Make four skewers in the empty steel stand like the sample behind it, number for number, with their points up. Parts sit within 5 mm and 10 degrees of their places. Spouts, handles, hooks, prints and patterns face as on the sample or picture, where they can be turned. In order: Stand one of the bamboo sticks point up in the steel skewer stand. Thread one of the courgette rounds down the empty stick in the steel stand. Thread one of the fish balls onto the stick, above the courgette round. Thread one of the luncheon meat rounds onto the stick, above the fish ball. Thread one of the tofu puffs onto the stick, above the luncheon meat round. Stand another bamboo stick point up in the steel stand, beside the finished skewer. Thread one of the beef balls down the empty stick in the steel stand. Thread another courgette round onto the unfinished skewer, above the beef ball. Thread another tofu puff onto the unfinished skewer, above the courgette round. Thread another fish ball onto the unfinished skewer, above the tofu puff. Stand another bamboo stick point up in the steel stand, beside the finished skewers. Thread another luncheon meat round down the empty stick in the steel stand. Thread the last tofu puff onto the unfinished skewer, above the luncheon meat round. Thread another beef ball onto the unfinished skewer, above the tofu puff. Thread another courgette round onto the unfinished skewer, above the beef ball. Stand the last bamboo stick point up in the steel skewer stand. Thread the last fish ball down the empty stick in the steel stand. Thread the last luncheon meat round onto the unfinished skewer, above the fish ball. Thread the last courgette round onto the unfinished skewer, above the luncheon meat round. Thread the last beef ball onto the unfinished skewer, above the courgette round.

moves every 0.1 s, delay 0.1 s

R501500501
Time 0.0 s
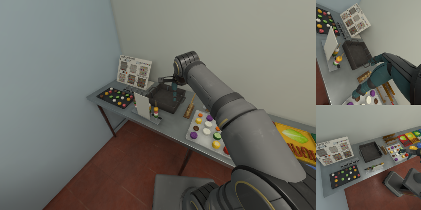C543 R524576356500600500508500600081t513490603i518589604m503590605e546545256

R501498501
R501491501e500491500
R501482500e500482500
R501472500e500474500
R501466500e500472501
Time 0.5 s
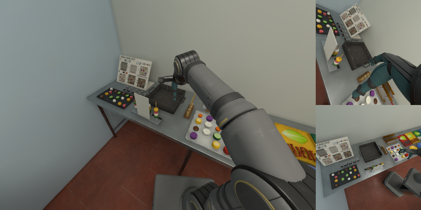C543 R524575356500600500508500600081t513490603i518589604m503590605e546545256

R501468501e500472501
R500469501e500472501
R500472501e500472500
R500473500e500472500
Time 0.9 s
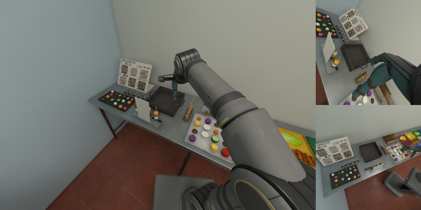C543 R524574356500600500508500600081t513490603i518589604m503590605e546545257

R501477500e500472499
R501485500e500479498
hold
hold
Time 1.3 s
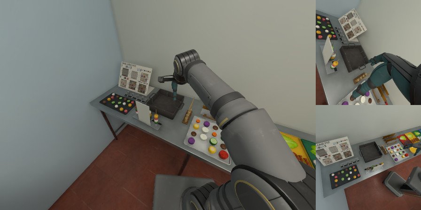C543 R524575356500600500508500600081t513490603i518589604m503590605e546545256

hold
hold
B501502499
B503508497
B507515493
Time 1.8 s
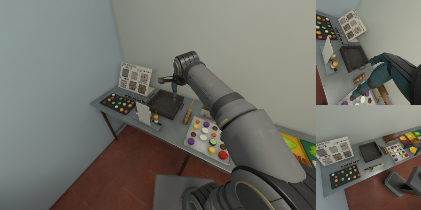C543 R524576356500600500508500600081t513490603i518589604m503590605e546545256

B510523490
B514529487
B517536484
B520541481
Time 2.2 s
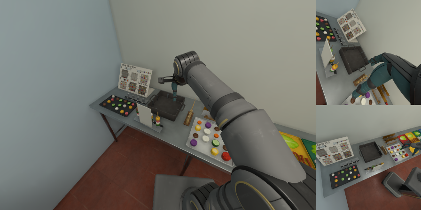C543 R524576356500600500508500600081t513490603i518589604m503590605e545545256

B522547479
B524552477
B527557474
B529561472
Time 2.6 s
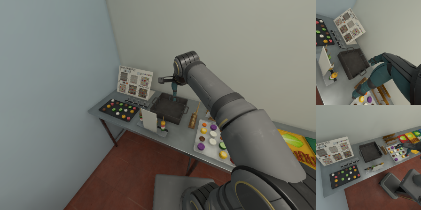C543 R524576356500600500508500600081t513490603i518589604m503590605e545545256

B531565471
B532567470
B533569469
B534570468
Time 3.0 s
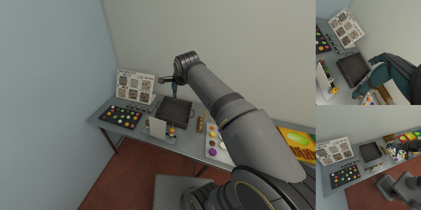C543 R524576356500600500508500600081t513490603i518589604m503590605e546545256

B534571468
B535571468
B534571468
B533569469
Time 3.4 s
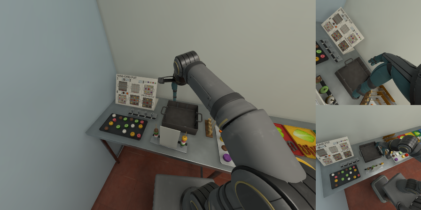C543 R524576356500600500508500600081t513490603i518589604m503590605e546545256

B532566470
B531563472
B529560473
B526556475
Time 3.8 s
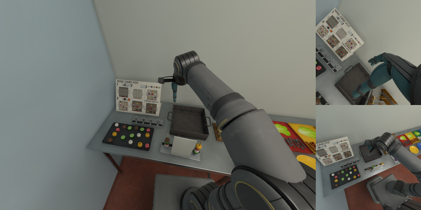C543 R524576356500600500508500600081t513490603i518589604m503590605e546545256

B524551477
B521545479
B519540482
B515534485
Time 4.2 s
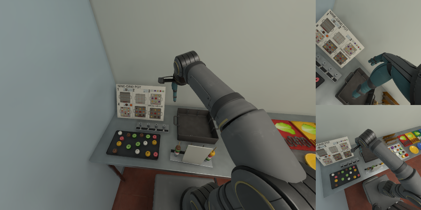C543 R524576356500600500508500600081t513490603i518589604m503590605e546545256

B512527488
B509520491
B506513494
hold
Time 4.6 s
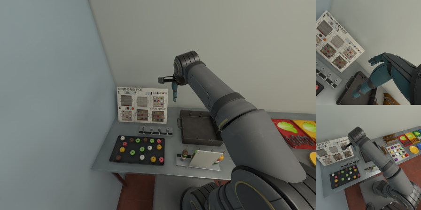C543 R524576356500600500508500600081t513490603i518589604m503590605e546545256

hold
hold
hold
hold
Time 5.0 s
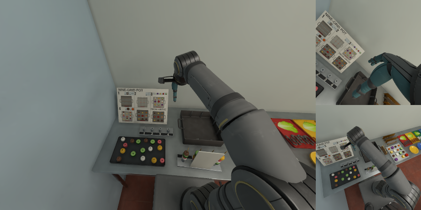C543 R524576356500600500508500600081t513490603i518589604m503590605e545545256

hold
hold
R508501500t500502501i500498501m500498500
R517504499t500507501i500493501m500492500
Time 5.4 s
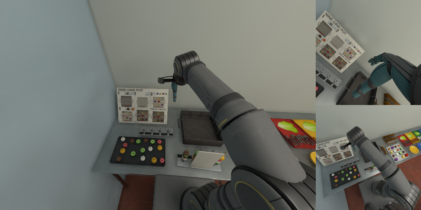C543 R524576356500600500508500600081t513490603i518589604m503590605e546545256

R533509497500502501500t500511501i500489501m500488500
R547515494500504502500t500513500i500488500m500488500
R559522491500506503500t500512500i500489500m500488500
R565527489500508503500t500512500i500489500m500488500
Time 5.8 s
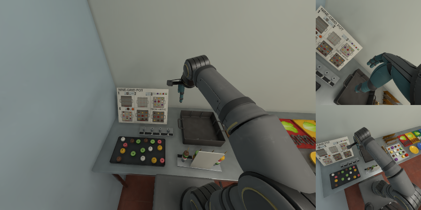C543 R534579355499600500510500599062t513502605i518576605m503577605e547546253

R567530487499509503500t500513500i500488500m500488500
R566531486499509503500t500513500i500489500m500488500
R566531484499510504500t500511500i500488500m500488500
R565532483500510504500t500502500i500497500m500499500
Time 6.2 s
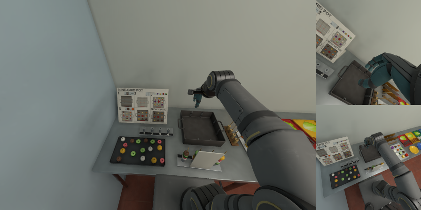C543 R555589351495600500520501598033t513517605i518562606m503562605e549546247

R565532481500511505500t501513497i500490498m500495499
R565532480500512504500t500502500i500497500m500497500
R565532480499512505500t500505499i500495499m500497499
R565532480499512505500t501515495i499489497m500493498
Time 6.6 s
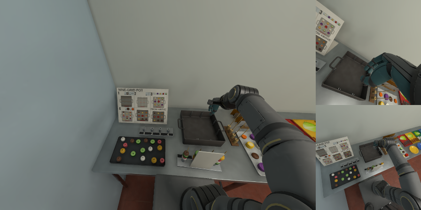C543 R576599345490599501532502595019t513524604i518555605m503557605e551547244

R565533481499512505500t500502500i500498500m500499500
R564533481499513504500t501509498i500495499m500496500
R564534482499513504500t499491503i501507502m500502501
R564535483499513505500
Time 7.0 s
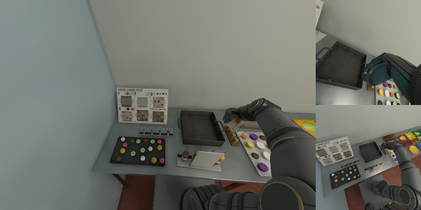C543 R596609338484599502544505590007t513532602i517549604m503553605e552546248

R564535484499512505500
R565534486500512504500
R565534488500512503500
R565536491501511503500e522527577
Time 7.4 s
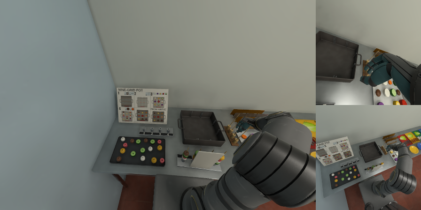C543 R616621333478598503555510583019t512524604i518555605m503555605e551546266

R564540495500511503500
R562543498500510503500
R559547504500510503500
R553549509501509504500
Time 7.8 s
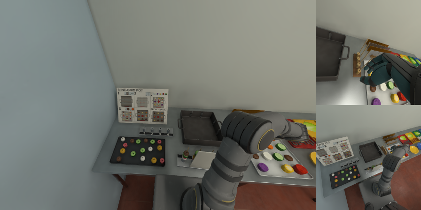C543 R637633330475597506564512576019t512524605i518555605m503555605e560556289

R542550517501508503500
R529547522501506503500
R513538523500504501500
R502526520
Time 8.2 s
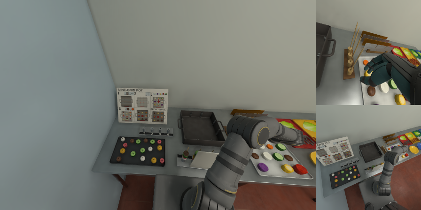C543 R650649335472596508570514570019t512524605i518555605m503555605e574570298

R497514514
hold
hold
hold
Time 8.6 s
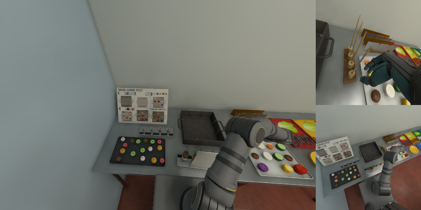C543 R650654339472596508571514569019t512524605i518555605m503555605e576575301

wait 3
R496501504
R493503509
R489505514
R487506516
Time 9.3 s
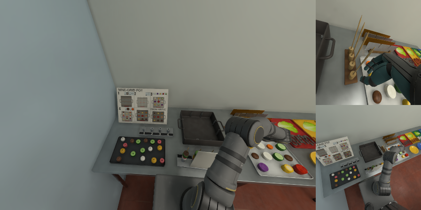C543 R649655341472596509571514569019t512524605i518555605m503555605e576574301

R488505514e491502507
R490504511
R494502507
R497501503
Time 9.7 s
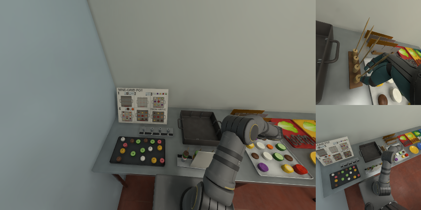C543 R645656345472596509571514569019t512524605i518555605m503555605e573575303

hold
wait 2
R500500500t500506500i500495500m500496500
R500501500
Ri500495500m500496500
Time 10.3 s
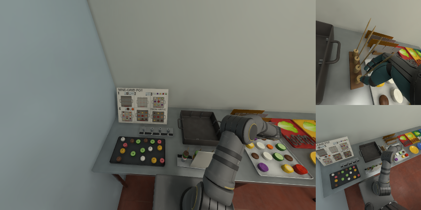C543 R645656346472596509571514569018t512524605i518554605m503555605e573575303

Rt500505500i500494500m500495500
Rt500505500i500495500
Rt500505500i500494500m500495500
Rt500505500i500494500m500495500
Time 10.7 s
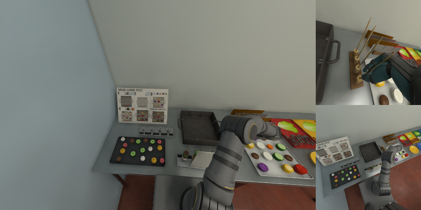C543 R645657345472596509571514569004t513531605i518547606m503549605e573575304

Rt500504500m500495500
Rm500497500
Rt500502499i499498499m500500499
Rt500504499i499497499m500500499
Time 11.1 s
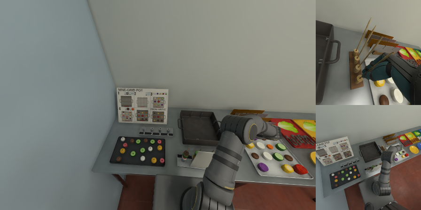C543 R645657345472596508571514569000t513535605i518543606m503544605e573575304

R500498500
R500493500m500499500
R500485501
R500475501
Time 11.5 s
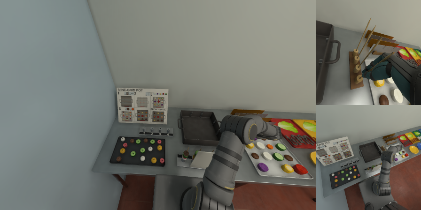C543 R645656345472596508571514569000t512536605i518542606m503545605e573575303

R500467500
R498461496
R495457491500499500500
R483456487500496500500
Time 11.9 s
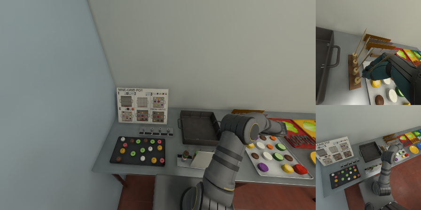C543 R645647345473596509571514569000t512536605i518542606m503544605e571571302

R470458484500494500500
R453463487500491500500e464465475
R441469492500489500500
R432475500500488500500
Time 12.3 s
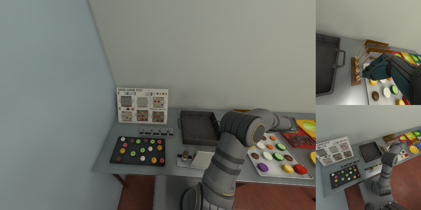C543 R637634341473596507567514573000t512536605i518542605m503544605e563561295

R428481505500487500500
R426486509499486500500
R426490511499485500500
R426492514499485500500
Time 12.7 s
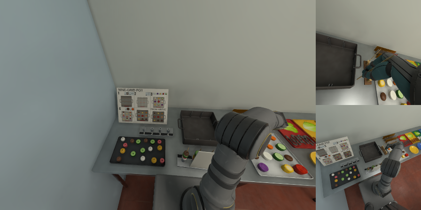C543 R615627341472596504557513581000t512536605i518542605m503544605e551551282

R427494515499484500500
R427495517499484500500
R427497517499483500500
R427498518500483500500
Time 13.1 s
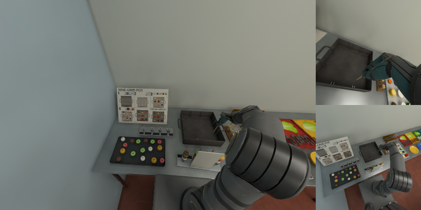C543 R591624346473596498542514590000t512536605i518542605m503544605e549546267

R427498518500483500500
R427499518500483500500
R427500519500483500500
R427501519500483500500
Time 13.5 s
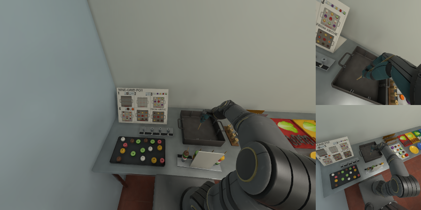C543 R568624352474596493525514596000t512536605i518542605m503544605e550546262

R427502519500483500500
R427502519500484500500
R428503518500484500500
R428503518500484500500
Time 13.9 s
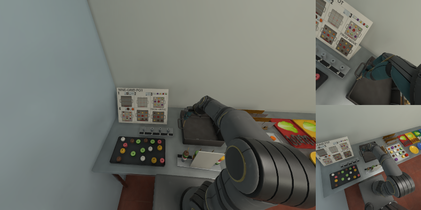C543 R544624358477597488506514599000t512536605i518542605m503544605e546546266

R428504518499484500500e470507523
R427506518500485500500e467510524
R427507517500485500500e465512524
R427509516500486500500
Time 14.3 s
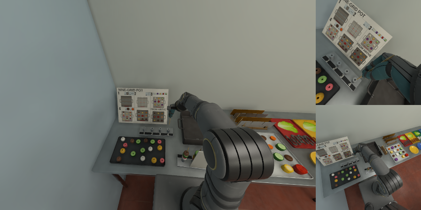C543 R521626363480597483489515598000t512536605i518542605m503544605e537548273

R428510515500487500500
R429514514500488500500
R431518512500489500500
R438524509500490500500
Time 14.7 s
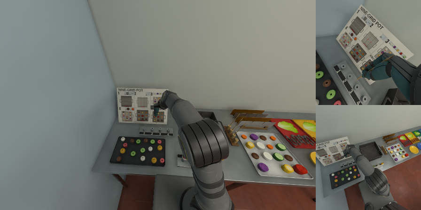C543 R497629368484597480474515595000t512536605i518542605m503544605e526553281

R448530506500491501500
R465530504
R481526502
R493516501
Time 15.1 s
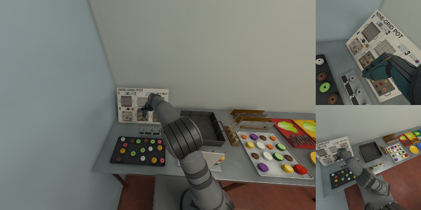C543 R479638371486597478464516592000t512536605i518542605m503544605e518560288

R499508500
hold
hold
hold
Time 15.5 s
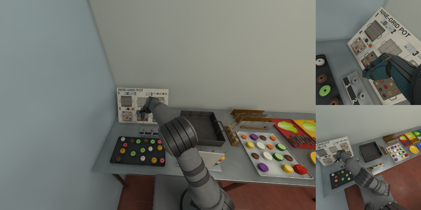C543 R477642371485596478464515592000t512536605i518542605m503544605e517562289

hold
hold
R502499500
hold
hold
R502499501
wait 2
R501499500
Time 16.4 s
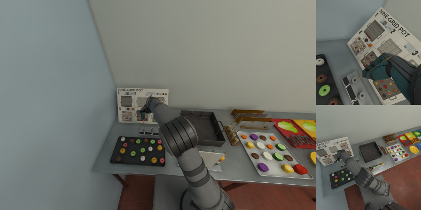C543 R477642371485597478464515592000t512536605i518542605m503544605e517562289

hold
R499502498500500499500
R498506497
R498509497
R499510498
R501511499
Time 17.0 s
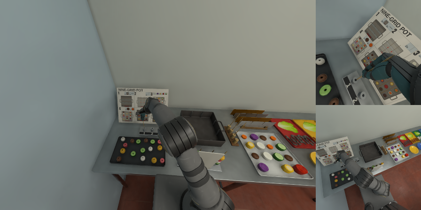C543 R477643370486597478464515592000t512536605i518542605m503544605e516562289

R501512500
R501515500
R501518500
R501520500
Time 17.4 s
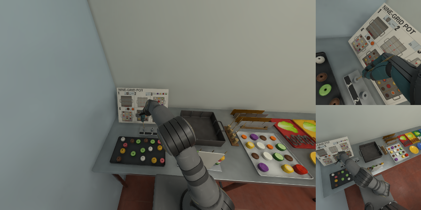C543 R476647370486597478464515592000t512536605i518542605m503544605e516563290

R501520500e495508505
R501516500
R501511500
hold
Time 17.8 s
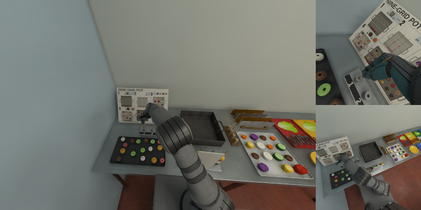C543 R476653370486597478464516592000t512536605i518542605m503544605e515565292

hold
hold
hold
Rt501501500i500499500
R501498501t500499500i500499500
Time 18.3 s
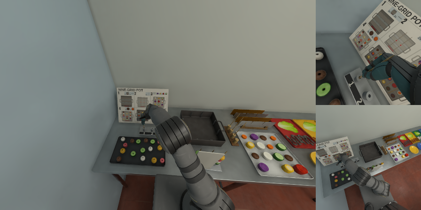C543 R476655370486597478464515592000t512536605i518542605m503544605e514566293

Ri500501500m500501500
R502498501t500498500i500502500m500502500
R506497502t500498500i500503500m500503500
R512494503t500497500i500504500m500504500
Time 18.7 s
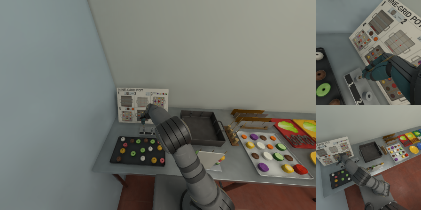C543 R476655370486597478464515592000t512534605i518543606m503545605e514566293

R521493503500498500500t500492499i500511500m500509500
R529493501500496501500t500487499i500517499m500513500
R533497495500491503500t500482499i499520498m500514500
R532501489500485505500t500484500i500514499m500514500
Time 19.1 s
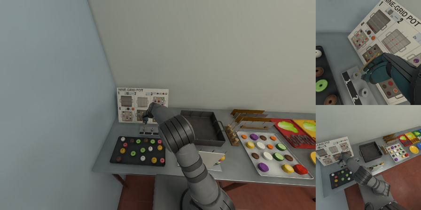C543 R482653371486597478462515591013t512527605i518553605m503554605e517564293

R527505483500481506500t500490500i500506500m500508500
R522508479500478507500
R517510478500477507500
R513512477500477507500
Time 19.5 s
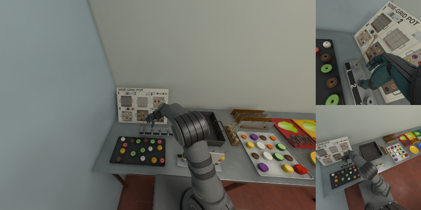C543 R490654367485596476446513583041t512513604i518567605m503566605e527561295

R510513477500477507500
R508514477500477507500t501500500
R506516476499477507500
R505518477499478507500
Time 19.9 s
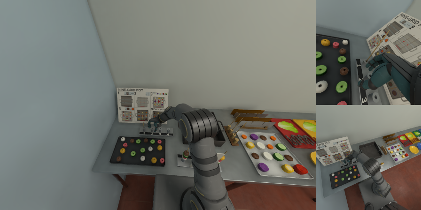C543 R494658359485595472426507566041t512512604i518566605m503566605e533562298

R504522477499479507500
R504525478500481506500
R502524482500487505500e500513513
R502520487500493502500e498510510
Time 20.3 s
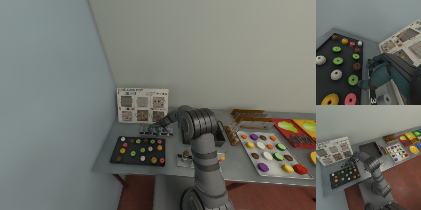C543 R495665351485593468412502547041t513512604i518566605m503566605e536565303

R501513493
hold
hold
hold
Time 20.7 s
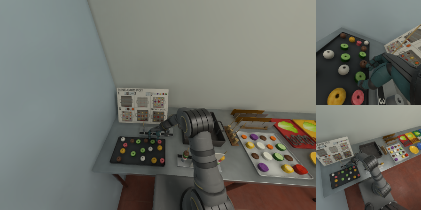C543 R495671348485593467409500541041t513512604i518566605m503566605e535568305

R500500500
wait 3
R500500500
hold
hold
R499508497
R499517495
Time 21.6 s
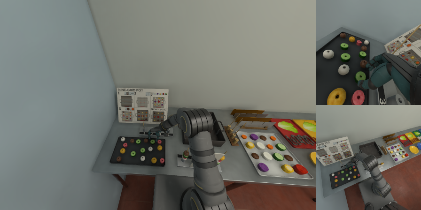C543 R495671348485593467409500541041t513512604i518566605m503566605e535568305

R499522495
R499521497
R500514498
hold
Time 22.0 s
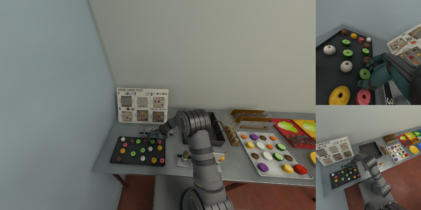C543 R494677346485593467409500541041t513512604i518566605m503566605e535571308

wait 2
Rt500503500i500498500m500498500
R500500501t500505500i500495500m500496500
Rt500505500
Rt500504500i500496500m500496500
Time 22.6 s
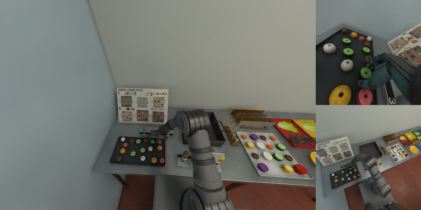C543 R494678346485593467409500541038t513514604i518564605m503565605e535572309

Rt500504500i500496500m500496500
Rt500504500m500496500
Rt500499500i500501500m500496500
R500499500m500496500
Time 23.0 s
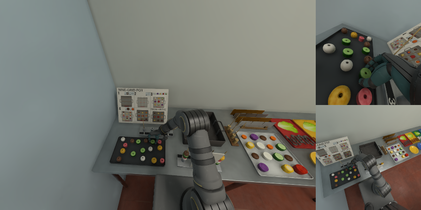C543 R494678346485593467409500541030t513518605i518561605m503561605e535572309

R500493500t500506499i500496500m500499500
R500484500t501515497i500492499m500499500
R499467503i500492499m500499499
R498451506m500497499
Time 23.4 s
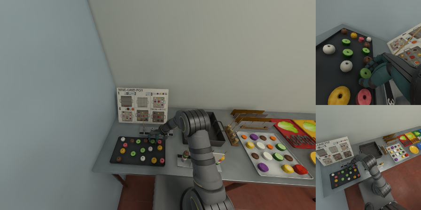C543 R494677346485593467409500541029t513519604i518560605m503560605e535571308

R495438510i499491498m500495498
R493432512t501512498
R492429515501500500500m500495499
R491429518t501513497
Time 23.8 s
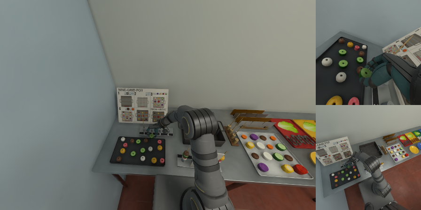C543 R493660349485593467409500541027t513520604i518559605m503560605e535563300

R489430521i500491498
R486433525501500500500
R482439532t501514497i500490498e490503501
R478447538501500499500t501514496m501495498e487513513
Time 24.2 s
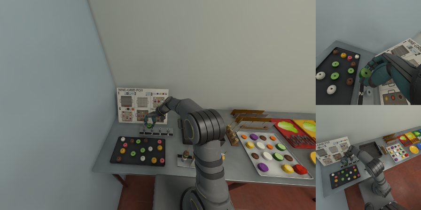C543 R489637356485594468409500541026t513520604i518559605m503559605e535558294

R475461544t501516496i499489497m501494498e484526525
R473476547t501517495e484536534
R477489541i499489497e486538533
R483497531e490533526
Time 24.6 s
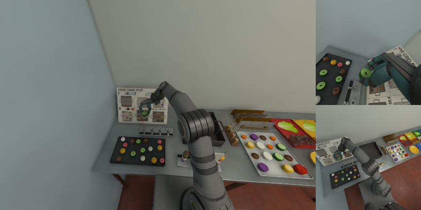C543 R481622369487594469409501541026t513521604i518559605m504559605e531564301

R490500517
R496500508
hold
R501499501501500501500
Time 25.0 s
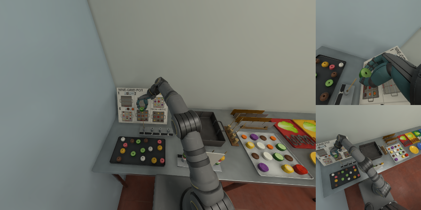C543 R477622376487594469409501541026t513521604i518559605m504559605e528573307

hold
hold
hold
hold
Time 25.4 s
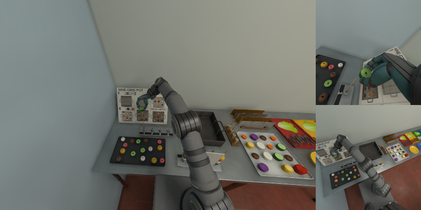C543 R477622377486594470409500541026t513521604i518559605m504559605e528573307

hold
R502499500
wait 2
R501501494t503524492i499484495m500491497
R501504489t504527490i499482494m500490497
R500511486t504528489i499480493m500489496
R501516487
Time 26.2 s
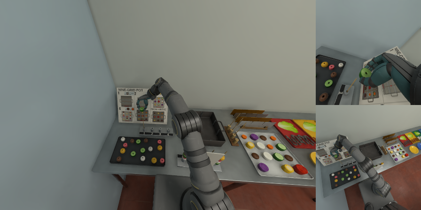C543 R477622375486594470409500541025t513521604i517558605m503559605e528572306

R501518492
R501517496
R501514499
R501514500
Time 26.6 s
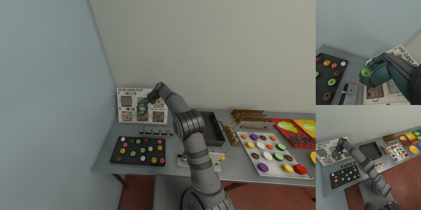C543 R477628372486594470409500541024t514522604i517558605m503558605e528569304

R501514500
R501517499
R501522500t500527490
R501526500
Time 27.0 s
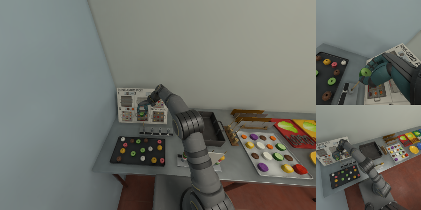C543 R477632372486594470409499541022t516523604i517557605m503558604e528570305

R503529501t496526490i500485495m501489497
R503532501t496525490i500483494
R502531501t498513495i500489497m500495500
R502532500t499509497i500489496m500495499
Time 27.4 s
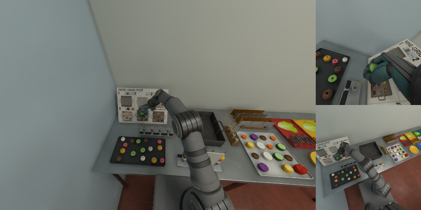C543 R477640372486594469409500541000t514539599i517546602m504549602e528572307

R502532501m500497500
R502533502t501516492i499489495m500497499
R502535501i498489496m500497500
R501538500t500519491
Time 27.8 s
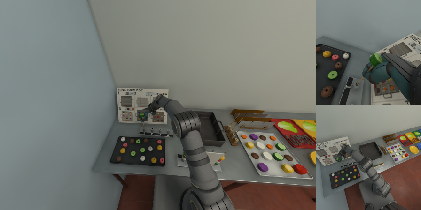C543 R477649372485594470409499541000t517537601i518544602m504544601e528575309

R502541499i500487495m500498500
R502548498m500498500
R502539501t495516492i499487494m500498500
R501528499m500498500
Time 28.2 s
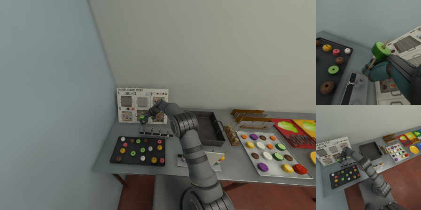C543 R477661371486594469409500541000t523542600i522545604m504542601e528580312

R501519499t495510496i492489496m500500501e496509503
Rt497510495i492489495
Rt498513493i493486493m500501501
Rt499516491i497481491m500500501
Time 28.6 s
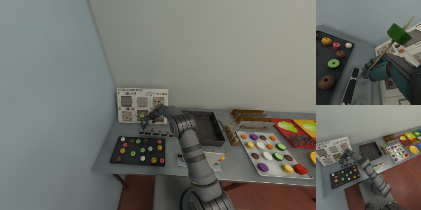C543 R477668371486594470409500541000t518543600i520548606m504538600e527583313

hold
hold
Rt499512494i500483493m500503502
Rt497496501i501497498m500513504
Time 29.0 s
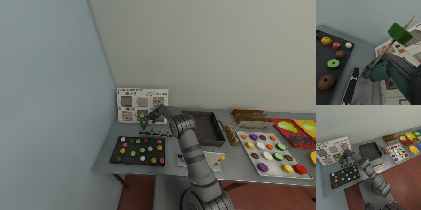C543 R477668371486594470409499541000t517543600i516548605m504537600e527583313

Rt496476504i502512500m499524505
Rt496472504i503515500m499528505
Rt496473503i502518501m500526504
Rt498486500i501511500m500523503
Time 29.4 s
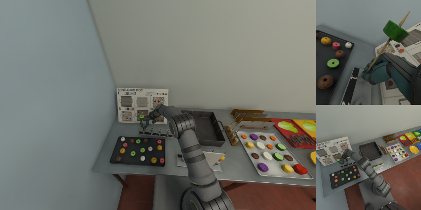C543 R477668371486594470409499541014t514527604i517556605m504550602e527583313

Rt499494500
Ri500501500m500502501
Rt500499500m500496500
Rm500495500
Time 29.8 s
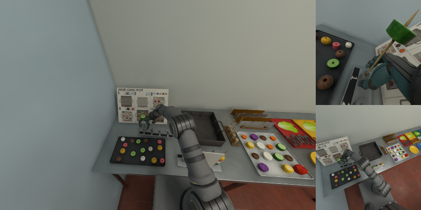C543 R477668371486594470409500541044t512513604i518566605m504572605e527583313

hold
R501498500
hold
hold
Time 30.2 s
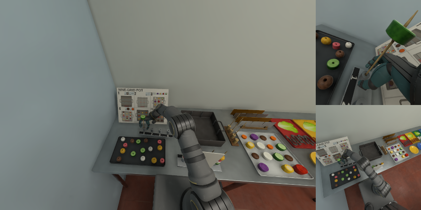C543 R477668371486594470409500541041t512512604i518566605m504567605e527583313

R502498503
R504495507
R507488513
R508477517
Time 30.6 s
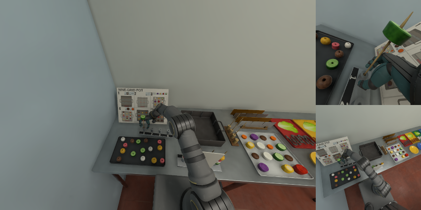C543 R477667372486594470409500541041t512512604i518566605m504567605e527584313

R508468517501500499500
R506461514
R504458509
R502456506
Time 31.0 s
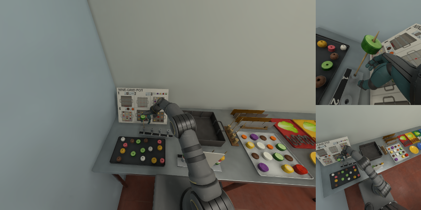C543 R480658377487595470409500541041t512512604i518566605m504567605e528583313

R500456502
R498455499501500500500
R497456494
R495458489
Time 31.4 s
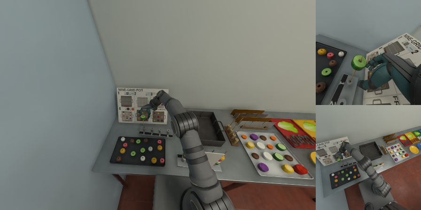C543 R479643378487595471409500541041t512512604i518566605m504567605e528579311

R494465486
R492476484
R494487486
R497494491
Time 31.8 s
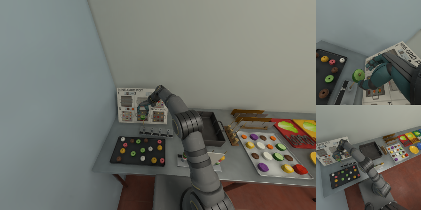C543 R477633374487595471409500541041t512512604i518566605m504567605e528571306

hold
hold
hold
R501502498501500500500t500502500i500497500m500498500
R501505497t500508500i500491500m500492500
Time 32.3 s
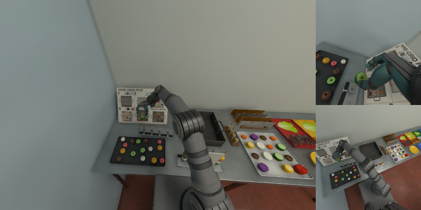C543 R476632372487595471409500541041t512512604i518566605m504567605e528569304

Rt500512500i500488500m500488500
Rt500511500i500488500m500488500
Rt500510500i500494500m500493500
R501501500t500503500i500496500m500495500
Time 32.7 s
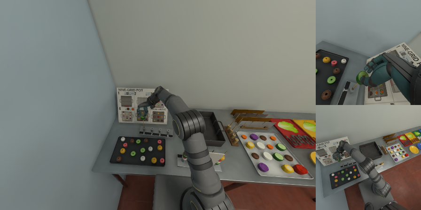C543 R476633371487595472409500541018t512523604i518553606m504555605e528569304

R501504500t500502500m500497500
R501508500i500497500m500499500
R501516500t501506498i500495498m500498499
R501525500
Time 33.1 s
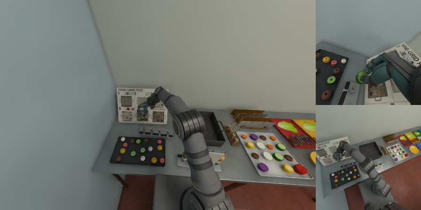C543 R476634372487595472409499541013t513526604i518550606m504553606e528569304

R501534500t499507498i500495498m500496499
R501541500t499506499i499495499e495513508
R502545499t499507499i499494499
R502547499t499508498i499493498m500495498
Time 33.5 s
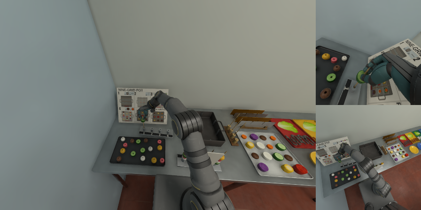C543 R476643372487595472409499541010t515528604i518549605m503553606e528571306

R502547499
R502547499t499510497i499491496m500493497
R502545499t500511497
R503541499m501494498
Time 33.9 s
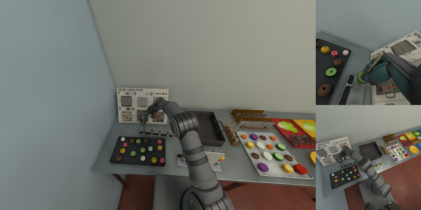C543 R476655372487595472409499541009t515530603i517549605m503553606e527576309

R503531499i500490497m501493498
Ri500490497
hold
Rt498506498i499492497m501493498
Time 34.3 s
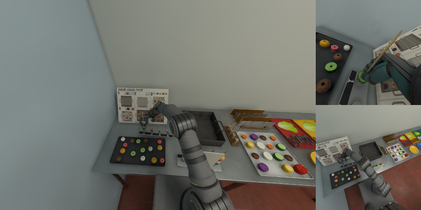C543 R476663372487595473409499541008t515531603i518550606m503554606e527580312

Rt498504499i499494498m501494498
Rt498501499i499495498m500495498
R503503501t499501500i500498499m500497499
R504498505t500501500i501500500m500499500
R502489514499500499500t500499500i500501500m500501500
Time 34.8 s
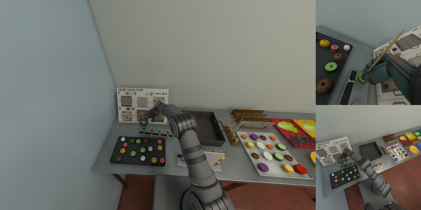C543 R476663372487595473409499541008t515531603i518549605m503554606e527580312

R498477526499501500500t500498500i500502500m500502500
R488467531499502500500t500498500i499502500m500503500
R478464527t498491501i500509500m500506499
R467465514499503500500t498487501i500512500m500508499
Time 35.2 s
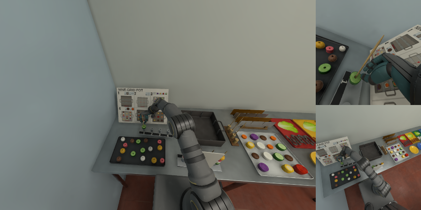C543 R476658378487595472409500542012t516529603i518551605m503556606e526584313

R459467498499503501500t498488501i500510500
R453472481499504501500
R451480466499504502500t499496500
R452491455498505502500
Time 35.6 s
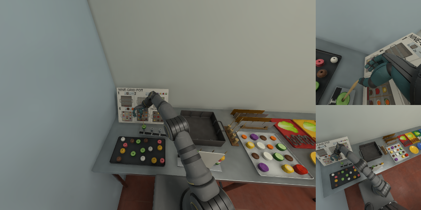C543 R464647380486595471411500545033t514517605i518563606m503564605e521587312

R455503448498505501500e482468471
R460517449498504501500e483477475
R467531453499504501500
R475543462499503501500
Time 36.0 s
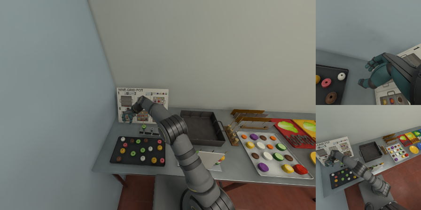C543 R448647365483594470413500549036t513515605i518563606m503564605e516577304

R483552472499503501500
R489550482
R494541490499501500500
R498526495
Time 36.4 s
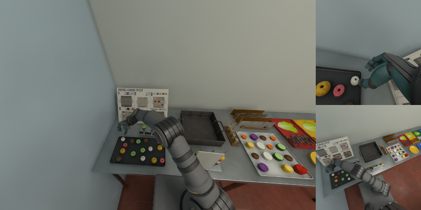C543 R441662354481593469415500552036t513515605i518563606m503564605e512578303

hold
hold
hold
hold
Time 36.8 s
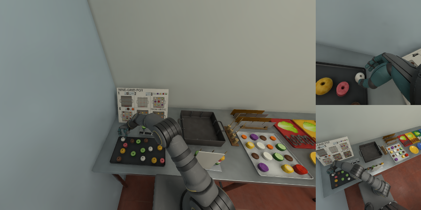C543 R440669353481593469415500552036t513515605i518563606m503564605e512581305

R499509498
R498518496
R498523495
R499521497
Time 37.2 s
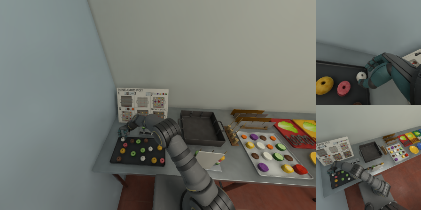C543 R439672352481593469415500552036t513515605i518563606m503564605e511583305

R501514498
hold
R501502500
hold
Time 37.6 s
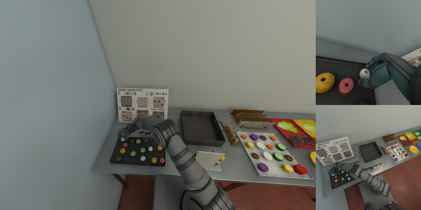C543 R439677351481593469415500552036t513515605i518563606m503564605e511586307

hold
Rt500503500i500496500m500497500
R500500501t500506500i500494500m500495500
Ri500494500m500495500
Rt499505500i500494500m500495500
Rt499499500i500498500m500495500
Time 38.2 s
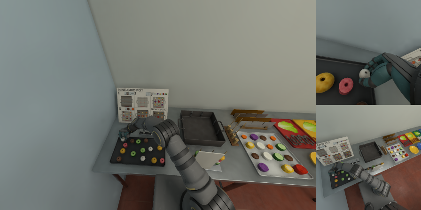C543 R439677352481593469415500552027t513519605i518558606m503559605e511586307

R501499500m500495500
Rt500504499i499496499m500499499
R501498500t501512498i499492498m500499499
R501492500t501514497i499492498
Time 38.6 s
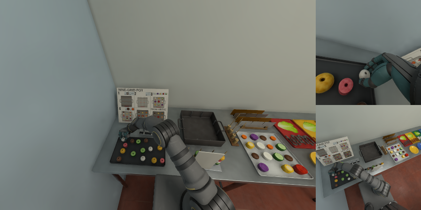C543 R439677352481593469415500552025t513518605i518556606m503556606e511586307

R502483500m500498499
R506467500i500492498m501496499
R512452501e507468484
R519440505m500495499
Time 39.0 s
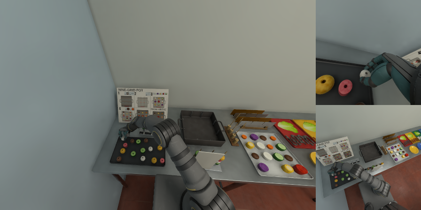C543 R439673352481593469415500552021t513522604i518555605m503557605e512583306

R525435510501500500500t501511498
R530434516t501513497i499491497m500495498
R534436520501500499500t501514496i499491497
R536438524
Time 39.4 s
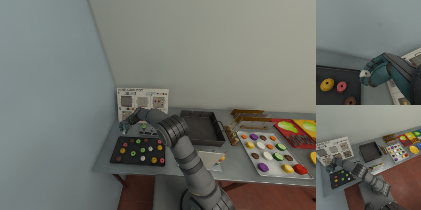C543 R446653354481593470415499553020t513522604i518554605m503556605e516571300

R538440526501500499500
R541443529t501514496
R544447531501500499500
R546456532
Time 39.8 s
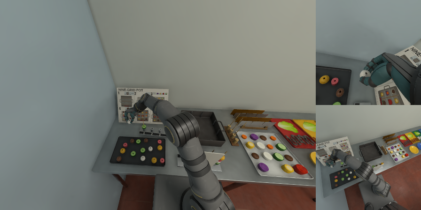C543 R458633362482594471415500553020t513522604i518554605m503556605e522565297

R546464531
R540478526
R531489519
R518497511500500500500
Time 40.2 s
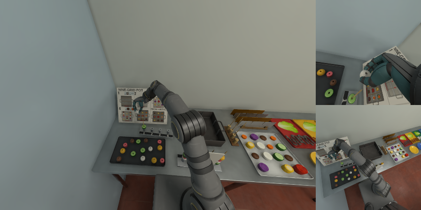C543 R472621372482594472415500553020t513522604i518554605m503556605e527565300

hold
hold
hold
hold
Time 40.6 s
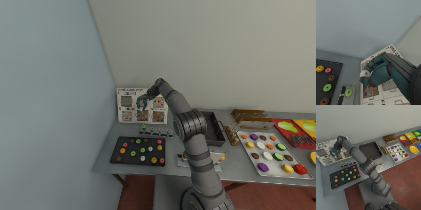C543 R476620375482594471415500553020t513522604i518554605m503556605e528567302

R502501496t501516495i499490497m500494498
R502504492
R502510490
R501515490i500489496m501494498
R501517494
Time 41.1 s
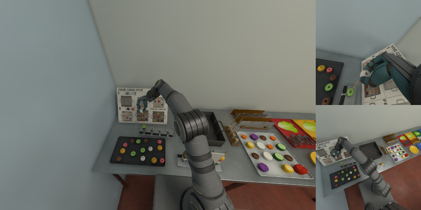C543 R476622373482594472415500553019t513523604i517554605m503556605e529565301

R501515497
R501513499e496502501
R501512500
R501511500
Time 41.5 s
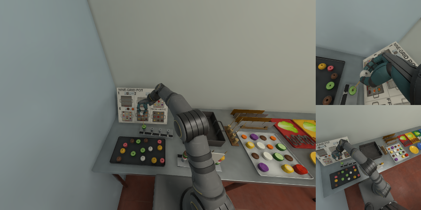C543 R476627372482594472415500553019t512523604i518553605m503556605e529565300

R501511500
R501509500
hold
hold
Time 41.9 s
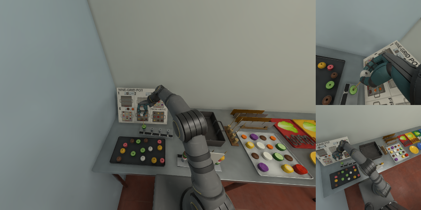C543 R476629372482594472415500553019t513523604i519553605m503556605e528566301

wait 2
R501507500
R501511500
R501517500
R501520500
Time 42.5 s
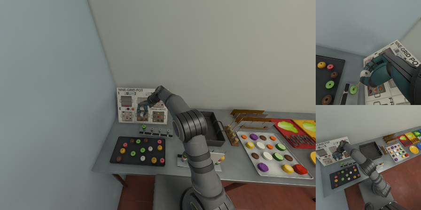C543 R476631372482594472415500553019t513523604i519553605m503556605e528566301

R501523500
R501525500
R501527500
R500528500
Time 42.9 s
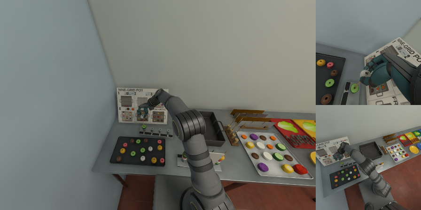C543 R476636372482594472415500553019t513523604i519553605m503556605e528567302

R500528500
R501528499
R501528500t502517495i499491497
R501527500
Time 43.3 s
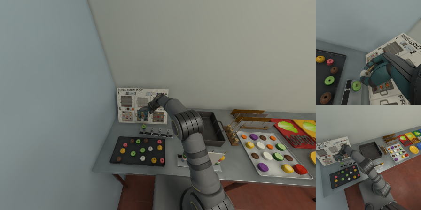C543 R476644372482594472415500553019t513523604i519553605m503556605e527570305

R501527500
R501527500
R501528499
R501528500
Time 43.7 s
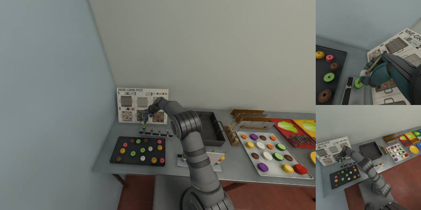C543 R476652372482594472415500553019t514523604i519553605m503555605e527573307

R501527500
R501525500
R501519500
hold
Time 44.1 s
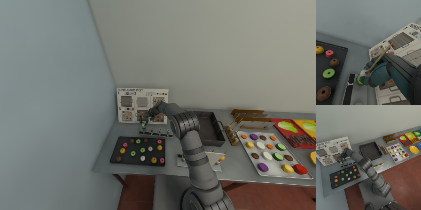C543 R476659372482594472415500553019t514523604i519553605m503555605e527576309

hold
hold
R501508500
R501509500
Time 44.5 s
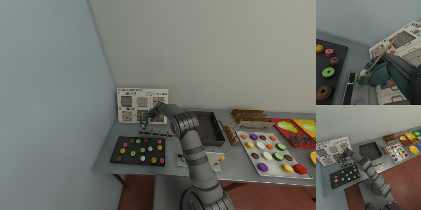C543 R476661372482594472415499553019t514523604i519553605m504555605e527577310

R501510500t499516495i499490497
R501510499
hold
R501509499
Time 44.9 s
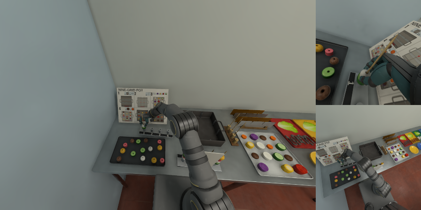C543 R476661372482594472415499553019t515523604i519553605m504555604e527577310

hold
hold
R501506500t500508498i499494498m500498499
R501503500t500499500i500499500m500499500
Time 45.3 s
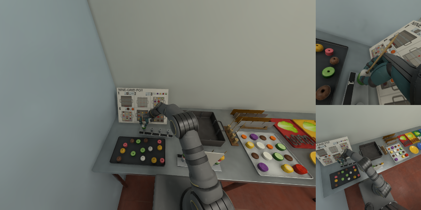C543 R476662372482594472415499553019t515523604i519554605m504555604e527577310

R501501500i500501500m500501500
R501497500t500499500i500502500m500502500
R504491504t500499500i500502500m500502500
R508485508500499500500t500498500i500503500m500503500
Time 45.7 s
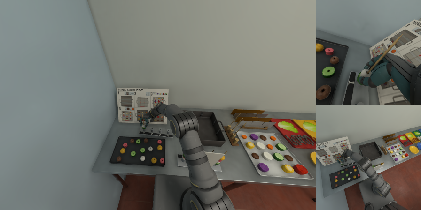C543 R476662371482594471415500553024t515520604i519556605m503558605e527577310

R517479514500493500500t499495500i500507500m500506500
R527474517500486500500t498495500i499507500m500505500
R536476512500479500500t498497500i499505500e510514511
R540480502499476500500
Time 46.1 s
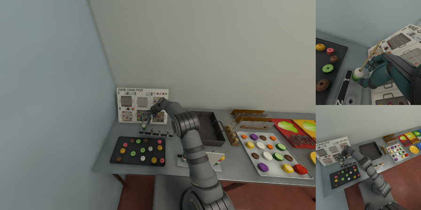C543 R482655376485594470411500545034t514516604i519563605m503563605e529578311

R539488489499475500500
R534493479499475500500
R529498472499474500500
R523500468499474500500
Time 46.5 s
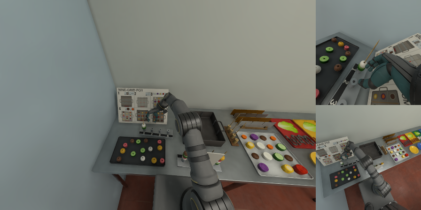C543 R494651372494594467402500519035t513515604i518563605m503563605e533581313

R519501466499474500500
R516501465499474500500
R513502465499474499500
R511503465499474499500
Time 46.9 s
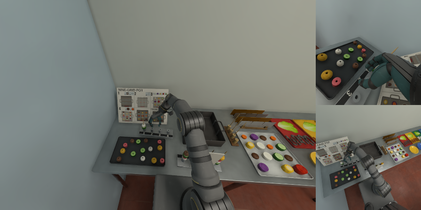C543 R500652361504594466400500490035t513515604i518564605m503563605e534578312

R509503465499474499500
R508504464499474500500
R507504464499474500500
R507505463499474500500
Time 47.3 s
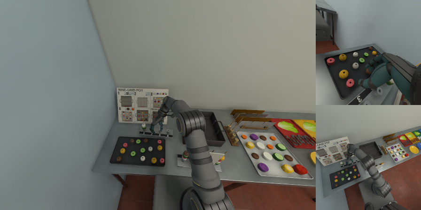C543 R503653350514594468408501462035t513515604i518564605m503563605e533575310

R506505463499474500500
R506506462499474499500
R505508460499474500500e488488486
R504509459499474500500e488488486
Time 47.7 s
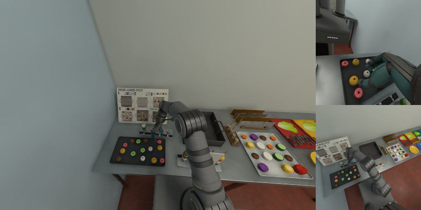C543 R505655338523593473422501437035t513515604i518564605m503563605e531571307

R504512457499474500500
R504516457499475499500
R504523457499475499500
R504528460500478500500
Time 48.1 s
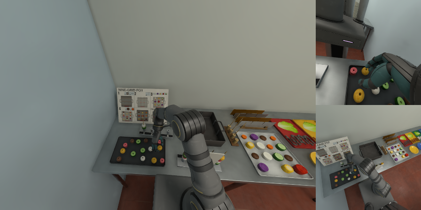C543 R507659325530593480444500417035t513515604i518564605m503563605e527567302

R505528470500484500500
R505524481
R504516492
hold
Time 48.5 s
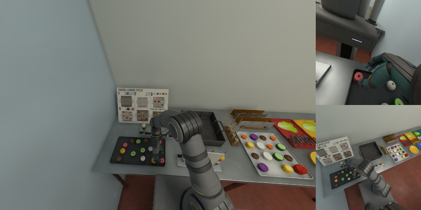C543 R508668316533593485459500409035t513515604i518564605m503563605e525567301

hold
hold
hold
R504509498
R507518496
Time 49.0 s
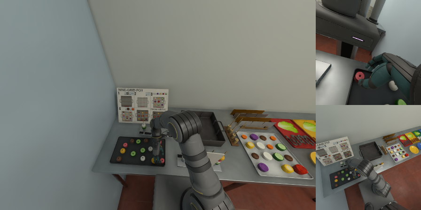C543 R508669315533593485459500409035t513515604i518564605m503563605e524568302

R508523496
R506521497
R503514499
hold
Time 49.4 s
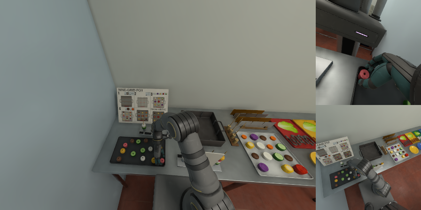C543 R510676314534593485459500409035t513515604i518564605m503563605e524571304

hold
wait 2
R501500499t500505500i500495500m500496500
hold
R500500499m500496500
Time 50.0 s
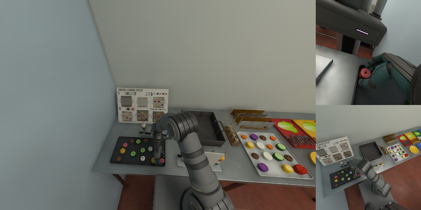C543 R510677314533593485459500409034t513516604i518563605m503563605e524572305

Rt500504500i500496500m500496500
Ri500496500m500496500
Rt500503500i500496500m500496500
Rt500498500i500501500m500496500
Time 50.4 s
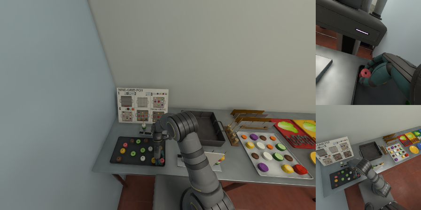C543 R510678314533593485459500409024t513521604i518558605m503558605e524572305

R501498500t500505499i499497499m500499500
R501493500t501513497i499493498m500498499
R501485501i499492498
R498471506500504500500i500493498
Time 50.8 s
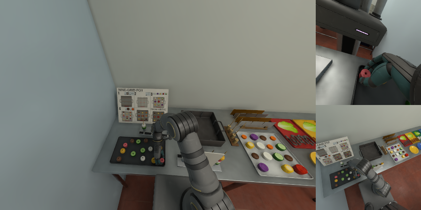C543 R510677314533593485459500409022t513521604i517556605m503556605e524571304

R495459513500509500500t500511497i500491498m500496499e507482486
R491454520500516500500e508484487
R488455526500520501500t500512497m500495499
R486459529500523501500t501514496i499490497m501495498
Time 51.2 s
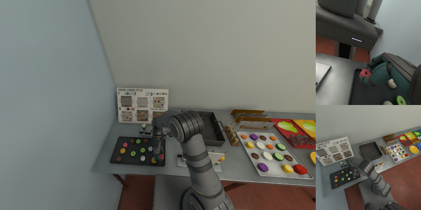C543 R508666317532593483452501412021t513523604i518556605m503556605e526566301

R486464530500524501500t501516495i499489497m501494498
R486467530500525500500
R487471529500525500500
R487472529501525500500
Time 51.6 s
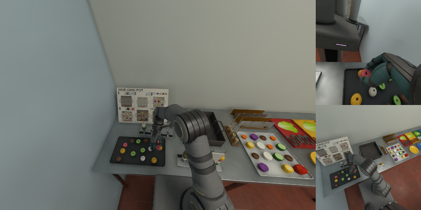C543 R503654326526593475431500428020t513523604i517555605m504556605e529564299

R487474528501524500500
R487474528501524501500
R487475527500524501500
R487476527500525501500
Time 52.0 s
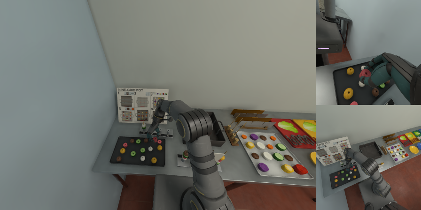C543 R499645335519594470414501450020t513523604i517555605m504556605e531563299

R487476527501525500500
R487477528501525500500
R487477529501524500500
R486477529501524501500
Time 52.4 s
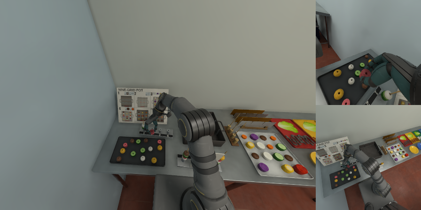C543 R494637344510594467403501475020t513523604i517555605m504556605e532563299

R486477530501524501500
R485476531501525501500
R484477532501525501500
R482477535500525501500
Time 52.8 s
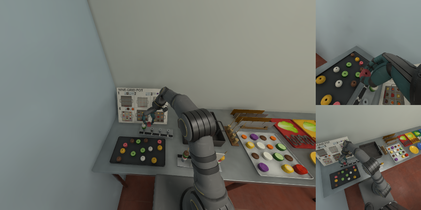C543 R489630353500594466400501502020t513523604i517555605m504556605e532563299

R481478538501524501500
R479480542501523500500
R478484542501521500500
R480490536500515500500
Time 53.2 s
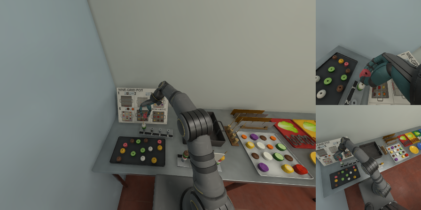C543 R482623365490594468404500529020t513523604i517555605m504556605e531565301

R485496528
R492499516
hold
R500500502
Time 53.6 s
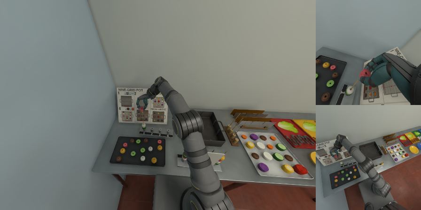C543 R476621375487594469409501541020t513523604i517555605m504556605e528572306

hold
hold
hold
R502502495t502518494i500487496m500493497
R502505491t502519494
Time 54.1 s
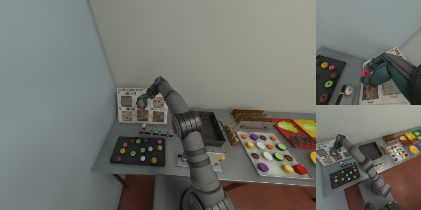C543 R476621376486594469409500541020t513523604i518555605m504556605e528572307

R502511490e498490491
R502516492
R502518495
R502517498
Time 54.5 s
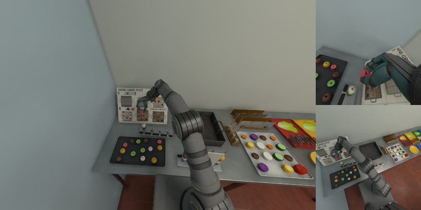C543 R476625373486594469409500541019t513523604i519554605m503555605e528570305

R502514499
R501513500
R501513500
R501514500
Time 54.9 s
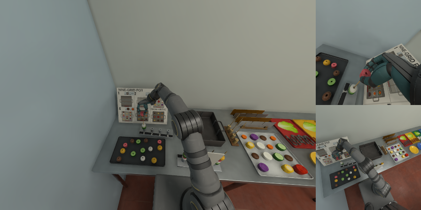C543 R477629373486594469409500541019t513523604i519554605m503555604e528570305

hold
R501508500500500500500
hold
hold
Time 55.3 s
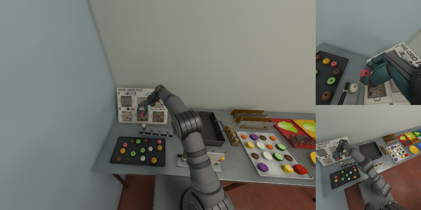C543 R477632373486594470409500541019t513523604i519554605m503555604e527571305

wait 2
R501506499
R501511499
R501519498
R501523499
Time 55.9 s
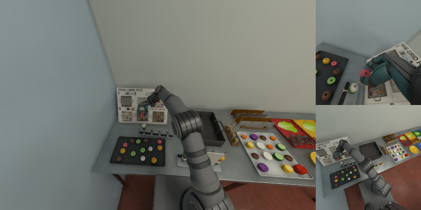C543 R477633373486594470409500541019t513523604i519554605m503555604e527571306

R501527498
R501528498
R501529498
R501529498
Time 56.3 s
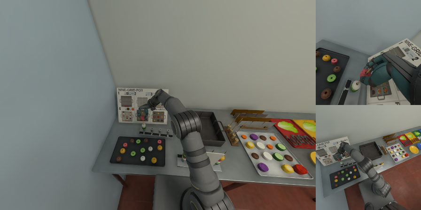C543 R477641372486594470409500541019t513523604i519554605m503555604e527573307

R501530498
R501530498
R501529498
R501527498
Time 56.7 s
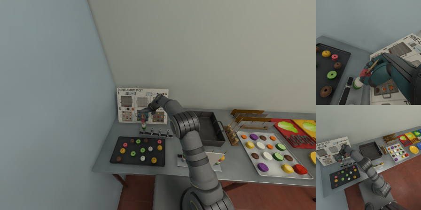C543 R477649372486594470409500541019t513523604i519554605m503555604e527575309

R501520498
hold
hold
hold
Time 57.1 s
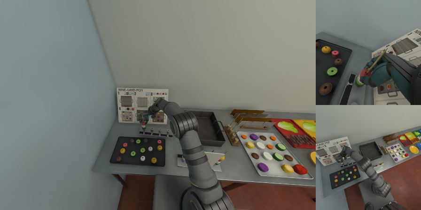C543 R477656371486594470409500541019t513523604i519554605m503555604e527578310

R501501500t502515496i499491497m500495499
Rt501505499i499497499m500498500
R501500500t500499500i500501500m500501500
R501499500t500499500i500501500m500501500
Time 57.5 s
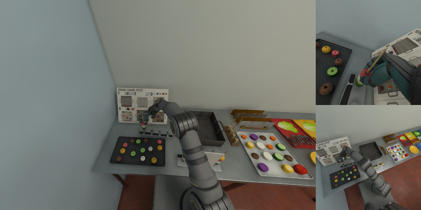C543 R477656371486594470409500541020t514522604i518555605m503556605e527578310

R503493503t500499500i500502500m500502500
R505485508t500498500i500502500m500502500
R508470515t500495500i500507500m500506500
R509455520t499491500i500508500m500508500
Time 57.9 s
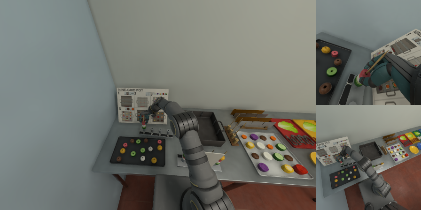C543 R477653373486594469409500541025t514520604i519558605m503558605e528577310

R508442518t499493500m500506500e501497498
R504437510t499497500i499503500e500492495
R497442496e497483488
R489453483499500501500
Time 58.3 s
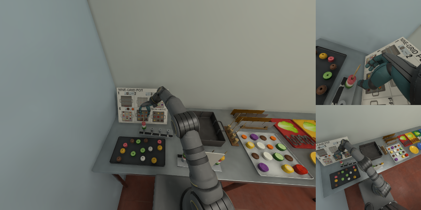C543 R479636378486594470409500541039t513513604i518565605m503565605e528576310

R480469469
R472486458
R466504450
R463518447499499500500
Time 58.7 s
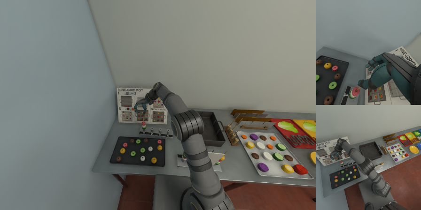C543 R473626368485594469409500541039t512514604i518565605m503565605e527568303

R463530447
R464538450
R465545453499500501500
R466549456
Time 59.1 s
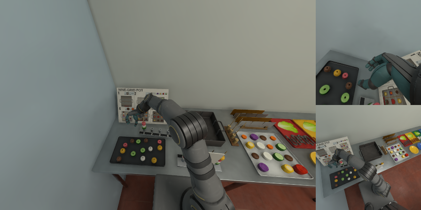C543 R460636352486594468409500541039t512514604i518565605m503565605e524562295

R468553459
R470555462499500500500
R473556467e481518509
R477555472
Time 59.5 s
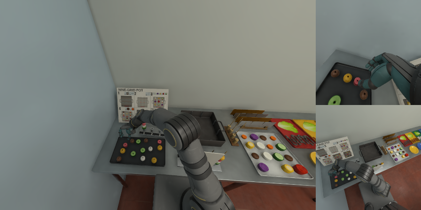C543 R450653338485593467409500541039t512514604i518565605m503565605e520563294

R484545479
R490533487
R496518494
hold
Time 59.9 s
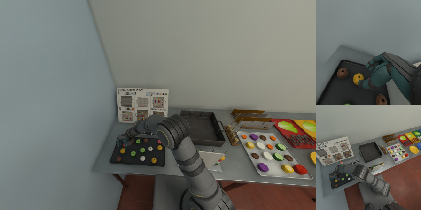C543 R444667332485593467409500541039t512514604i518565605m503565605e515570298

hold
hold
hold
R501509498
R500517496
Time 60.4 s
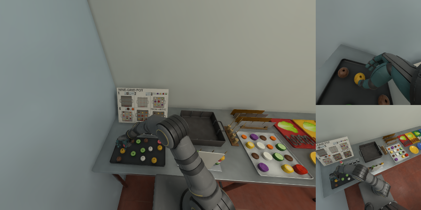C543 R444669331485593467409500541039t512514604i518565605m503565605e515571299

R500523495
R500521496
R501514498
R501507499
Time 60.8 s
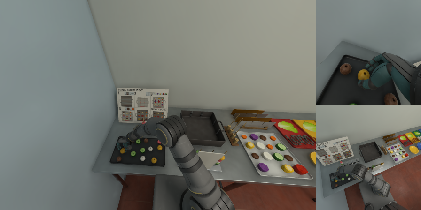C543 R443675330485593467409500541039t512514604i518565605m503565605e515574301

hold
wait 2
Rt500504500i500497500m500498500
R500499501t500506500i500495500m500496500
Ri500495500
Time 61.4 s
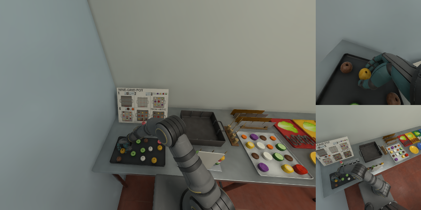C543 R443677330485593467409500541038t512514604i518564605m503565605e514575302

Rt500504500i500495500m500496501
Rt500499500i500499500m500496501
Rm500496500
Rt500501500i500499500m500499500
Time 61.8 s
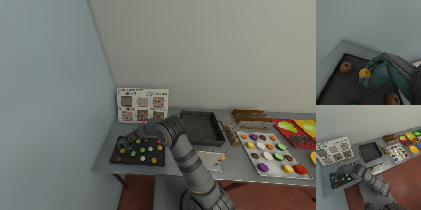C543 R443676330485593467409500541030t512518605i518560606m503560606e514576302

R501499500t501507499i500496499
R501493500t501511498i500493499m500499499
R502484501t501508499i500495499
R505469505t500508499i500495499m500497499
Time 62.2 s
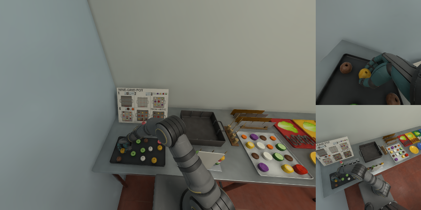C543 R443676330485593467409500541028t513519604i518559605m503560606e514575302

R509456511
R515446519t500508498i499494499m501496499
R520442527m501495499
R524442533t500508498
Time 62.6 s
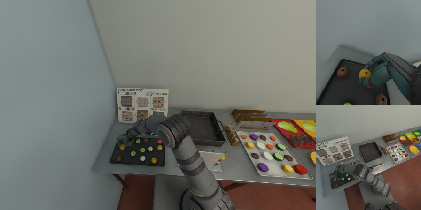C543 R445665333485593467409500541026t513520604i518558605m503559605e517569298

R527444536501500500500t501510498i500494499
R529446538501500499500e511489493
R530447540e509492496
R531449542501500499500
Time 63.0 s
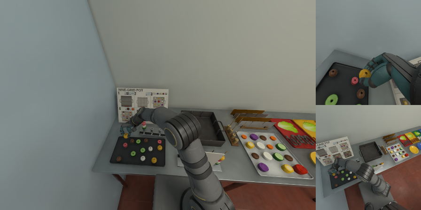C543 R453646344485593468409499541025t513520604i518557605m504558605e521563294

R532451543t501511498i499494498
R534454545501500500500
R534457546501500500500
R535465547
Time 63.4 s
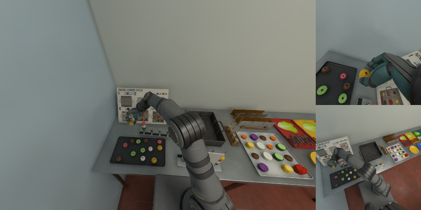C543 R463630357486594469409500541025t513520604i518557605m504558605e524563296

R534473546
R529484538
R521493528
R512498515
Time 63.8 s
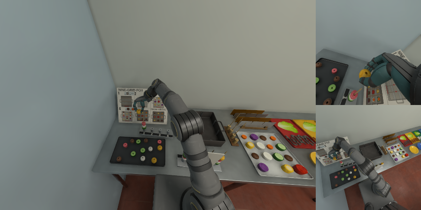C543 R473621372486594469409500541025t513521604i518557605m504558605e527569303

R506500507
hold
hold
hold
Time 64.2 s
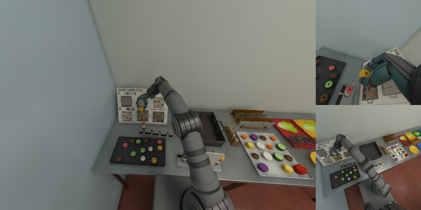C543 R476620376486594469409500541025t513521604i518557605m504558605e528572307

R502501495t500512496i500492498m500495498
R503503490
R503510487
R503516488t501513497
R502518492
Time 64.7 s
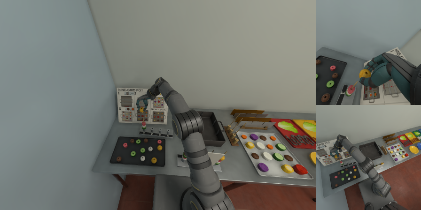C543 R477621374486594470409500541024t512521604i518557605m503558605e528570305

R502516496
R502514499
R501513500
R501513500
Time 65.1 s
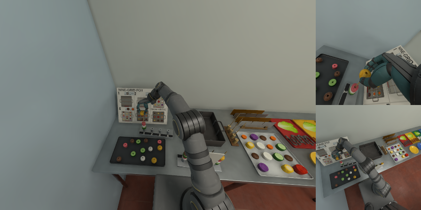C543 R477627372486594469409500541024t512521604i518557605m503558605e528569304

R500514500
R501516500
R500519499
R500521499
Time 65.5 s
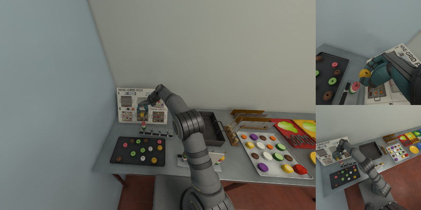C543 R477631372486594470409499541024t513521604i518557605m503558605e528569305

R500524499
R500526500
R500527500
R500527500e495509505
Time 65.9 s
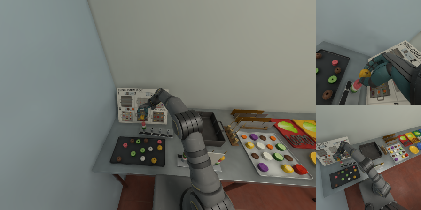C543 R477638372486594470409500541024t513521604i518557605m503558605e528571306

R500527499
R500527499
R500525499
R500518500
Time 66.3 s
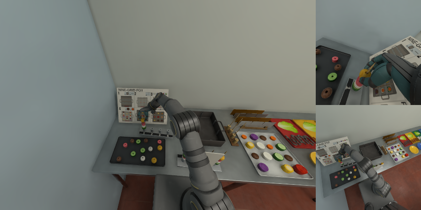C543 R476646371486594470409499541024t513521604i518557605m503558605e527574307

R500510500
hold
hold
R501502500t500506499i500496500m500498500
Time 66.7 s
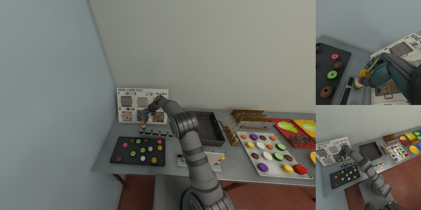C543 R476650372486594470409499541024t513521604i518557605m503558605e526575309

R501501500t499500500i500499500m500500501
R501500500t500499500i500501500m500501500
R501499500t500498500i500502500m500502500
R503494503t500498500i500502500
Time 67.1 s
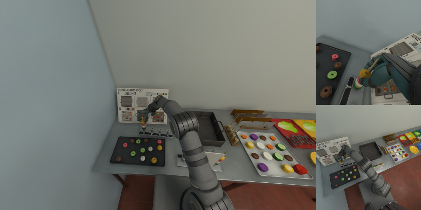C543 R476650371486594470409500541027t513519604i518558605m503559605e527575308

R507488508t500498500i500503500m500503500
R517479514500503500500t500495500i500506500m500505500
R529474517500507499500m500504500
R545474514499511499500i499504500
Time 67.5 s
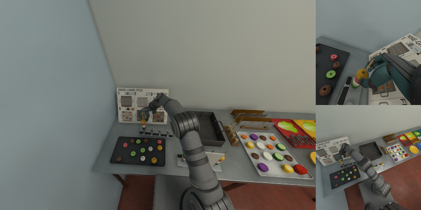C543 R479646374486594470409500542035t513515604i518563605m503563605e527575308

R558478507499514499500m500501500
R567485498499516499500t499500500
R570490491499517499500
R571495486499518499500
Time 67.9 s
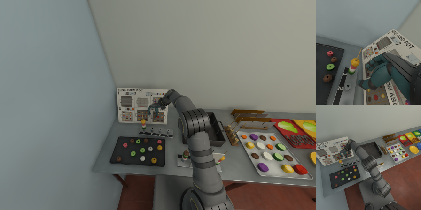C543 R496639376482594471417501556039t513513604i518565605m503565605e534569305

R571497482498520499500e519475475
R571499480498521499500
R570500477498522498500
R570500476498522498500
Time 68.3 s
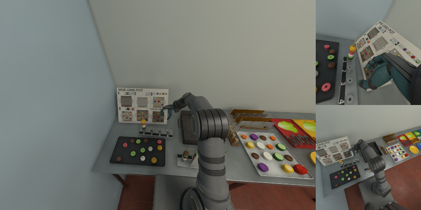C543 R519638371477594475431503573039t512514604i517565605m503565605e541560297

R570501475497523498500
R569501475497523498500
R569501475498524498500
R569501475498524498500
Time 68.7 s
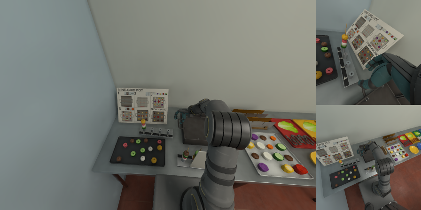C543 R541638363473594479452506588039t512514604i517565605m503565605e546554289

R568500475498525498500
R568500475498525498500
R567500475498525498500
R568500475498524498500
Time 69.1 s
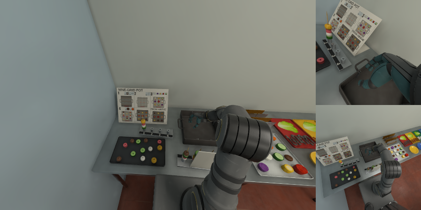C543 R563639355469594485479508597039t512514604i517565605m503565605e550551282

R568500476497524499500
R569500477497524499500
R569501478498525498500
R569501479498524498500e510504507
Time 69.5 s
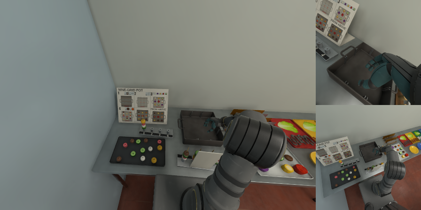C543 R585639347467594492506511599039t512514604i517565605m503565605e554550280

R570501480498524498500
R570501481498523498500
R571502483498523498500
R571503486498522498500
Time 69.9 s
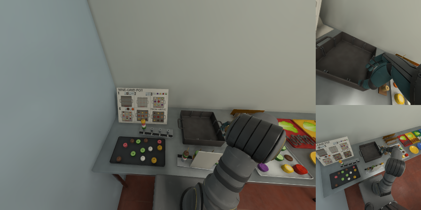C543 R607639341467595498532513594039t512514604i517565605m503565605e557552282

R571505489498521498500
R571507494498520498500
R571510499499519498500
R567515507499518498500
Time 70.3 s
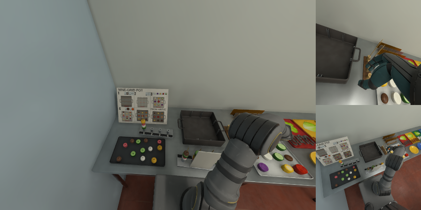C543 R630641337469595504553514584039t512514604i517565605m503565605e565558289

R561520515499516499500
R547525524499514499500
R532527530500512499500
R515525529e509527518
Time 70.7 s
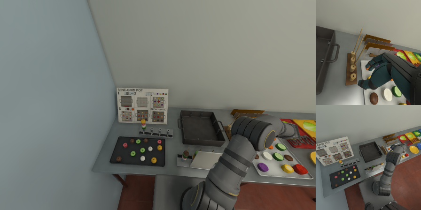C543 R649647342471595507567515573039t512514604i517565605m503565605e576569296

R503519523
R498512515500501499500
hold
hold
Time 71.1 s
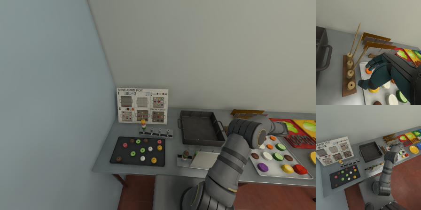C543 R652653349472596509571514569039t512514604i517565605m503565605e579577301

R499500501
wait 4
R498500500
hold
hold
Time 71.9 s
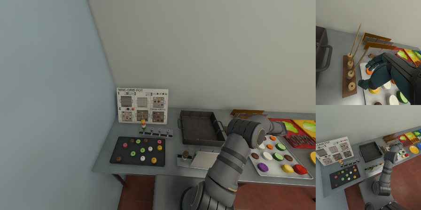C543 R651654349472596509571514569039t512514604i517565605m503565605e579577301

hold
hold
R496501504t500505500i500495500m500495500
R492502509
R488504514t500505500i500495500m500495500
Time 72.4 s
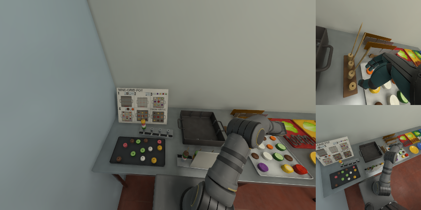C543 R650654350472596509571514569035t512515604i517563605m503563605e578577301

R486504515t500504500i500495500m500495500
R487505514t500504500i500495500m500495500
R489504511
R494502507t500501500m500499500
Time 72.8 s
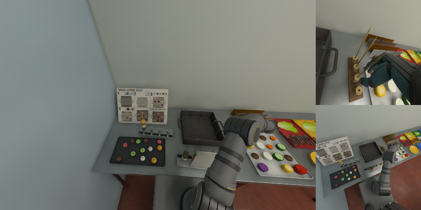C543 R646655354472596509571514569024t513520604i517557605m503557605e576577303

Rt501506499i500496499m500498499
R499500501t501500500i500499500m500499500
Rt500505499i500497499m500498499
Rt500499500i500502500m500501500
hold
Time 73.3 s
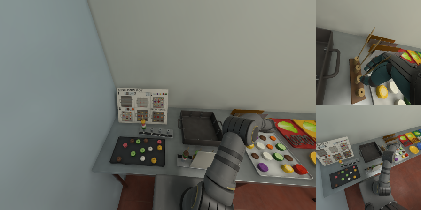C543 R645656355472596509571514569018t513524604i517554605m503555605e575577303

Rt500502501i500497501m500496501
R500500500i500497501m500496501
Rt500504500i500496500m500495500
Rt500505500i500494500m500494500
Rt499505500i500494500m500494500
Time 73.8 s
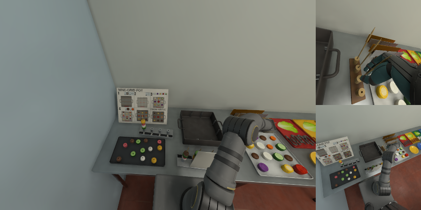C543 R645656355472596509571514569012t513527604i517551606m503551605e575577303

Ri500494500m500495500
Rt500505500i500493500m500494500
Rt500505500
Rt500505500
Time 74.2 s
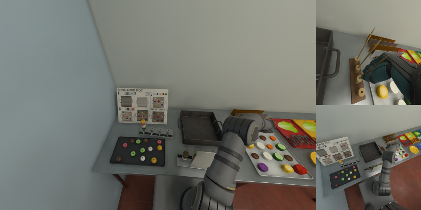C543 R645656355472596509571514569000t513532605i518544606m503544606e575577303

Rt500502499m500499499
hold
Rt500502499i500497499m500498499
R500497500
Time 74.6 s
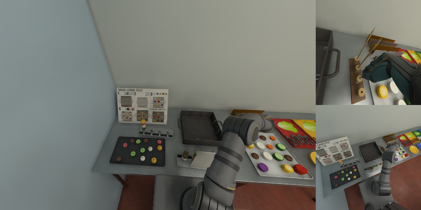C543 R645656355472596509571514569000t513534604i518542605m503542605e575577303

R500490500
R500481500
R500472500
R499465498
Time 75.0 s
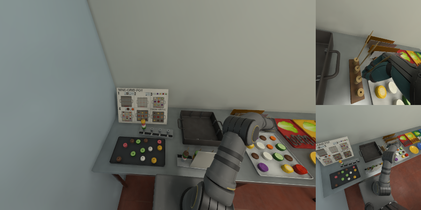C543 R645652355472596509571514569000t513534604i518541605m503541605e575576303

R498461494500499500500
R490459489500498500500
R479459485500495500500
R464462484500492500500e470467480
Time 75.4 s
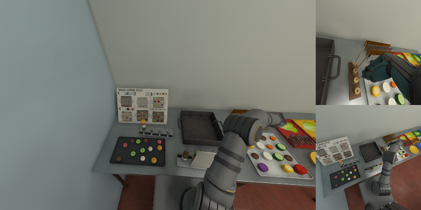C543 R644640353472596509570514570000t513535604i518541605m503541605e572571300

R449468487499489500500
R438475492499488500500
R431480498499487500500
R428485503500485500500
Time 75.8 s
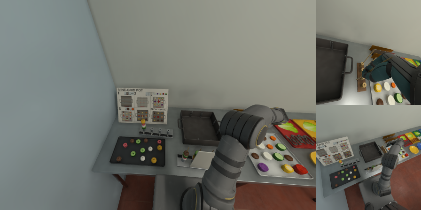C543 R628630349472596506562513577000t513535604i518541605m503541605e562559293

R427489506499484500500
R427492509499483500500
R427494511499483500500
R428495512499483500500
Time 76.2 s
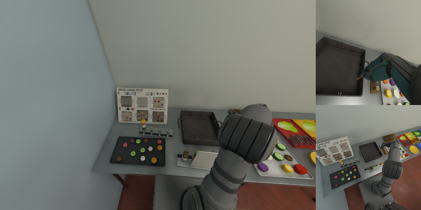C543 R605626351473596500548513587000t513535604i518541605m503541605e552551282

R428496513500483500500
R428497514500482500500
R428498514500482500500
R428499514499481500500
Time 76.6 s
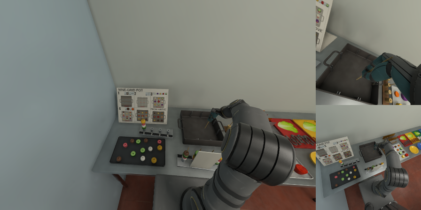C543 R581625355474596495530513594000t513535604i518541605m503541605e548547273

R428500514499481500500
R428500514499482499500
R428501515500482499500
R428501514500482500500
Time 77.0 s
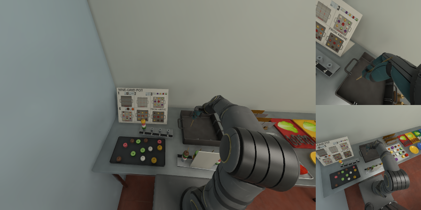C543 R558625359476596489510514598000t513535604i518541605m503541605e546547270

R428503514500482500500
R428504513500483500500
R428505513500484500500e480505516
R428506512500485500500
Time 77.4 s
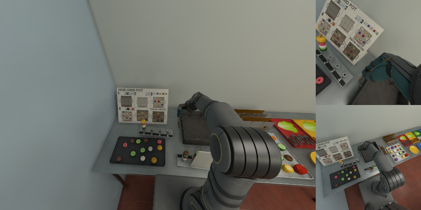C543 R535626364480597484491514599000t513535604i518541605m503541605e542548273

R428507511500485500500
R428511510500486500500
R429514508500486500500
R434520506500488500500
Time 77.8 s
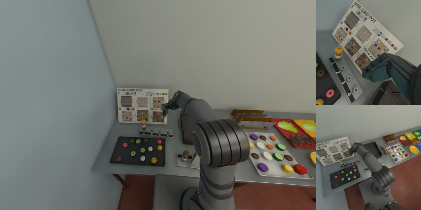C543 R512629367483597481475515596000t513535604i518541605m503541605e535550279

R443526504500490500500
R458530503500493500500
R475528502
R488521501500498501500
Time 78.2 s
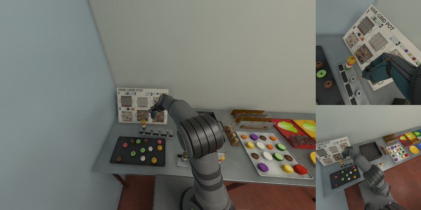C543 R494637369486597478464515592000t513535604i518541605m503541605e528555285

hold
R500505500
hold
hold
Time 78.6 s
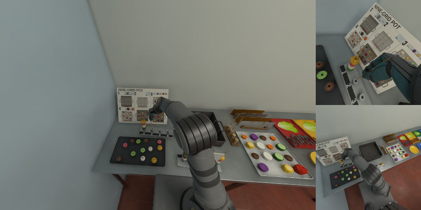C543 R492641369486597478463515592000t513535604i518541605m503541605e526557288

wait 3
R502499500
hold
hold
R502503500500500499500
R503506499501500499500
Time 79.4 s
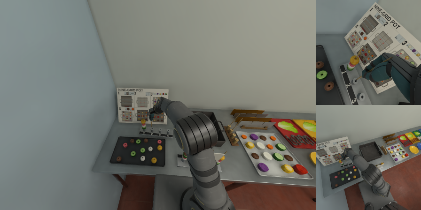C543 R492641369486597478464515592000t513535604i518541605m503541605e526556288

R503509499
R502510499
R501511500
R500512500
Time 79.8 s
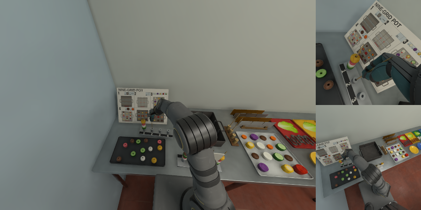C543 R492644369487597479464515592000t513535604i518541605m503541605e526557288

R501515501
R501518501
R501520501
R501520500
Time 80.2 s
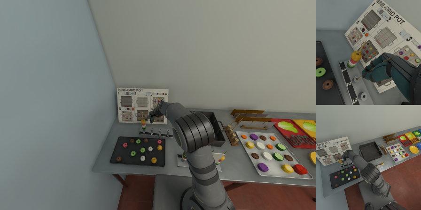C543 R492648369487597479464515592000t513535604i518541605m503541605e526558290

R502516500
R501511500
R501506500
hold
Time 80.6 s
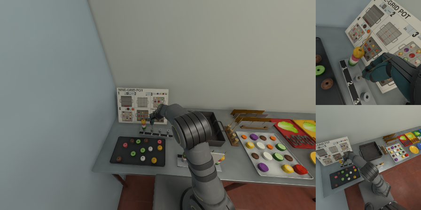C543 R492654369487597479464515592000t513535604i518541605m503541605e526560293

hold
hold
hold
R501498500t500496500i500505501m500505501
Rt500487501i501516502m499514501
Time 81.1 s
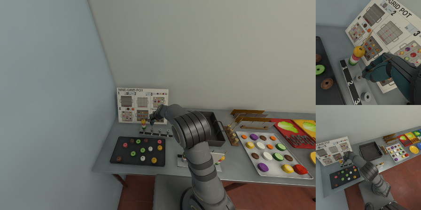C543 R492655369487597479464515592000t513535604i518541605m503541605e526560293

R502498500t500482500i500521500m500523502
R506497502t500484500i500517500m500517500
R512494504i499511499m501511499
R522492503500499500500i500505500e507497498
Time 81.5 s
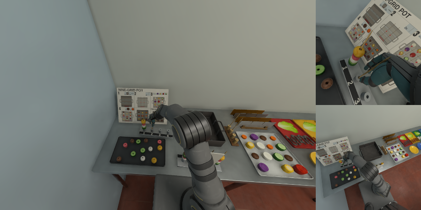C543 R493654369487597479464515592027t513520605i518559606m503560606e526560293

R530492499500496501500e513494497
R535494488500491503500
R534497477500486505500
R524501466499481506500
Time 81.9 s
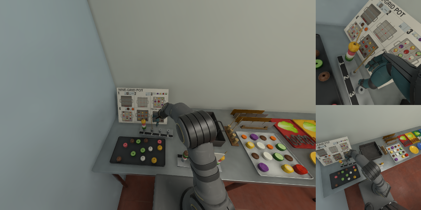C543 R501652369487597479460514591036t513515604i518564606m503564605e530558292

R511504461499479506500
R496506462499477507500
R485508465500477507500
R476511472499477507500
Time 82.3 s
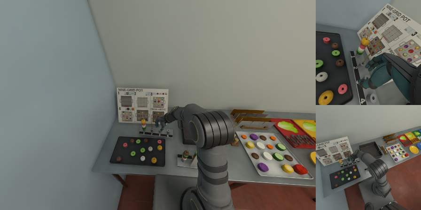C543 R506653357485596475441511580036t512515604i518564606m504564605e537555290

R469513478499477507500
R464516487499477507500
R461518494499477508500
R460523501500478507500
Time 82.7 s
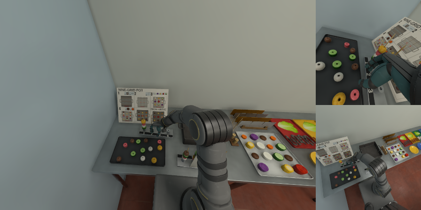C543 R497657349485594471422507562036t512515604i518564606m504564605e537557294

R462527506500481507500
R471527507500487505500
R482523506
R492514503500498501500
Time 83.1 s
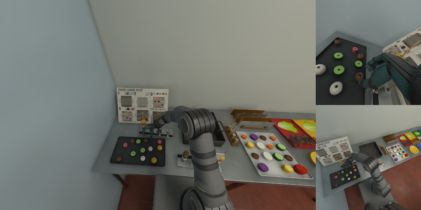C543 R484665350485593467410501543036t512515604i518564606m504564605e534567304

hold
R500502500
hold
hold
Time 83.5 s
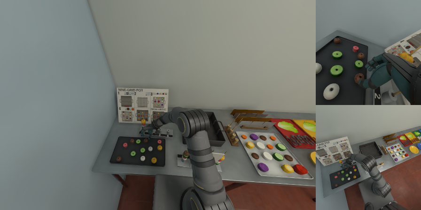C543 R482669350485593467409500541036t512515604i518564606m504564605e533570306

hold
R500508497
R500517495
R500523494
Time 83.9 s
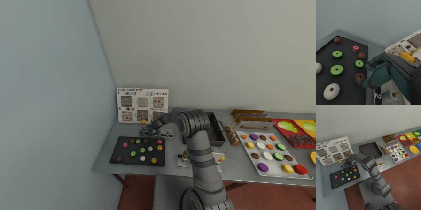C543 R482670350485593467409500541036t512515604i518564606m504564605e533570307

R500521496e497512508
R500514498
hold
R501502500
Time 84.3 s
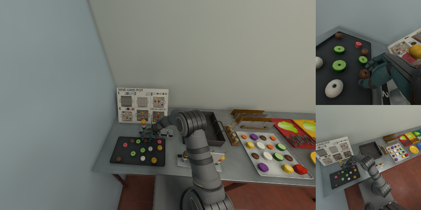C543 R482676349485593467409500541036t512515604i518564606m504564605e533574309

hold
hold
R500500500t500505500i500494500m500495500
hold
Rt500505500i500494500m500495500
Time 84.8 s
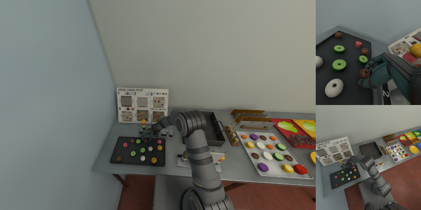C543 R482677349485593467409500541032t513517604i518561606m504562605e532574309

R500499501t500504500i500493500m500495500
Rt500499500i500498500m500495500
Rt500499500m500495500
Rt500503500i499495499m500500499
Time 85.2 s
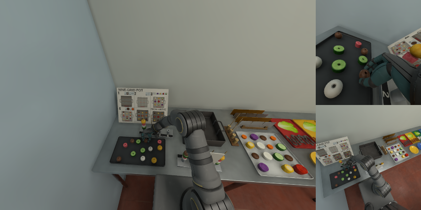C543 R481677349485593467409500541026t512518605i518557606m504556605e532574309

R501498500t501511498i499492498m500500499
R501493499t501512498m500500499
R501485499i500493498m500498499
R503471497500501500500t501511497i500492497m500497499
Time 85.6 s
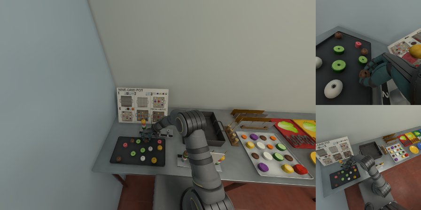C543 R482676349485593467409500541023t513520605i517555606m503557605e532574309

R505458496500502500500
R507445496500504500500i500492498
R508436498500506500500
R508432504501508499500t501513497i499491497
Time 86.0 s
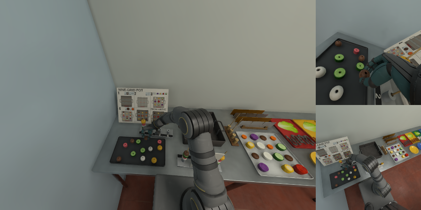C543 R483662348484593468410500544022t513520604i518555605m503556604e534566303

R508431510501509499500t501514497i499489497m500497499
R508433518501510499500t501515496m500496499
R509436525501510500500
R510440532501510500500
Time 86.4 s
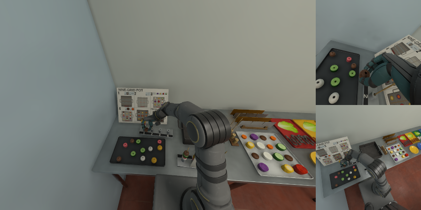C543 R485640351482594471415500553022t512521604i518555606m503556604e536556291

R512444538501510500500t502515496
R515454543500508499500
R517466544500507499500
R516481538
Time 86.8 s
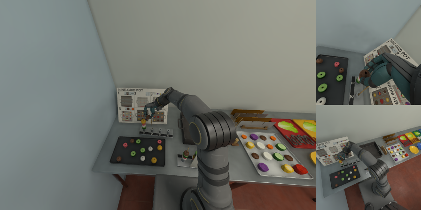C543 R489623364479594473421500561022t512521604i518555606m503556605e537555289

R513492529
R508498516
hold
hold
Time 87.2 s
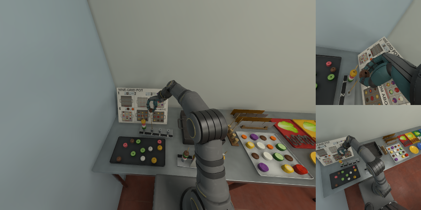C543 R492620372479594474422501563022t512521604i518555606m503556605e537558295

R501500501
hold
hold
hold
R500502495t503521493i499484494m501494498
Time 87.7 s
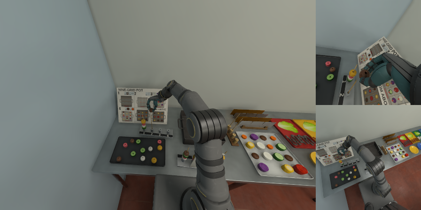C543 R493620373479594474423500563022t512521604i518555606m503556605e537559295

R499506491t504524492i499482494m501493498
R498512490t504525491i499481493m500492497
R498517492e496498497
R499518496t504525491
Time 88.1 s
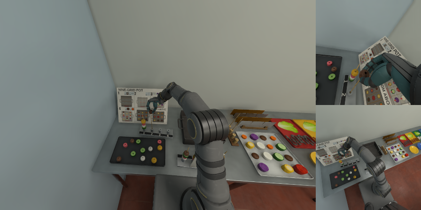C543 R492622371479594474423500563020t512521604i520553606m503555605e537558294

R500517498
R501515500
R501513500
R501514500
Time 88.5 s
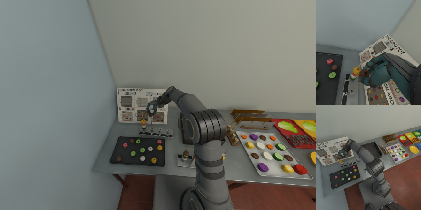C543 R492628370479594474423500563019t512522604i520553606m503554604e536558295

R501515500500500500500
R501513500
R501510500
hold
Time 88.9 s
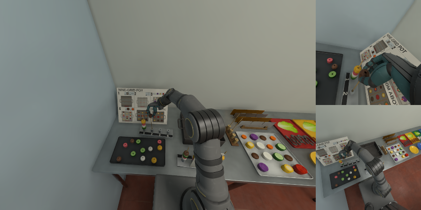C543 R492631370479594474423500563019t513522604i521553606m503554604e536559296

hold
hold
R501508500
R501513500i496481492m501494498
R502520500
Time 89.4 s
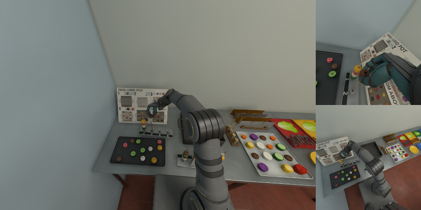C543 R491632370479594474423500563019t513522604i520553606m503554604e536559296

R502525500
R502528500
R501530500
R501530500
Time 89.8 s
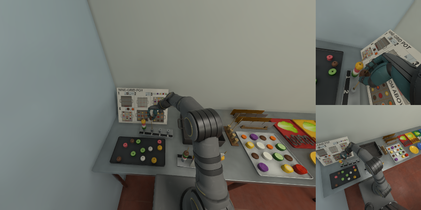C543 R492638370479594474423500563020t515521604i517554605m503554604e536561298

R501531500
R501531499
R501531499t499525491i500481493
R501531499
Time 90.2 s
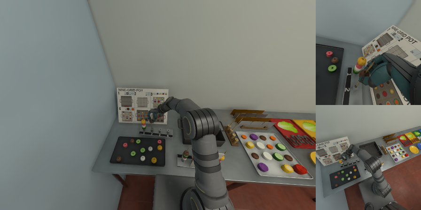C543 R492646370479594474423500563020t515521604i516554605m503554604e536563301

R501531499
R501530500
R502530500
R502530500
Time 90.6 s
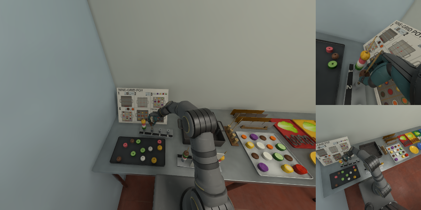C543 R492655370479594474423500563020t515521604i516554606m503554604e536566304

R501531499t498525491
R501530499
R501528499
R501521500
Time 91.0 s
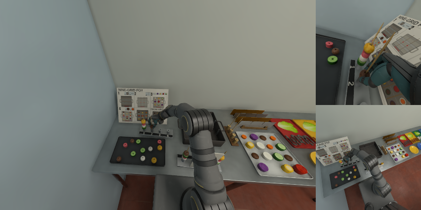C543 R492663370479594474423500563020t513521604i516554606m503554604e537570307

hold
hold
hold
R501505499t499519494i501486495m501495498
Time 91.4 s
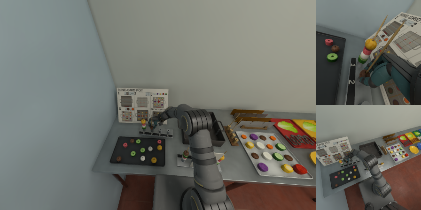C543 R492665370479594475423500563020t513521604i516554606m503554604e537572309

R501503499t500507499i500495499m500498500
R501501499t500499500i499500500m500501500
R501499500t500499500i499501500m500501500
R503495502t500499500i499502500m500502500e497499498
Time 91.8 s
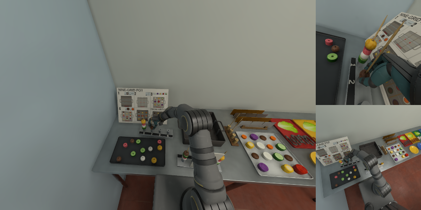C543 R492665370479594474423500563023t513519604i517555606m503555604e537572309

R505488506t500499500i500502500m500503500e497497497
R509474512t500495500i500507500m500506500
R512460517500499500500t500493500i501510500m500509501
R512446518500498501500t500494500
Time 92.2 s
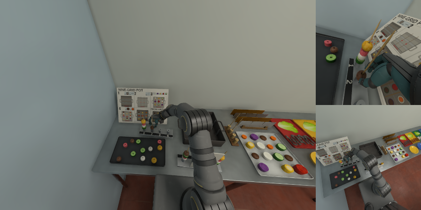C543 R494661372479594474423500563031t513516604i516560606m503560605e536571308

R510438515t500497500i501504499
R505433507499498501500
R500434498499498500500
R494441487499497500500
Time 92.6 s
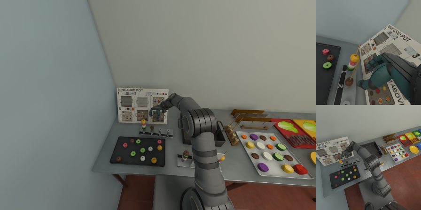C543 R496641376479594473421500562041t513512604i517566605m503566605e537567304

R489452477
R485469468499497501500
R482485460
R480504453499497501500
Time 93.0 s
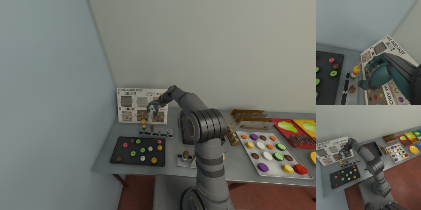C543 R493626369479594472420500559041t513512604i517566605m503566605e537559296

R479520449499497500500
R480534449499497500500
R482544452499497500500
R485551457499497501500
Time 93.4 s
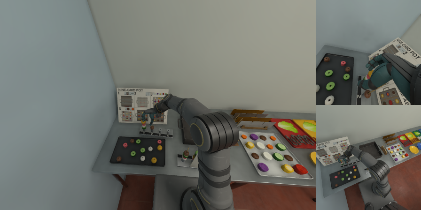C543 R486633353480594471418500557041t513512604i517566605m503566605e537554288

R486555460499497501500e493504505
R488558464499497500500
R489559468500497500500
R491559473
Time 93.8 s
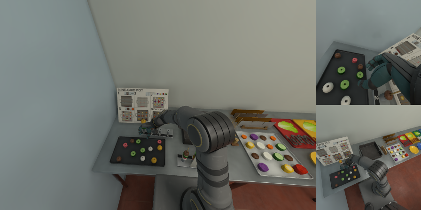C543 R481650340480593470416500554041t513512604i517566605m503566605e535554288

R492555477
R495544483500499500500
R497531489
R499517495
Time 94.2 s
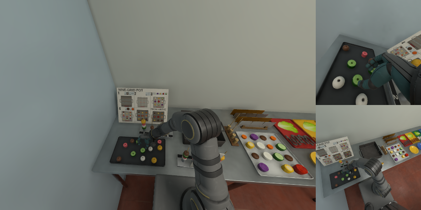C543 R478667333481593469415500553041t513512604i517566605m503566605e534560296

hold
hold
hold
hold
R500509498
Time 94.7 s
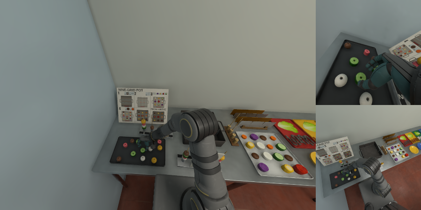C543 R478671332481593469415500553041t513512604i517566605m503566605e533562299

R500518496
R500523496
R500521497
R500514499
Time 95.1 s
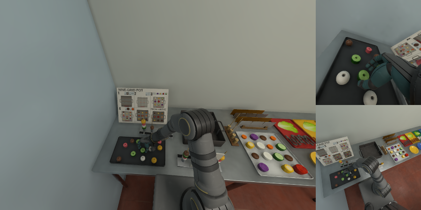C543 R478676331481593469415500552041t513512604i517566605m503566605e533565301

hold
R501502500
Rm500501500
hold
hold
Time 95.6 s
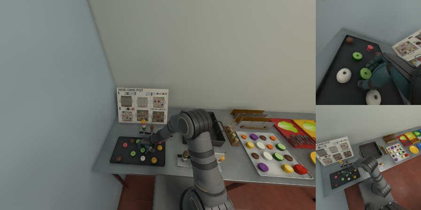C543 R478678331481593469415500552041t513512604i517566605m504566605e533567304

Rt500506500i500495500m500495500
R500500501t500505500
R500500501499500500500t500505500
Rt500504500i500496500m500495500
Rt500504500i500496500m500495500
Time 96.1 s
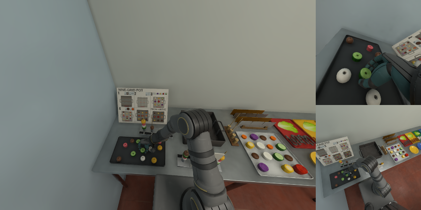C543 R477678331481593469415500553033t513516604i517562605m504562605e533567304

Rt500499500i500501500
Rt500504499i500499500m499500500
Rt501511498i500495499m500499499
R501494500t501518496i500490498m500496499
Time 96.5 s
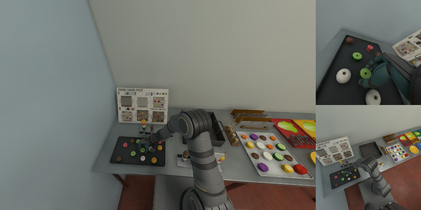C543 R477678331481593469415500552030t513517604i517561605m503560605e533567304

R501486501t501517496i500489498m500495499
R502471504500501500500t501517496i500488497m500493498
R504457509m500492498
R506446515500502500500
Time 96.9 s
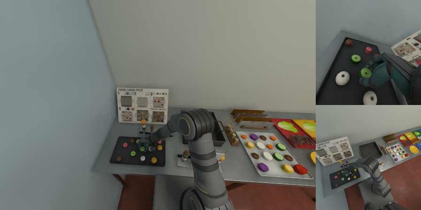C543 R478673331481593469415500553026t513520604i518559605m503559605e533565302

R508440521501502500500
R510438526501503500500
R512439530501504499500
R513440533500505499500
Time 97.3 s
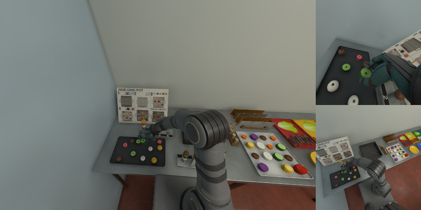C543 R480654338480593470417499555026t513520604i518558605m503559605e535556291

R514442535500505499500
R515443538501504499500
R516446540501504500500
R518451545501504500500
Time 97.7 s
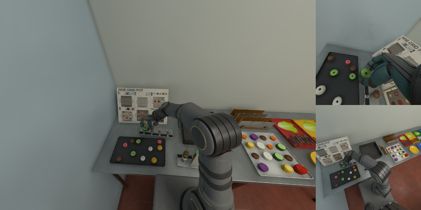C543 R484636350480594472419500559026t513520604i518558605m503559605e537553285

R520458548501504500500
R521470551500503499500
R521482550500503499500e496518529
R516493541
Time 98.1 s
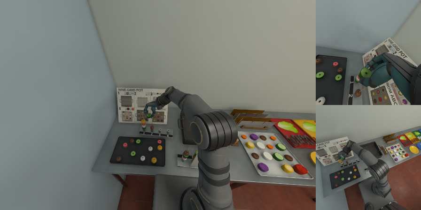C543 R490623365479594474422500562026t513520604i518558605m503559605e537554289

R512499530
R506501517
hold
hold
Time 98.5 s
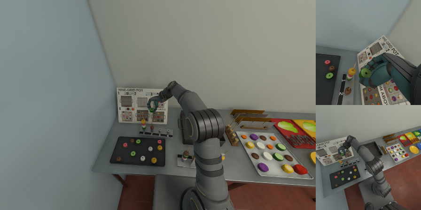C543 R494622374479594474423501563026t513520604i518558605m503559605e536560297

R501500500
R501500500501500500500
hold
R501499500
hold
R501500496t503525492i499484496m501491497
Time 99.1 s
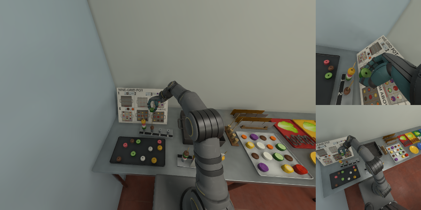C543 R494622375479594474423500563026t513520604i518558605m503559605e536560297

R500502490t503528489i499482494m501490496
R500506484t503529489i499481494m501489496
R500513482m500488496
R500517485
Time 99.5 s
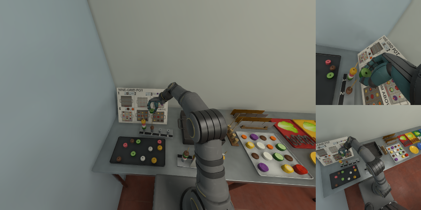C543 R494623372479594475423500563024t513521604i519558605m504558605e537559295

R500518491
R501516496
R501515499
R501514500
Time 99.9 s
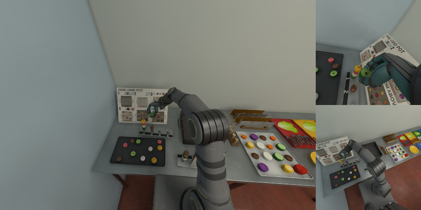C543 R494629368479594474423500563024t513521604i519557605m503558605e537558294

R501515501
R501515500
hold
hold
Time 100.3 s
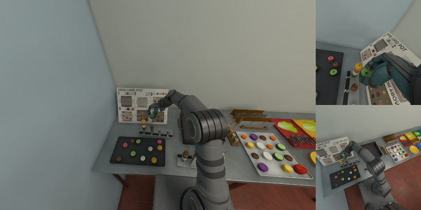C543 R494633369479594475423500563024t513521604i519557605m503558605e537559295

hold
hold
R500502500t502522493i498486496m501491497
R500498500t501508498i499495499m500497499
R500490500500500499500t500499500i500501500m500501500
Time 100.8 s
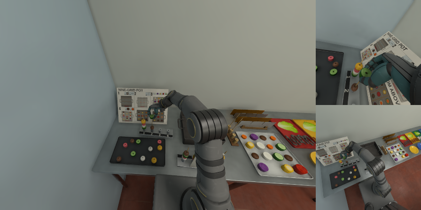C543 R494633369479594475423500563024t514521604i518558605m504558605e537559296

R500483500501500499500t500499500i501501500
R500483500502500499500t500499500i501502500m500502500
Rt500499500i500502500m500502500
Rt500496500i500504500m500504500
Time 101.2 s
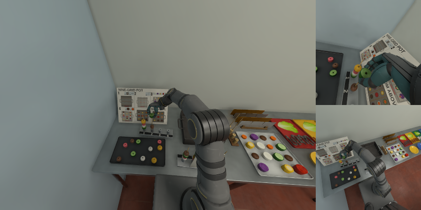C543 R493629369480595476423500563030t513518605i519560605m503560605e537557294

Ri499504500m500504500
Rt499498500i499502500m500502500
Ri499500500
R501499501t499507500i500494500m500494500
Rt500513500i500488500m500488500
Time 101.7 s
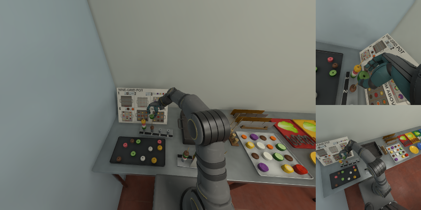C543 R493628369480595476423500563036t513515605i518564605m503564605e537557293

R501498501i500488500m500488500
Rt500504499i500497499m500498499
Rt500500499i500498500m500498500
Rt500499500i500499500m500499500
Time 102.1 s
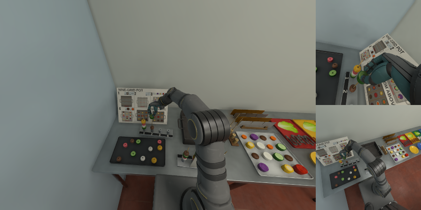C543 R493628369480595476423500563014t513526604i518553605m503553605e537557293

R501501500t500506499i500494499m500496500
R500504500t500500501i500498500m500498500
R500509500t500501500i500499500
R500514500t501505499i500496499m500497499
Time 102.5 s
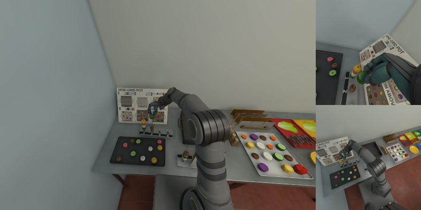C543 R493628369480595476423500563010t513528604i518550605m503551605e537557293

R500521500t501513496i499491497m500495498
R500529500t501515495i499490496
R500536500t500511496i499494498
R499541500t499505498i500497499
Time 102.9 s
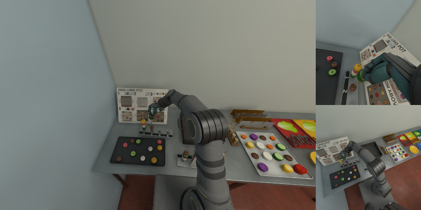C543 R493632369480595477423499563000t515535602i517544603m503545602e537558295

R499542500t499502499i500499500m500503503
R499542500t499498501i500501501m500504504
R499542500t498491503i500506503m500507505
R499542500e496516516
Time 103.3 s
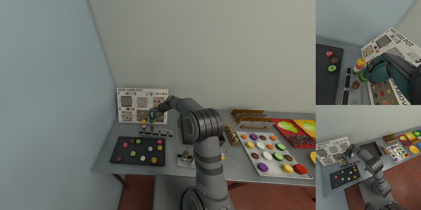C543 R492643370480595477423499563000t515536602i517542602m504542601e537562299

R499540500
R499537500t499497501i501506501
R500530500i501503501m500504503
hold
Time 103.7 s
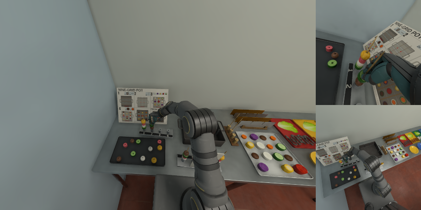C543 R492655370480595477423499563002t513530604i517545604m504544602e536566304

R500512499i500504501m500506502
hold
hold
Ri500501501m499504504
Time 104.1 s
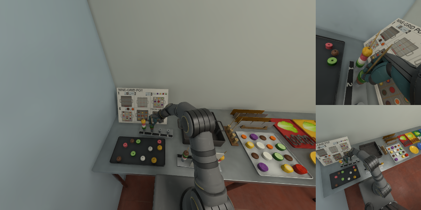C543 R492658370480595477423499563003t514530604i518547604m504545602e536567305

Rt499499500i500501500m499505503
hold
hold
R500504500i500501501
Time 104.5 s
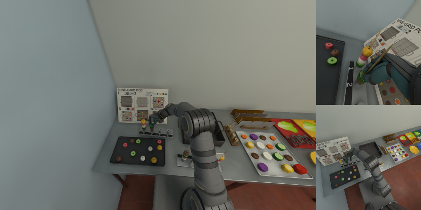C543 R492658370480595477423499563004t514530604i518548604m504545602e536567305

R500500500t499497501i500503501m500507504
R504495503t499490501i500510501m500513504
R510491507t499485501i500515500m500514503
R523488510499498500500t499485500i500514500m500517502
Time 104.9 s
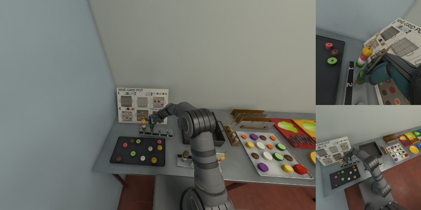C543 R492657369480595476423500563009t513528604i518552605m504547603e536567305

R534488509499496501500m500512501
R540491498499494501500
R539496484499493501500i500501500m500503500
R532501464498491501500
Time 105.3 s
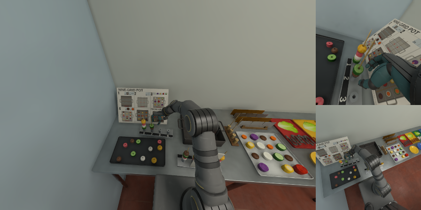C543 R501654372481595475421500561039t512514604i518565605m503565605e539567305

R523506448497489501500
R513513437497488501500
R504519433497488502500
R497527436497489502500e500491490
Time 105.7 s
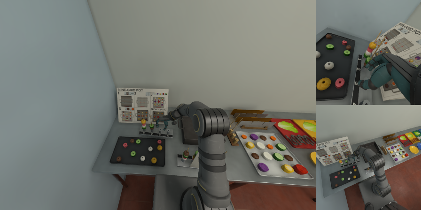C543 R509655358482594471415500552040t512513604i518565605m503565605e544562300

R493532444498490501500
R493531460
R495526475499496500500
R498516488
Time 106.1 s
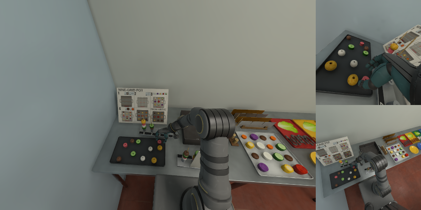C543 R508664339484593468409500542040t512513604i518565605m503566605e544560298

hold
hold
hold
hold
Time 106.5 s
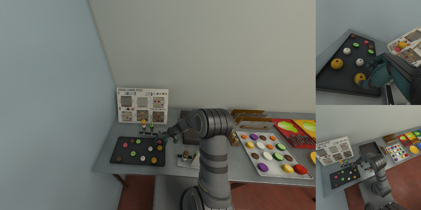C543 R507669336485593467409500541040t512513604i518565605m503566605e544562300

R500509498
R500518497
R500524496
R500522497
R500514499
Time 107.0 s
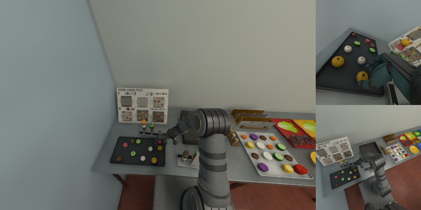C543 R507673335485593466409500541040t512513604i518565605m503566605e544564302

R500507500
hold
hold
hold
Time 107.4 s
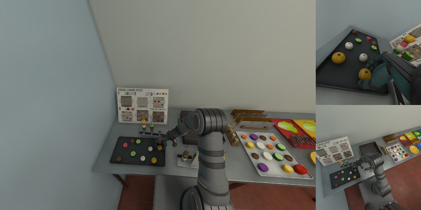C543 R507677335485593467409500541040t512513604i518565605m503566605e545566304

Rt501503500i500497500m500497500
R500500500t501505500i500495500m500495500
hold
Rt500504500i500495500m500495500
Rt500503500i500495500m500495500
Rt500498500i501500500m500495500
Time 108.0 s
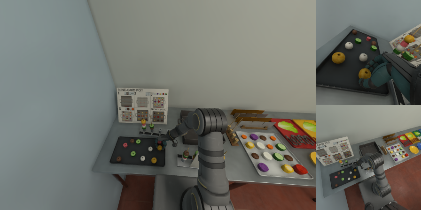C543 R507677335485593467409500541031t513517604i518560605m503561605e545566304

Rt500503500i500499500m500500499
R500498500t500509499i500496499m500500499
R500492500t501514497i499493498m500499499
R500483501t501511498
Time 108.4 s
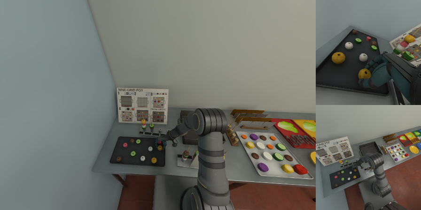C543 R507677335485593467409500541029t513517604i518559605m503559605e545566304

R499468505500502500500t501511498i500492498m500495499
R497453511500503500500
R495441517500505500500
R493435522501506500500
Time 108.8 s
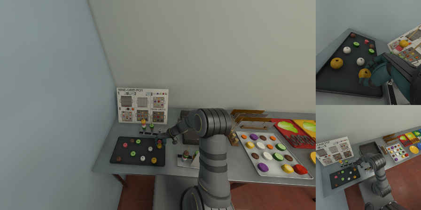C543 R506669336484593467409500542027t513519604i518558605m503559605e544561299

R492433526501508499500
R490434530501509499500
R489435533501510499500
R488438536501510500500
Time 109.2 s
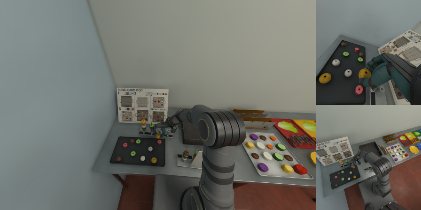C543 R504648344483594469413500549026t513519604i518558605m503559605e543554289

R486441541501510500500
R485447546501509500500
R482457551501508500500
R482468552501507500500
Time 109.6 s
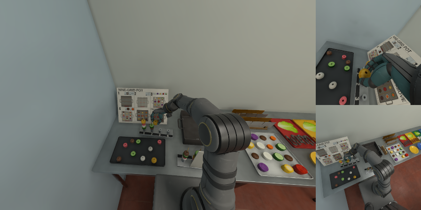C543 R499628357480594472419500558026t513519604i518558605m503558605e541553286

R484482544
R489492533
R494498519
hold
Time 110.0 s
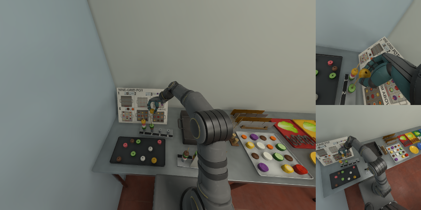C543 R494620371479594474422500563026t513519604i518558605m503558605e539558294

hold
hold
hold
R498501495t501512497i499492498
R496504491t501513497
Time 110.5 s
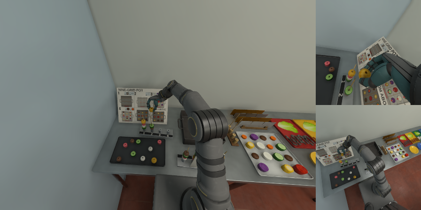C543 R493620374479594474422500563026t513519604i518558605m503558605e538559296

R494511488i499491498m500495499
R495517490t501513497
R497518493
R499516497
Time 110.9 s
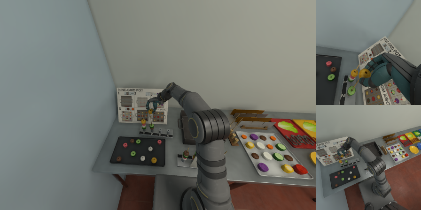C543 R491623371479594474422500563026t513519604i518558605m503558605e538558295

R501514499
R501513500
R501514500
R501515500
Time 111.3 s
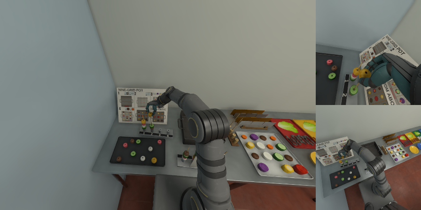C543 R491628370479594475423499563026t513519604i518557605m503558605e538559295

R502518500e496504504
R502520500
R502522499
R502524499
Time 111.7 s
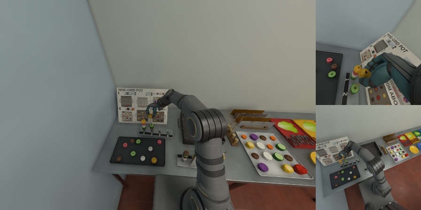C543 R491633370479594475422499563026t513519604i518557605m503558605e537560297

R503527499
R503528499
R502528499
R502528499
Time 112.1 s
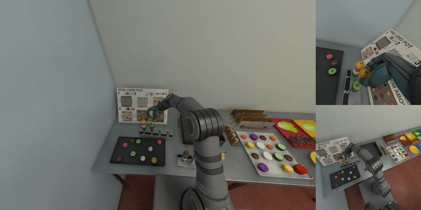C543 R491640370479594475423499563026t513519604i518557605m503558605e537562299

R502528499
R503528499
R503527499
R502525499t499513497
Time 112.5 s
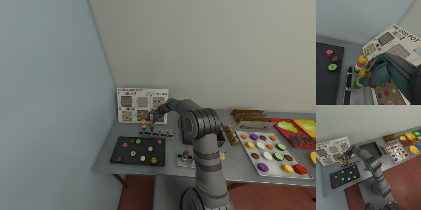C543 R492649369479594475422499563026t513519604i518558605m503558605e538564302

R502518500
hold
R501505500
hold
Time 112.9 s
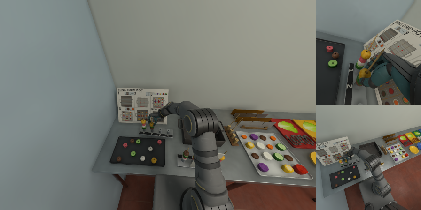C543 R492655369479594475422499563026t512519604i518557605m503558605e538567304

hold
hold
R501502500t500507498i500496499m500498499
R501501500t501500500i500499500m500499500
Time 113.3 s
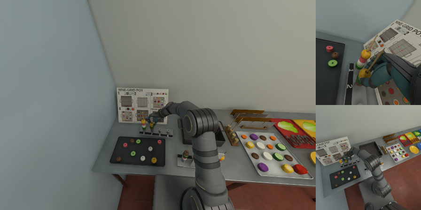C543 R492655369479594475423499563026t512519604i518558605m503558605e538567305

R501500500t500499500i500501500m500501500
R502499500t500498500i500502500m500502500
R504494503t499498500i500502500m500503500
R508486507t500498500i500502500m500503500
R517472512t500496500i500505500m500505500
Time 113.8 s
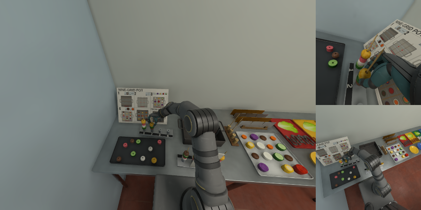C543 R492655369479594474422500563031t513517604i518560605m503560605e538567304

R526460513499500500500t500497500
R533455507
R535458496
R531469480
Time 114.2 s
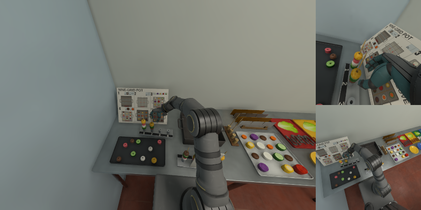C543 R499644373479594474423500563039t512514604i518565605m503565605e540564302

R525482466499500501500
R515499452
R505514444
R493529442499500501500
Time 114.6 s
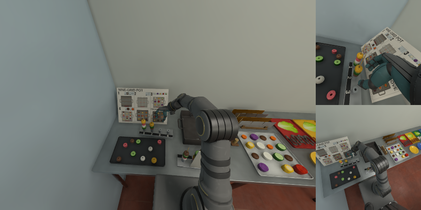C543 R508637364478594474423500563039t512513604i518565605m503565605e544557293

R484539444
R475546450498500501500
R471551456
R468553465e491511518
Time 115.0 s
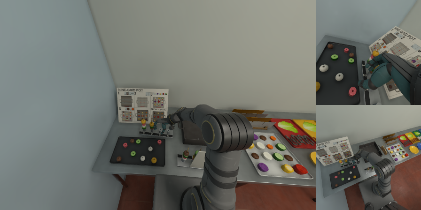C543 R504648346477594473423499564039t512513604i518565605m503565605e544553287

R469552472e490516525
R476543481
R484532488
R492518494
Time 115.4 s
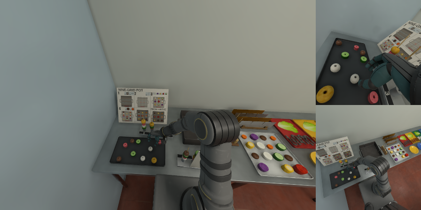C543 R494664336477593472423500563039t512513604i518565605m503565605e541557293

hold
hold
R501500500
hold
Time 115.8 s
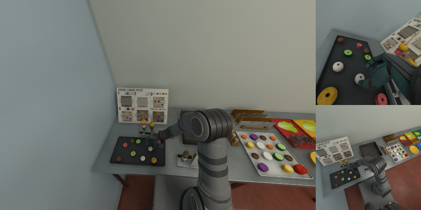C543 R491669334477593472423500563039t512513604i518565605m503565605e541559296

hold
R500509498t500503500i500499500m500499500
R499517496t501507500i500496500m500498500
R498523496t500502500i500499500m500499500
R499522497i500499500m500499500
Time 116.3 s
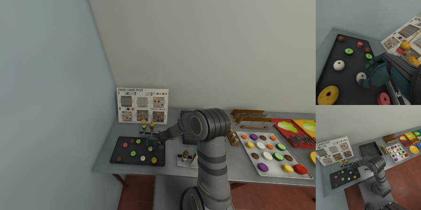C543 R491672334477593472423500563034t513517604i518563605m503564605e541560298

hold
R501507499
Rt500499500
hold
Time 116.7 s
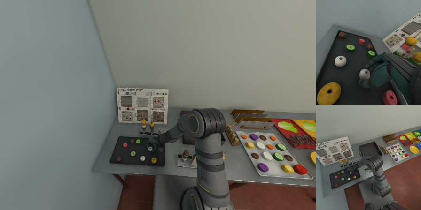C543 R491677333477593472423500563035t513516604i518563605m503564605e541564302

hold
R500500501t500502500i500497500m500497500
Rt500505500i500495500m500495500
R499500501i500495500
Rt500504500i500495500m500495500
Rt500504500i500495500m500495500
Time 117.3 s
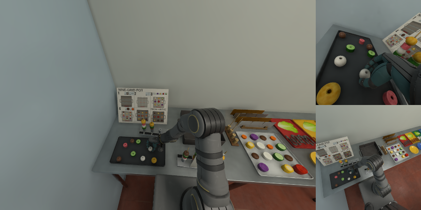C543 R491677333477593472423500563028t513519604i518559605m503560605e541564302

Rt500499500i499500500m500495500
Rt500502500i500498500m500499500
R501498500t501508498i500495498m500499499
R501493500t501513497i500493498m501499499
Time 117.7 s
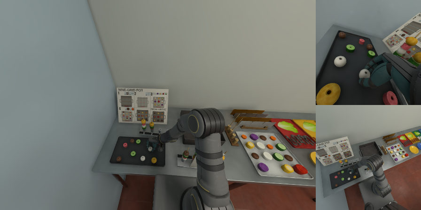C543 R490677333477593472423500563026t513518605i517557606m503556606e541564302

R501484501t501511498
R501468505t500511498i499493499m500496499
R501454510
R502442517i500492498
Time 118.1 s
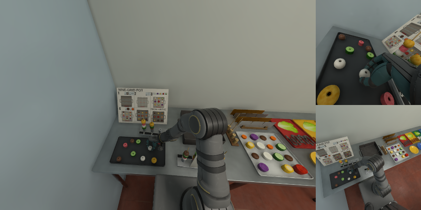C543 R491673334477593472423500563023t513521604i518557605m504557605e541561299

R502436522
R502434527500500499500t501511498i500492498
R502434531501500499500t501512497
R502436534t501513497i499492498
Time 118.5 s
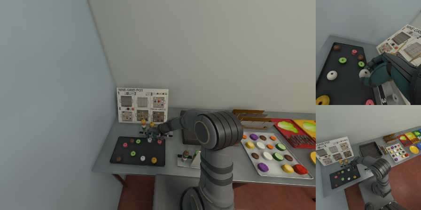C543 R491654340477593472423500563022t513521604i518555605m503556605e540554288

R503437538501500499500t501514496i499490497m501495498
R503441543
R503446547
R503457552t502515496
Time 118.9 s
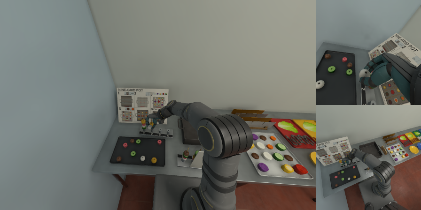C543 R491633352478594474423500563021t513522604i518556605m504556605e540551284

R503467553501500500500i500489497m500495499
R503481546
R502491534
R502497519
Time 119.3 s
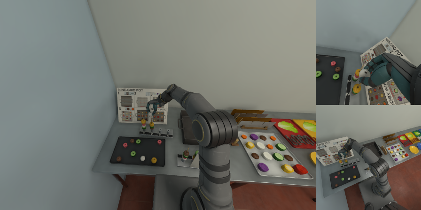C543 R492621368479594474422500563021t513522604i518555605m503555605e539556292

R501499509
hold
hold
hold
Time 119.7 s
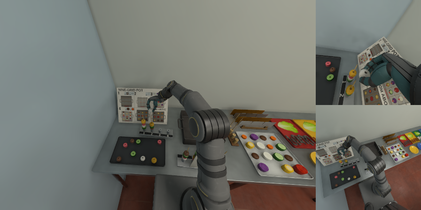C543 R492620373479594474422500563021t513521604i518555605m503555605e539559296

hold
R500502494t502518495i499488497m500494498
R500505489
R499512487i499488496
R500517490
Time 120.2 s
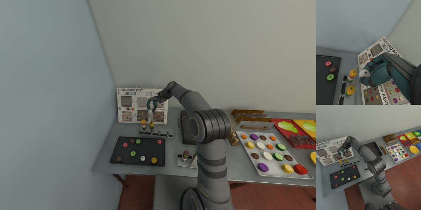C543 R492621372478594474423499563021t513522604i518555606m503555605e539558295

R500519495
R501517498
R501515499
R501514499
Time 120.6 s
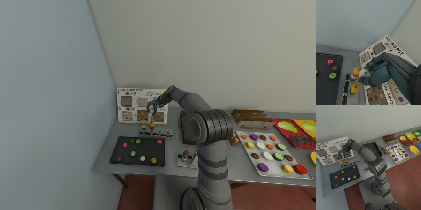C543 R492627369478594474423500563020t513522604i518555605m503555605e539558294

R501514500
R501517500
R501521500
R501524500
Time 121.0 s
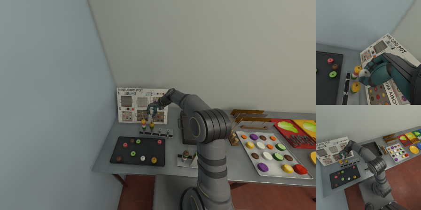C543 R492631369478594475423499563020t514522605i518555605m503554605e539559296

R502527500e496507508
R502528501e496508509
R502530500e497509510
R501530500
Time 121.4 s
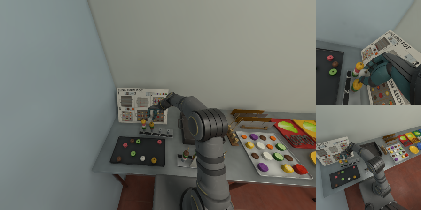C543 R492638369478594474423499563020t514522605i518555605m503554605e539561298

R501530500t500519494
R501527500
R502520500
R501512500
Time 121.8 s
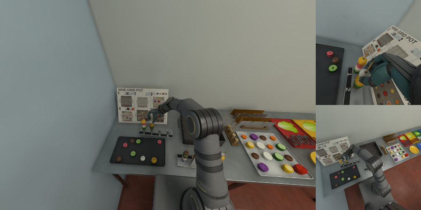C543 R492646369478594474423499563020t514522604i518555605m503554605e539563301

hold
R501505500
hold
hold
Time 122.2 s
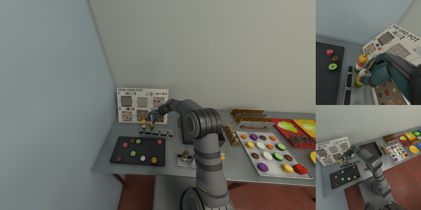C543 R492648370478594475423499563020t514522604i518555605m503554605e539564302

R501503500t500509498i499494498m500497499
R501502500t500499500i500499500m500499500
R501501500i500501500m500501500
R502499500t500499500i500502500m500502500
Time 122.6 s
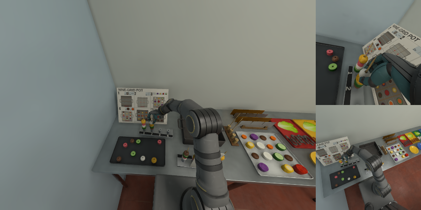C543 R492648369478594474423499563023t514520605i518556605m503555605e539564302

R505493503t500499500i500502500m500503500
R510487507500501500500t500498500i500502500m500503500
R523479512499504499500t500494500i500506500m500507500
R538474514499508499500t499496500
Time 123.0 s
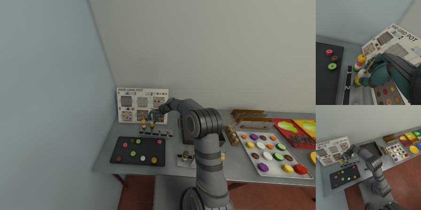C543 R494646370478594474423500564028t514518605i518559605m503558605e539564302

R554474511499512499500i499504500
R565477506499515499500t499500500i499501500
R572484499498517499500
R574489493498518499500
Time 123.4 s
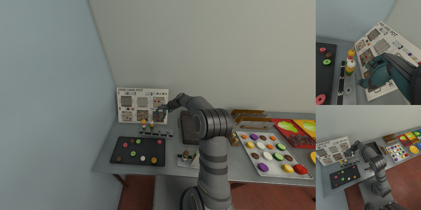C543 R510639374476594476432501573036t513515605i518564605m503563605e543561298

R574494488498519499500
R574496485498520499500
R574498483498521499500
R573499481498522499500
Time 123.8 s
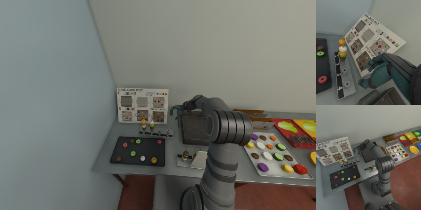C543 R534636370472594480449503586036t513515605i517564605m503563605e549556292

R573500480497523498500
R572500478497524498500
R572500478497524498500
R572500478497524498500
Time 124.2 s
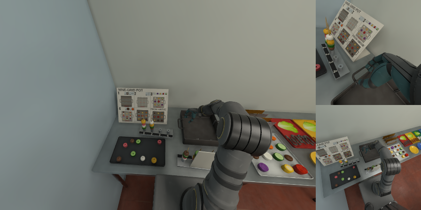C543 R557636364469594485473506596036t513515605i517564605m503563605e553553286

R572501478497524498500
R572501478497524498500
R572501479498525498500
R572501480498525498500
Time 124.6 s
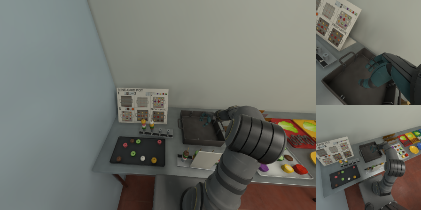C543 R580637357467594491500510600036t513515605i517564605m503563605e556552282

R573502481498524498500e512505505
R573503482498524498500
R573504484497523499500
R573504486498523498500
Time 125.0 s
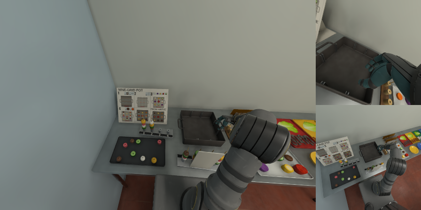C543 R604637351468595498527511596036t513515605i517564605m503563605e560553283

R573505488498522498500
R573507491498522498500
R573509496498520498500
R572512502498519499500
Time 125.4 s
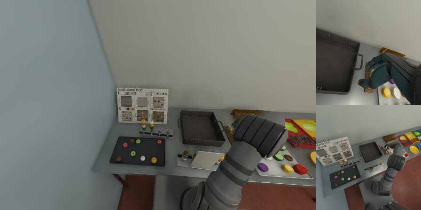C543 R627639347469595503550513586036t513515605i517564605m503563605e568558287

R568517510498517499500
R559522517499516499500
R542527524499513498500
R525529528500511498500
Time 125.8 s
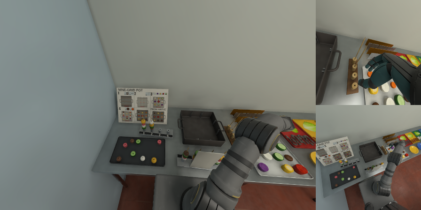C543 R649644350470595507565515574036t513515605i517564605m503563605e579570294

R508526527
R498521522
R495512513
hold
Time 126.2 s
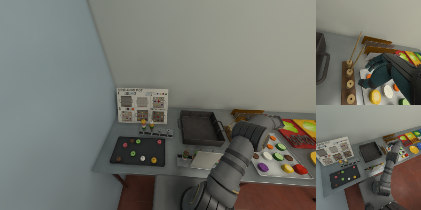C543 R652653358472596509571514569036t513515605i517564605m503563605e583579299

hold
R499500501
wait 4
R499500500
hold
hold
hold
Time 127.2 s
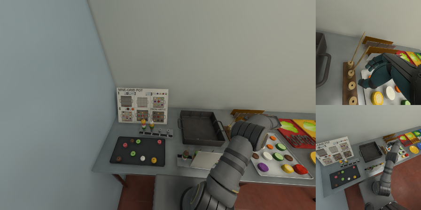C543 R652653359473596509571514569036t513515605i517564605m503563605e582580300

hold
R496501505t500506500i500494500m500495500
R492503509
R487504514i500494500m500495500
R486505515t500501500i500498500m501500500
R487505514t500506499i500496499m501498500
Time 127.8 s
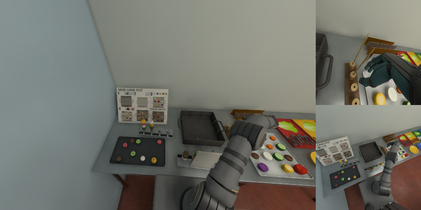C543 R650654361472596509571514569026t513520605i517558606m503559605e581580301

R489504511t500502500i500498500m500498500
R493503507t500504499i500496499
R496501504t501510497i500493498m500496498
Rt500499500i500501500m500499500
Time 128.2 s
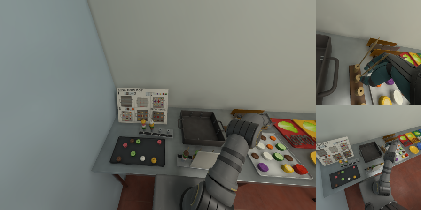C543 R646656365472596509571514569020t513523604i517555605m503557605e579580303

hold
hold
Rt500502501i500497501m500496501
R500500500m500495500
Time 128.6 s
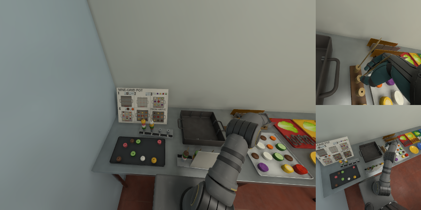C543 R646656365473596509571514569019t513524604i517555605m503556605e579580303

Rt500504500i500495500m500495500
Rt500505500i500493500m500494500
Rt499505500i500494500m500495500
R500500500i500494500m500494500
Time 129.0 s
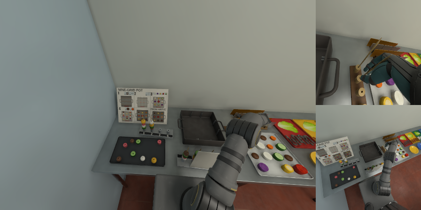C543 R646656365473596509571514569010t513528605i517550606m503550606e579580303

Rt500505500i500494500m500494500
Rt500505500m500495500
Rt500505500
Rt500502499i500497499m500499499
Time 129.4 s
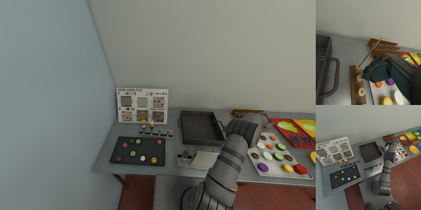C543 R646656365473596509571514569000t513533605i518543606m503543606e579580303

hold
R500499500
R500493500
R500486500
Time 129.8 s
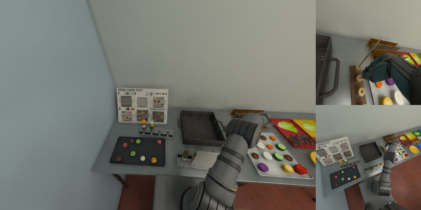C543 R646656365473596509571514569000t513533605i518541605m503543605e579580303

R500476500e493494501
R500469500e492491500
R499463497499500500500e491487497
R496460493499499500500e491481492
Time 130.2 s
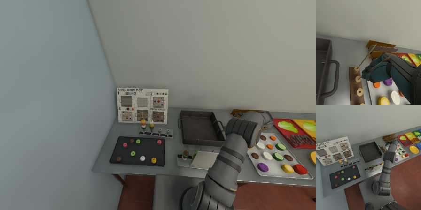C543 R646650365473596509571514569000t513533604i518541605m503543605e578578303

R487460486499497500500e486473487
R475460482500493500500e479466483
R459464483500490500500
R446469486500488500500
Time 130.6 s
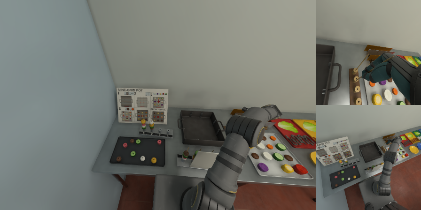C543 R643637362473596508569514571000t513533604i518540605m503543605e573571299

R437476491499486500500
R432482496499484500500
R429486500499483500500
R428490503499482500500
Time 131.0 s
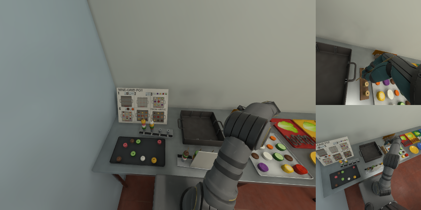C543 R624629358472596504558514580000t513533604i518540605m503543605e562558291

R428492505499482500500
R428494507499481500500
R428496508499481500500
R429497508499480500500
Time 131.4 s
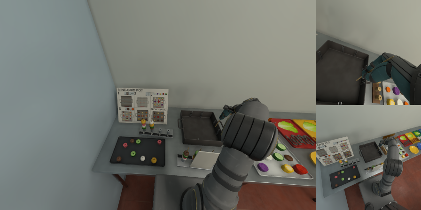C543 R601626359473596498541514590000t513533604i518540605m503543605e554552283

R429498509500480500500
R429499509500480500500
R429500509500480500500
R428501509499480499500
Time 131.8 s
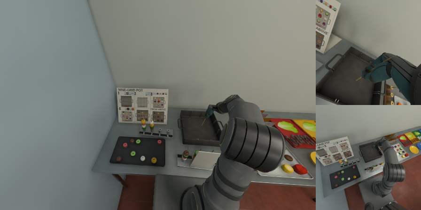C543 R578625362475596492521514597000t513533604i518540605m503543605e550549277

R429502509499481499500
R428503508499481500500
R429505507500482500500
R429506507500482500500
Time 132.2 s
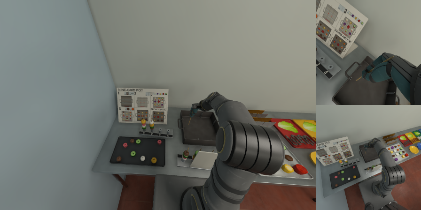C543 R555626364478597486500515599000t513533604i518540605m503543605e546548276

R429507506500483500500
R429509506500484500500
R430513504500485500500
R432518503500486500500
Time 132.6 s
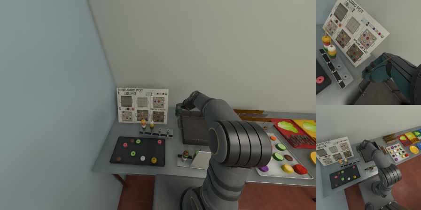C543 R532628366482597481480515597000t513533604i518540605m503543605e543549278

R441524501500488500500e482509517
R452529500500490500500
R469529500
R483525499
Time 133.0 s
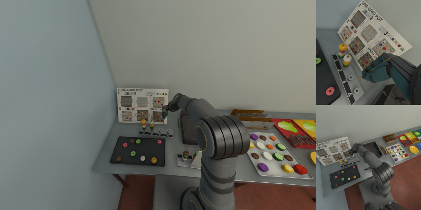C543 R512635367485597479467515593000t513533604i518540605m503543605e538552283

R493516500500499501500
hold
R500502500
hold
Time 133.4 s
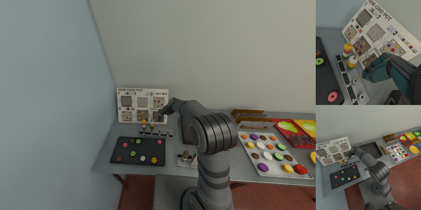C543 R507641367486597478464515592000t513533604i518540605m503543605e536553287

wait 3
R502499500
hold
hold
R502503500501500499500
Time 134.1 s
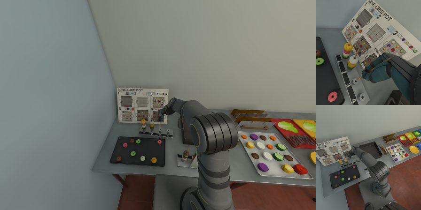C543 R508641367485597478464515592000t513533604i518540605m503543605e536553287

R503507501503500499500
R503510501
R502510501
R501511500
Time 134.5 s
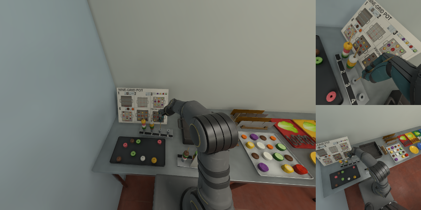C543 R508643367486597480464513592000t513533604i518540605m503543605e536553287

R500512500
R501515500
R501518500
R501520500
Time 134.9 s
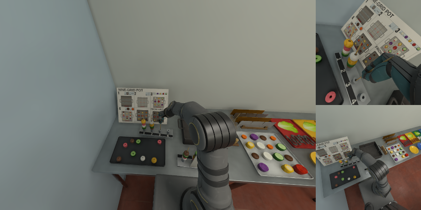C543 R508647367486597481464513592000t513533604i518540605m503543605e536554289

R501520500
R501516500
R501511500
R500506500
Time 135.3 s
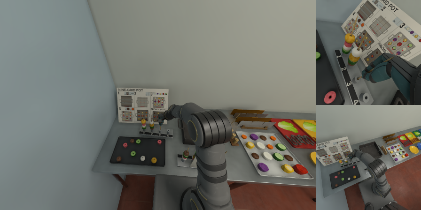C543 R508653367486597481464513592000t513533604i518540605m503543605e537556292

R501503500
hold
hold
hold
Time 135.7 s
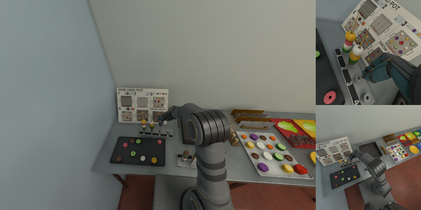C543 R508655367486597481464513592000t513533604i518540605m503543605e537557293

R501499500t501502500
R501498500t500501500
Rt500499500m500501500
R502498500t500498500i500502501m500502500
R507496502t500498500m500503500
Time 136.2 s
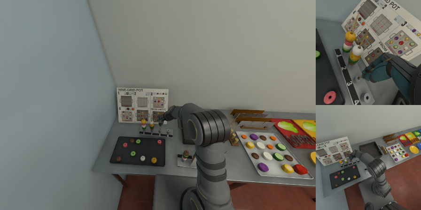C543 R508655367486597481464513592000t513533605i518540605m503543605e537557292

R514494504500499500500t500497500i500503501m500503500
R524492503500497501500t500494500i500508500m500506500
R532493500500494501500t500489500i500516499m500511500
R535496491499488503500t500485500i499520498m500515500
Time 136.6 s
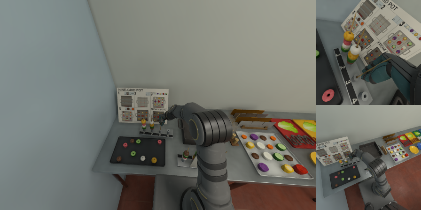C543 R511653368486597481463513592005t512529605i518546607m503547605e538556292

R532499483499482504500i500515499m500513500
R524502476499477505500t500494500i500507500
R517504473499475506500
R508506472498475506500
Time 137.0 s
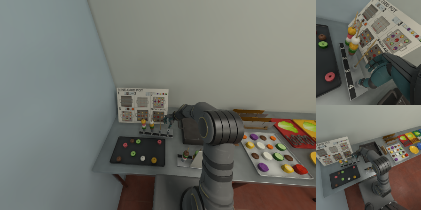C543 R521652363486597478448512585034t512516605i518563605m503562605e545556292

R501508473498475506500
R494509475498475505500
R489511477498475505500
R485512480498474505500e498510514
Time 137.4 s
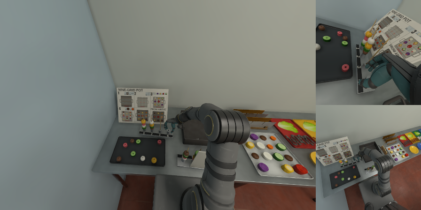C543 R523655354487595473426509567035t512515605i518563605m503563605e549557293

R481513483498475506500
R478515488498475506500
R475518492498475506500
R474522497498476505500
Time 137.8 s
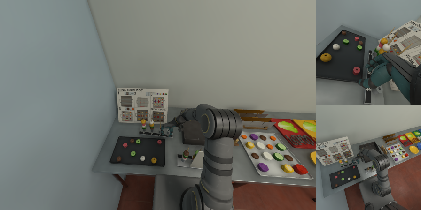C543 R517659348490594468410505543035t512515605i518563605m503563605e548560298

R473524500499478505500
R478525502499485504500
R486522502500491502500
R493515501
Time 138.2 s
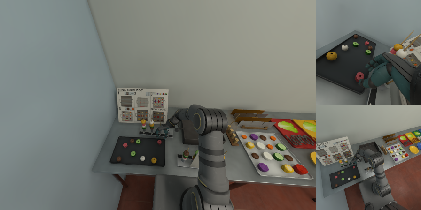C543 R509666347494593464402501519035t512515605i518563605m503563605e546569307

hold
hold
hold
hold
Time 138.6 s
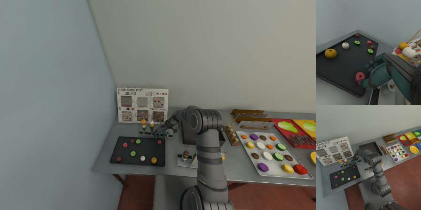C543 R507670348494593464401500516035t512515605i518563605m503563605e546572309

R500509497
R500518494
R500524494
R501522496
R501514498
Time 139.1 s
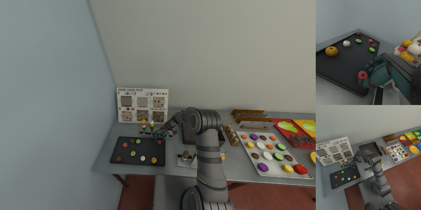C543 R507674346494593464401500516035t512515605i518563605m503563605e546574311

R501507499
hold
hold
hold
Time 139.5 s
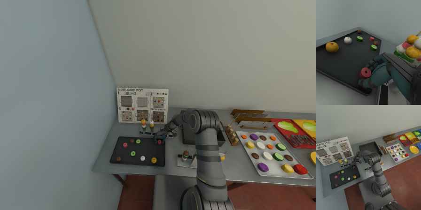C543 R507678346494593464401500516035t512515605i518563605m503563605e546576312

R500500500t500507499i500495500m500496500
R499500500
Rt500506500m500496500
Rt500503500i500495500m500496500
Rt500498500m500496500
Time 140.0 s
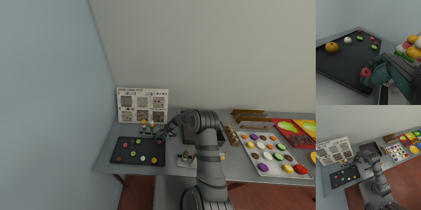C543 R506678346494593464401500516025t512521604i518559605m503559605e546576312

Ri500501500m500496500
Rm500496500
R501498500i500502500m500498500
R501493500t501507499i500494499m500499500
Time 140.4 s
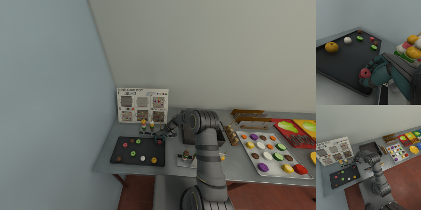C543 R506678346494593464401500516026t512519604i518559605m503555605e546576312

R501485500500501500500t501514497i500489498m500498499
R501470501500503500500
R501455501500505500500m500497499
R501442502500509500500i499491498m500496499
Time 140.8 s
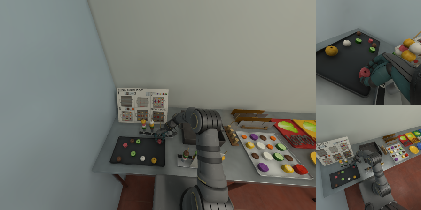C543 R507673346494593464402500518020t512522604i518556605m503555605e546573310

R501434503501513500500t502511498
R501431505501517500500t502513497i499490497
R501430508501519500500t502515496i499489497
R502432514501520500500t502516495i499488496m501496498
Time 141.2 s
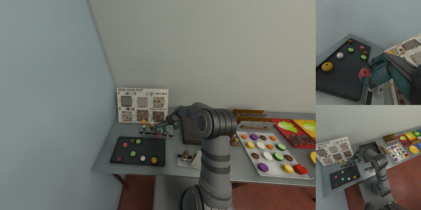C543 R506652347489594467405500532020t512522604i518556605m503554605e546561299

R502434520501520500500
R504438529501520499500t502516495i500488496
R505444537500518499500
R507458544500516500500
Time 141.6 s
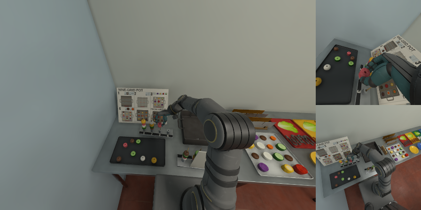C543 R507631354483594471415500552019t512523604i518555605m504554604e546553288

R507471547500512500500
R506486542501508500500
R504494532501504500500
R502499518
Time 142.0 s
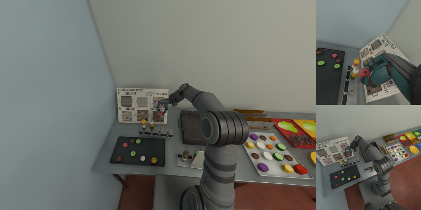C543 R509622368479594473422501563019t512523604i518555605m504554604e546555291

hold
hold
R501500501
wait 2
R502503495t503519494i499486495m500495498
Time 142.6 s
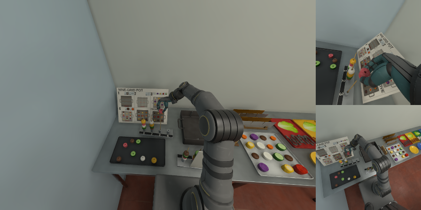C543 R509622372479594474423500563019t512523604i518555605m504554604e546557294

R503507491
R503513490t503520493e497496495
R502517493
R501519496
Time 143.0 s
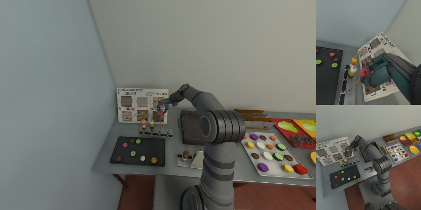C543 R510624369479594474423500563019t513523604i518555605m504554604e546557293

R501517498
R501515499
R501513500
R501514500
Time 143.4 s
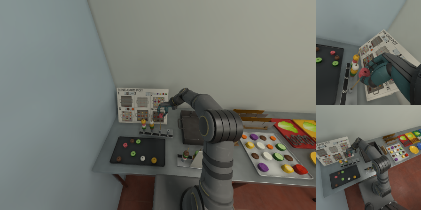C543 R510630369479594474423500563018t513523604i518555605m504554604e545557294

R500517500
R500520500
R500522500
R500525499
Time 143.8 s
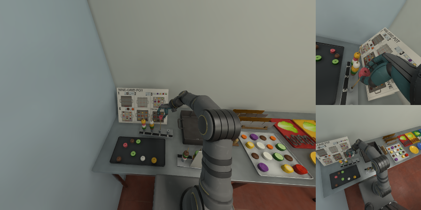C543 R510635369479594474423500563018t513524604i518556605m504554604e545558296

R500527499
R500528499
R500528499
R500529499
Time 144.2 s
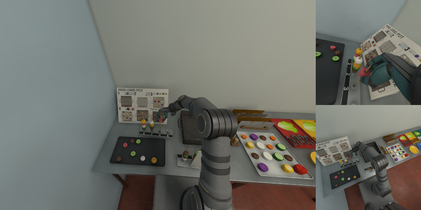C543 R509643369479594474423500563018t513524604i518556605m504554604e546560298

R500529499
R500530499
R500529499
R500529499
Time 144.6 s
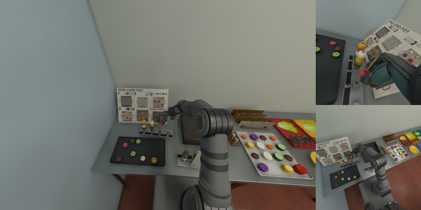C543 R509651368479594474423500563018t513524604i518556605m504554604e546563302

R500529499
R500529499
R500529499
R500528499
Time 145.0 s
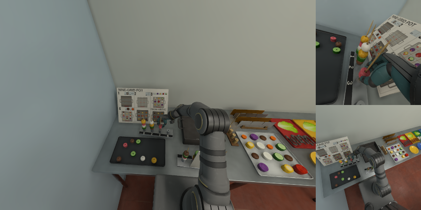C543 R509660368479594474423500563018t513524604i518556605m504554604e547567305

R500526500
R500519500
hold
hold
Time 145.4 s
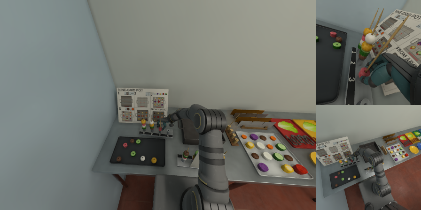C543 R509667368479594474423500563018t514523604i518555605m504553604e548571308

hold
R500503500t501515496i499489497m500497500
R500502500t500505499i500496499m500499500
R500501500t500499500i500501500m500501500
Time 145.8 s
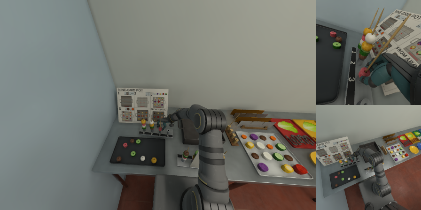C543 R509667368479594474423500563019t513523604i518555605m504553604e548571309

R501499500t500499500i500501500m500502500
R503495502t500499500i500502500m500502500
R508488505t500498500i500502500m500503500
R518480508500498500500t500495500i500505500m500506500
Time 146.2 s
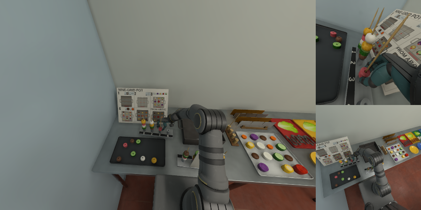C543 R509667368479594474423500563024t513521604i519558605m504555605e548571308

R528474508500495500500t500492500i499508500m500509500
R535474500500492500500t500494500i499508499
R537477489499490500500i499504500m500505501
R532482474499489501500i499500500
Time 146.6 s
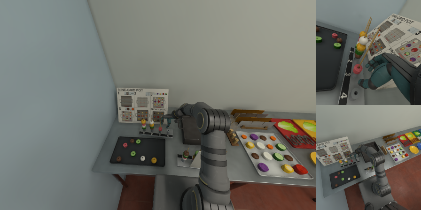C543 R517659370480594473419500559038t513514604i518566605m504564605e550569307

R523486462499487501500i500499500
R508489450499485501500i500499500
R493491442499482500500e494477476
R479495439498481500500e488479476
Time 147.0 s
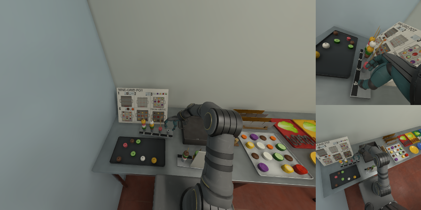C543 R524655357484594470412500547040t513513604i517566605m504565605e553564302

R470499439498480500500
R463504441498480500500
R460507444499480500500
R457513447499481501500
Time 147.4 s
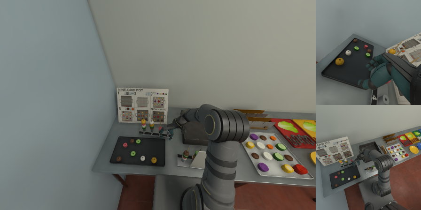C543 R515654338491594466404500527040t513513604i517566605m504565605e549557294

R458519450499483501500
R461526455498486501500
R468531462499488500500
R478529473
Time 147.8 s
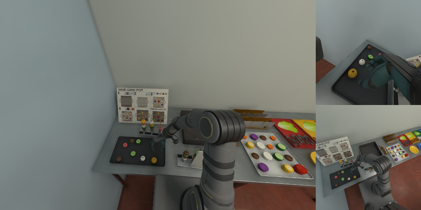C543 R502661322497593464400500508040t513513604i517566605m504565605e545556293

R487524483
R495515492
hold
hold
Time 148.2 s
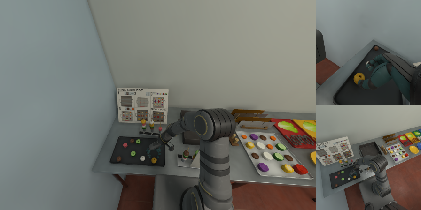C543 R497668316499593464400500503040t513513604i517566605m504565605e543560297

hold
hold
R501508498
R502517495
R502523495
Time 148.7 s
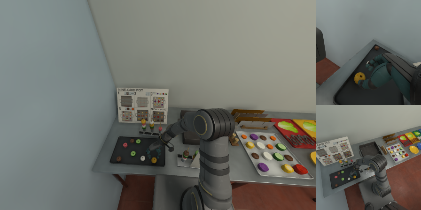C543 R497670316499593464400500503040t513513604i517566605m504565605e544560298

R502522496
R501514499
R501507500
hold
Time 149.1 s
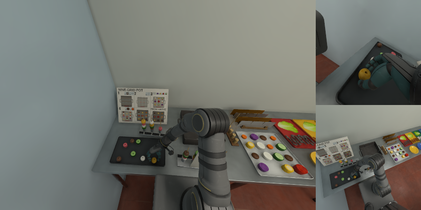C543 R497676314499593463400500504040t513513604i517566605m504565605e544564302

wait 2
R500500500t500505500i500495500m500495499
R499500500m500495499
Rm500495500
Rt499504500i500496500m500496500
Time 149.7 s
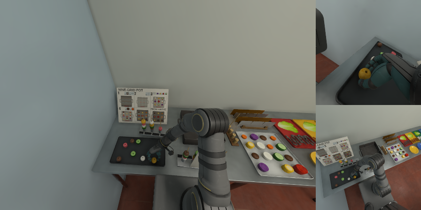C543 R497676314499593464400500504033t513516604i517562605m504562605e544565303

Rt499498500i500495500m500496500
Rt499500500i501500500m499500500
Rt501505500i500498500m500500499
R501498500t501511498i500497499m500499499
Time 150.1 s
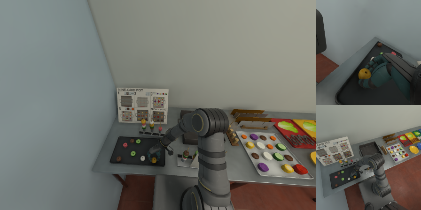C543 R497676315499593464400500504031t513515604i518559605m503559605e544565303

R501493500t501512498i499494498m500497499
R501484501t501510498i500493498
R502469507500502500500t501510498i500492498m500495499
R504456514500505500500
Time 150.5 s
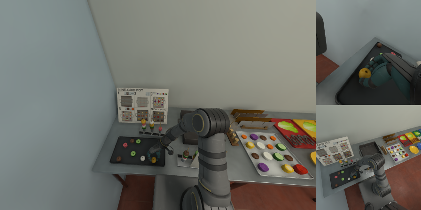C543 R497675315499593464400500504028t513519604i518559605m503559605e544563302

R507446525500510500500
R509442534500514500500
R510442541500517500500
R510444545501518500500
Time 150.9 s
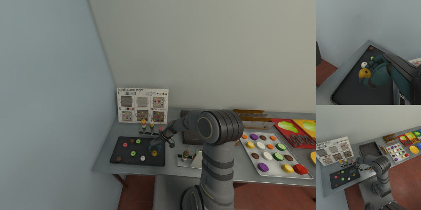C543 R499659321496593464401500512027t513519604i518558605m503558605e545556292

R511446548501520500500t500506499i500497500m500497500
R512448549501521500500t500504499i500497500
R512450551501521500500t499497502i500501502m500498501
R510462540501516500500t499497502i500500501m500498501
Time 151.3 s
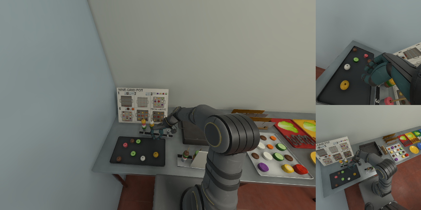C543 R502642336489594467406500533010t514530602i518551604m503554604e545552285

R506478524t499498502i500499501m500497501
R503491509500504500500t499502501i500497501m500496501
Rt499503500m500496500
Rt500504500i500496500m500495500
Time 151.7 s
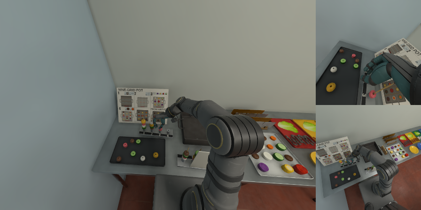C543 R504632346484594469411500546011t513527604i518551605m503551605e546551283

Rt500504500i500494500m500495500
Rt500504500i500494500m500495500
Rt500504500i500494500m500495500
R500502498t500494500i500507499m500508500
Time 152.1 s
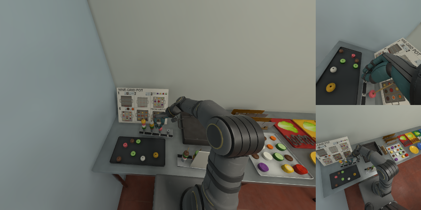C543 R504632346484594469411500546001t513532604i518546606m503545605e546551283

R500505495t500487500i500514499m500515500
R499513488500498500500t500482500i500518500m500519500
R497524479500496500500t500485500i500516500m500514500
R495535472499491500500m500509500
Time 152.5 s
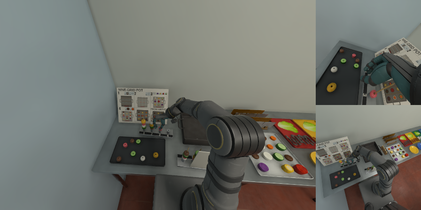C543 R504633345484594469411500546021t513523605i518556605m503557605e546551283

R494544467499487501500
R494550467499483501500
R494554467499482501500
R495554470499483501500
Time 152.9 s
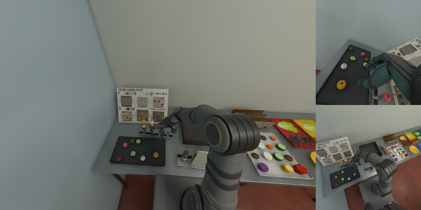C543 R502646335488594467406500535039t513514604i518565605m503565606e546552286

R495552474499485500500
R497544480499489500500
R498533487
R499520492
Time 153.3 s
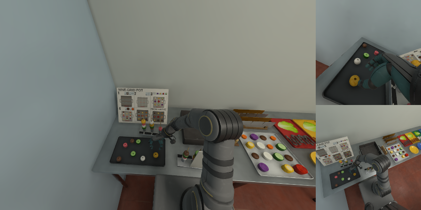C543 R500663326493593464402500518039t513513604i518565605m503566606e546559296

R500510496
hold
hold
hold
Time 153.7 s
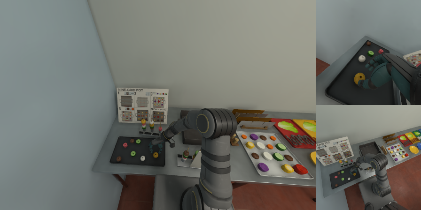C543 R500669324494593464401500516039t513513604i518565605m503566606e546561299

R501508498
R501517496
R501523495
R501522497
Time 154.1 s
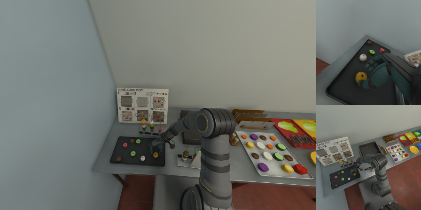C543 R500672323494593464401500516039t513513604i518565605m503566606e547562301

R501514499
R501507500
hold
hold
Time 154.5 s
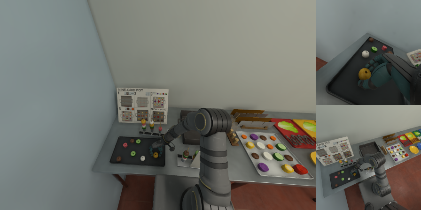C543 R500677323494593464401500516039t513513604i518565605m503566606e547566304

hold
R500500500t500506500i500495500m500494500
R499500500
Ri500495500
Rt500505500i500495500m500494500
Rt500499500i500499500m500494500
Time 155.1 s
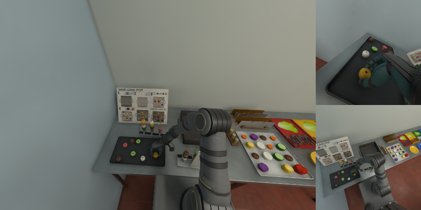C543 R500677323494593464401500516031t513517605i518561605m503561606e547566304

Rt500502499i500498499m500499499
Rt500508499i500496499m501499499
R501498501t501513498i500494499
R501493500t501509498i500496499
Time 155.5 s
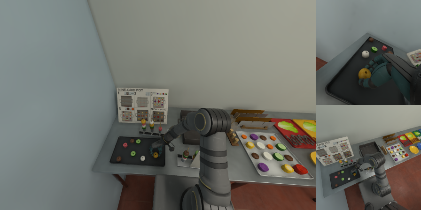C543 R500677323494593464401500516029t513517604i518559605m503559605e547566304

R501485501t500509498i499494499m500496499
R502472505500502500500i499493499
R503459510500504500500
R505448519501508500500
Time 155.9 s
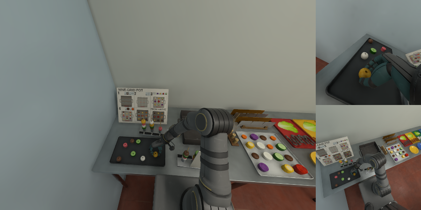C543 R500673323494593464401500516027t513520604i518559605m503559606e547564302

R506442526501511500500t501509498
R507441532501513500500i500493498
R508442536500515500500t501510498m500496499
R508444538501516500500t501511498i500492498
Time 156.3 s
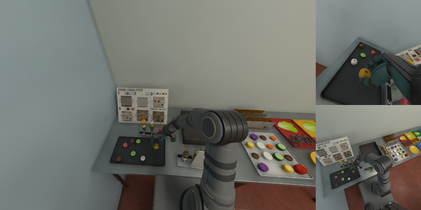C543 R501656330491593466404500527026t513520604i518558606m503559606e547555291

R509445541501517500500m500496498
R509447543501517500500
R510449545501517500500
R510452548501517500500
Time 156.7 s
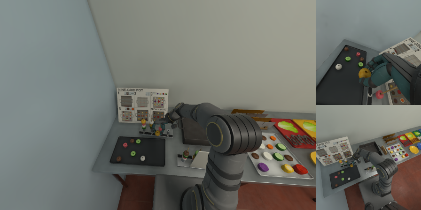C543 R504638343485594469410500544026t513520604i518558605m503558605e546552285

R511457551501515500500
R511466553501513500500
R511475552501510500500
R509486543500507500500
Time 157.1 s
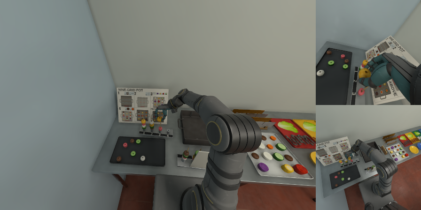C543 R507623359480594473419500559026t513520604i518558605m503558605e547553286

R506494531
R504499518
hold
R501500503501500500500
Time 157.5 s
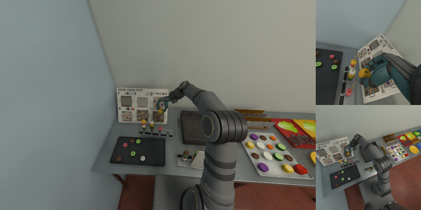C543 R509620371479594473423500563026t513520604i518558605m503558605e547557293

hold
hold
hold
R501502493t502513497i499491498
R501504488
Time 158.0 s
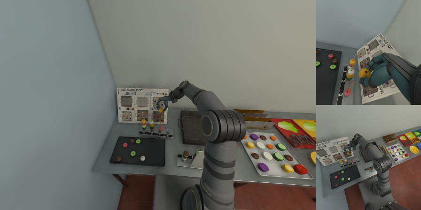C543 R509620372479594474423500563026t513520604i518558605m503558605e547557294

R502511485
R502516486t501513497
R501519491
R501517496
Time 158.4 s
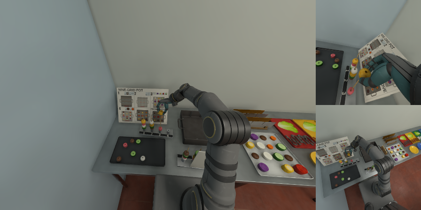C543 R509623368479594474423500563026t513520604i518558605m503558605e547555291

R500515499
R501514500
R500514500
R501515500
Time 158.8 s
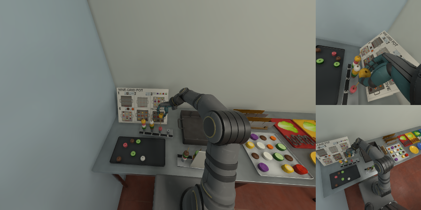C543 R509628367479594474423500563026t513520604i518558605m503558605e548556292

R500518500
R500521500
R500524500
R500526500e498507509
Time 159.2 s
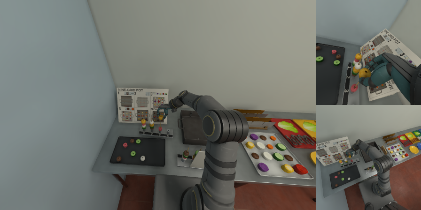C543 R509633367479594474423500563025t513520604i518558605m503558605e548557294

R500527501
R500528501
R500529500
R501529500
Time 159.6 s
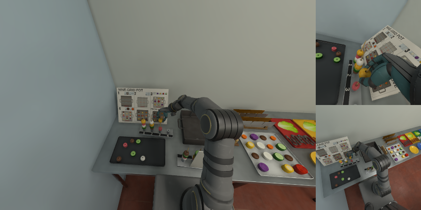C543 R509641367479594474423500563025t513520604i518558605m503558604e548559297

R500529500
R500528500
R500529500
R500528500t499513497m500497500
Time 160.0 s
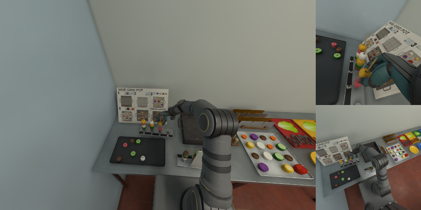C543 R509650367479594474423500563025t513520604i518558605m503558604e548562301

R500528500
R500526500
R500519500
hold
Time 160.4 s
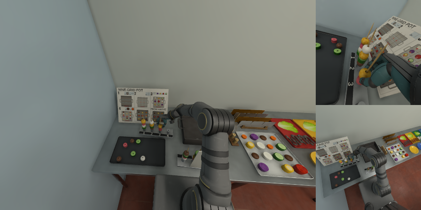C543 R508658367479594474422500563025t512520604i518558605m503558605e549566304

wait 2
R501502500t501510498i500493498m500497499
R501501500t500503500i500498500m500499500
R501500500t500499500i500501500m500501500
R501499501t500499500i500501500m500502500
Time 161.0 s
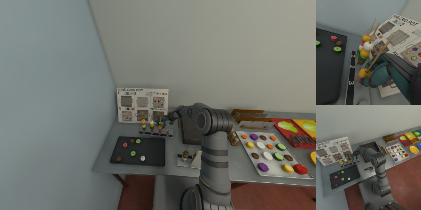C543 R508660367479594474423500563027t512519604i518559606m503558605e550567305

R503494503t500498500i500502500m500502500
R506486507t500498500i500502500m500503500
R512471513t500495500i500506500m500505500
R516457518i499505500
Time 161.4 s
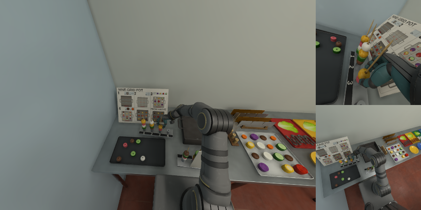C543 R509658368479594474423500563032t512517605i518561606m503561605e550567305

R515443518t501497500
R511436513i500501500m501501500
R500435503499500501500
R488439493
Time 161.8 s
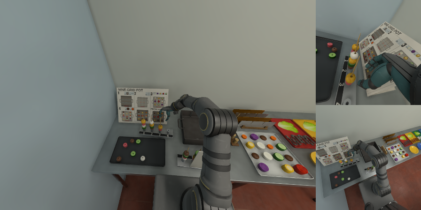C543 R514641373479594474423500563039t513513605i518566606m503565605e549564302

R473448482
R459459474
R448474470
R440489469499500500500
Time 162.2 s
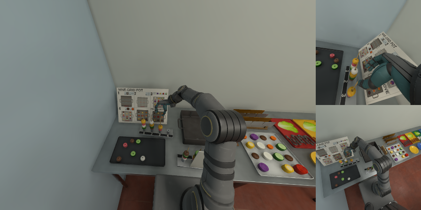C543 R505624368478594474423500563039t513513605i518566606m504565605e547557294

R438505471
R437519473499500501500
R441531476
R445540479
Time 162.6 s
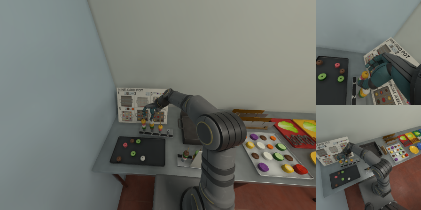C543 R485626359478594473423500563039t513513605i518566606m504565605e541554288

R450548483499500501500
R455554486
R461560488e482523528
R466563490e483527530
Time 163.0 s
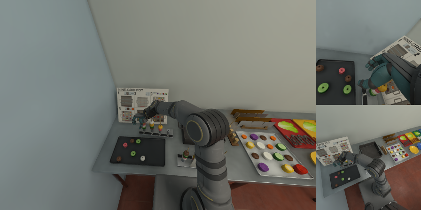C543 R468641353477593472423500563039t513513605i518566606m504565605e536557293

R472563491e486531531
R478560493500500501500e491534531
R486548495
R491535497
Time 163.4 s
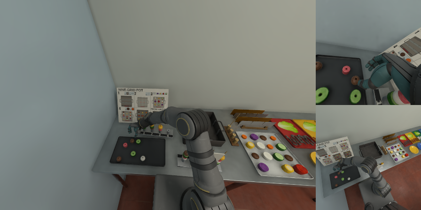C543 R459662350477593472422500563039t513513605i518566606m504565605e532567303

R496519498
hold
hold
hold
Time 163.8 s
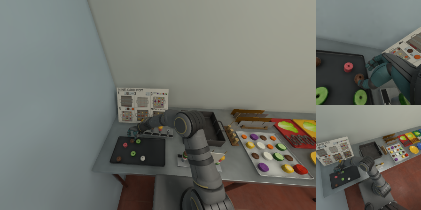C543 R457668350477593472423500563039t513513605i518566606m504565605e531573308

R500509497
R499517495
R499523494
R499521497
R500514498
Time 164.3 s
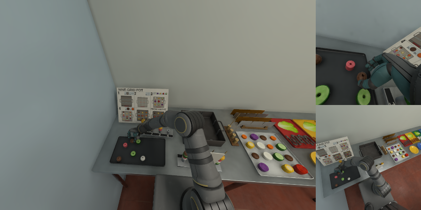C543 R457673348477593472422500563039t513513605i518566606m504565605e532575310

hold
hold
R501500500
hold
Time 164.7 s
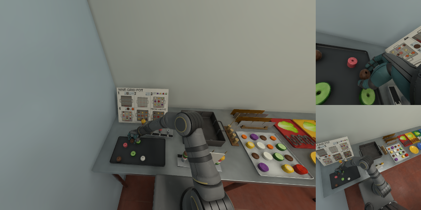C543 R456676348477593472423500563039t513513605i518566606m504565605e533578312

hold
Rt500505500i500494500m500495500
R500499501
Rt500505500i500494500m500495500
Rt500505500i500494500m500495500
Rt500504500i500494500m500495500
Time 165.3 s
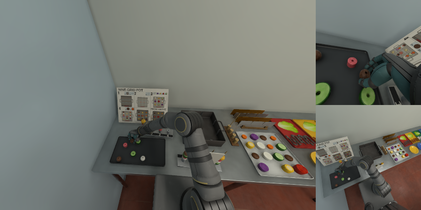C543 R456676348477593472423500563030t513517605i518560606m504560605e532578312

Rt500504500i500494500m500495500
Rt500503499i500497499m500499499
R501499500t500509498i499495498m500499499
R501493500t501515496i499492497m500497498
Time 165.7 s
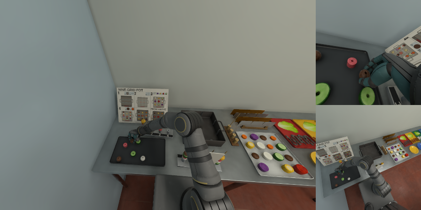C543 R456676348477593472423500563025t513519605i518556606m504556606e532578312

R502484500t501516496i499491497
R506467500i500490497m500495498
R512452501
R521441502m500495499
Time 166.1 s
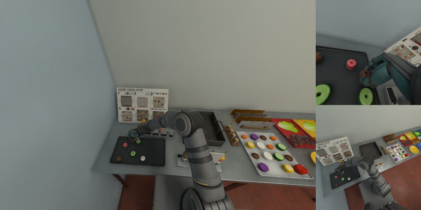C543 R457672348476593472423500563022t513521604i518555605m504557605e532575310

R529436504500500499500
R536436506
R540438509501500499500
R543441512
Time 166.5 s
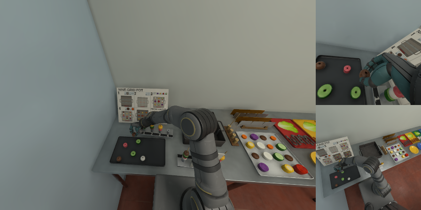C543 R464653349477593472423500563022t513521604i518555605m503556605e535562299

R546444516501500499500
R548447520
R551451524
R554457528500500499500
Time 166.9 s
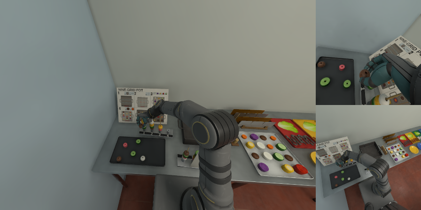C543 R478635354477594474423499563022t513521604i518555605m503556605e540554289

R556463532
R556473533
R554482533501500499500
R544491526
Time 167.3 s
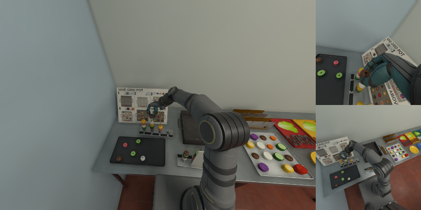C543 R495622363478594474423500563022t513521604i518555605m503556605e544554289

R533497518
R519501510500500500500
R509501504
hold
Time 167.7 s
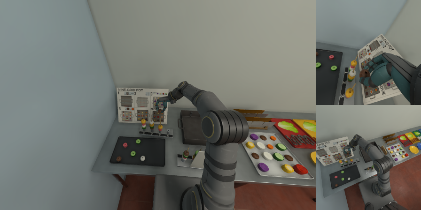C543 R507620370479594474423500563022t513521604i518555605m503556605e547556293

hold
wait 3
R500501495t503522493i499486495m500493497
R501504489t503525491i498484494m500492497
R501510486t503525491i498483494m501491497
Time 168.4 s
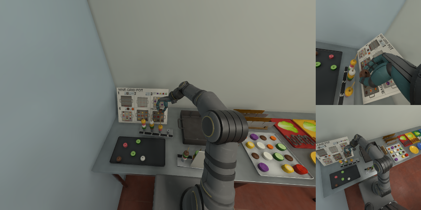C543 R508620370479594474423500563022t513521604i518555605m503556605e547556293

R501516487
R500518492
R500517497
R500515499
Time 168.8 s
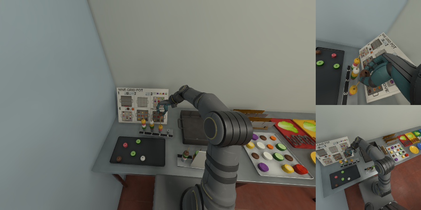C543 R508624366479594475423500564021t513522604i517555605m504555605e547555291

R501513500
R501513500
R501514500
R501518500
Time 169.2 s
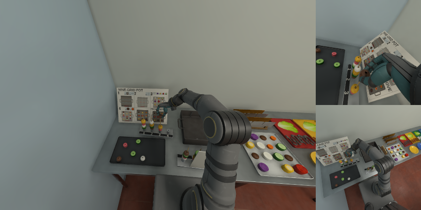C543 R508628366479594475423500563020t514522604i517555605m504555605e548556292

R501521501
R501524501e498506509
R501526501t500525491m500493497
R500527501
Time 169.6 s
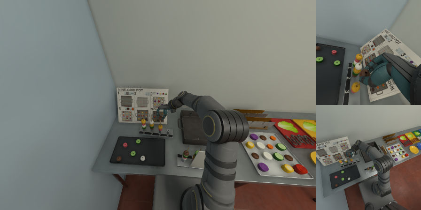C543 R508634367478594475423499563020t515522604i517555605m504555605e548557294

R500529501
R500529501
R501530501
R501530501t499525491
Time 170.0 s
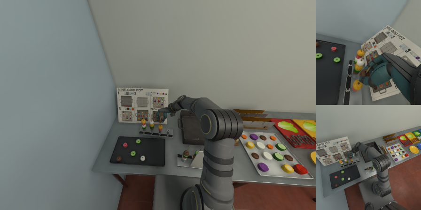C543 R508641367479594475423500563020t515522604i517555605m503555604e548559297

R501530501
R500529501
R500526501
R500520501
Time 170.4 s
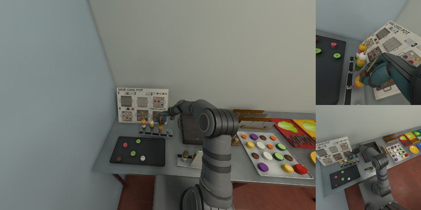C543 R508650367479594475423500564020t514522604i517555605m503555604e549563301

hold
hold
Rt499524491
hold
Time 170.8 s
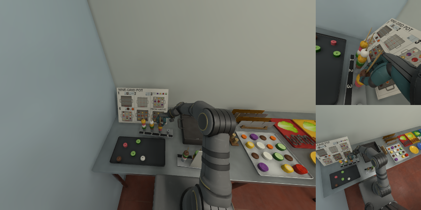C543 R508654368479594475423499563020t514522604i517555605m503555604e549564303

R501505500
R501504500t499513497i500491498m500496499
R501503500t501500500i500500501m500499500
R501501500t500499500i500501500m500501500
R501500500t500499500i500501500m500502500
R502495502t500499500i500501499m500503500
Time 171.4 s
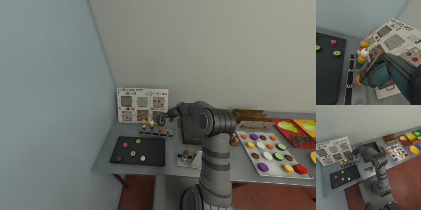C543 R508654367479594474423500563024t514519604i517557606m503556605e549564303

R505490505t500499500i500502500m500503500
R509478510t499493499i500508499m500509500
R513465516500499500500t499492500i500509500
R513451517t499495500i501506500
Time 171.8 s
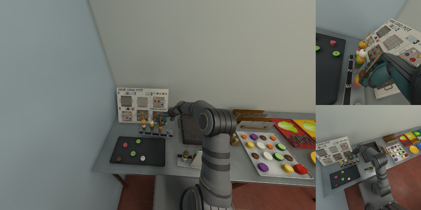C543 R509651368479594474423500563030t514517604i517560605m503560605e549564302

R509443513499498500500
R500443502499498500500
R490449489499497501500m500500501
R479461476
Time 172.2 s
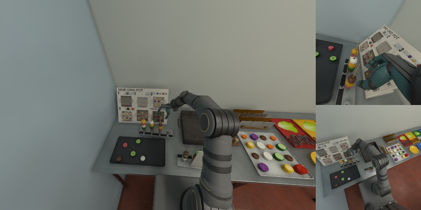C543 R512635373479594474422500562041t513512604i518566605m503566605e549561299

R469475465499497501500
R461492458
R455508456499497500500
R453524458499496500500
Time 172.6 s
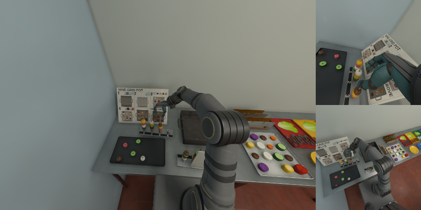C543 R504625364479594472420500560041t513512604i518566605m503566606e546555290

R453537464499496501500
R455547472499496501500
R457554480499497501500
R459558487499497501500
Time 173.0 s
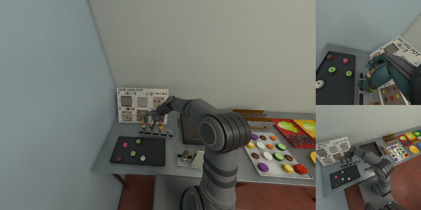C543 R488634351480594471418500557041t513512604i518566605m503566606e543553288

R461561493
R465561498500498501500e484532538
R469560501500498500500e484536537
R475552502e486534532
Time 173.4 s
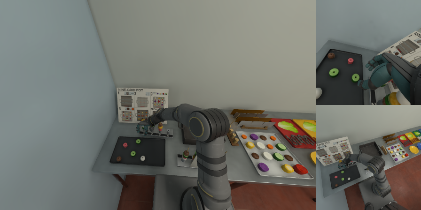C543 R475654348480593469416500554041t513512604i518566605m503566606e539561299

R483541502e492528524
R491526501e496518515
Re499510507
hold
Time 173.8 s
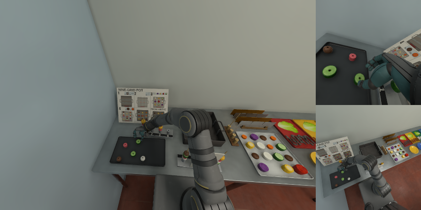C543 R468669348481593469415501553041t513512604i518566605m503566606e535571308

hold
hold
hold
R501509498
R500518496
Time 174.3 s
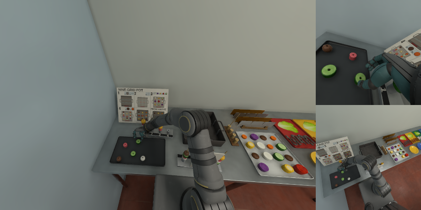C543 R468670348481593469415500553041t513512604i518566605m503566606e535572308

R500523496
R500521497500500501500
R501514498
R501507499
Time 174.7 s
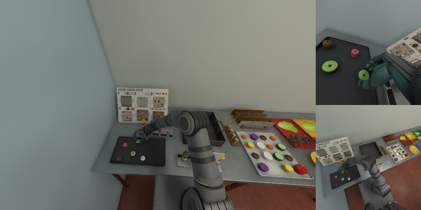C543 R468676347481593469415500553041t513512604i518566605m503566606e536575311

hold
hold
R500500500t500503500i500497500m500497500
R500500501t500505500i500495500m500494500
Rt500505500i500495500
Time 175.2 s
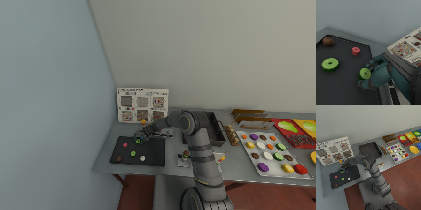C543 R468678347480593469415500553039t513513604i518565605m503565606e537577312

Rt500505500i500495500m500494500
Rt500504500i500495500m500494500
Rt500499500i500495500m500494500
Rt500504499i500498499m500499499
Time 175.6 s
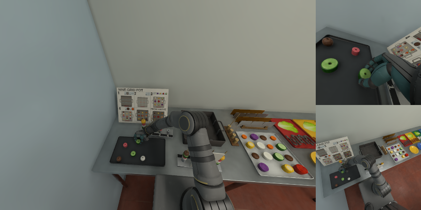C543 R468678347480593469415500553030t513517605i518560606m503559606e536577312

R501499500t501512498i500495499m500498499
R501493500t501520495i499492497m500497498
R501484499t501516497i499492498
R503468497t501512497m500495498
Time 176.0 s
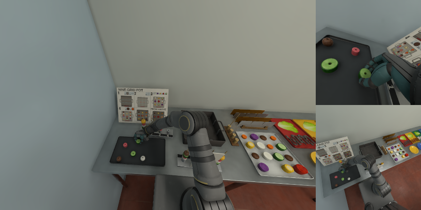C543 R468677347480593469415500553027t513519604i518559605m503559605e537577312

R507454495500501500500t501511498
R514441496500502499500
R520435499500503499500m501495499
R526434503501503499500t501514497i500491498
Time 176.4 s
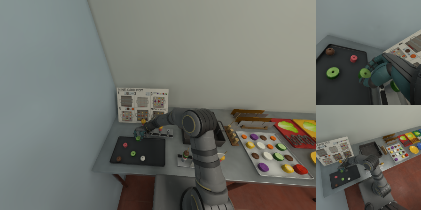C543 R470663346480593470416500554027t513519604i517558605m503558605e537568305

R530435508501503500500t501516496i500490498m501494499
R535438514501504499500t501517495i500489497
R538441519500504499500
R541446525500504499500m500494498
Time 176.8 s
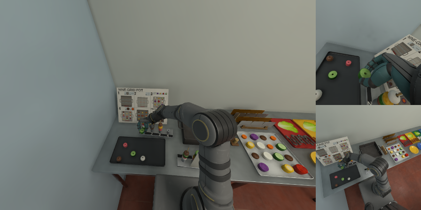C543 R479642349480594472418499557026t513519604i518558605m504558605e540556292

R543451529500504500500t501517496
R546457535500504500500
R548464539501504499500t500511498i500493499m500495499
R548475541
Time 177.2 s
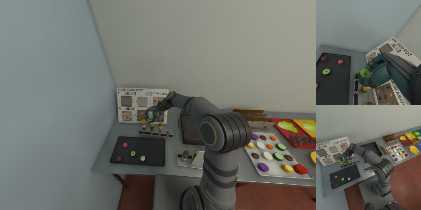C543 R493626359479594473421499561026t513519604i518558605m503558605e543553287

R546485540501502499500
R538494533500502500500
R528499523
R516501512
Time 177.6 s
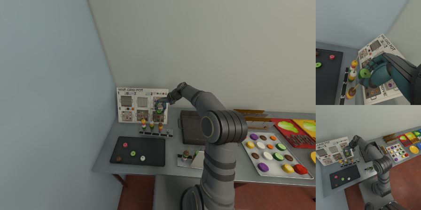C543 R507621370479594474422500563027t512519604i518558606m503558606e546556293

R508501505
hold
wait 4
Rt502512497
R500500500
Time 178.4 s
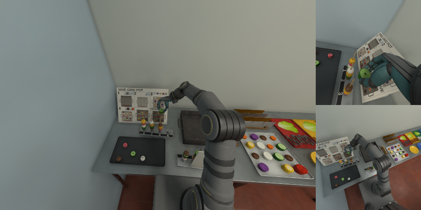C543 R510621373479594474423500564027t512519604i518558606m503558606e548558295

hold
hold
R498501494t501518495i499489496m500494497
R497504489t501520494i499487496m500493497
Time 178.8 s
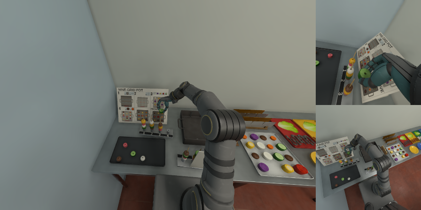C543 R510622373479594474423500564027t513519604i518558606m503558606e548558295

R496510486t501522494i499486496m500491497
R497516487
R498518491e496498499
R499517496m501492497
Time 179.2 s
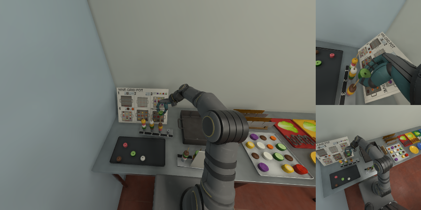C543 R508624369479594474423500564025t513519604i517557605m503557605e547556293

R500515499
R501514500
R501515500
R501515499t502523493i500486495
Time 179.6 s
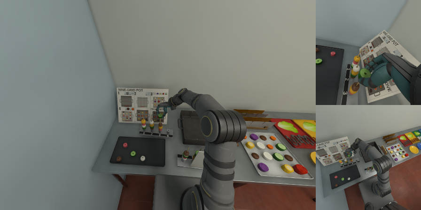C543 R508629368478594474423500564025t513519604i517557605m503557605e547557294

R501513500t502526492i500484495m500491497
R501509500t502529490i500482494m500490497
Rt502530489i499482494
hold
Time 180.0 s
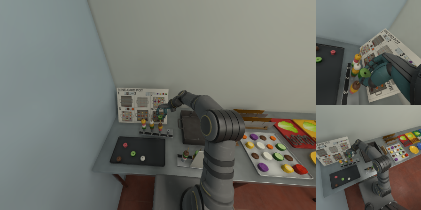C543 R508633368478594474423500564024t514520604i519557605m503556605e547558295

hold
hold
R500501500t501515496i499490497m501495498
R500499500t500499500i500499500m500499500
R500491499501500499500i500501500m500501500
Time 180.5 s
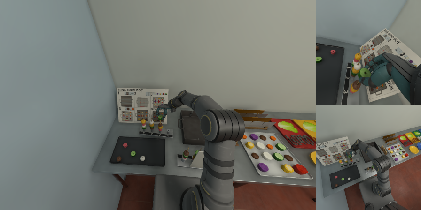C543 R508633368479594474423500564024t513520604i518558605m503556605e547558295

R500483498502500498500t500499500i500501500m500502500
R500483498t500499500i500502500m500502500
Rt500499500i500502500m500503500
Rt500497500i500504500m500505500
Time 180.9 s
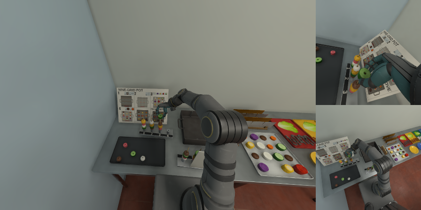C543 R508629367480595476423500564030t513517605i519560606m503559605e546556292

Rt500498500i499503500
Rt500499500m501503500
R501499500
hold
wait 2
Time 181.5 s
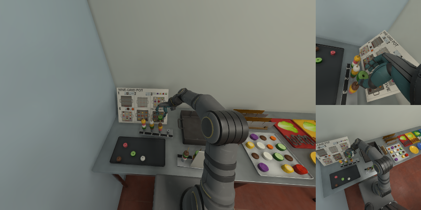C543 R508629367480595476423500564036t513515604i518563606m503563606e546556292

hold
R501499500t499506500i500494500m500494500
R500499499t499512500i500488500m500488500
Rt500510500i500490500m500490500
R500499499t500506499i500496499m500498499
Rt500501500i500497500m500498500
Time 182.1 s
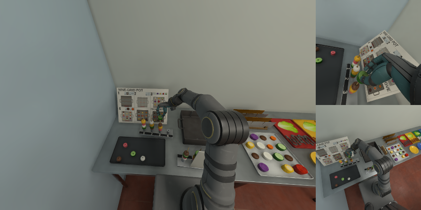C543 R508628367480595476423500564016t513525605i518553606m503553606e546556292

R501500500t500501500i500499500m500499500
R501503500t500505499i500495499m500496499
R501507500t500501500i500498500m500498500
R501512500t500502499i500497499m500499499
R501516500t501507498i500495498m500497499
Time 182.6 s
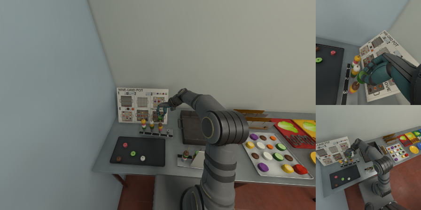C543 R508629367480595476423500564010t513528604i518550605m503551605e546556292

R501523500t501514496i499491497m500496499
R500530500t501513496i499492497
R500537500
R500538500t499506498
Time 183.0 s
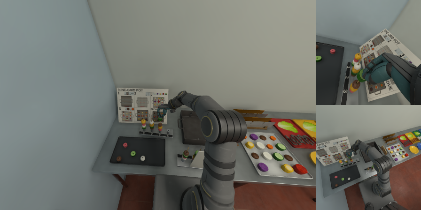C543 R508634368480595477423500564000t515535602i517545604m504546602e546557294

R500537500t499504499i500496499m500503503
R500532500t499500500i500500501
R500525500t498498501i501502502
Rt498497502
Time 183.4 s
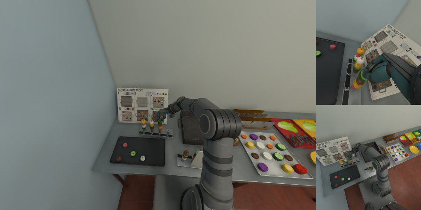C543 R508644368480595476423500564000t515537602i517542603m504542601e547560298

Rt498496502i500503502
Rt498495502i500503501m500506504
Ri500503501
Rt498494502
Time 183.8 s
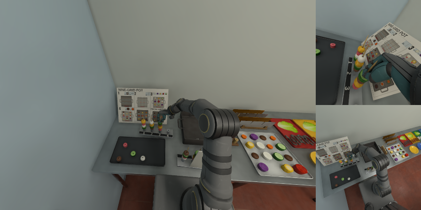C543 R508646368480595477423499564000t515536602i517543604m504542601e547561299

R500505500i500504501m500507504
R500502500t498491502i500507501m499509504
R502497502t498488502i500510501m499512504
R505493506t498487502i500510501m500512504
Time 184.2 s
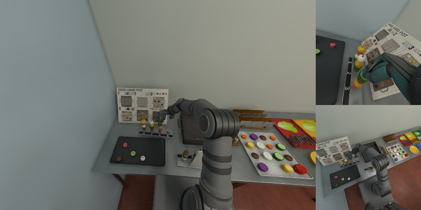C543 R508646368480595476423500564000t515536603i517545604m504543601e547561299

R514488512500501500500t498489501i500507501m500513504
R527484518500505500500t499495501m500510503
R543482518499510500500m500503501
R557484514499514500500m500499500
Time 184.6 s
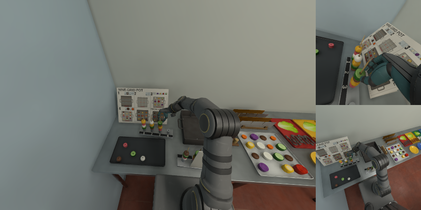C543 R511643370480595476424500565021t513523604i517555605m504557606e548561299

R567487507498517499500t500501500
R572490500498519499500
R573493494498521499500
R573494490498523499500
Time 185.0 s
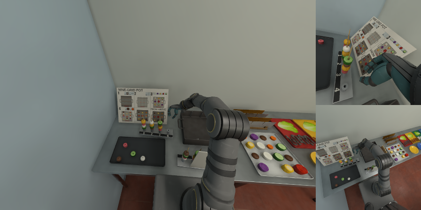C543 R531638374477595479436502577021t513523605i517556605m504556606e553559296

R572496488498524499500
R571496487497524499500
R570496486497524499500
R569497485497525499500
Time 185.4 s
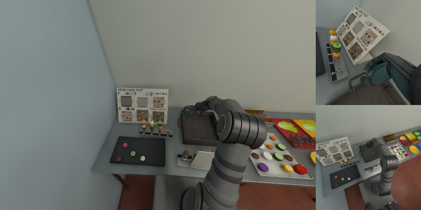C543 R554637370472595483458504591020t513523605i517556605m504556606e557556290

R568498485498525498500
R567499486498525498500
R566500486498525499500
R566500487497525499500
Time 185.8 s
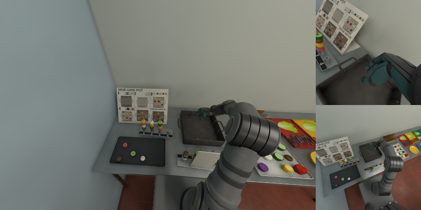C543 R576636366470595489485507599020t513523605i517556605m504556606e560555286

R566501487497525499500
R566501487497524499500
R567503488498525499500
R569504489498525498500e513510509
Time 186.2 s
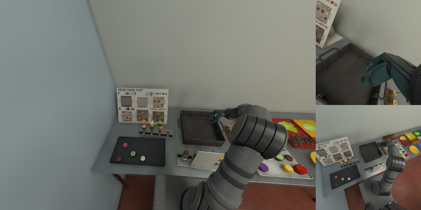C543 R597636362468595494512510599020t513523605i517556605m504556606e564556286

R570506490498525498500
R570507492497524498500
R571510495498524499500
R571512499498523499500
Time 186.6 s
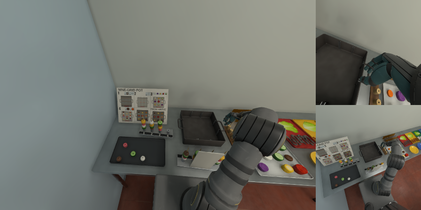C543 R619638358469595501539512591020t513523605i517556605m504556606e569560289

R570516504498521499500
R566521511498519498500
R557526518498517498500
R543529526499515498500
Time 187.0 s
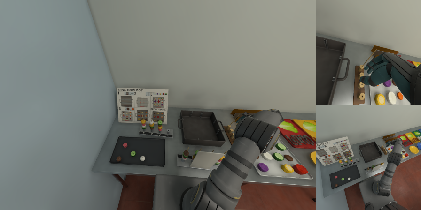C543 R642642359470595506560514579020t513523605i517556605m504556606e579570295

R526528528500511499500
R510523525
R501516518
hold
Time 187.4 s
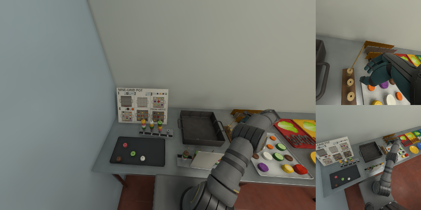C543 R653651366472596509570514570020t513523605i517556605m504556606e585585301

R498503505
hold
hold
hold
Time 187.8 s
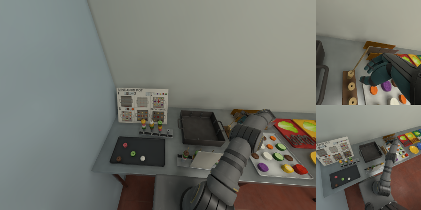C543 R653653369472596509571514569020t513523605i517556605m504556606e586587302

R500500500
hold
R498501502
R494501507
R489503511
R486504515
R486505514
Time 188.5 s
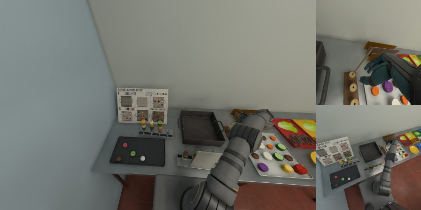C543 R651654371472596509571514569020t513523605i517556605m504556606e585588303

R488504513
R492503509
hold
hold
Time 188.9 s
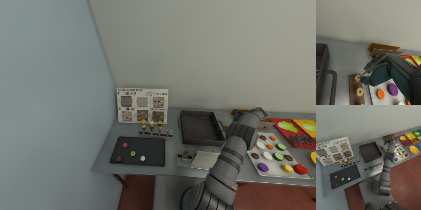C543 R647655375472596509571514569020t513523605i517556605m504556606e583588304

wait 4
R499500500
hold
hold
hold
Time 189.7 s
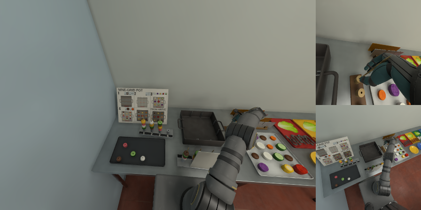C543 R647656375472596509571514569020t513523605i517556605m504556606e583588305

hold
R499500500t500506500i500495500m500494500
hold
Rt500506500i500494500m500494500
R500500500t500506500i500494500m500494500
Rt500506500i500494500m500494500
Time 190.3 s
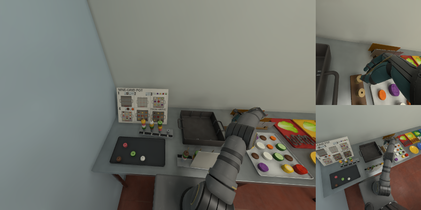C543 R646656375472596509571514569010t513528605i517551606m504550606e583588305

Rt500506500i500494500m500494500
Rt500504499m500498499
R500500500t500503499i500497499m500498499
Rt500503499i500497499m500498499
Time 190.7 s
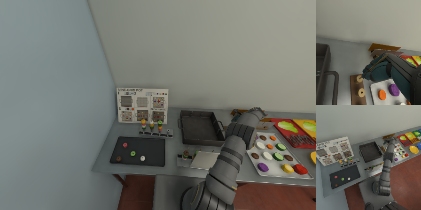C543 R646656375472596509571514569000t513534605i518545606m504544606e583588305

Rt500503499
hold
R500499500
R500493500
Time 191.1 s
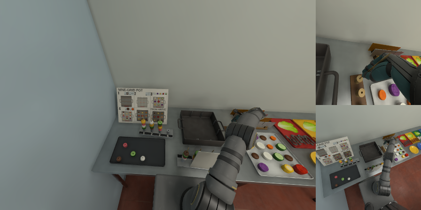C543 R646656375472596509571514569000t513536604i518543605m504543605e583588305

R500485500
R500475500
R499468500
R496461500
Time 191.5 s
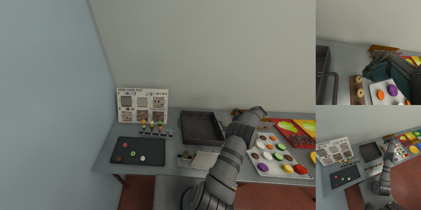C543 R647652375472596509571514569000t513536604i518543605m504543605e582587304

R491456499499498500500
R477455498499494500500
R462456497499490500500
R447462496500487500500
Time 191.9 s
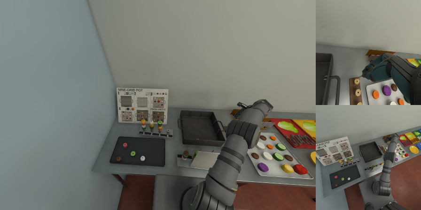C543 R644639375472596508570514571000t513536604i518543605m504543605e580581303

R437469495500485500500e461456485
R432477494500482499500
R429482493499481499500
R428486493499479499500
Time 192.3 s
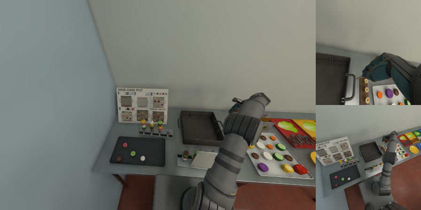C543 R626628374472596504558513581000t513536604i518543605m504543605e568566298

R427490494499479500500
R427493494499478500500
R427495494499477500500
R427496494499477500500
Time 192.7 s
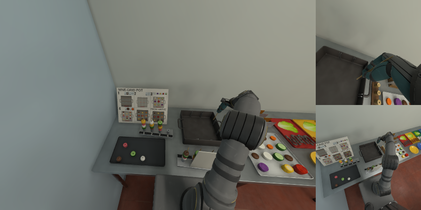C543 R603625372473596497538513592000t513536604i518543605m504543605e558557290

R426498494499477500500
R426500494499477500500
R426502494499477499500
R427504494499478499500
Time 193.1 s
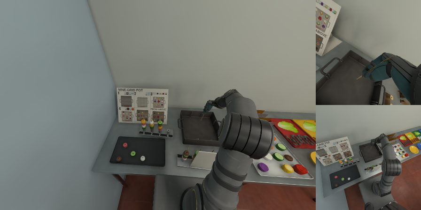C543 R579624369475596490514514598000t513536604i518543605m504543605e552552283

R427506494499479499500
R428508494499479500500
R428510495500480500500
R429515495500481500500
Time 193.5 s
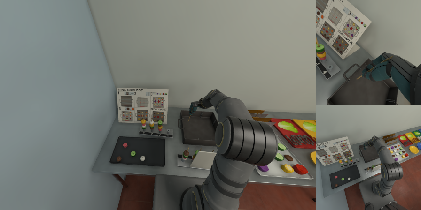C543 R555625367480597484490515598000t513536604i518543605m504543605e548550279

R431520495500483500500
R438527495499485500500
R448532495499488500500
R464531497500492500500
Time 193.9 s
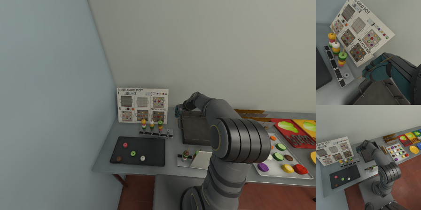C543 R533631366484597480470515594000t513536604i518543605m504543605e545550280

R480526498
R492517499
hold
hold
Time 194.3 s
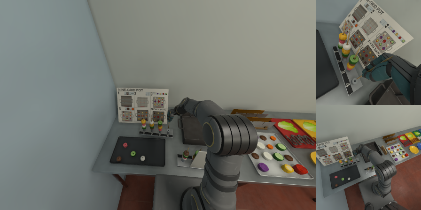C543 R523640365486597479464515592000t513536604i518543605m504543605e543552284

hold
hold
R501503499
R502506499500500499500
R502509499
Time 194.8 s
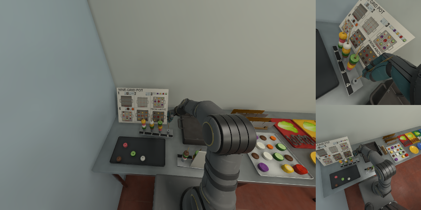C543 R523642365486597479464515592000t513536604i518543605m504543605e543552285

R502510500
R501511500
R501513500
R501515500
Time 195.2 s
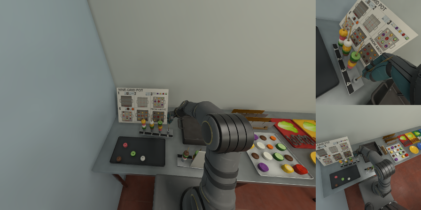C543 R524645364487597479464515592000t513536604i518543605m504543605e543552286

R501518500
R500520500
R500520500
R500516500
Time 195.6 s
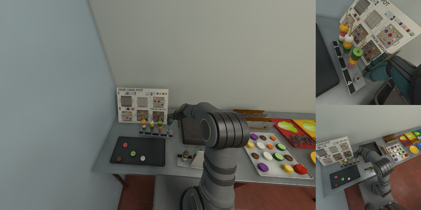C543 R524651364487597479464515592000t513537604i518543605m504542605e544554289

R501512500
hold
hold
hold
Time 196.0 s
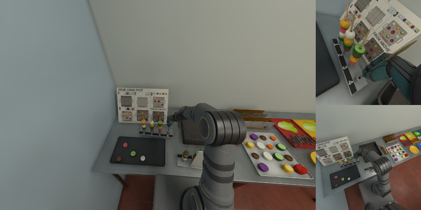C543 R524655364487597479464515592000t513537604i518543605m504542605e544555291

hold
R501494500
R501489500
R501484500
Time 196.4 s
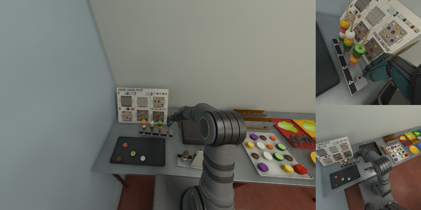C543 R524654364487597479464515592000t513536604i518544606m504542605e544555291

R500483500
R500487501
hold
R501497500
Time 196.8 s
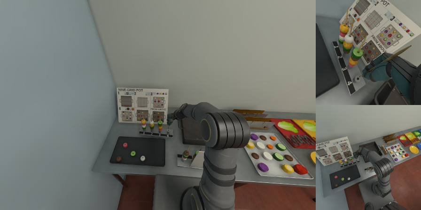C543 R524649364487597479464515592000t513536604i518544606m504542605e544554289

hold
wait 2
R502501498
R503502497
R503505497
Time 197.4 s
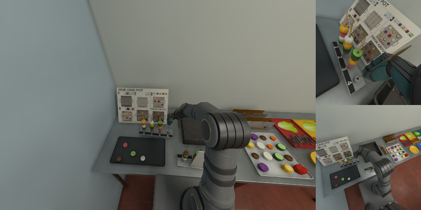C543 R524649364487597479464515592000t513536604i518544606m504542605e544553288

R502507498e497502503
R501510499
R500512500
R500515500
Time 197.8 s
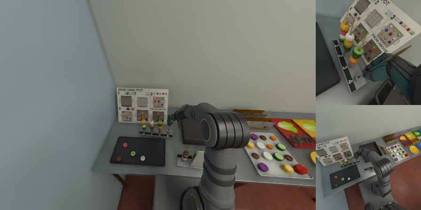C543 R524651363487597479464515592000t513536604i518544606m504542605e543554289

R501519500
R501520500
R501520500
R500516500
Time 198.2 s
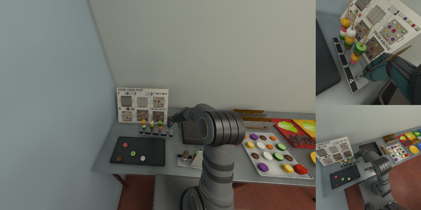C543 R524657363487597479464515592000t513536604i518544606m504542605e544556292

R501512500
hold
hold
hold
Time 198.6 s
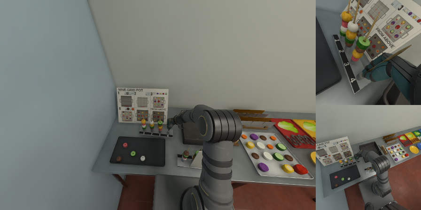C543 R524661363487597479464515592000t513536604i518544606m504542605e545557294

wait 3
R501500500
hold
hold
R501499500t500499500i500500499m500502500
Rt500491501i500508500m500510501
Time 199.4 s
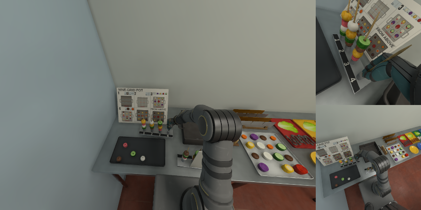C543 R524661363487597479464515592000t513536604i518544606m504542605e545557294

Rt500483501i500512500m500514501
R502498501t500481500i500515500m500516501
R506496503i500516499m500513499
R513493504i500510500m500509500
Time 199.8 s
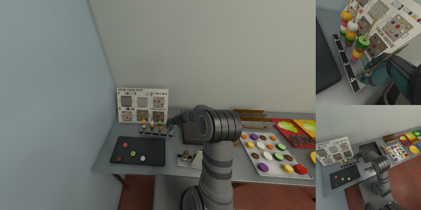C543 R525661363487597479464515592024t512520605i518557605m503557606e545557294

R523487503500499500500i500504500
R531481498500497501500m500502500
R533476487500494502500
R529474474499492503500
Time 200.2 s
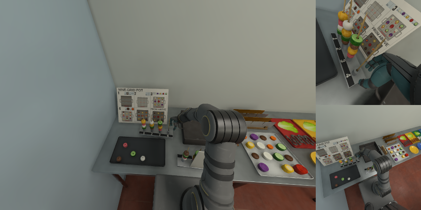C543 R532657364487597479462515591036t512515604i518564605m503564605e547556293

R517476463499490503500
R502481456499488504500
R483488453500486504500
R466495453500483505500
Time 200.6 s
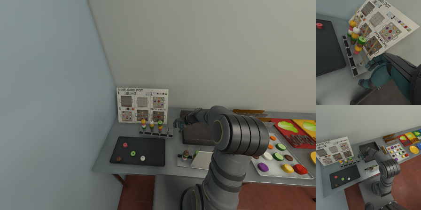C543 R536650352486596477452514586036t512515604i518563605m503564605e549552284

R452501456499481506500
R444506461499480507500
R439510466499479507500
R436512470499479507500
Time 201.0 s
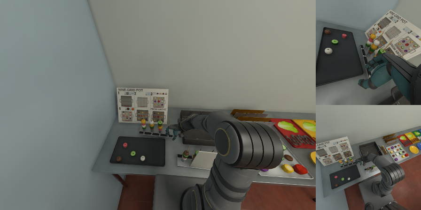C543 R521650338485595474434510575036t512515604i518563605m503564605e547549277

R435514472499479507500
R435515474499480507500
R436518475500481507500
R438521475500483506500
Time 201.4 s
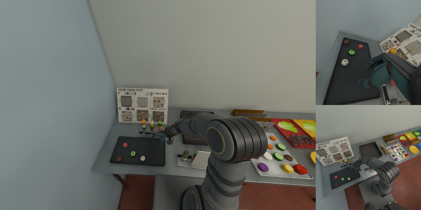C543 R500654329485594469418506557036t512515604i518563605m503564605e544550281

R444527476500485505500
R453532478500488504500
R468531483500492503500
R482525490
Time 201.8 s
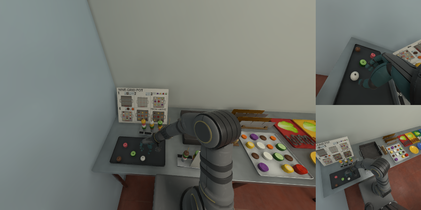C543 R482663321486593467410501543036t512515604i518563605m503564605e541555291

R493515495
hold
hold
R501500500
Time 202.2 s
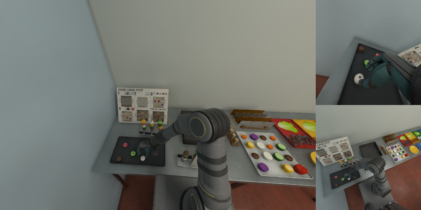C543 R479669319485593467409500541036t512515604i518563605m503564605e540559297

hold
hold
R500509497e497505506
R500518494
R500523494
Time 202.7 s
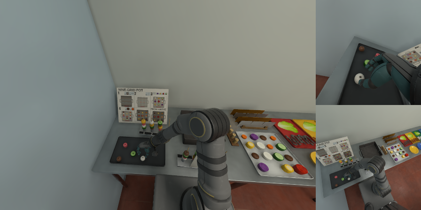C543 R479670319485593467409500541036t512515604i518563605m503564605e540560297

R501522496
R501514499
hold
hold
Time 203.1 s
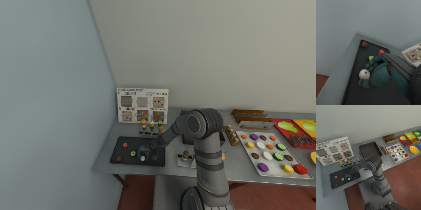C543 R479677317485593467409500541036t512515604i518563605m503564605e540564302

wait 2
R500500500t500505500i500495500m500495500
hold
R499500500t500505500i500495500
Rt500504500i500495500m500495500
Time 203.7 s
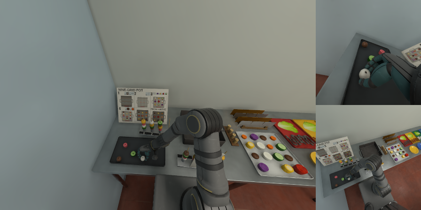C543 R479677318485593467409500541029t512518604i518560605m503560605e540565303

R500499500t500499500i499500500m500495500
Ri500501500
Rt501504499i500497499m500500499
R501498501t501512497i500493498m500500499
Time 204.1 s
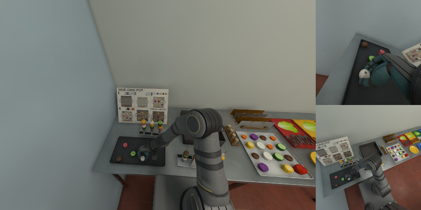C543 R479677318485593467409500541027t512518605i517559605m503556605e539565303

R501493501t501517496i500489498m500498499
R502485501m500496499
R505471505500501500500i499490498m500495499
R510459511500502500500i499490497
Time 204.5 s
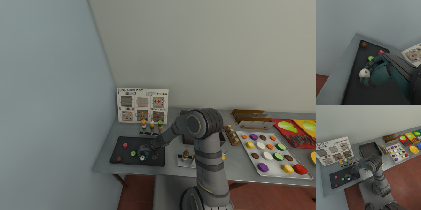C543 R479675318485593467409500541023t512522604i518557605m503558605e539564301

R518450519500503500500
R525447526500504500500
R531448532500506500500
R534450536500506500500
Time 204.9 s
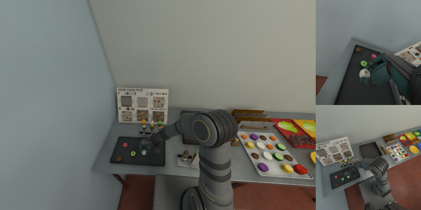C543 R483661323484593468410500544022t512522604i518556605m503556605e541555291

R536452538500507499500
R536454540501507499500
R537455541501507499500
R537456542501508499500
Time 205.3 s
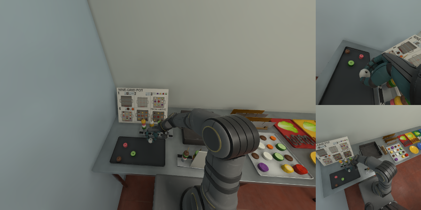C543 R494645334482593469413500550022t512522604i518556605m503556605e543551282

R538458542501507499500
R539460543501507499500
R540462544501507500500
R541465545500507500500
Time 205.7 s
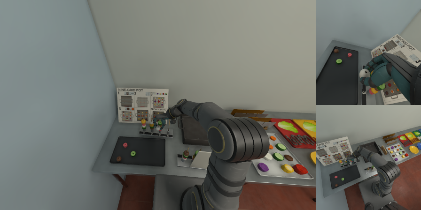C543 R506631348481594472418500557022t512522604i518556605m503556605e545550281

R540472544500506500500
R539479542
R531489534500503500500
R523495525
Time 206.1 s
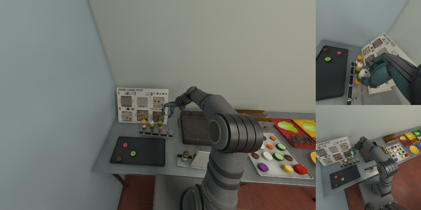C543 R518621362479594473422500562022t512522604i518556605m503556605e548553287

R512499514501501500500
R506500507
hold
R501500501
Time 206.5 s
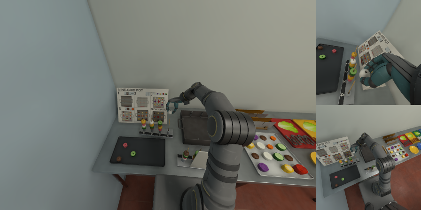C543 R524620368479594474423500563022t512522604i518556605m503556605e550556291

hold
Rt503513497
R500500496t503515496i499489496m501495498
R499502490
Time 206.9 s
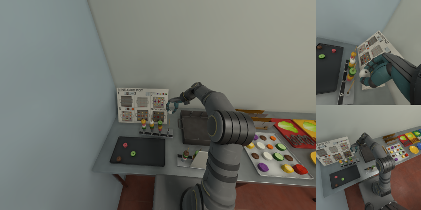C543 R524620369479594474423500564022t512522604i518556605m503556605e550556292

R499507486t502516496i499487496m500494498
R499514486i499488497
R499518490
R500518494
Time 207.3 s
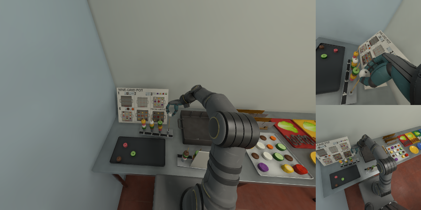C543 R524623365479594475423500564021t513522604i517556605m503555605e550554289

R500516497
R500514499
R500514500
R501515500
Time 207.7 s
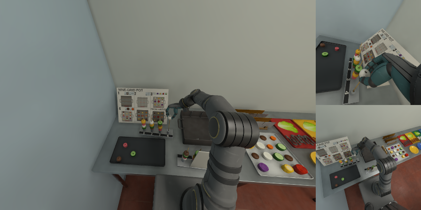C543 R523628364479594474423500563021t513522604i517556605m503555605e550554289

R501518501
R501521501
R501524501
R501527501
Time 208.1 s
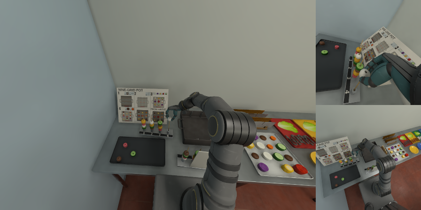C543 R523633364478594475423500564021t513522604i517556605m503555605e550556291

R501529501t500517495m501496499
R501530501
R501530500
R501530501
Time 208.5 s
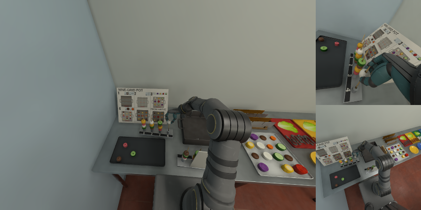C543 R524642364478594474423500564021t513522604i517556605m503555605e551558295

R501530501
R501530501
R501530501
R501530501e500513514
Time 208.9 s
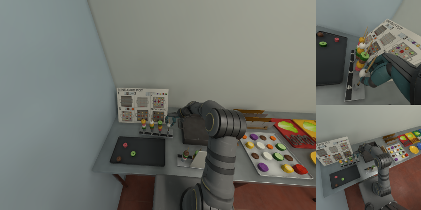C543 R524650365478594474423500563021t513522604i517556605m503555605e552561299

R501530501
R501531501
R501530501
R501529500
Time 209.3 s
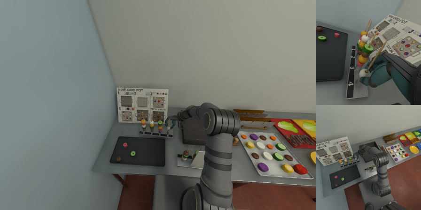C543 R524659365479594474423500563021t512522604i517556605m503555605e553565303

R501524500
hold
hold
hold
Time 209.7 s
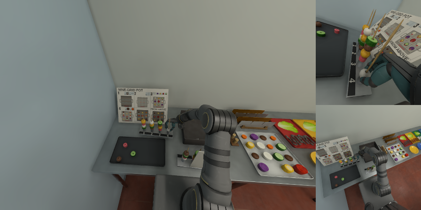C543 R524665365478594475423500564021t512522604i517556605m503556605e554569306

R500505499
hold
Rt501512497i500490497m500496499
R500503499t500504499i500497499m500499499
R500502499t500499500i500501500m500501500
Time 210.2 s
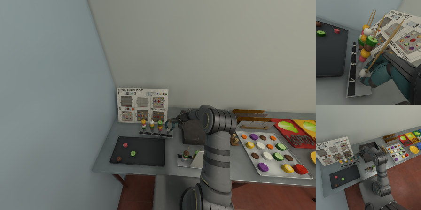C543 R524666365478594475423499564021t512522604i518556605m503556605e554569306

R500501499t500499500i499502500m500502500
R501498500t500499500i500502500m500502500
R503493503t500498500i500502500m500502500
R505486508t500495500i500505500m500505500
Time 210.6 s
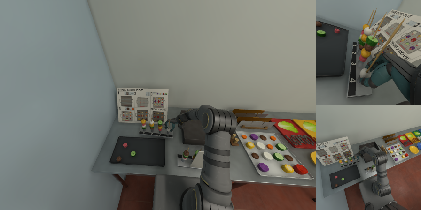C543 R524666365479594474423500564026t512520604i517559605m503558605e554569306

R506473517t501494500m500505500
R504460525500499500500t501497500i500503500
R496449531
R486444532499498500500
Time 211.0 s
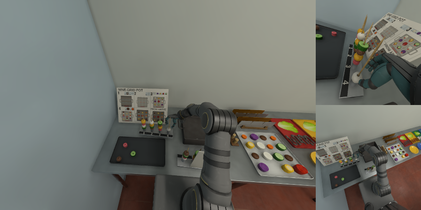C543 R525657370479594474422500563036t512515604i517563605m503563605e553568305

R472444529
R461446524499498501500
R451451517500498501500
R445456510500498501500
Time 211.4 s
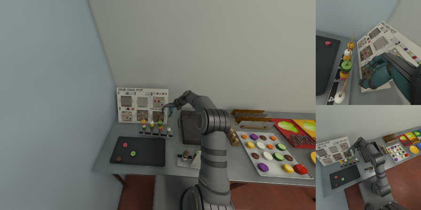C543 R517639380479594473421500562035t512515604i517563605m503564605e549567305

R439463501500498500500
R436470493500498501500
R434478485500498501500
R434486479499498501500
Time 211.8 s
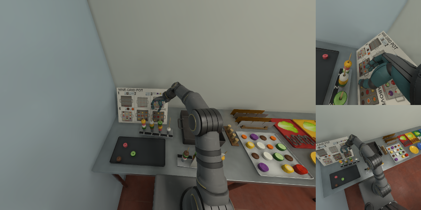C543 R497627380480594472420500560035t512515604i517563605m503564605e542567305

R435495472499498501500
R437504467499497500500
R441514463500497501500
R445522461e480494487
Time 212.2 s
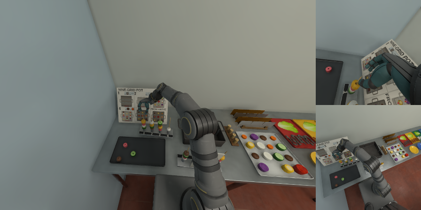C543 R476626371480593471418500557035t512515604i517563605m503564605e535564301

R450531460500498501500
R456537460500498500500
R461545461499498500500
R466550463499498501500
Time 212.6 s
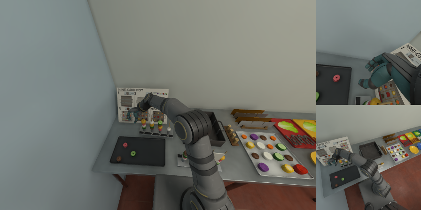C543 R460636359480593470417500555035t512515604i517563605m503564605e529563298

R470555465499498501500
R475558468500498501500
R480560473
R485558477500499500500
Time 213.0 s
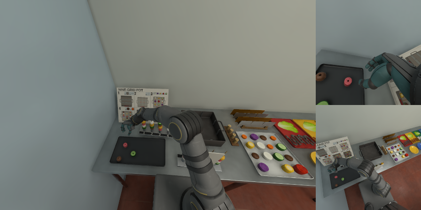C543 R449654348480593469416500554035t512515604i517563605m503564605e525566300

R490547485
R494534490
R498518495
R500508498
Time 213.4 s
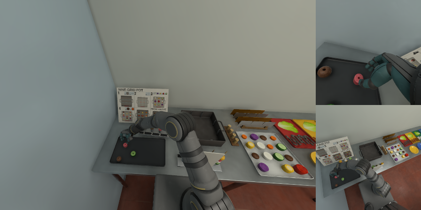C543 R446669342481593469415500553035t512515604i517563605m503564605e523574306

hold
hold
hold
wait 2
R500508497
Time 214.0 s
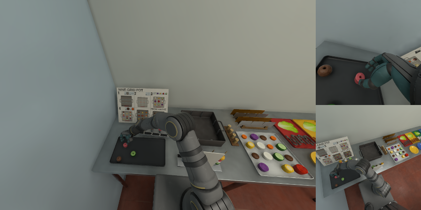C543 R446670342481593469415500553035t512515604i517563605m503564605e523575307

R499517494
R499523494
R500521496
R501514499
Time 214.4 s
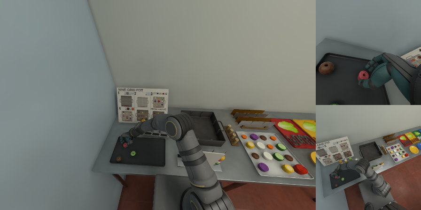C543 R445675341481593469415500553035t512515604i517563605m503564605e523578309

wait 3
R501499500
hold
Rt500505500i500495500m500496500
R500499501
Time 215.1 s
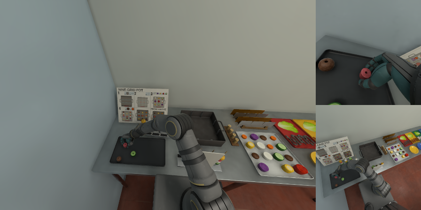C543 R445678340481593469415500553035t512515604i517563605m503564605e524581311

Ri500495500m500496500
Rt500504500i500495500m500496500
Ri500495500m500496500
Rt500499500i500499500m500496500
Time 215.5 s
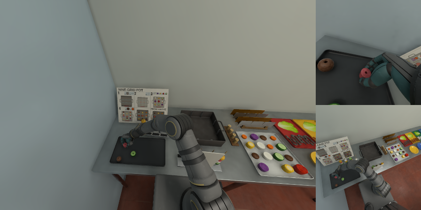C543 R445678341481593469415500553026t513520604i517558606m503559605e523581310

Rt500498500m500496500
Rm500496500
R501496500t500502500i500498500m500501500
R501489500t501508499i500494499m500500499
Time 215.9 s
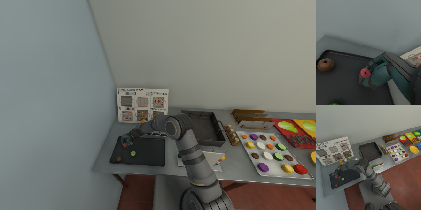C543 R445678341481593469415500553025t512518604i517557606m503555605e523581310

R505477501t501509498i500493498m500499499
R512463503e505471483
R523451505t501508498i500493498m500498500e511462477
R534445509501501500500t501509498i500493498
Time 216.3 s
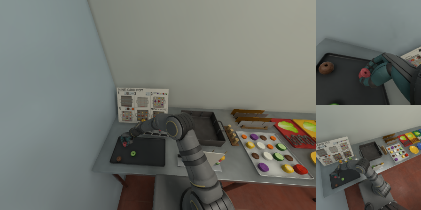C543 R446672341481593469415500553022t513521604i518555605m503555604e524576308

R543445511500502500500t501511498i500492498m500498500
R548447513500503500500t501512497i499490497m500497499
R552450515500503499500t501514497i499489497
R554452516500503499500t501515496i499488496m501496498
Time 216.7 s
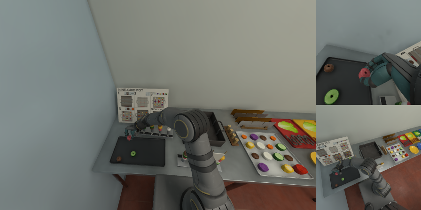C543 R458655344480593470416499555020t513521604i518555605m503554605e530564300

R556455517500503499500t502517495i500487496
R557457518500503499500
R558459519501503499500i499488496
R559461520501503499500
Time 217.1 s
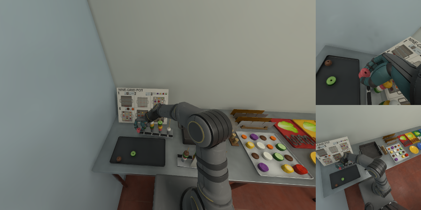C543 R475640349479594471418500558019t512522604i518554605m504554604e538556291

R560464522501503500500
R562467524500503500500
R563471526500503500500
R564475527500503499500
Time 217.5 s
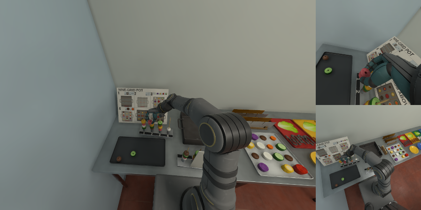C543 R494628356479594473420499560019t512522604i517555605m504554604e543552286

R563482528
R561489528500502499500
R553495524
R540500518
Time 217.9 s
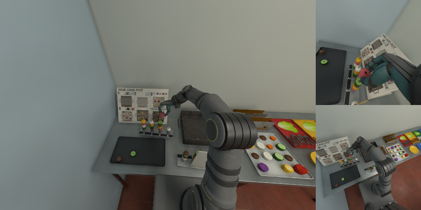C543 R514622365479594474422500563019t512522604i517555605m504554604e548554289

R526501511
R513502506
hold
hold
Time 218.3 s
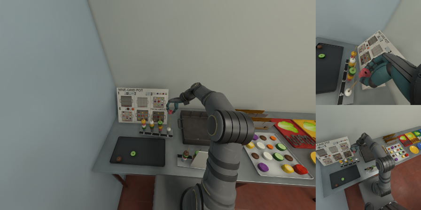C543 R525622369479594474422500563019t512522604i517555605m504554604e551556292

hold
R500502494t503518495i500487496m500495498
R500506490t503519494i500486495m500494498
R500513488t503520494
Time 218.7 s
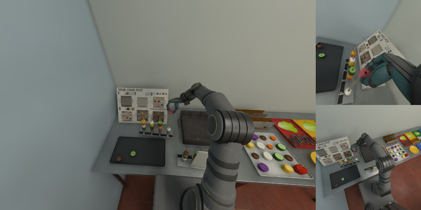C543 R525622369479594474423500563019t512522604i518555605m504554604e551557293

R501518491i499485495
R501519496
R501517498
R500515500
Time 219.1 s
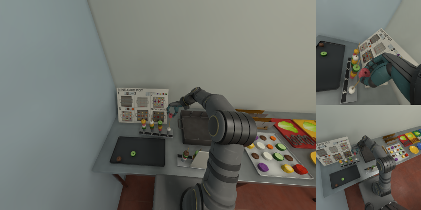C543 R525627366479594474423500563019t513522604i519554605m504553604e551556291

R500514500
R500515500
R500518500
R500522500
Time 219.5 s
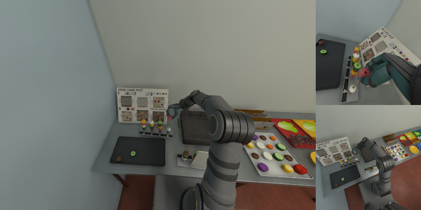C543 R525632366479594474423500563019t513522604i519554605m504553604e551557293

R500525499
R500527499e499507509
R500529499
R500529500
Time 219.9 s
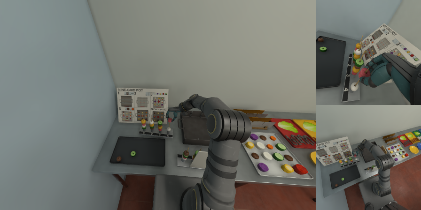C543 R525639366479594474423500563019t513522604i519554605m504553604e552558295

R500530500
R500530499
R500531499
R500530499
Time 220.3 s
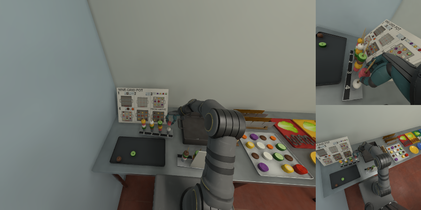C543 R524648366479594474422500563019t513522604i519554605m504553604e552561299

R500530500
R500529499
R500527499
R500520499
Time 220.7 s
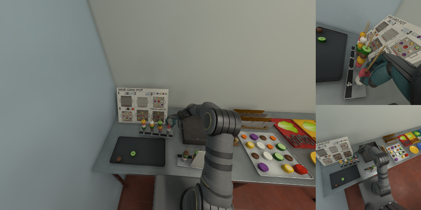C543 R524657366479594474422500563019t513522604i519554605m504553604e553565302

R500512500
hold
hold
hold
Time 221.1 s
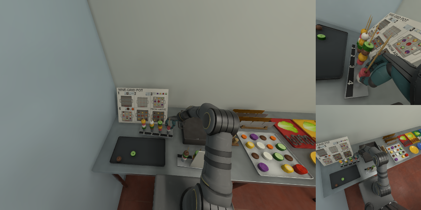C543 R524660366479594474423500563019t513522604i519554605m504553604e554567304

R500502500t501510498i499493498m500497499
R500501500t499500500i500499500m500500501
Rt500499500i500501500m500501500
R501499500t500499500i500502500m500502500
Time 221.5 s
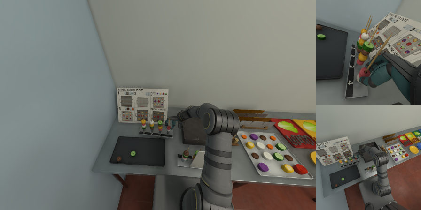C543 R524660366479594474423500563021t513521604i519555606m503553605e554567304

R503494503t500499500i500502500m500503500
R506485507t500498500i500502500m500503500
R511471513t500492500i500509500m500509501
R514456517500498501500i499509500m500510501
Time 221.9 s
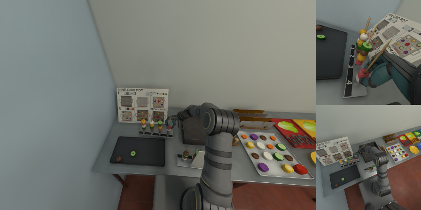C543 R525658367479594474423500563026t513519604i519558606m503556605e554566304

R513442516500497501500t500495500i499507500m500508500
R509434510500496501500
R499434500499497500500m500502500
R488439488499496500500
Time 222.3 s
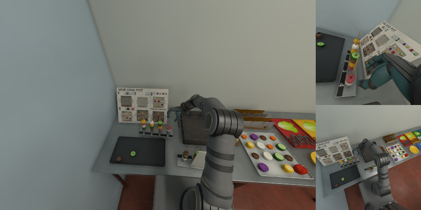C543 R529640371479594474421499561041t513513604i518566606m503565605e553564301

R475451477499496500500
R464463468499496500500
R454481462499495500500
R447495458499495501500
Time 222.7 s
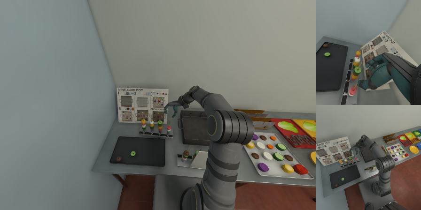C543 R521625364480594472418500558041t513512604i518566606m503566605e550556292

R444510459499495501500
R444520460499495501500
R444528463499494500500
R445533466500494501500
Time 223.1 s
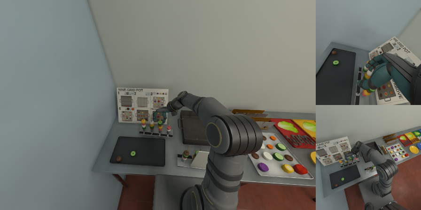C543 R503627351481594470415500553041t513512604i518566606m503566605e546551284

R446537468500495501500
R447540470500495501500
R448543471499495500500
R449545472499495500500e482513521
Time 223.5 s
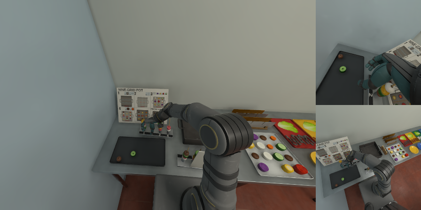C543 R485639341483593469412500548041t513512604i518566606m503566605e542552285

R451547473499496500500
R454550474500496501500
R461552476500497501500
R469552479500497501500
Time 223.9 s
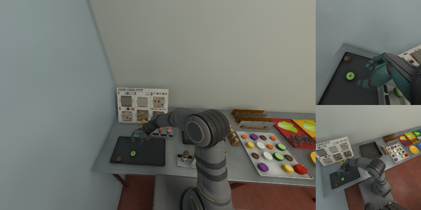C543 R469655332485593467410500543041t513512604i518566606m503566605e536557293

R480544484
R489533490
R496518496
hold
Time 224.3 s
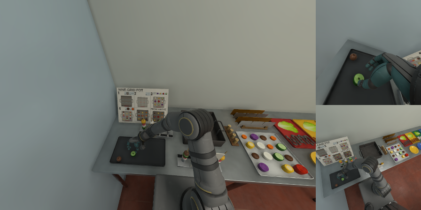C543 R462669327485593466409500541041t513512604i518566606m503566605e533565302

hold
hold
hold
R501509497
R501518495
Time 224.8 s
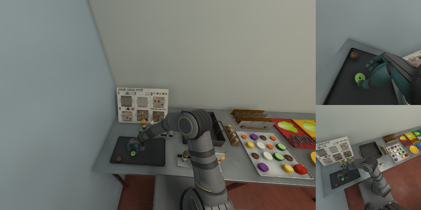C543 R462670327485593467409500541041t513512604i518566606m503566605e533567304

R501523494
R501521496
R501514498
hold
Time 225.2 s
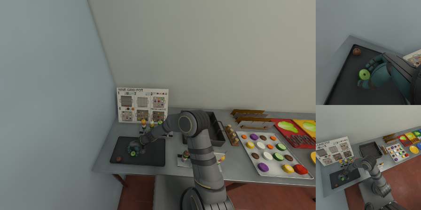C543 R462677325485593466409500541041t513512604i518566606m503566605e534571308

hold
hold
R500500500t499503500i500497500m500497500
Rt499505500i500495500m500495500
Rt500505500i500494500
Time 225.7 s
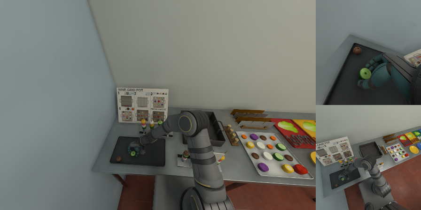C543 R462678325485593467409500541039t513514605i518565606m504565605e535573309

R500500500t500505500i500494500m500495500
Rt500504500i500494500m500495500
Rt500499500i500496500m500495500
Rt500503499i500497499m500499500
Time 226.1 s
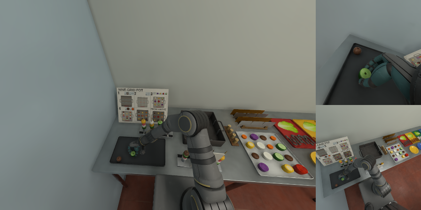C543 R462678325485593467409500541030t513517605i518559606m504560605e535573309

R501499500t501511498i500494498m500499499
R501493500t502519496i499491497m500497499
R502483501t502519495i499489497m500496498
R509467505500501500500t501515497m500495499
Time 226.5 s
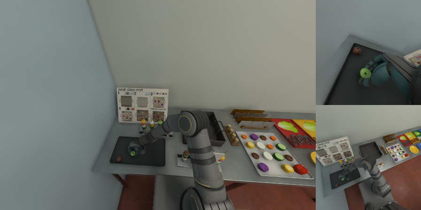C543 R462677325485593467409500541027t513519604i518558605m504560605e535573309

R517453510500502500500t501511498i500491498m500496499
R528445517501504500500
R537443522500505499500t501513497i500490498
R544445527500506499500t501515496m500496499
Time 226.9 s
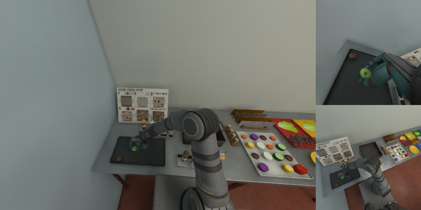C543 R467663329484593468410499544027t513519604i518558605m503559605e536563300

R547447529500506499500t501517496i499488497
R549450531501506499500t502517495m500495498
R550452532501506499500
R552454534501507500500
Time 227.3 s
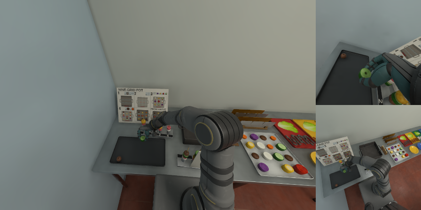C543 R482646338482594470413500550026t512520604i518558606m503559605e540554289

R552456534500507500500
R553458536500507500500
R554461538500507499500
R555465540501507499500t501514497i500489497m501497499
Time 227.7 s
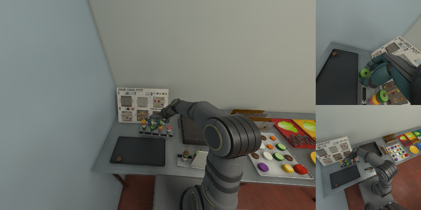C543 R498632349480594472417500556026t513520604i518558606m503558604e544551283

R555469542501506499500t501512497i500490497
R554477543501505500500t501511498i500491498
R551485542500504500500m500497500
R542494534500503500500
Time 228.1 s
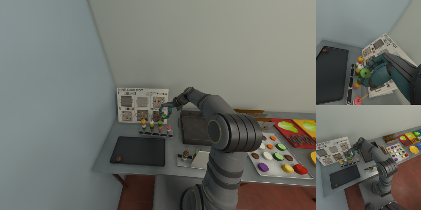C543 R516622363479594474421500562026t512519604i518558605m504559605e548553286

R531499525
R518501513t502514497i499490497
Rt501512497i499491498m500497499
hold
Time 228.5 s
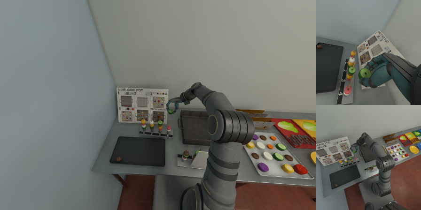C543 R525622370479594474422500563026t512519604i518558605m503559605e551557293

hold
hold
R498500495t502518495i499487496m500495498
R497502490t502520494i499486495m500494498
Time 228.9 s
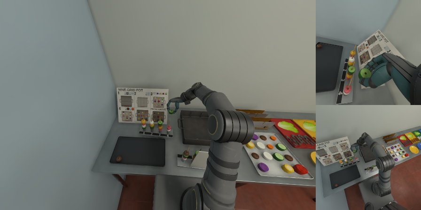C543 R526622370479594474422500563026t512519604i518558606m503559605e551557293

R495506484t503521494i499484495m500493498
R495510481
R496514485m501494498
R497516490
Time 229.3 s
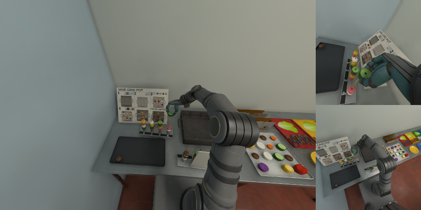C543 R524624366479594474422500563025t513520604i518557605m503557605e551555290

R499516496e496500502
R500515499e497502504
R500513500
R500512500
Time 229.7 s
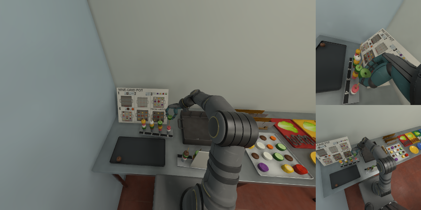C543 R523629364479594474422500563025t513519604i518557605m504557605e550555290

R501513500t502523493
R501515500t502526491i499483494m500494498
R501513500t502529490i499481494m500493498
Rt502529489i499480493m500492498
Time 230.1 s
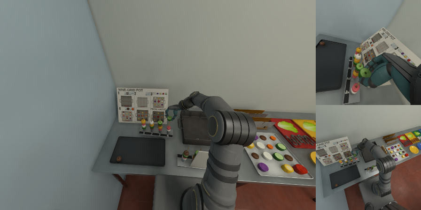C543 R523632364478594474422499563024t514520604i518557605m504557604e550556291

hold
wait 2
R500501501t500515496i499489497m500496499
R500498500t500499500i500499500m500499500
R500490499501500499500i500501500m500501500
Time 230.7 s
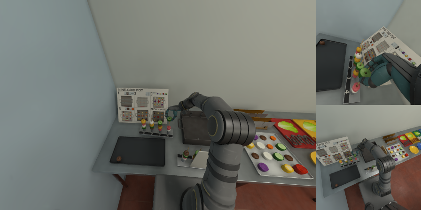C543 R523633364479594474422500563025t514520604i519558605m503557605e550556292

R500483498502500498500t500499500i500502500m500502500
R500483498t500500499i500502500m500503500
Rt500499500i500502500m500503500
Rt500497500i500503500m500504500
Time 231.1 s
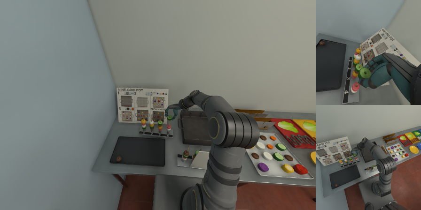C543 R523629363480595476422500563030t514517604i519561606m503560605e550554289

Rm500502500
hold
Rt499500500i499501500
R501500501t499503500i499496499m501498500
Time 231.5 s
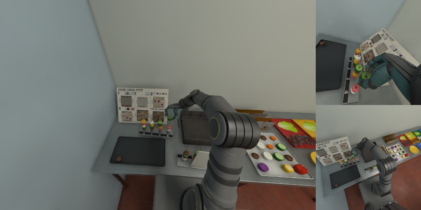C543 R523628363480595476422500563035t513515604i519563606m503563605e550554289

R503500503t499508500i499490499m501492500
R505499506t500512500i500488500m500488500
R505499506t500504500i500497500m500497500
Rt501506499i500497499m500499499
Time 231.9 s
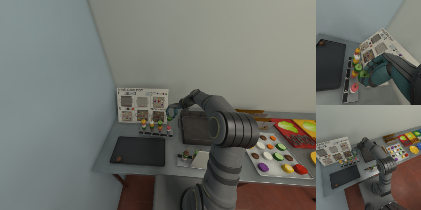C543 R524628364480595476422500563018t513523604i518554605m503554605e550554289

Rt500502500i500497500m500497500
R501500500t500503500
R501503500t500502501
R501506500t500503499i500498499m500499499
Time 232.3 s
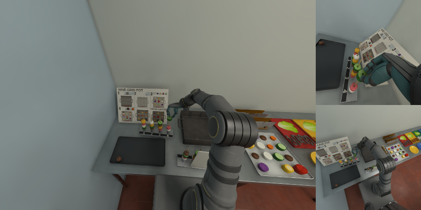C543 R525628365480595476422500563013t513526604i518551605m503551605e550555290

R500512500t501510498i499493498m500497499
R500517500t500501500i500501500m500500501
R499524500i500502501
R500532499t499499501i500501501m500503502
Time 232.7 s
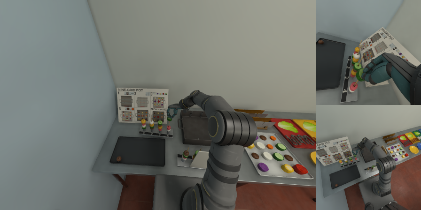C543 R524631366480595477422499563003t514532603i517547604m504547603e550555291

R499540500t499504499i500498499m500502501
R499542500t499506498i500497499m500501501
R499542499t499503499m500502502
R499542499t499502499i500499500
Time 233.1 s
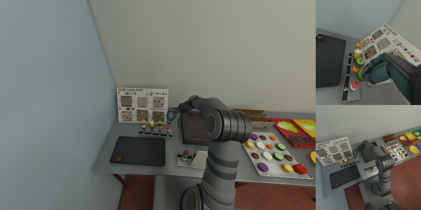C543 R524640366480595477423499563002t515532603i518547604m504546602e551558295

R498541499t498498501i500501501m500503503
R498537499t498497501i500502501m500504503
R498528498
R499518498i500503501
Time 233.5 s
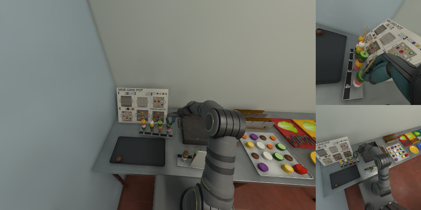C543 R524651366480595476423500563002t513531604i518547605m504546603e552561299

hold
hold
Ri501500500
hold
R500506499i500501500
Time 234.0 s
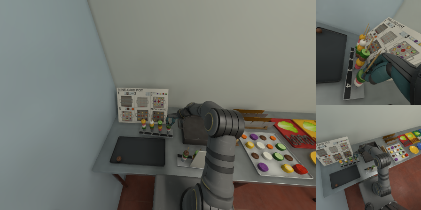C543 R524653366480595477423499563003t513531604i518548605m504545602e552562300

R500503499t499493501i500505501m499509503
R500498500t499487501i500511501m500512503
R503492503t499484501i500514500m500516503
R507484508t499485501i500511500m500516503
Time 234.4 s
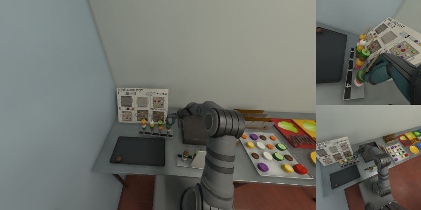C543 R524652365480595476423500563009t513528604i518552606m504548603e552562300

R512468514500499500500t500492500m500514501
R514454517500498500500t500497500m500505500
R511443515500496500500
R502442508499496500500
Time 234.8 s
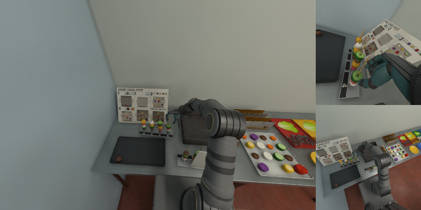C543 R527644369481595476422500563037t512515605i518563606m504565605e553561298

R489447497499496500500t500501500m500499500
R476458486499496500500
R461472476499495501500
R449485469499494501500
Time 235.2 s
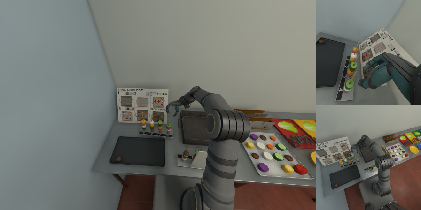C543 R525627369482595475419500559036t513515605i518563606m504564605e551558294

R441498465499493501500
R438508464499493501500
R437516465499493501500
R438521466499493501500
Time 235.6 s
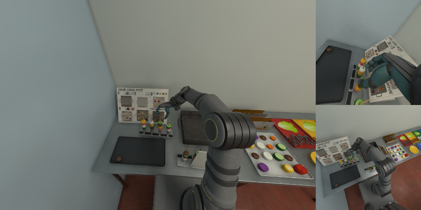C543 R507624359483595473415500553036t513515605i518563606m504564605e546553288

R439524466499492501500
R440527467499492501500
R441529467499492501500
R441531468499493501500
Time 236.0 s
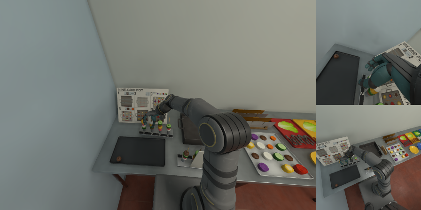C543 R487631348485594470411500546035t513515605i518563606m504564605e542553287

R442532468499493500500
R443533468499494500500e477512514
R444534467499494501500e475515516
R445536467499494501500
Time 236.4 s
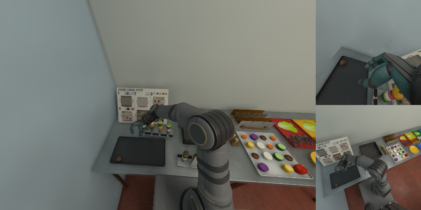C543 R468642338487594468408501538035t513515605i518563606m504564605e536556291

R447538467499494501500
R450541468500495501500
R455543469500495501500
R464543473
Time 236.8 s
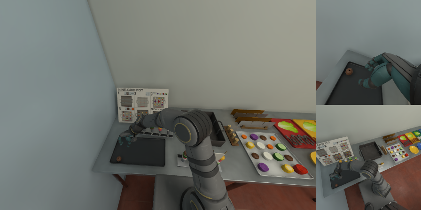C543 R451654327489593465405501532035t513515605i518563606m504564605e527562297

R476536480
R487527488
R495515494
hold
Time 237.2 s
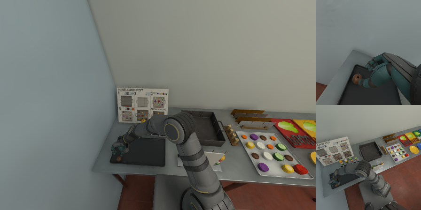C543 R441667319490593465404500529035t513515605i518563606m504564605e521570302

hold
hold
R501508497
R502517495
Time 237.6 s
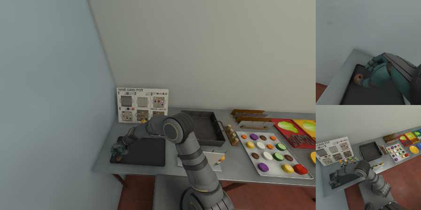C543 R440669319489593465404500529035t513515605i518563606m504564605e521572303

R502523494499499500500
R502521496
R501514498
hold
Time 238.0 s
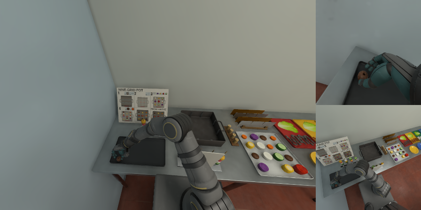C543 R440675317490593465404500529035t513515605i518563606m504564605e521576306

R501502500
hold
hold
R500499500t500505500i500494500m500495500
hold
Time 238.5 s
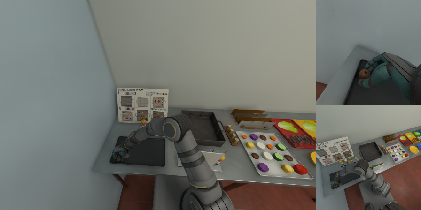C543 R440677317490593465404500529035t513516605i518563606m504564605e521577307

Rt500505500i500493500m500495500
Rt500505500i500493500m500495500
Rt500500499i500498500m500495500
Rm500495500
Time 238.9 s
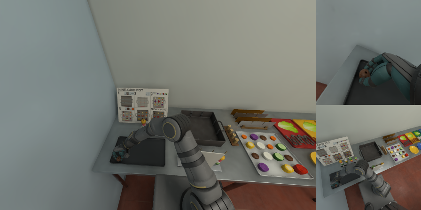C543 R440677317490593465404500529025t513519605i518557606m504557605e520577307

Rt500505499i499494499m500500499
R501498500t501512498i499491498m500499499
R501493500t501515497i499490497
R502485501t501513497m500498499
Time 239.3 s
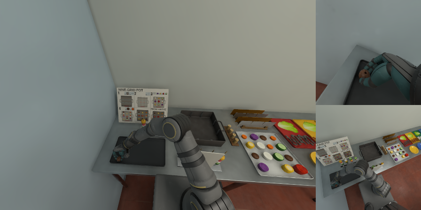C543 R440676317490593465404500529023t512520604i518555606m504556605e520577307

R508471505500501500500
R516459510500502500500
R528452517501504500500
R538452522501505500500e524463474
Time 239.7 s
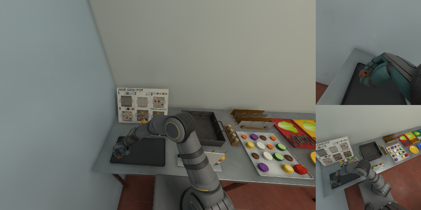C543 R443667319489593465405500530022t512521604i518555606m504556605e522572304

R546455527501506500500t502513497i500490497m500497499
R551458530500507500500t502515496i500489496
R553461532500508500500t502516496i499488496m500496499
R555463532500508499500
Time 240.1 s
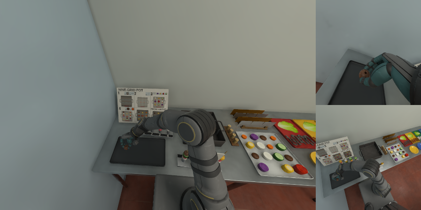C543 R457653327486593467407499537022t512521604i518555605m504556604e530560296

R555465533500508499500m500497499
R555466533500508499500
R555467533500508499500
R555467534501509499500
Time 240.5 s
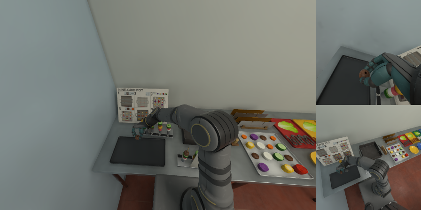C543 R474642338484594469411500545021t512521604i517555605m503555605e538554289

R556468534501509499500
R556469534500509500500
R556469534500508500500
R557470534500508500500
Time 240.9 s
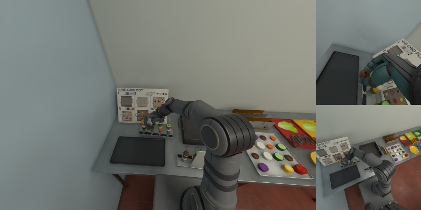C543 R492631349482594471416500554021t512521604i517555605m503555605e543552284

R557472535501507499500
R558475535501507499500
R556480534500506500500
R553486532500505500500
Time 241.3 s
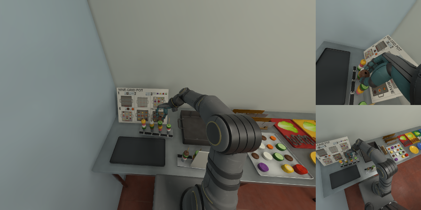C543 R510622360480594473420500560021t512521604i517555605m503555605e546552285

R542493526
R531498519
R517501511
R508501505
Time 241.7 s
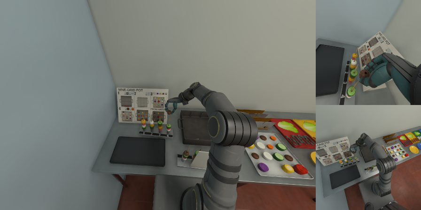C543 R523620368479594474422500563021t512521604i517555605m503555605e550555290

hold
hold
hold
R498501495t502523493i500484495m500495498
R496504490t503526491i500482494m500494498
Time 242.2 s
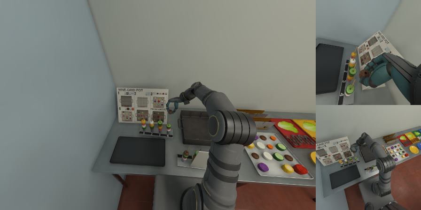C543 R524620369479594474422500563021t512521604i517555605m503555605e551556292

R495511488m500493498
R496516490t503526491i498481493
R498518494t504525491
R499516497
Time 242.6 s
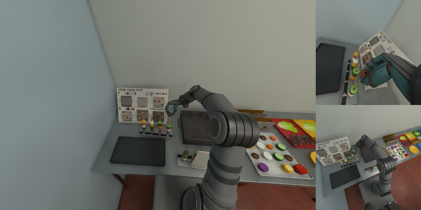C543 R523624366479594474422500563020t511522604i519554606m503555605e550555290

R500514499
R500514500
R501514500
R501516500
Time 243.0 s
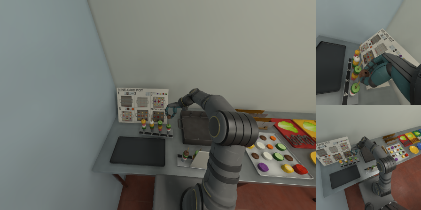C543 R522628365479594474422500563020t512522604i518555606m503555605e551555291

R502519500
R502522501
R502525501
R502527501
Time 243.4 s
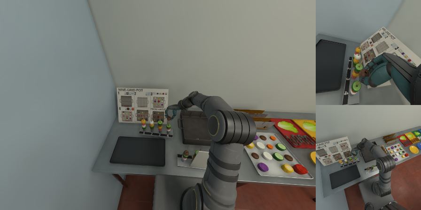C543 R523633365479594474422500563020t513522604i518555606m503554605e551556292

R502529500
R503530500
R503530500
R503530500
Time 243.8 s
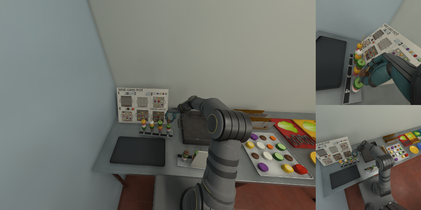C543 R523641365479594474422500563020t513522604i518555606m503554605e552558295

R503529500t501525491
R503527500e500509511
R502521500
hold
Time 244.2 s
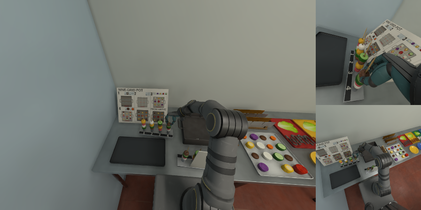C543 R523649365479594474422500563020t513522604i518555606m503554605e553561299

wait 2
R501504501t500522492i499483494m501495498
R501502501t500509498i500493498m500498499
R501501501t500499500i500501500m500501500
R502499501t500499500
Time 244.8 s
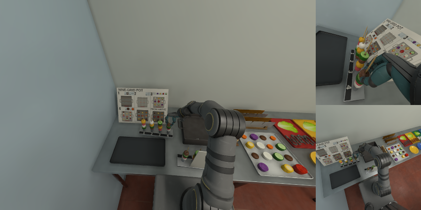C543 R524650365479594474422500563020t513522604i518555606m503554605e553562300

R503495502t500499500i500502500m500502500
R506489505t500499500i500502500m500502500
R510478511t500497500i500504500m500505500
R514467517t500493500i500508500m500508501
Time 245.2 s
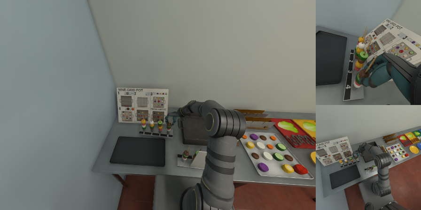C543 R524649366479594474422500563025t513519605i518558606m503556605e553562299

R518456522t500494500
R520449524t500497500i500504499m501505500
R520448524
R519452522
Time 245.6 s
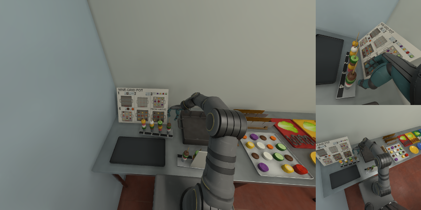C543 R529636372479594474422500563038t513514605i518565606m503564605e553561299

R515463517
R510474511
R506486506
hold
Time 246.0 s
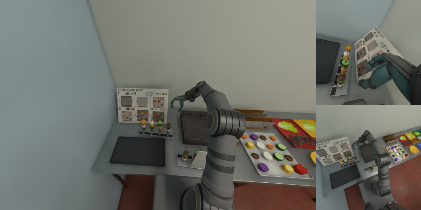C543 R534623378479594474422500563039t513514605i518565605m504565605e554563300

hold
hold
hold
hold
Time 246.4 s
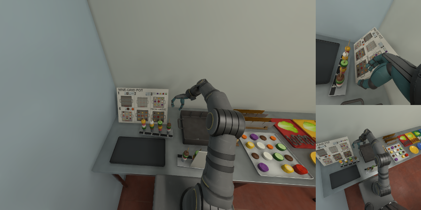C543 R535621379479594474422500563039t513514605i518565605m504565605e555564301

hold
hold
hold
hold
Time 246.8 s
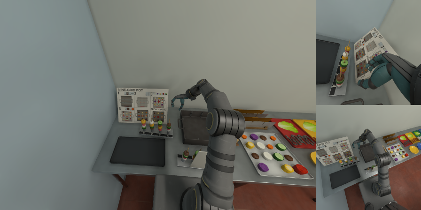C543 R535622379479594474422500563039t513514605i518565605m504565605e555564301

hold
hold
hold
hold
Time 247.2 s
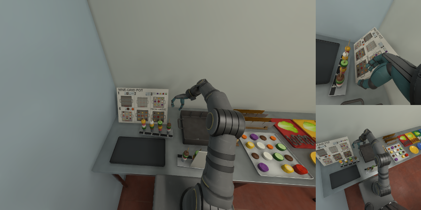C543 R535622379479594474422500563039t513514605i518565605m504565605e555564301

done
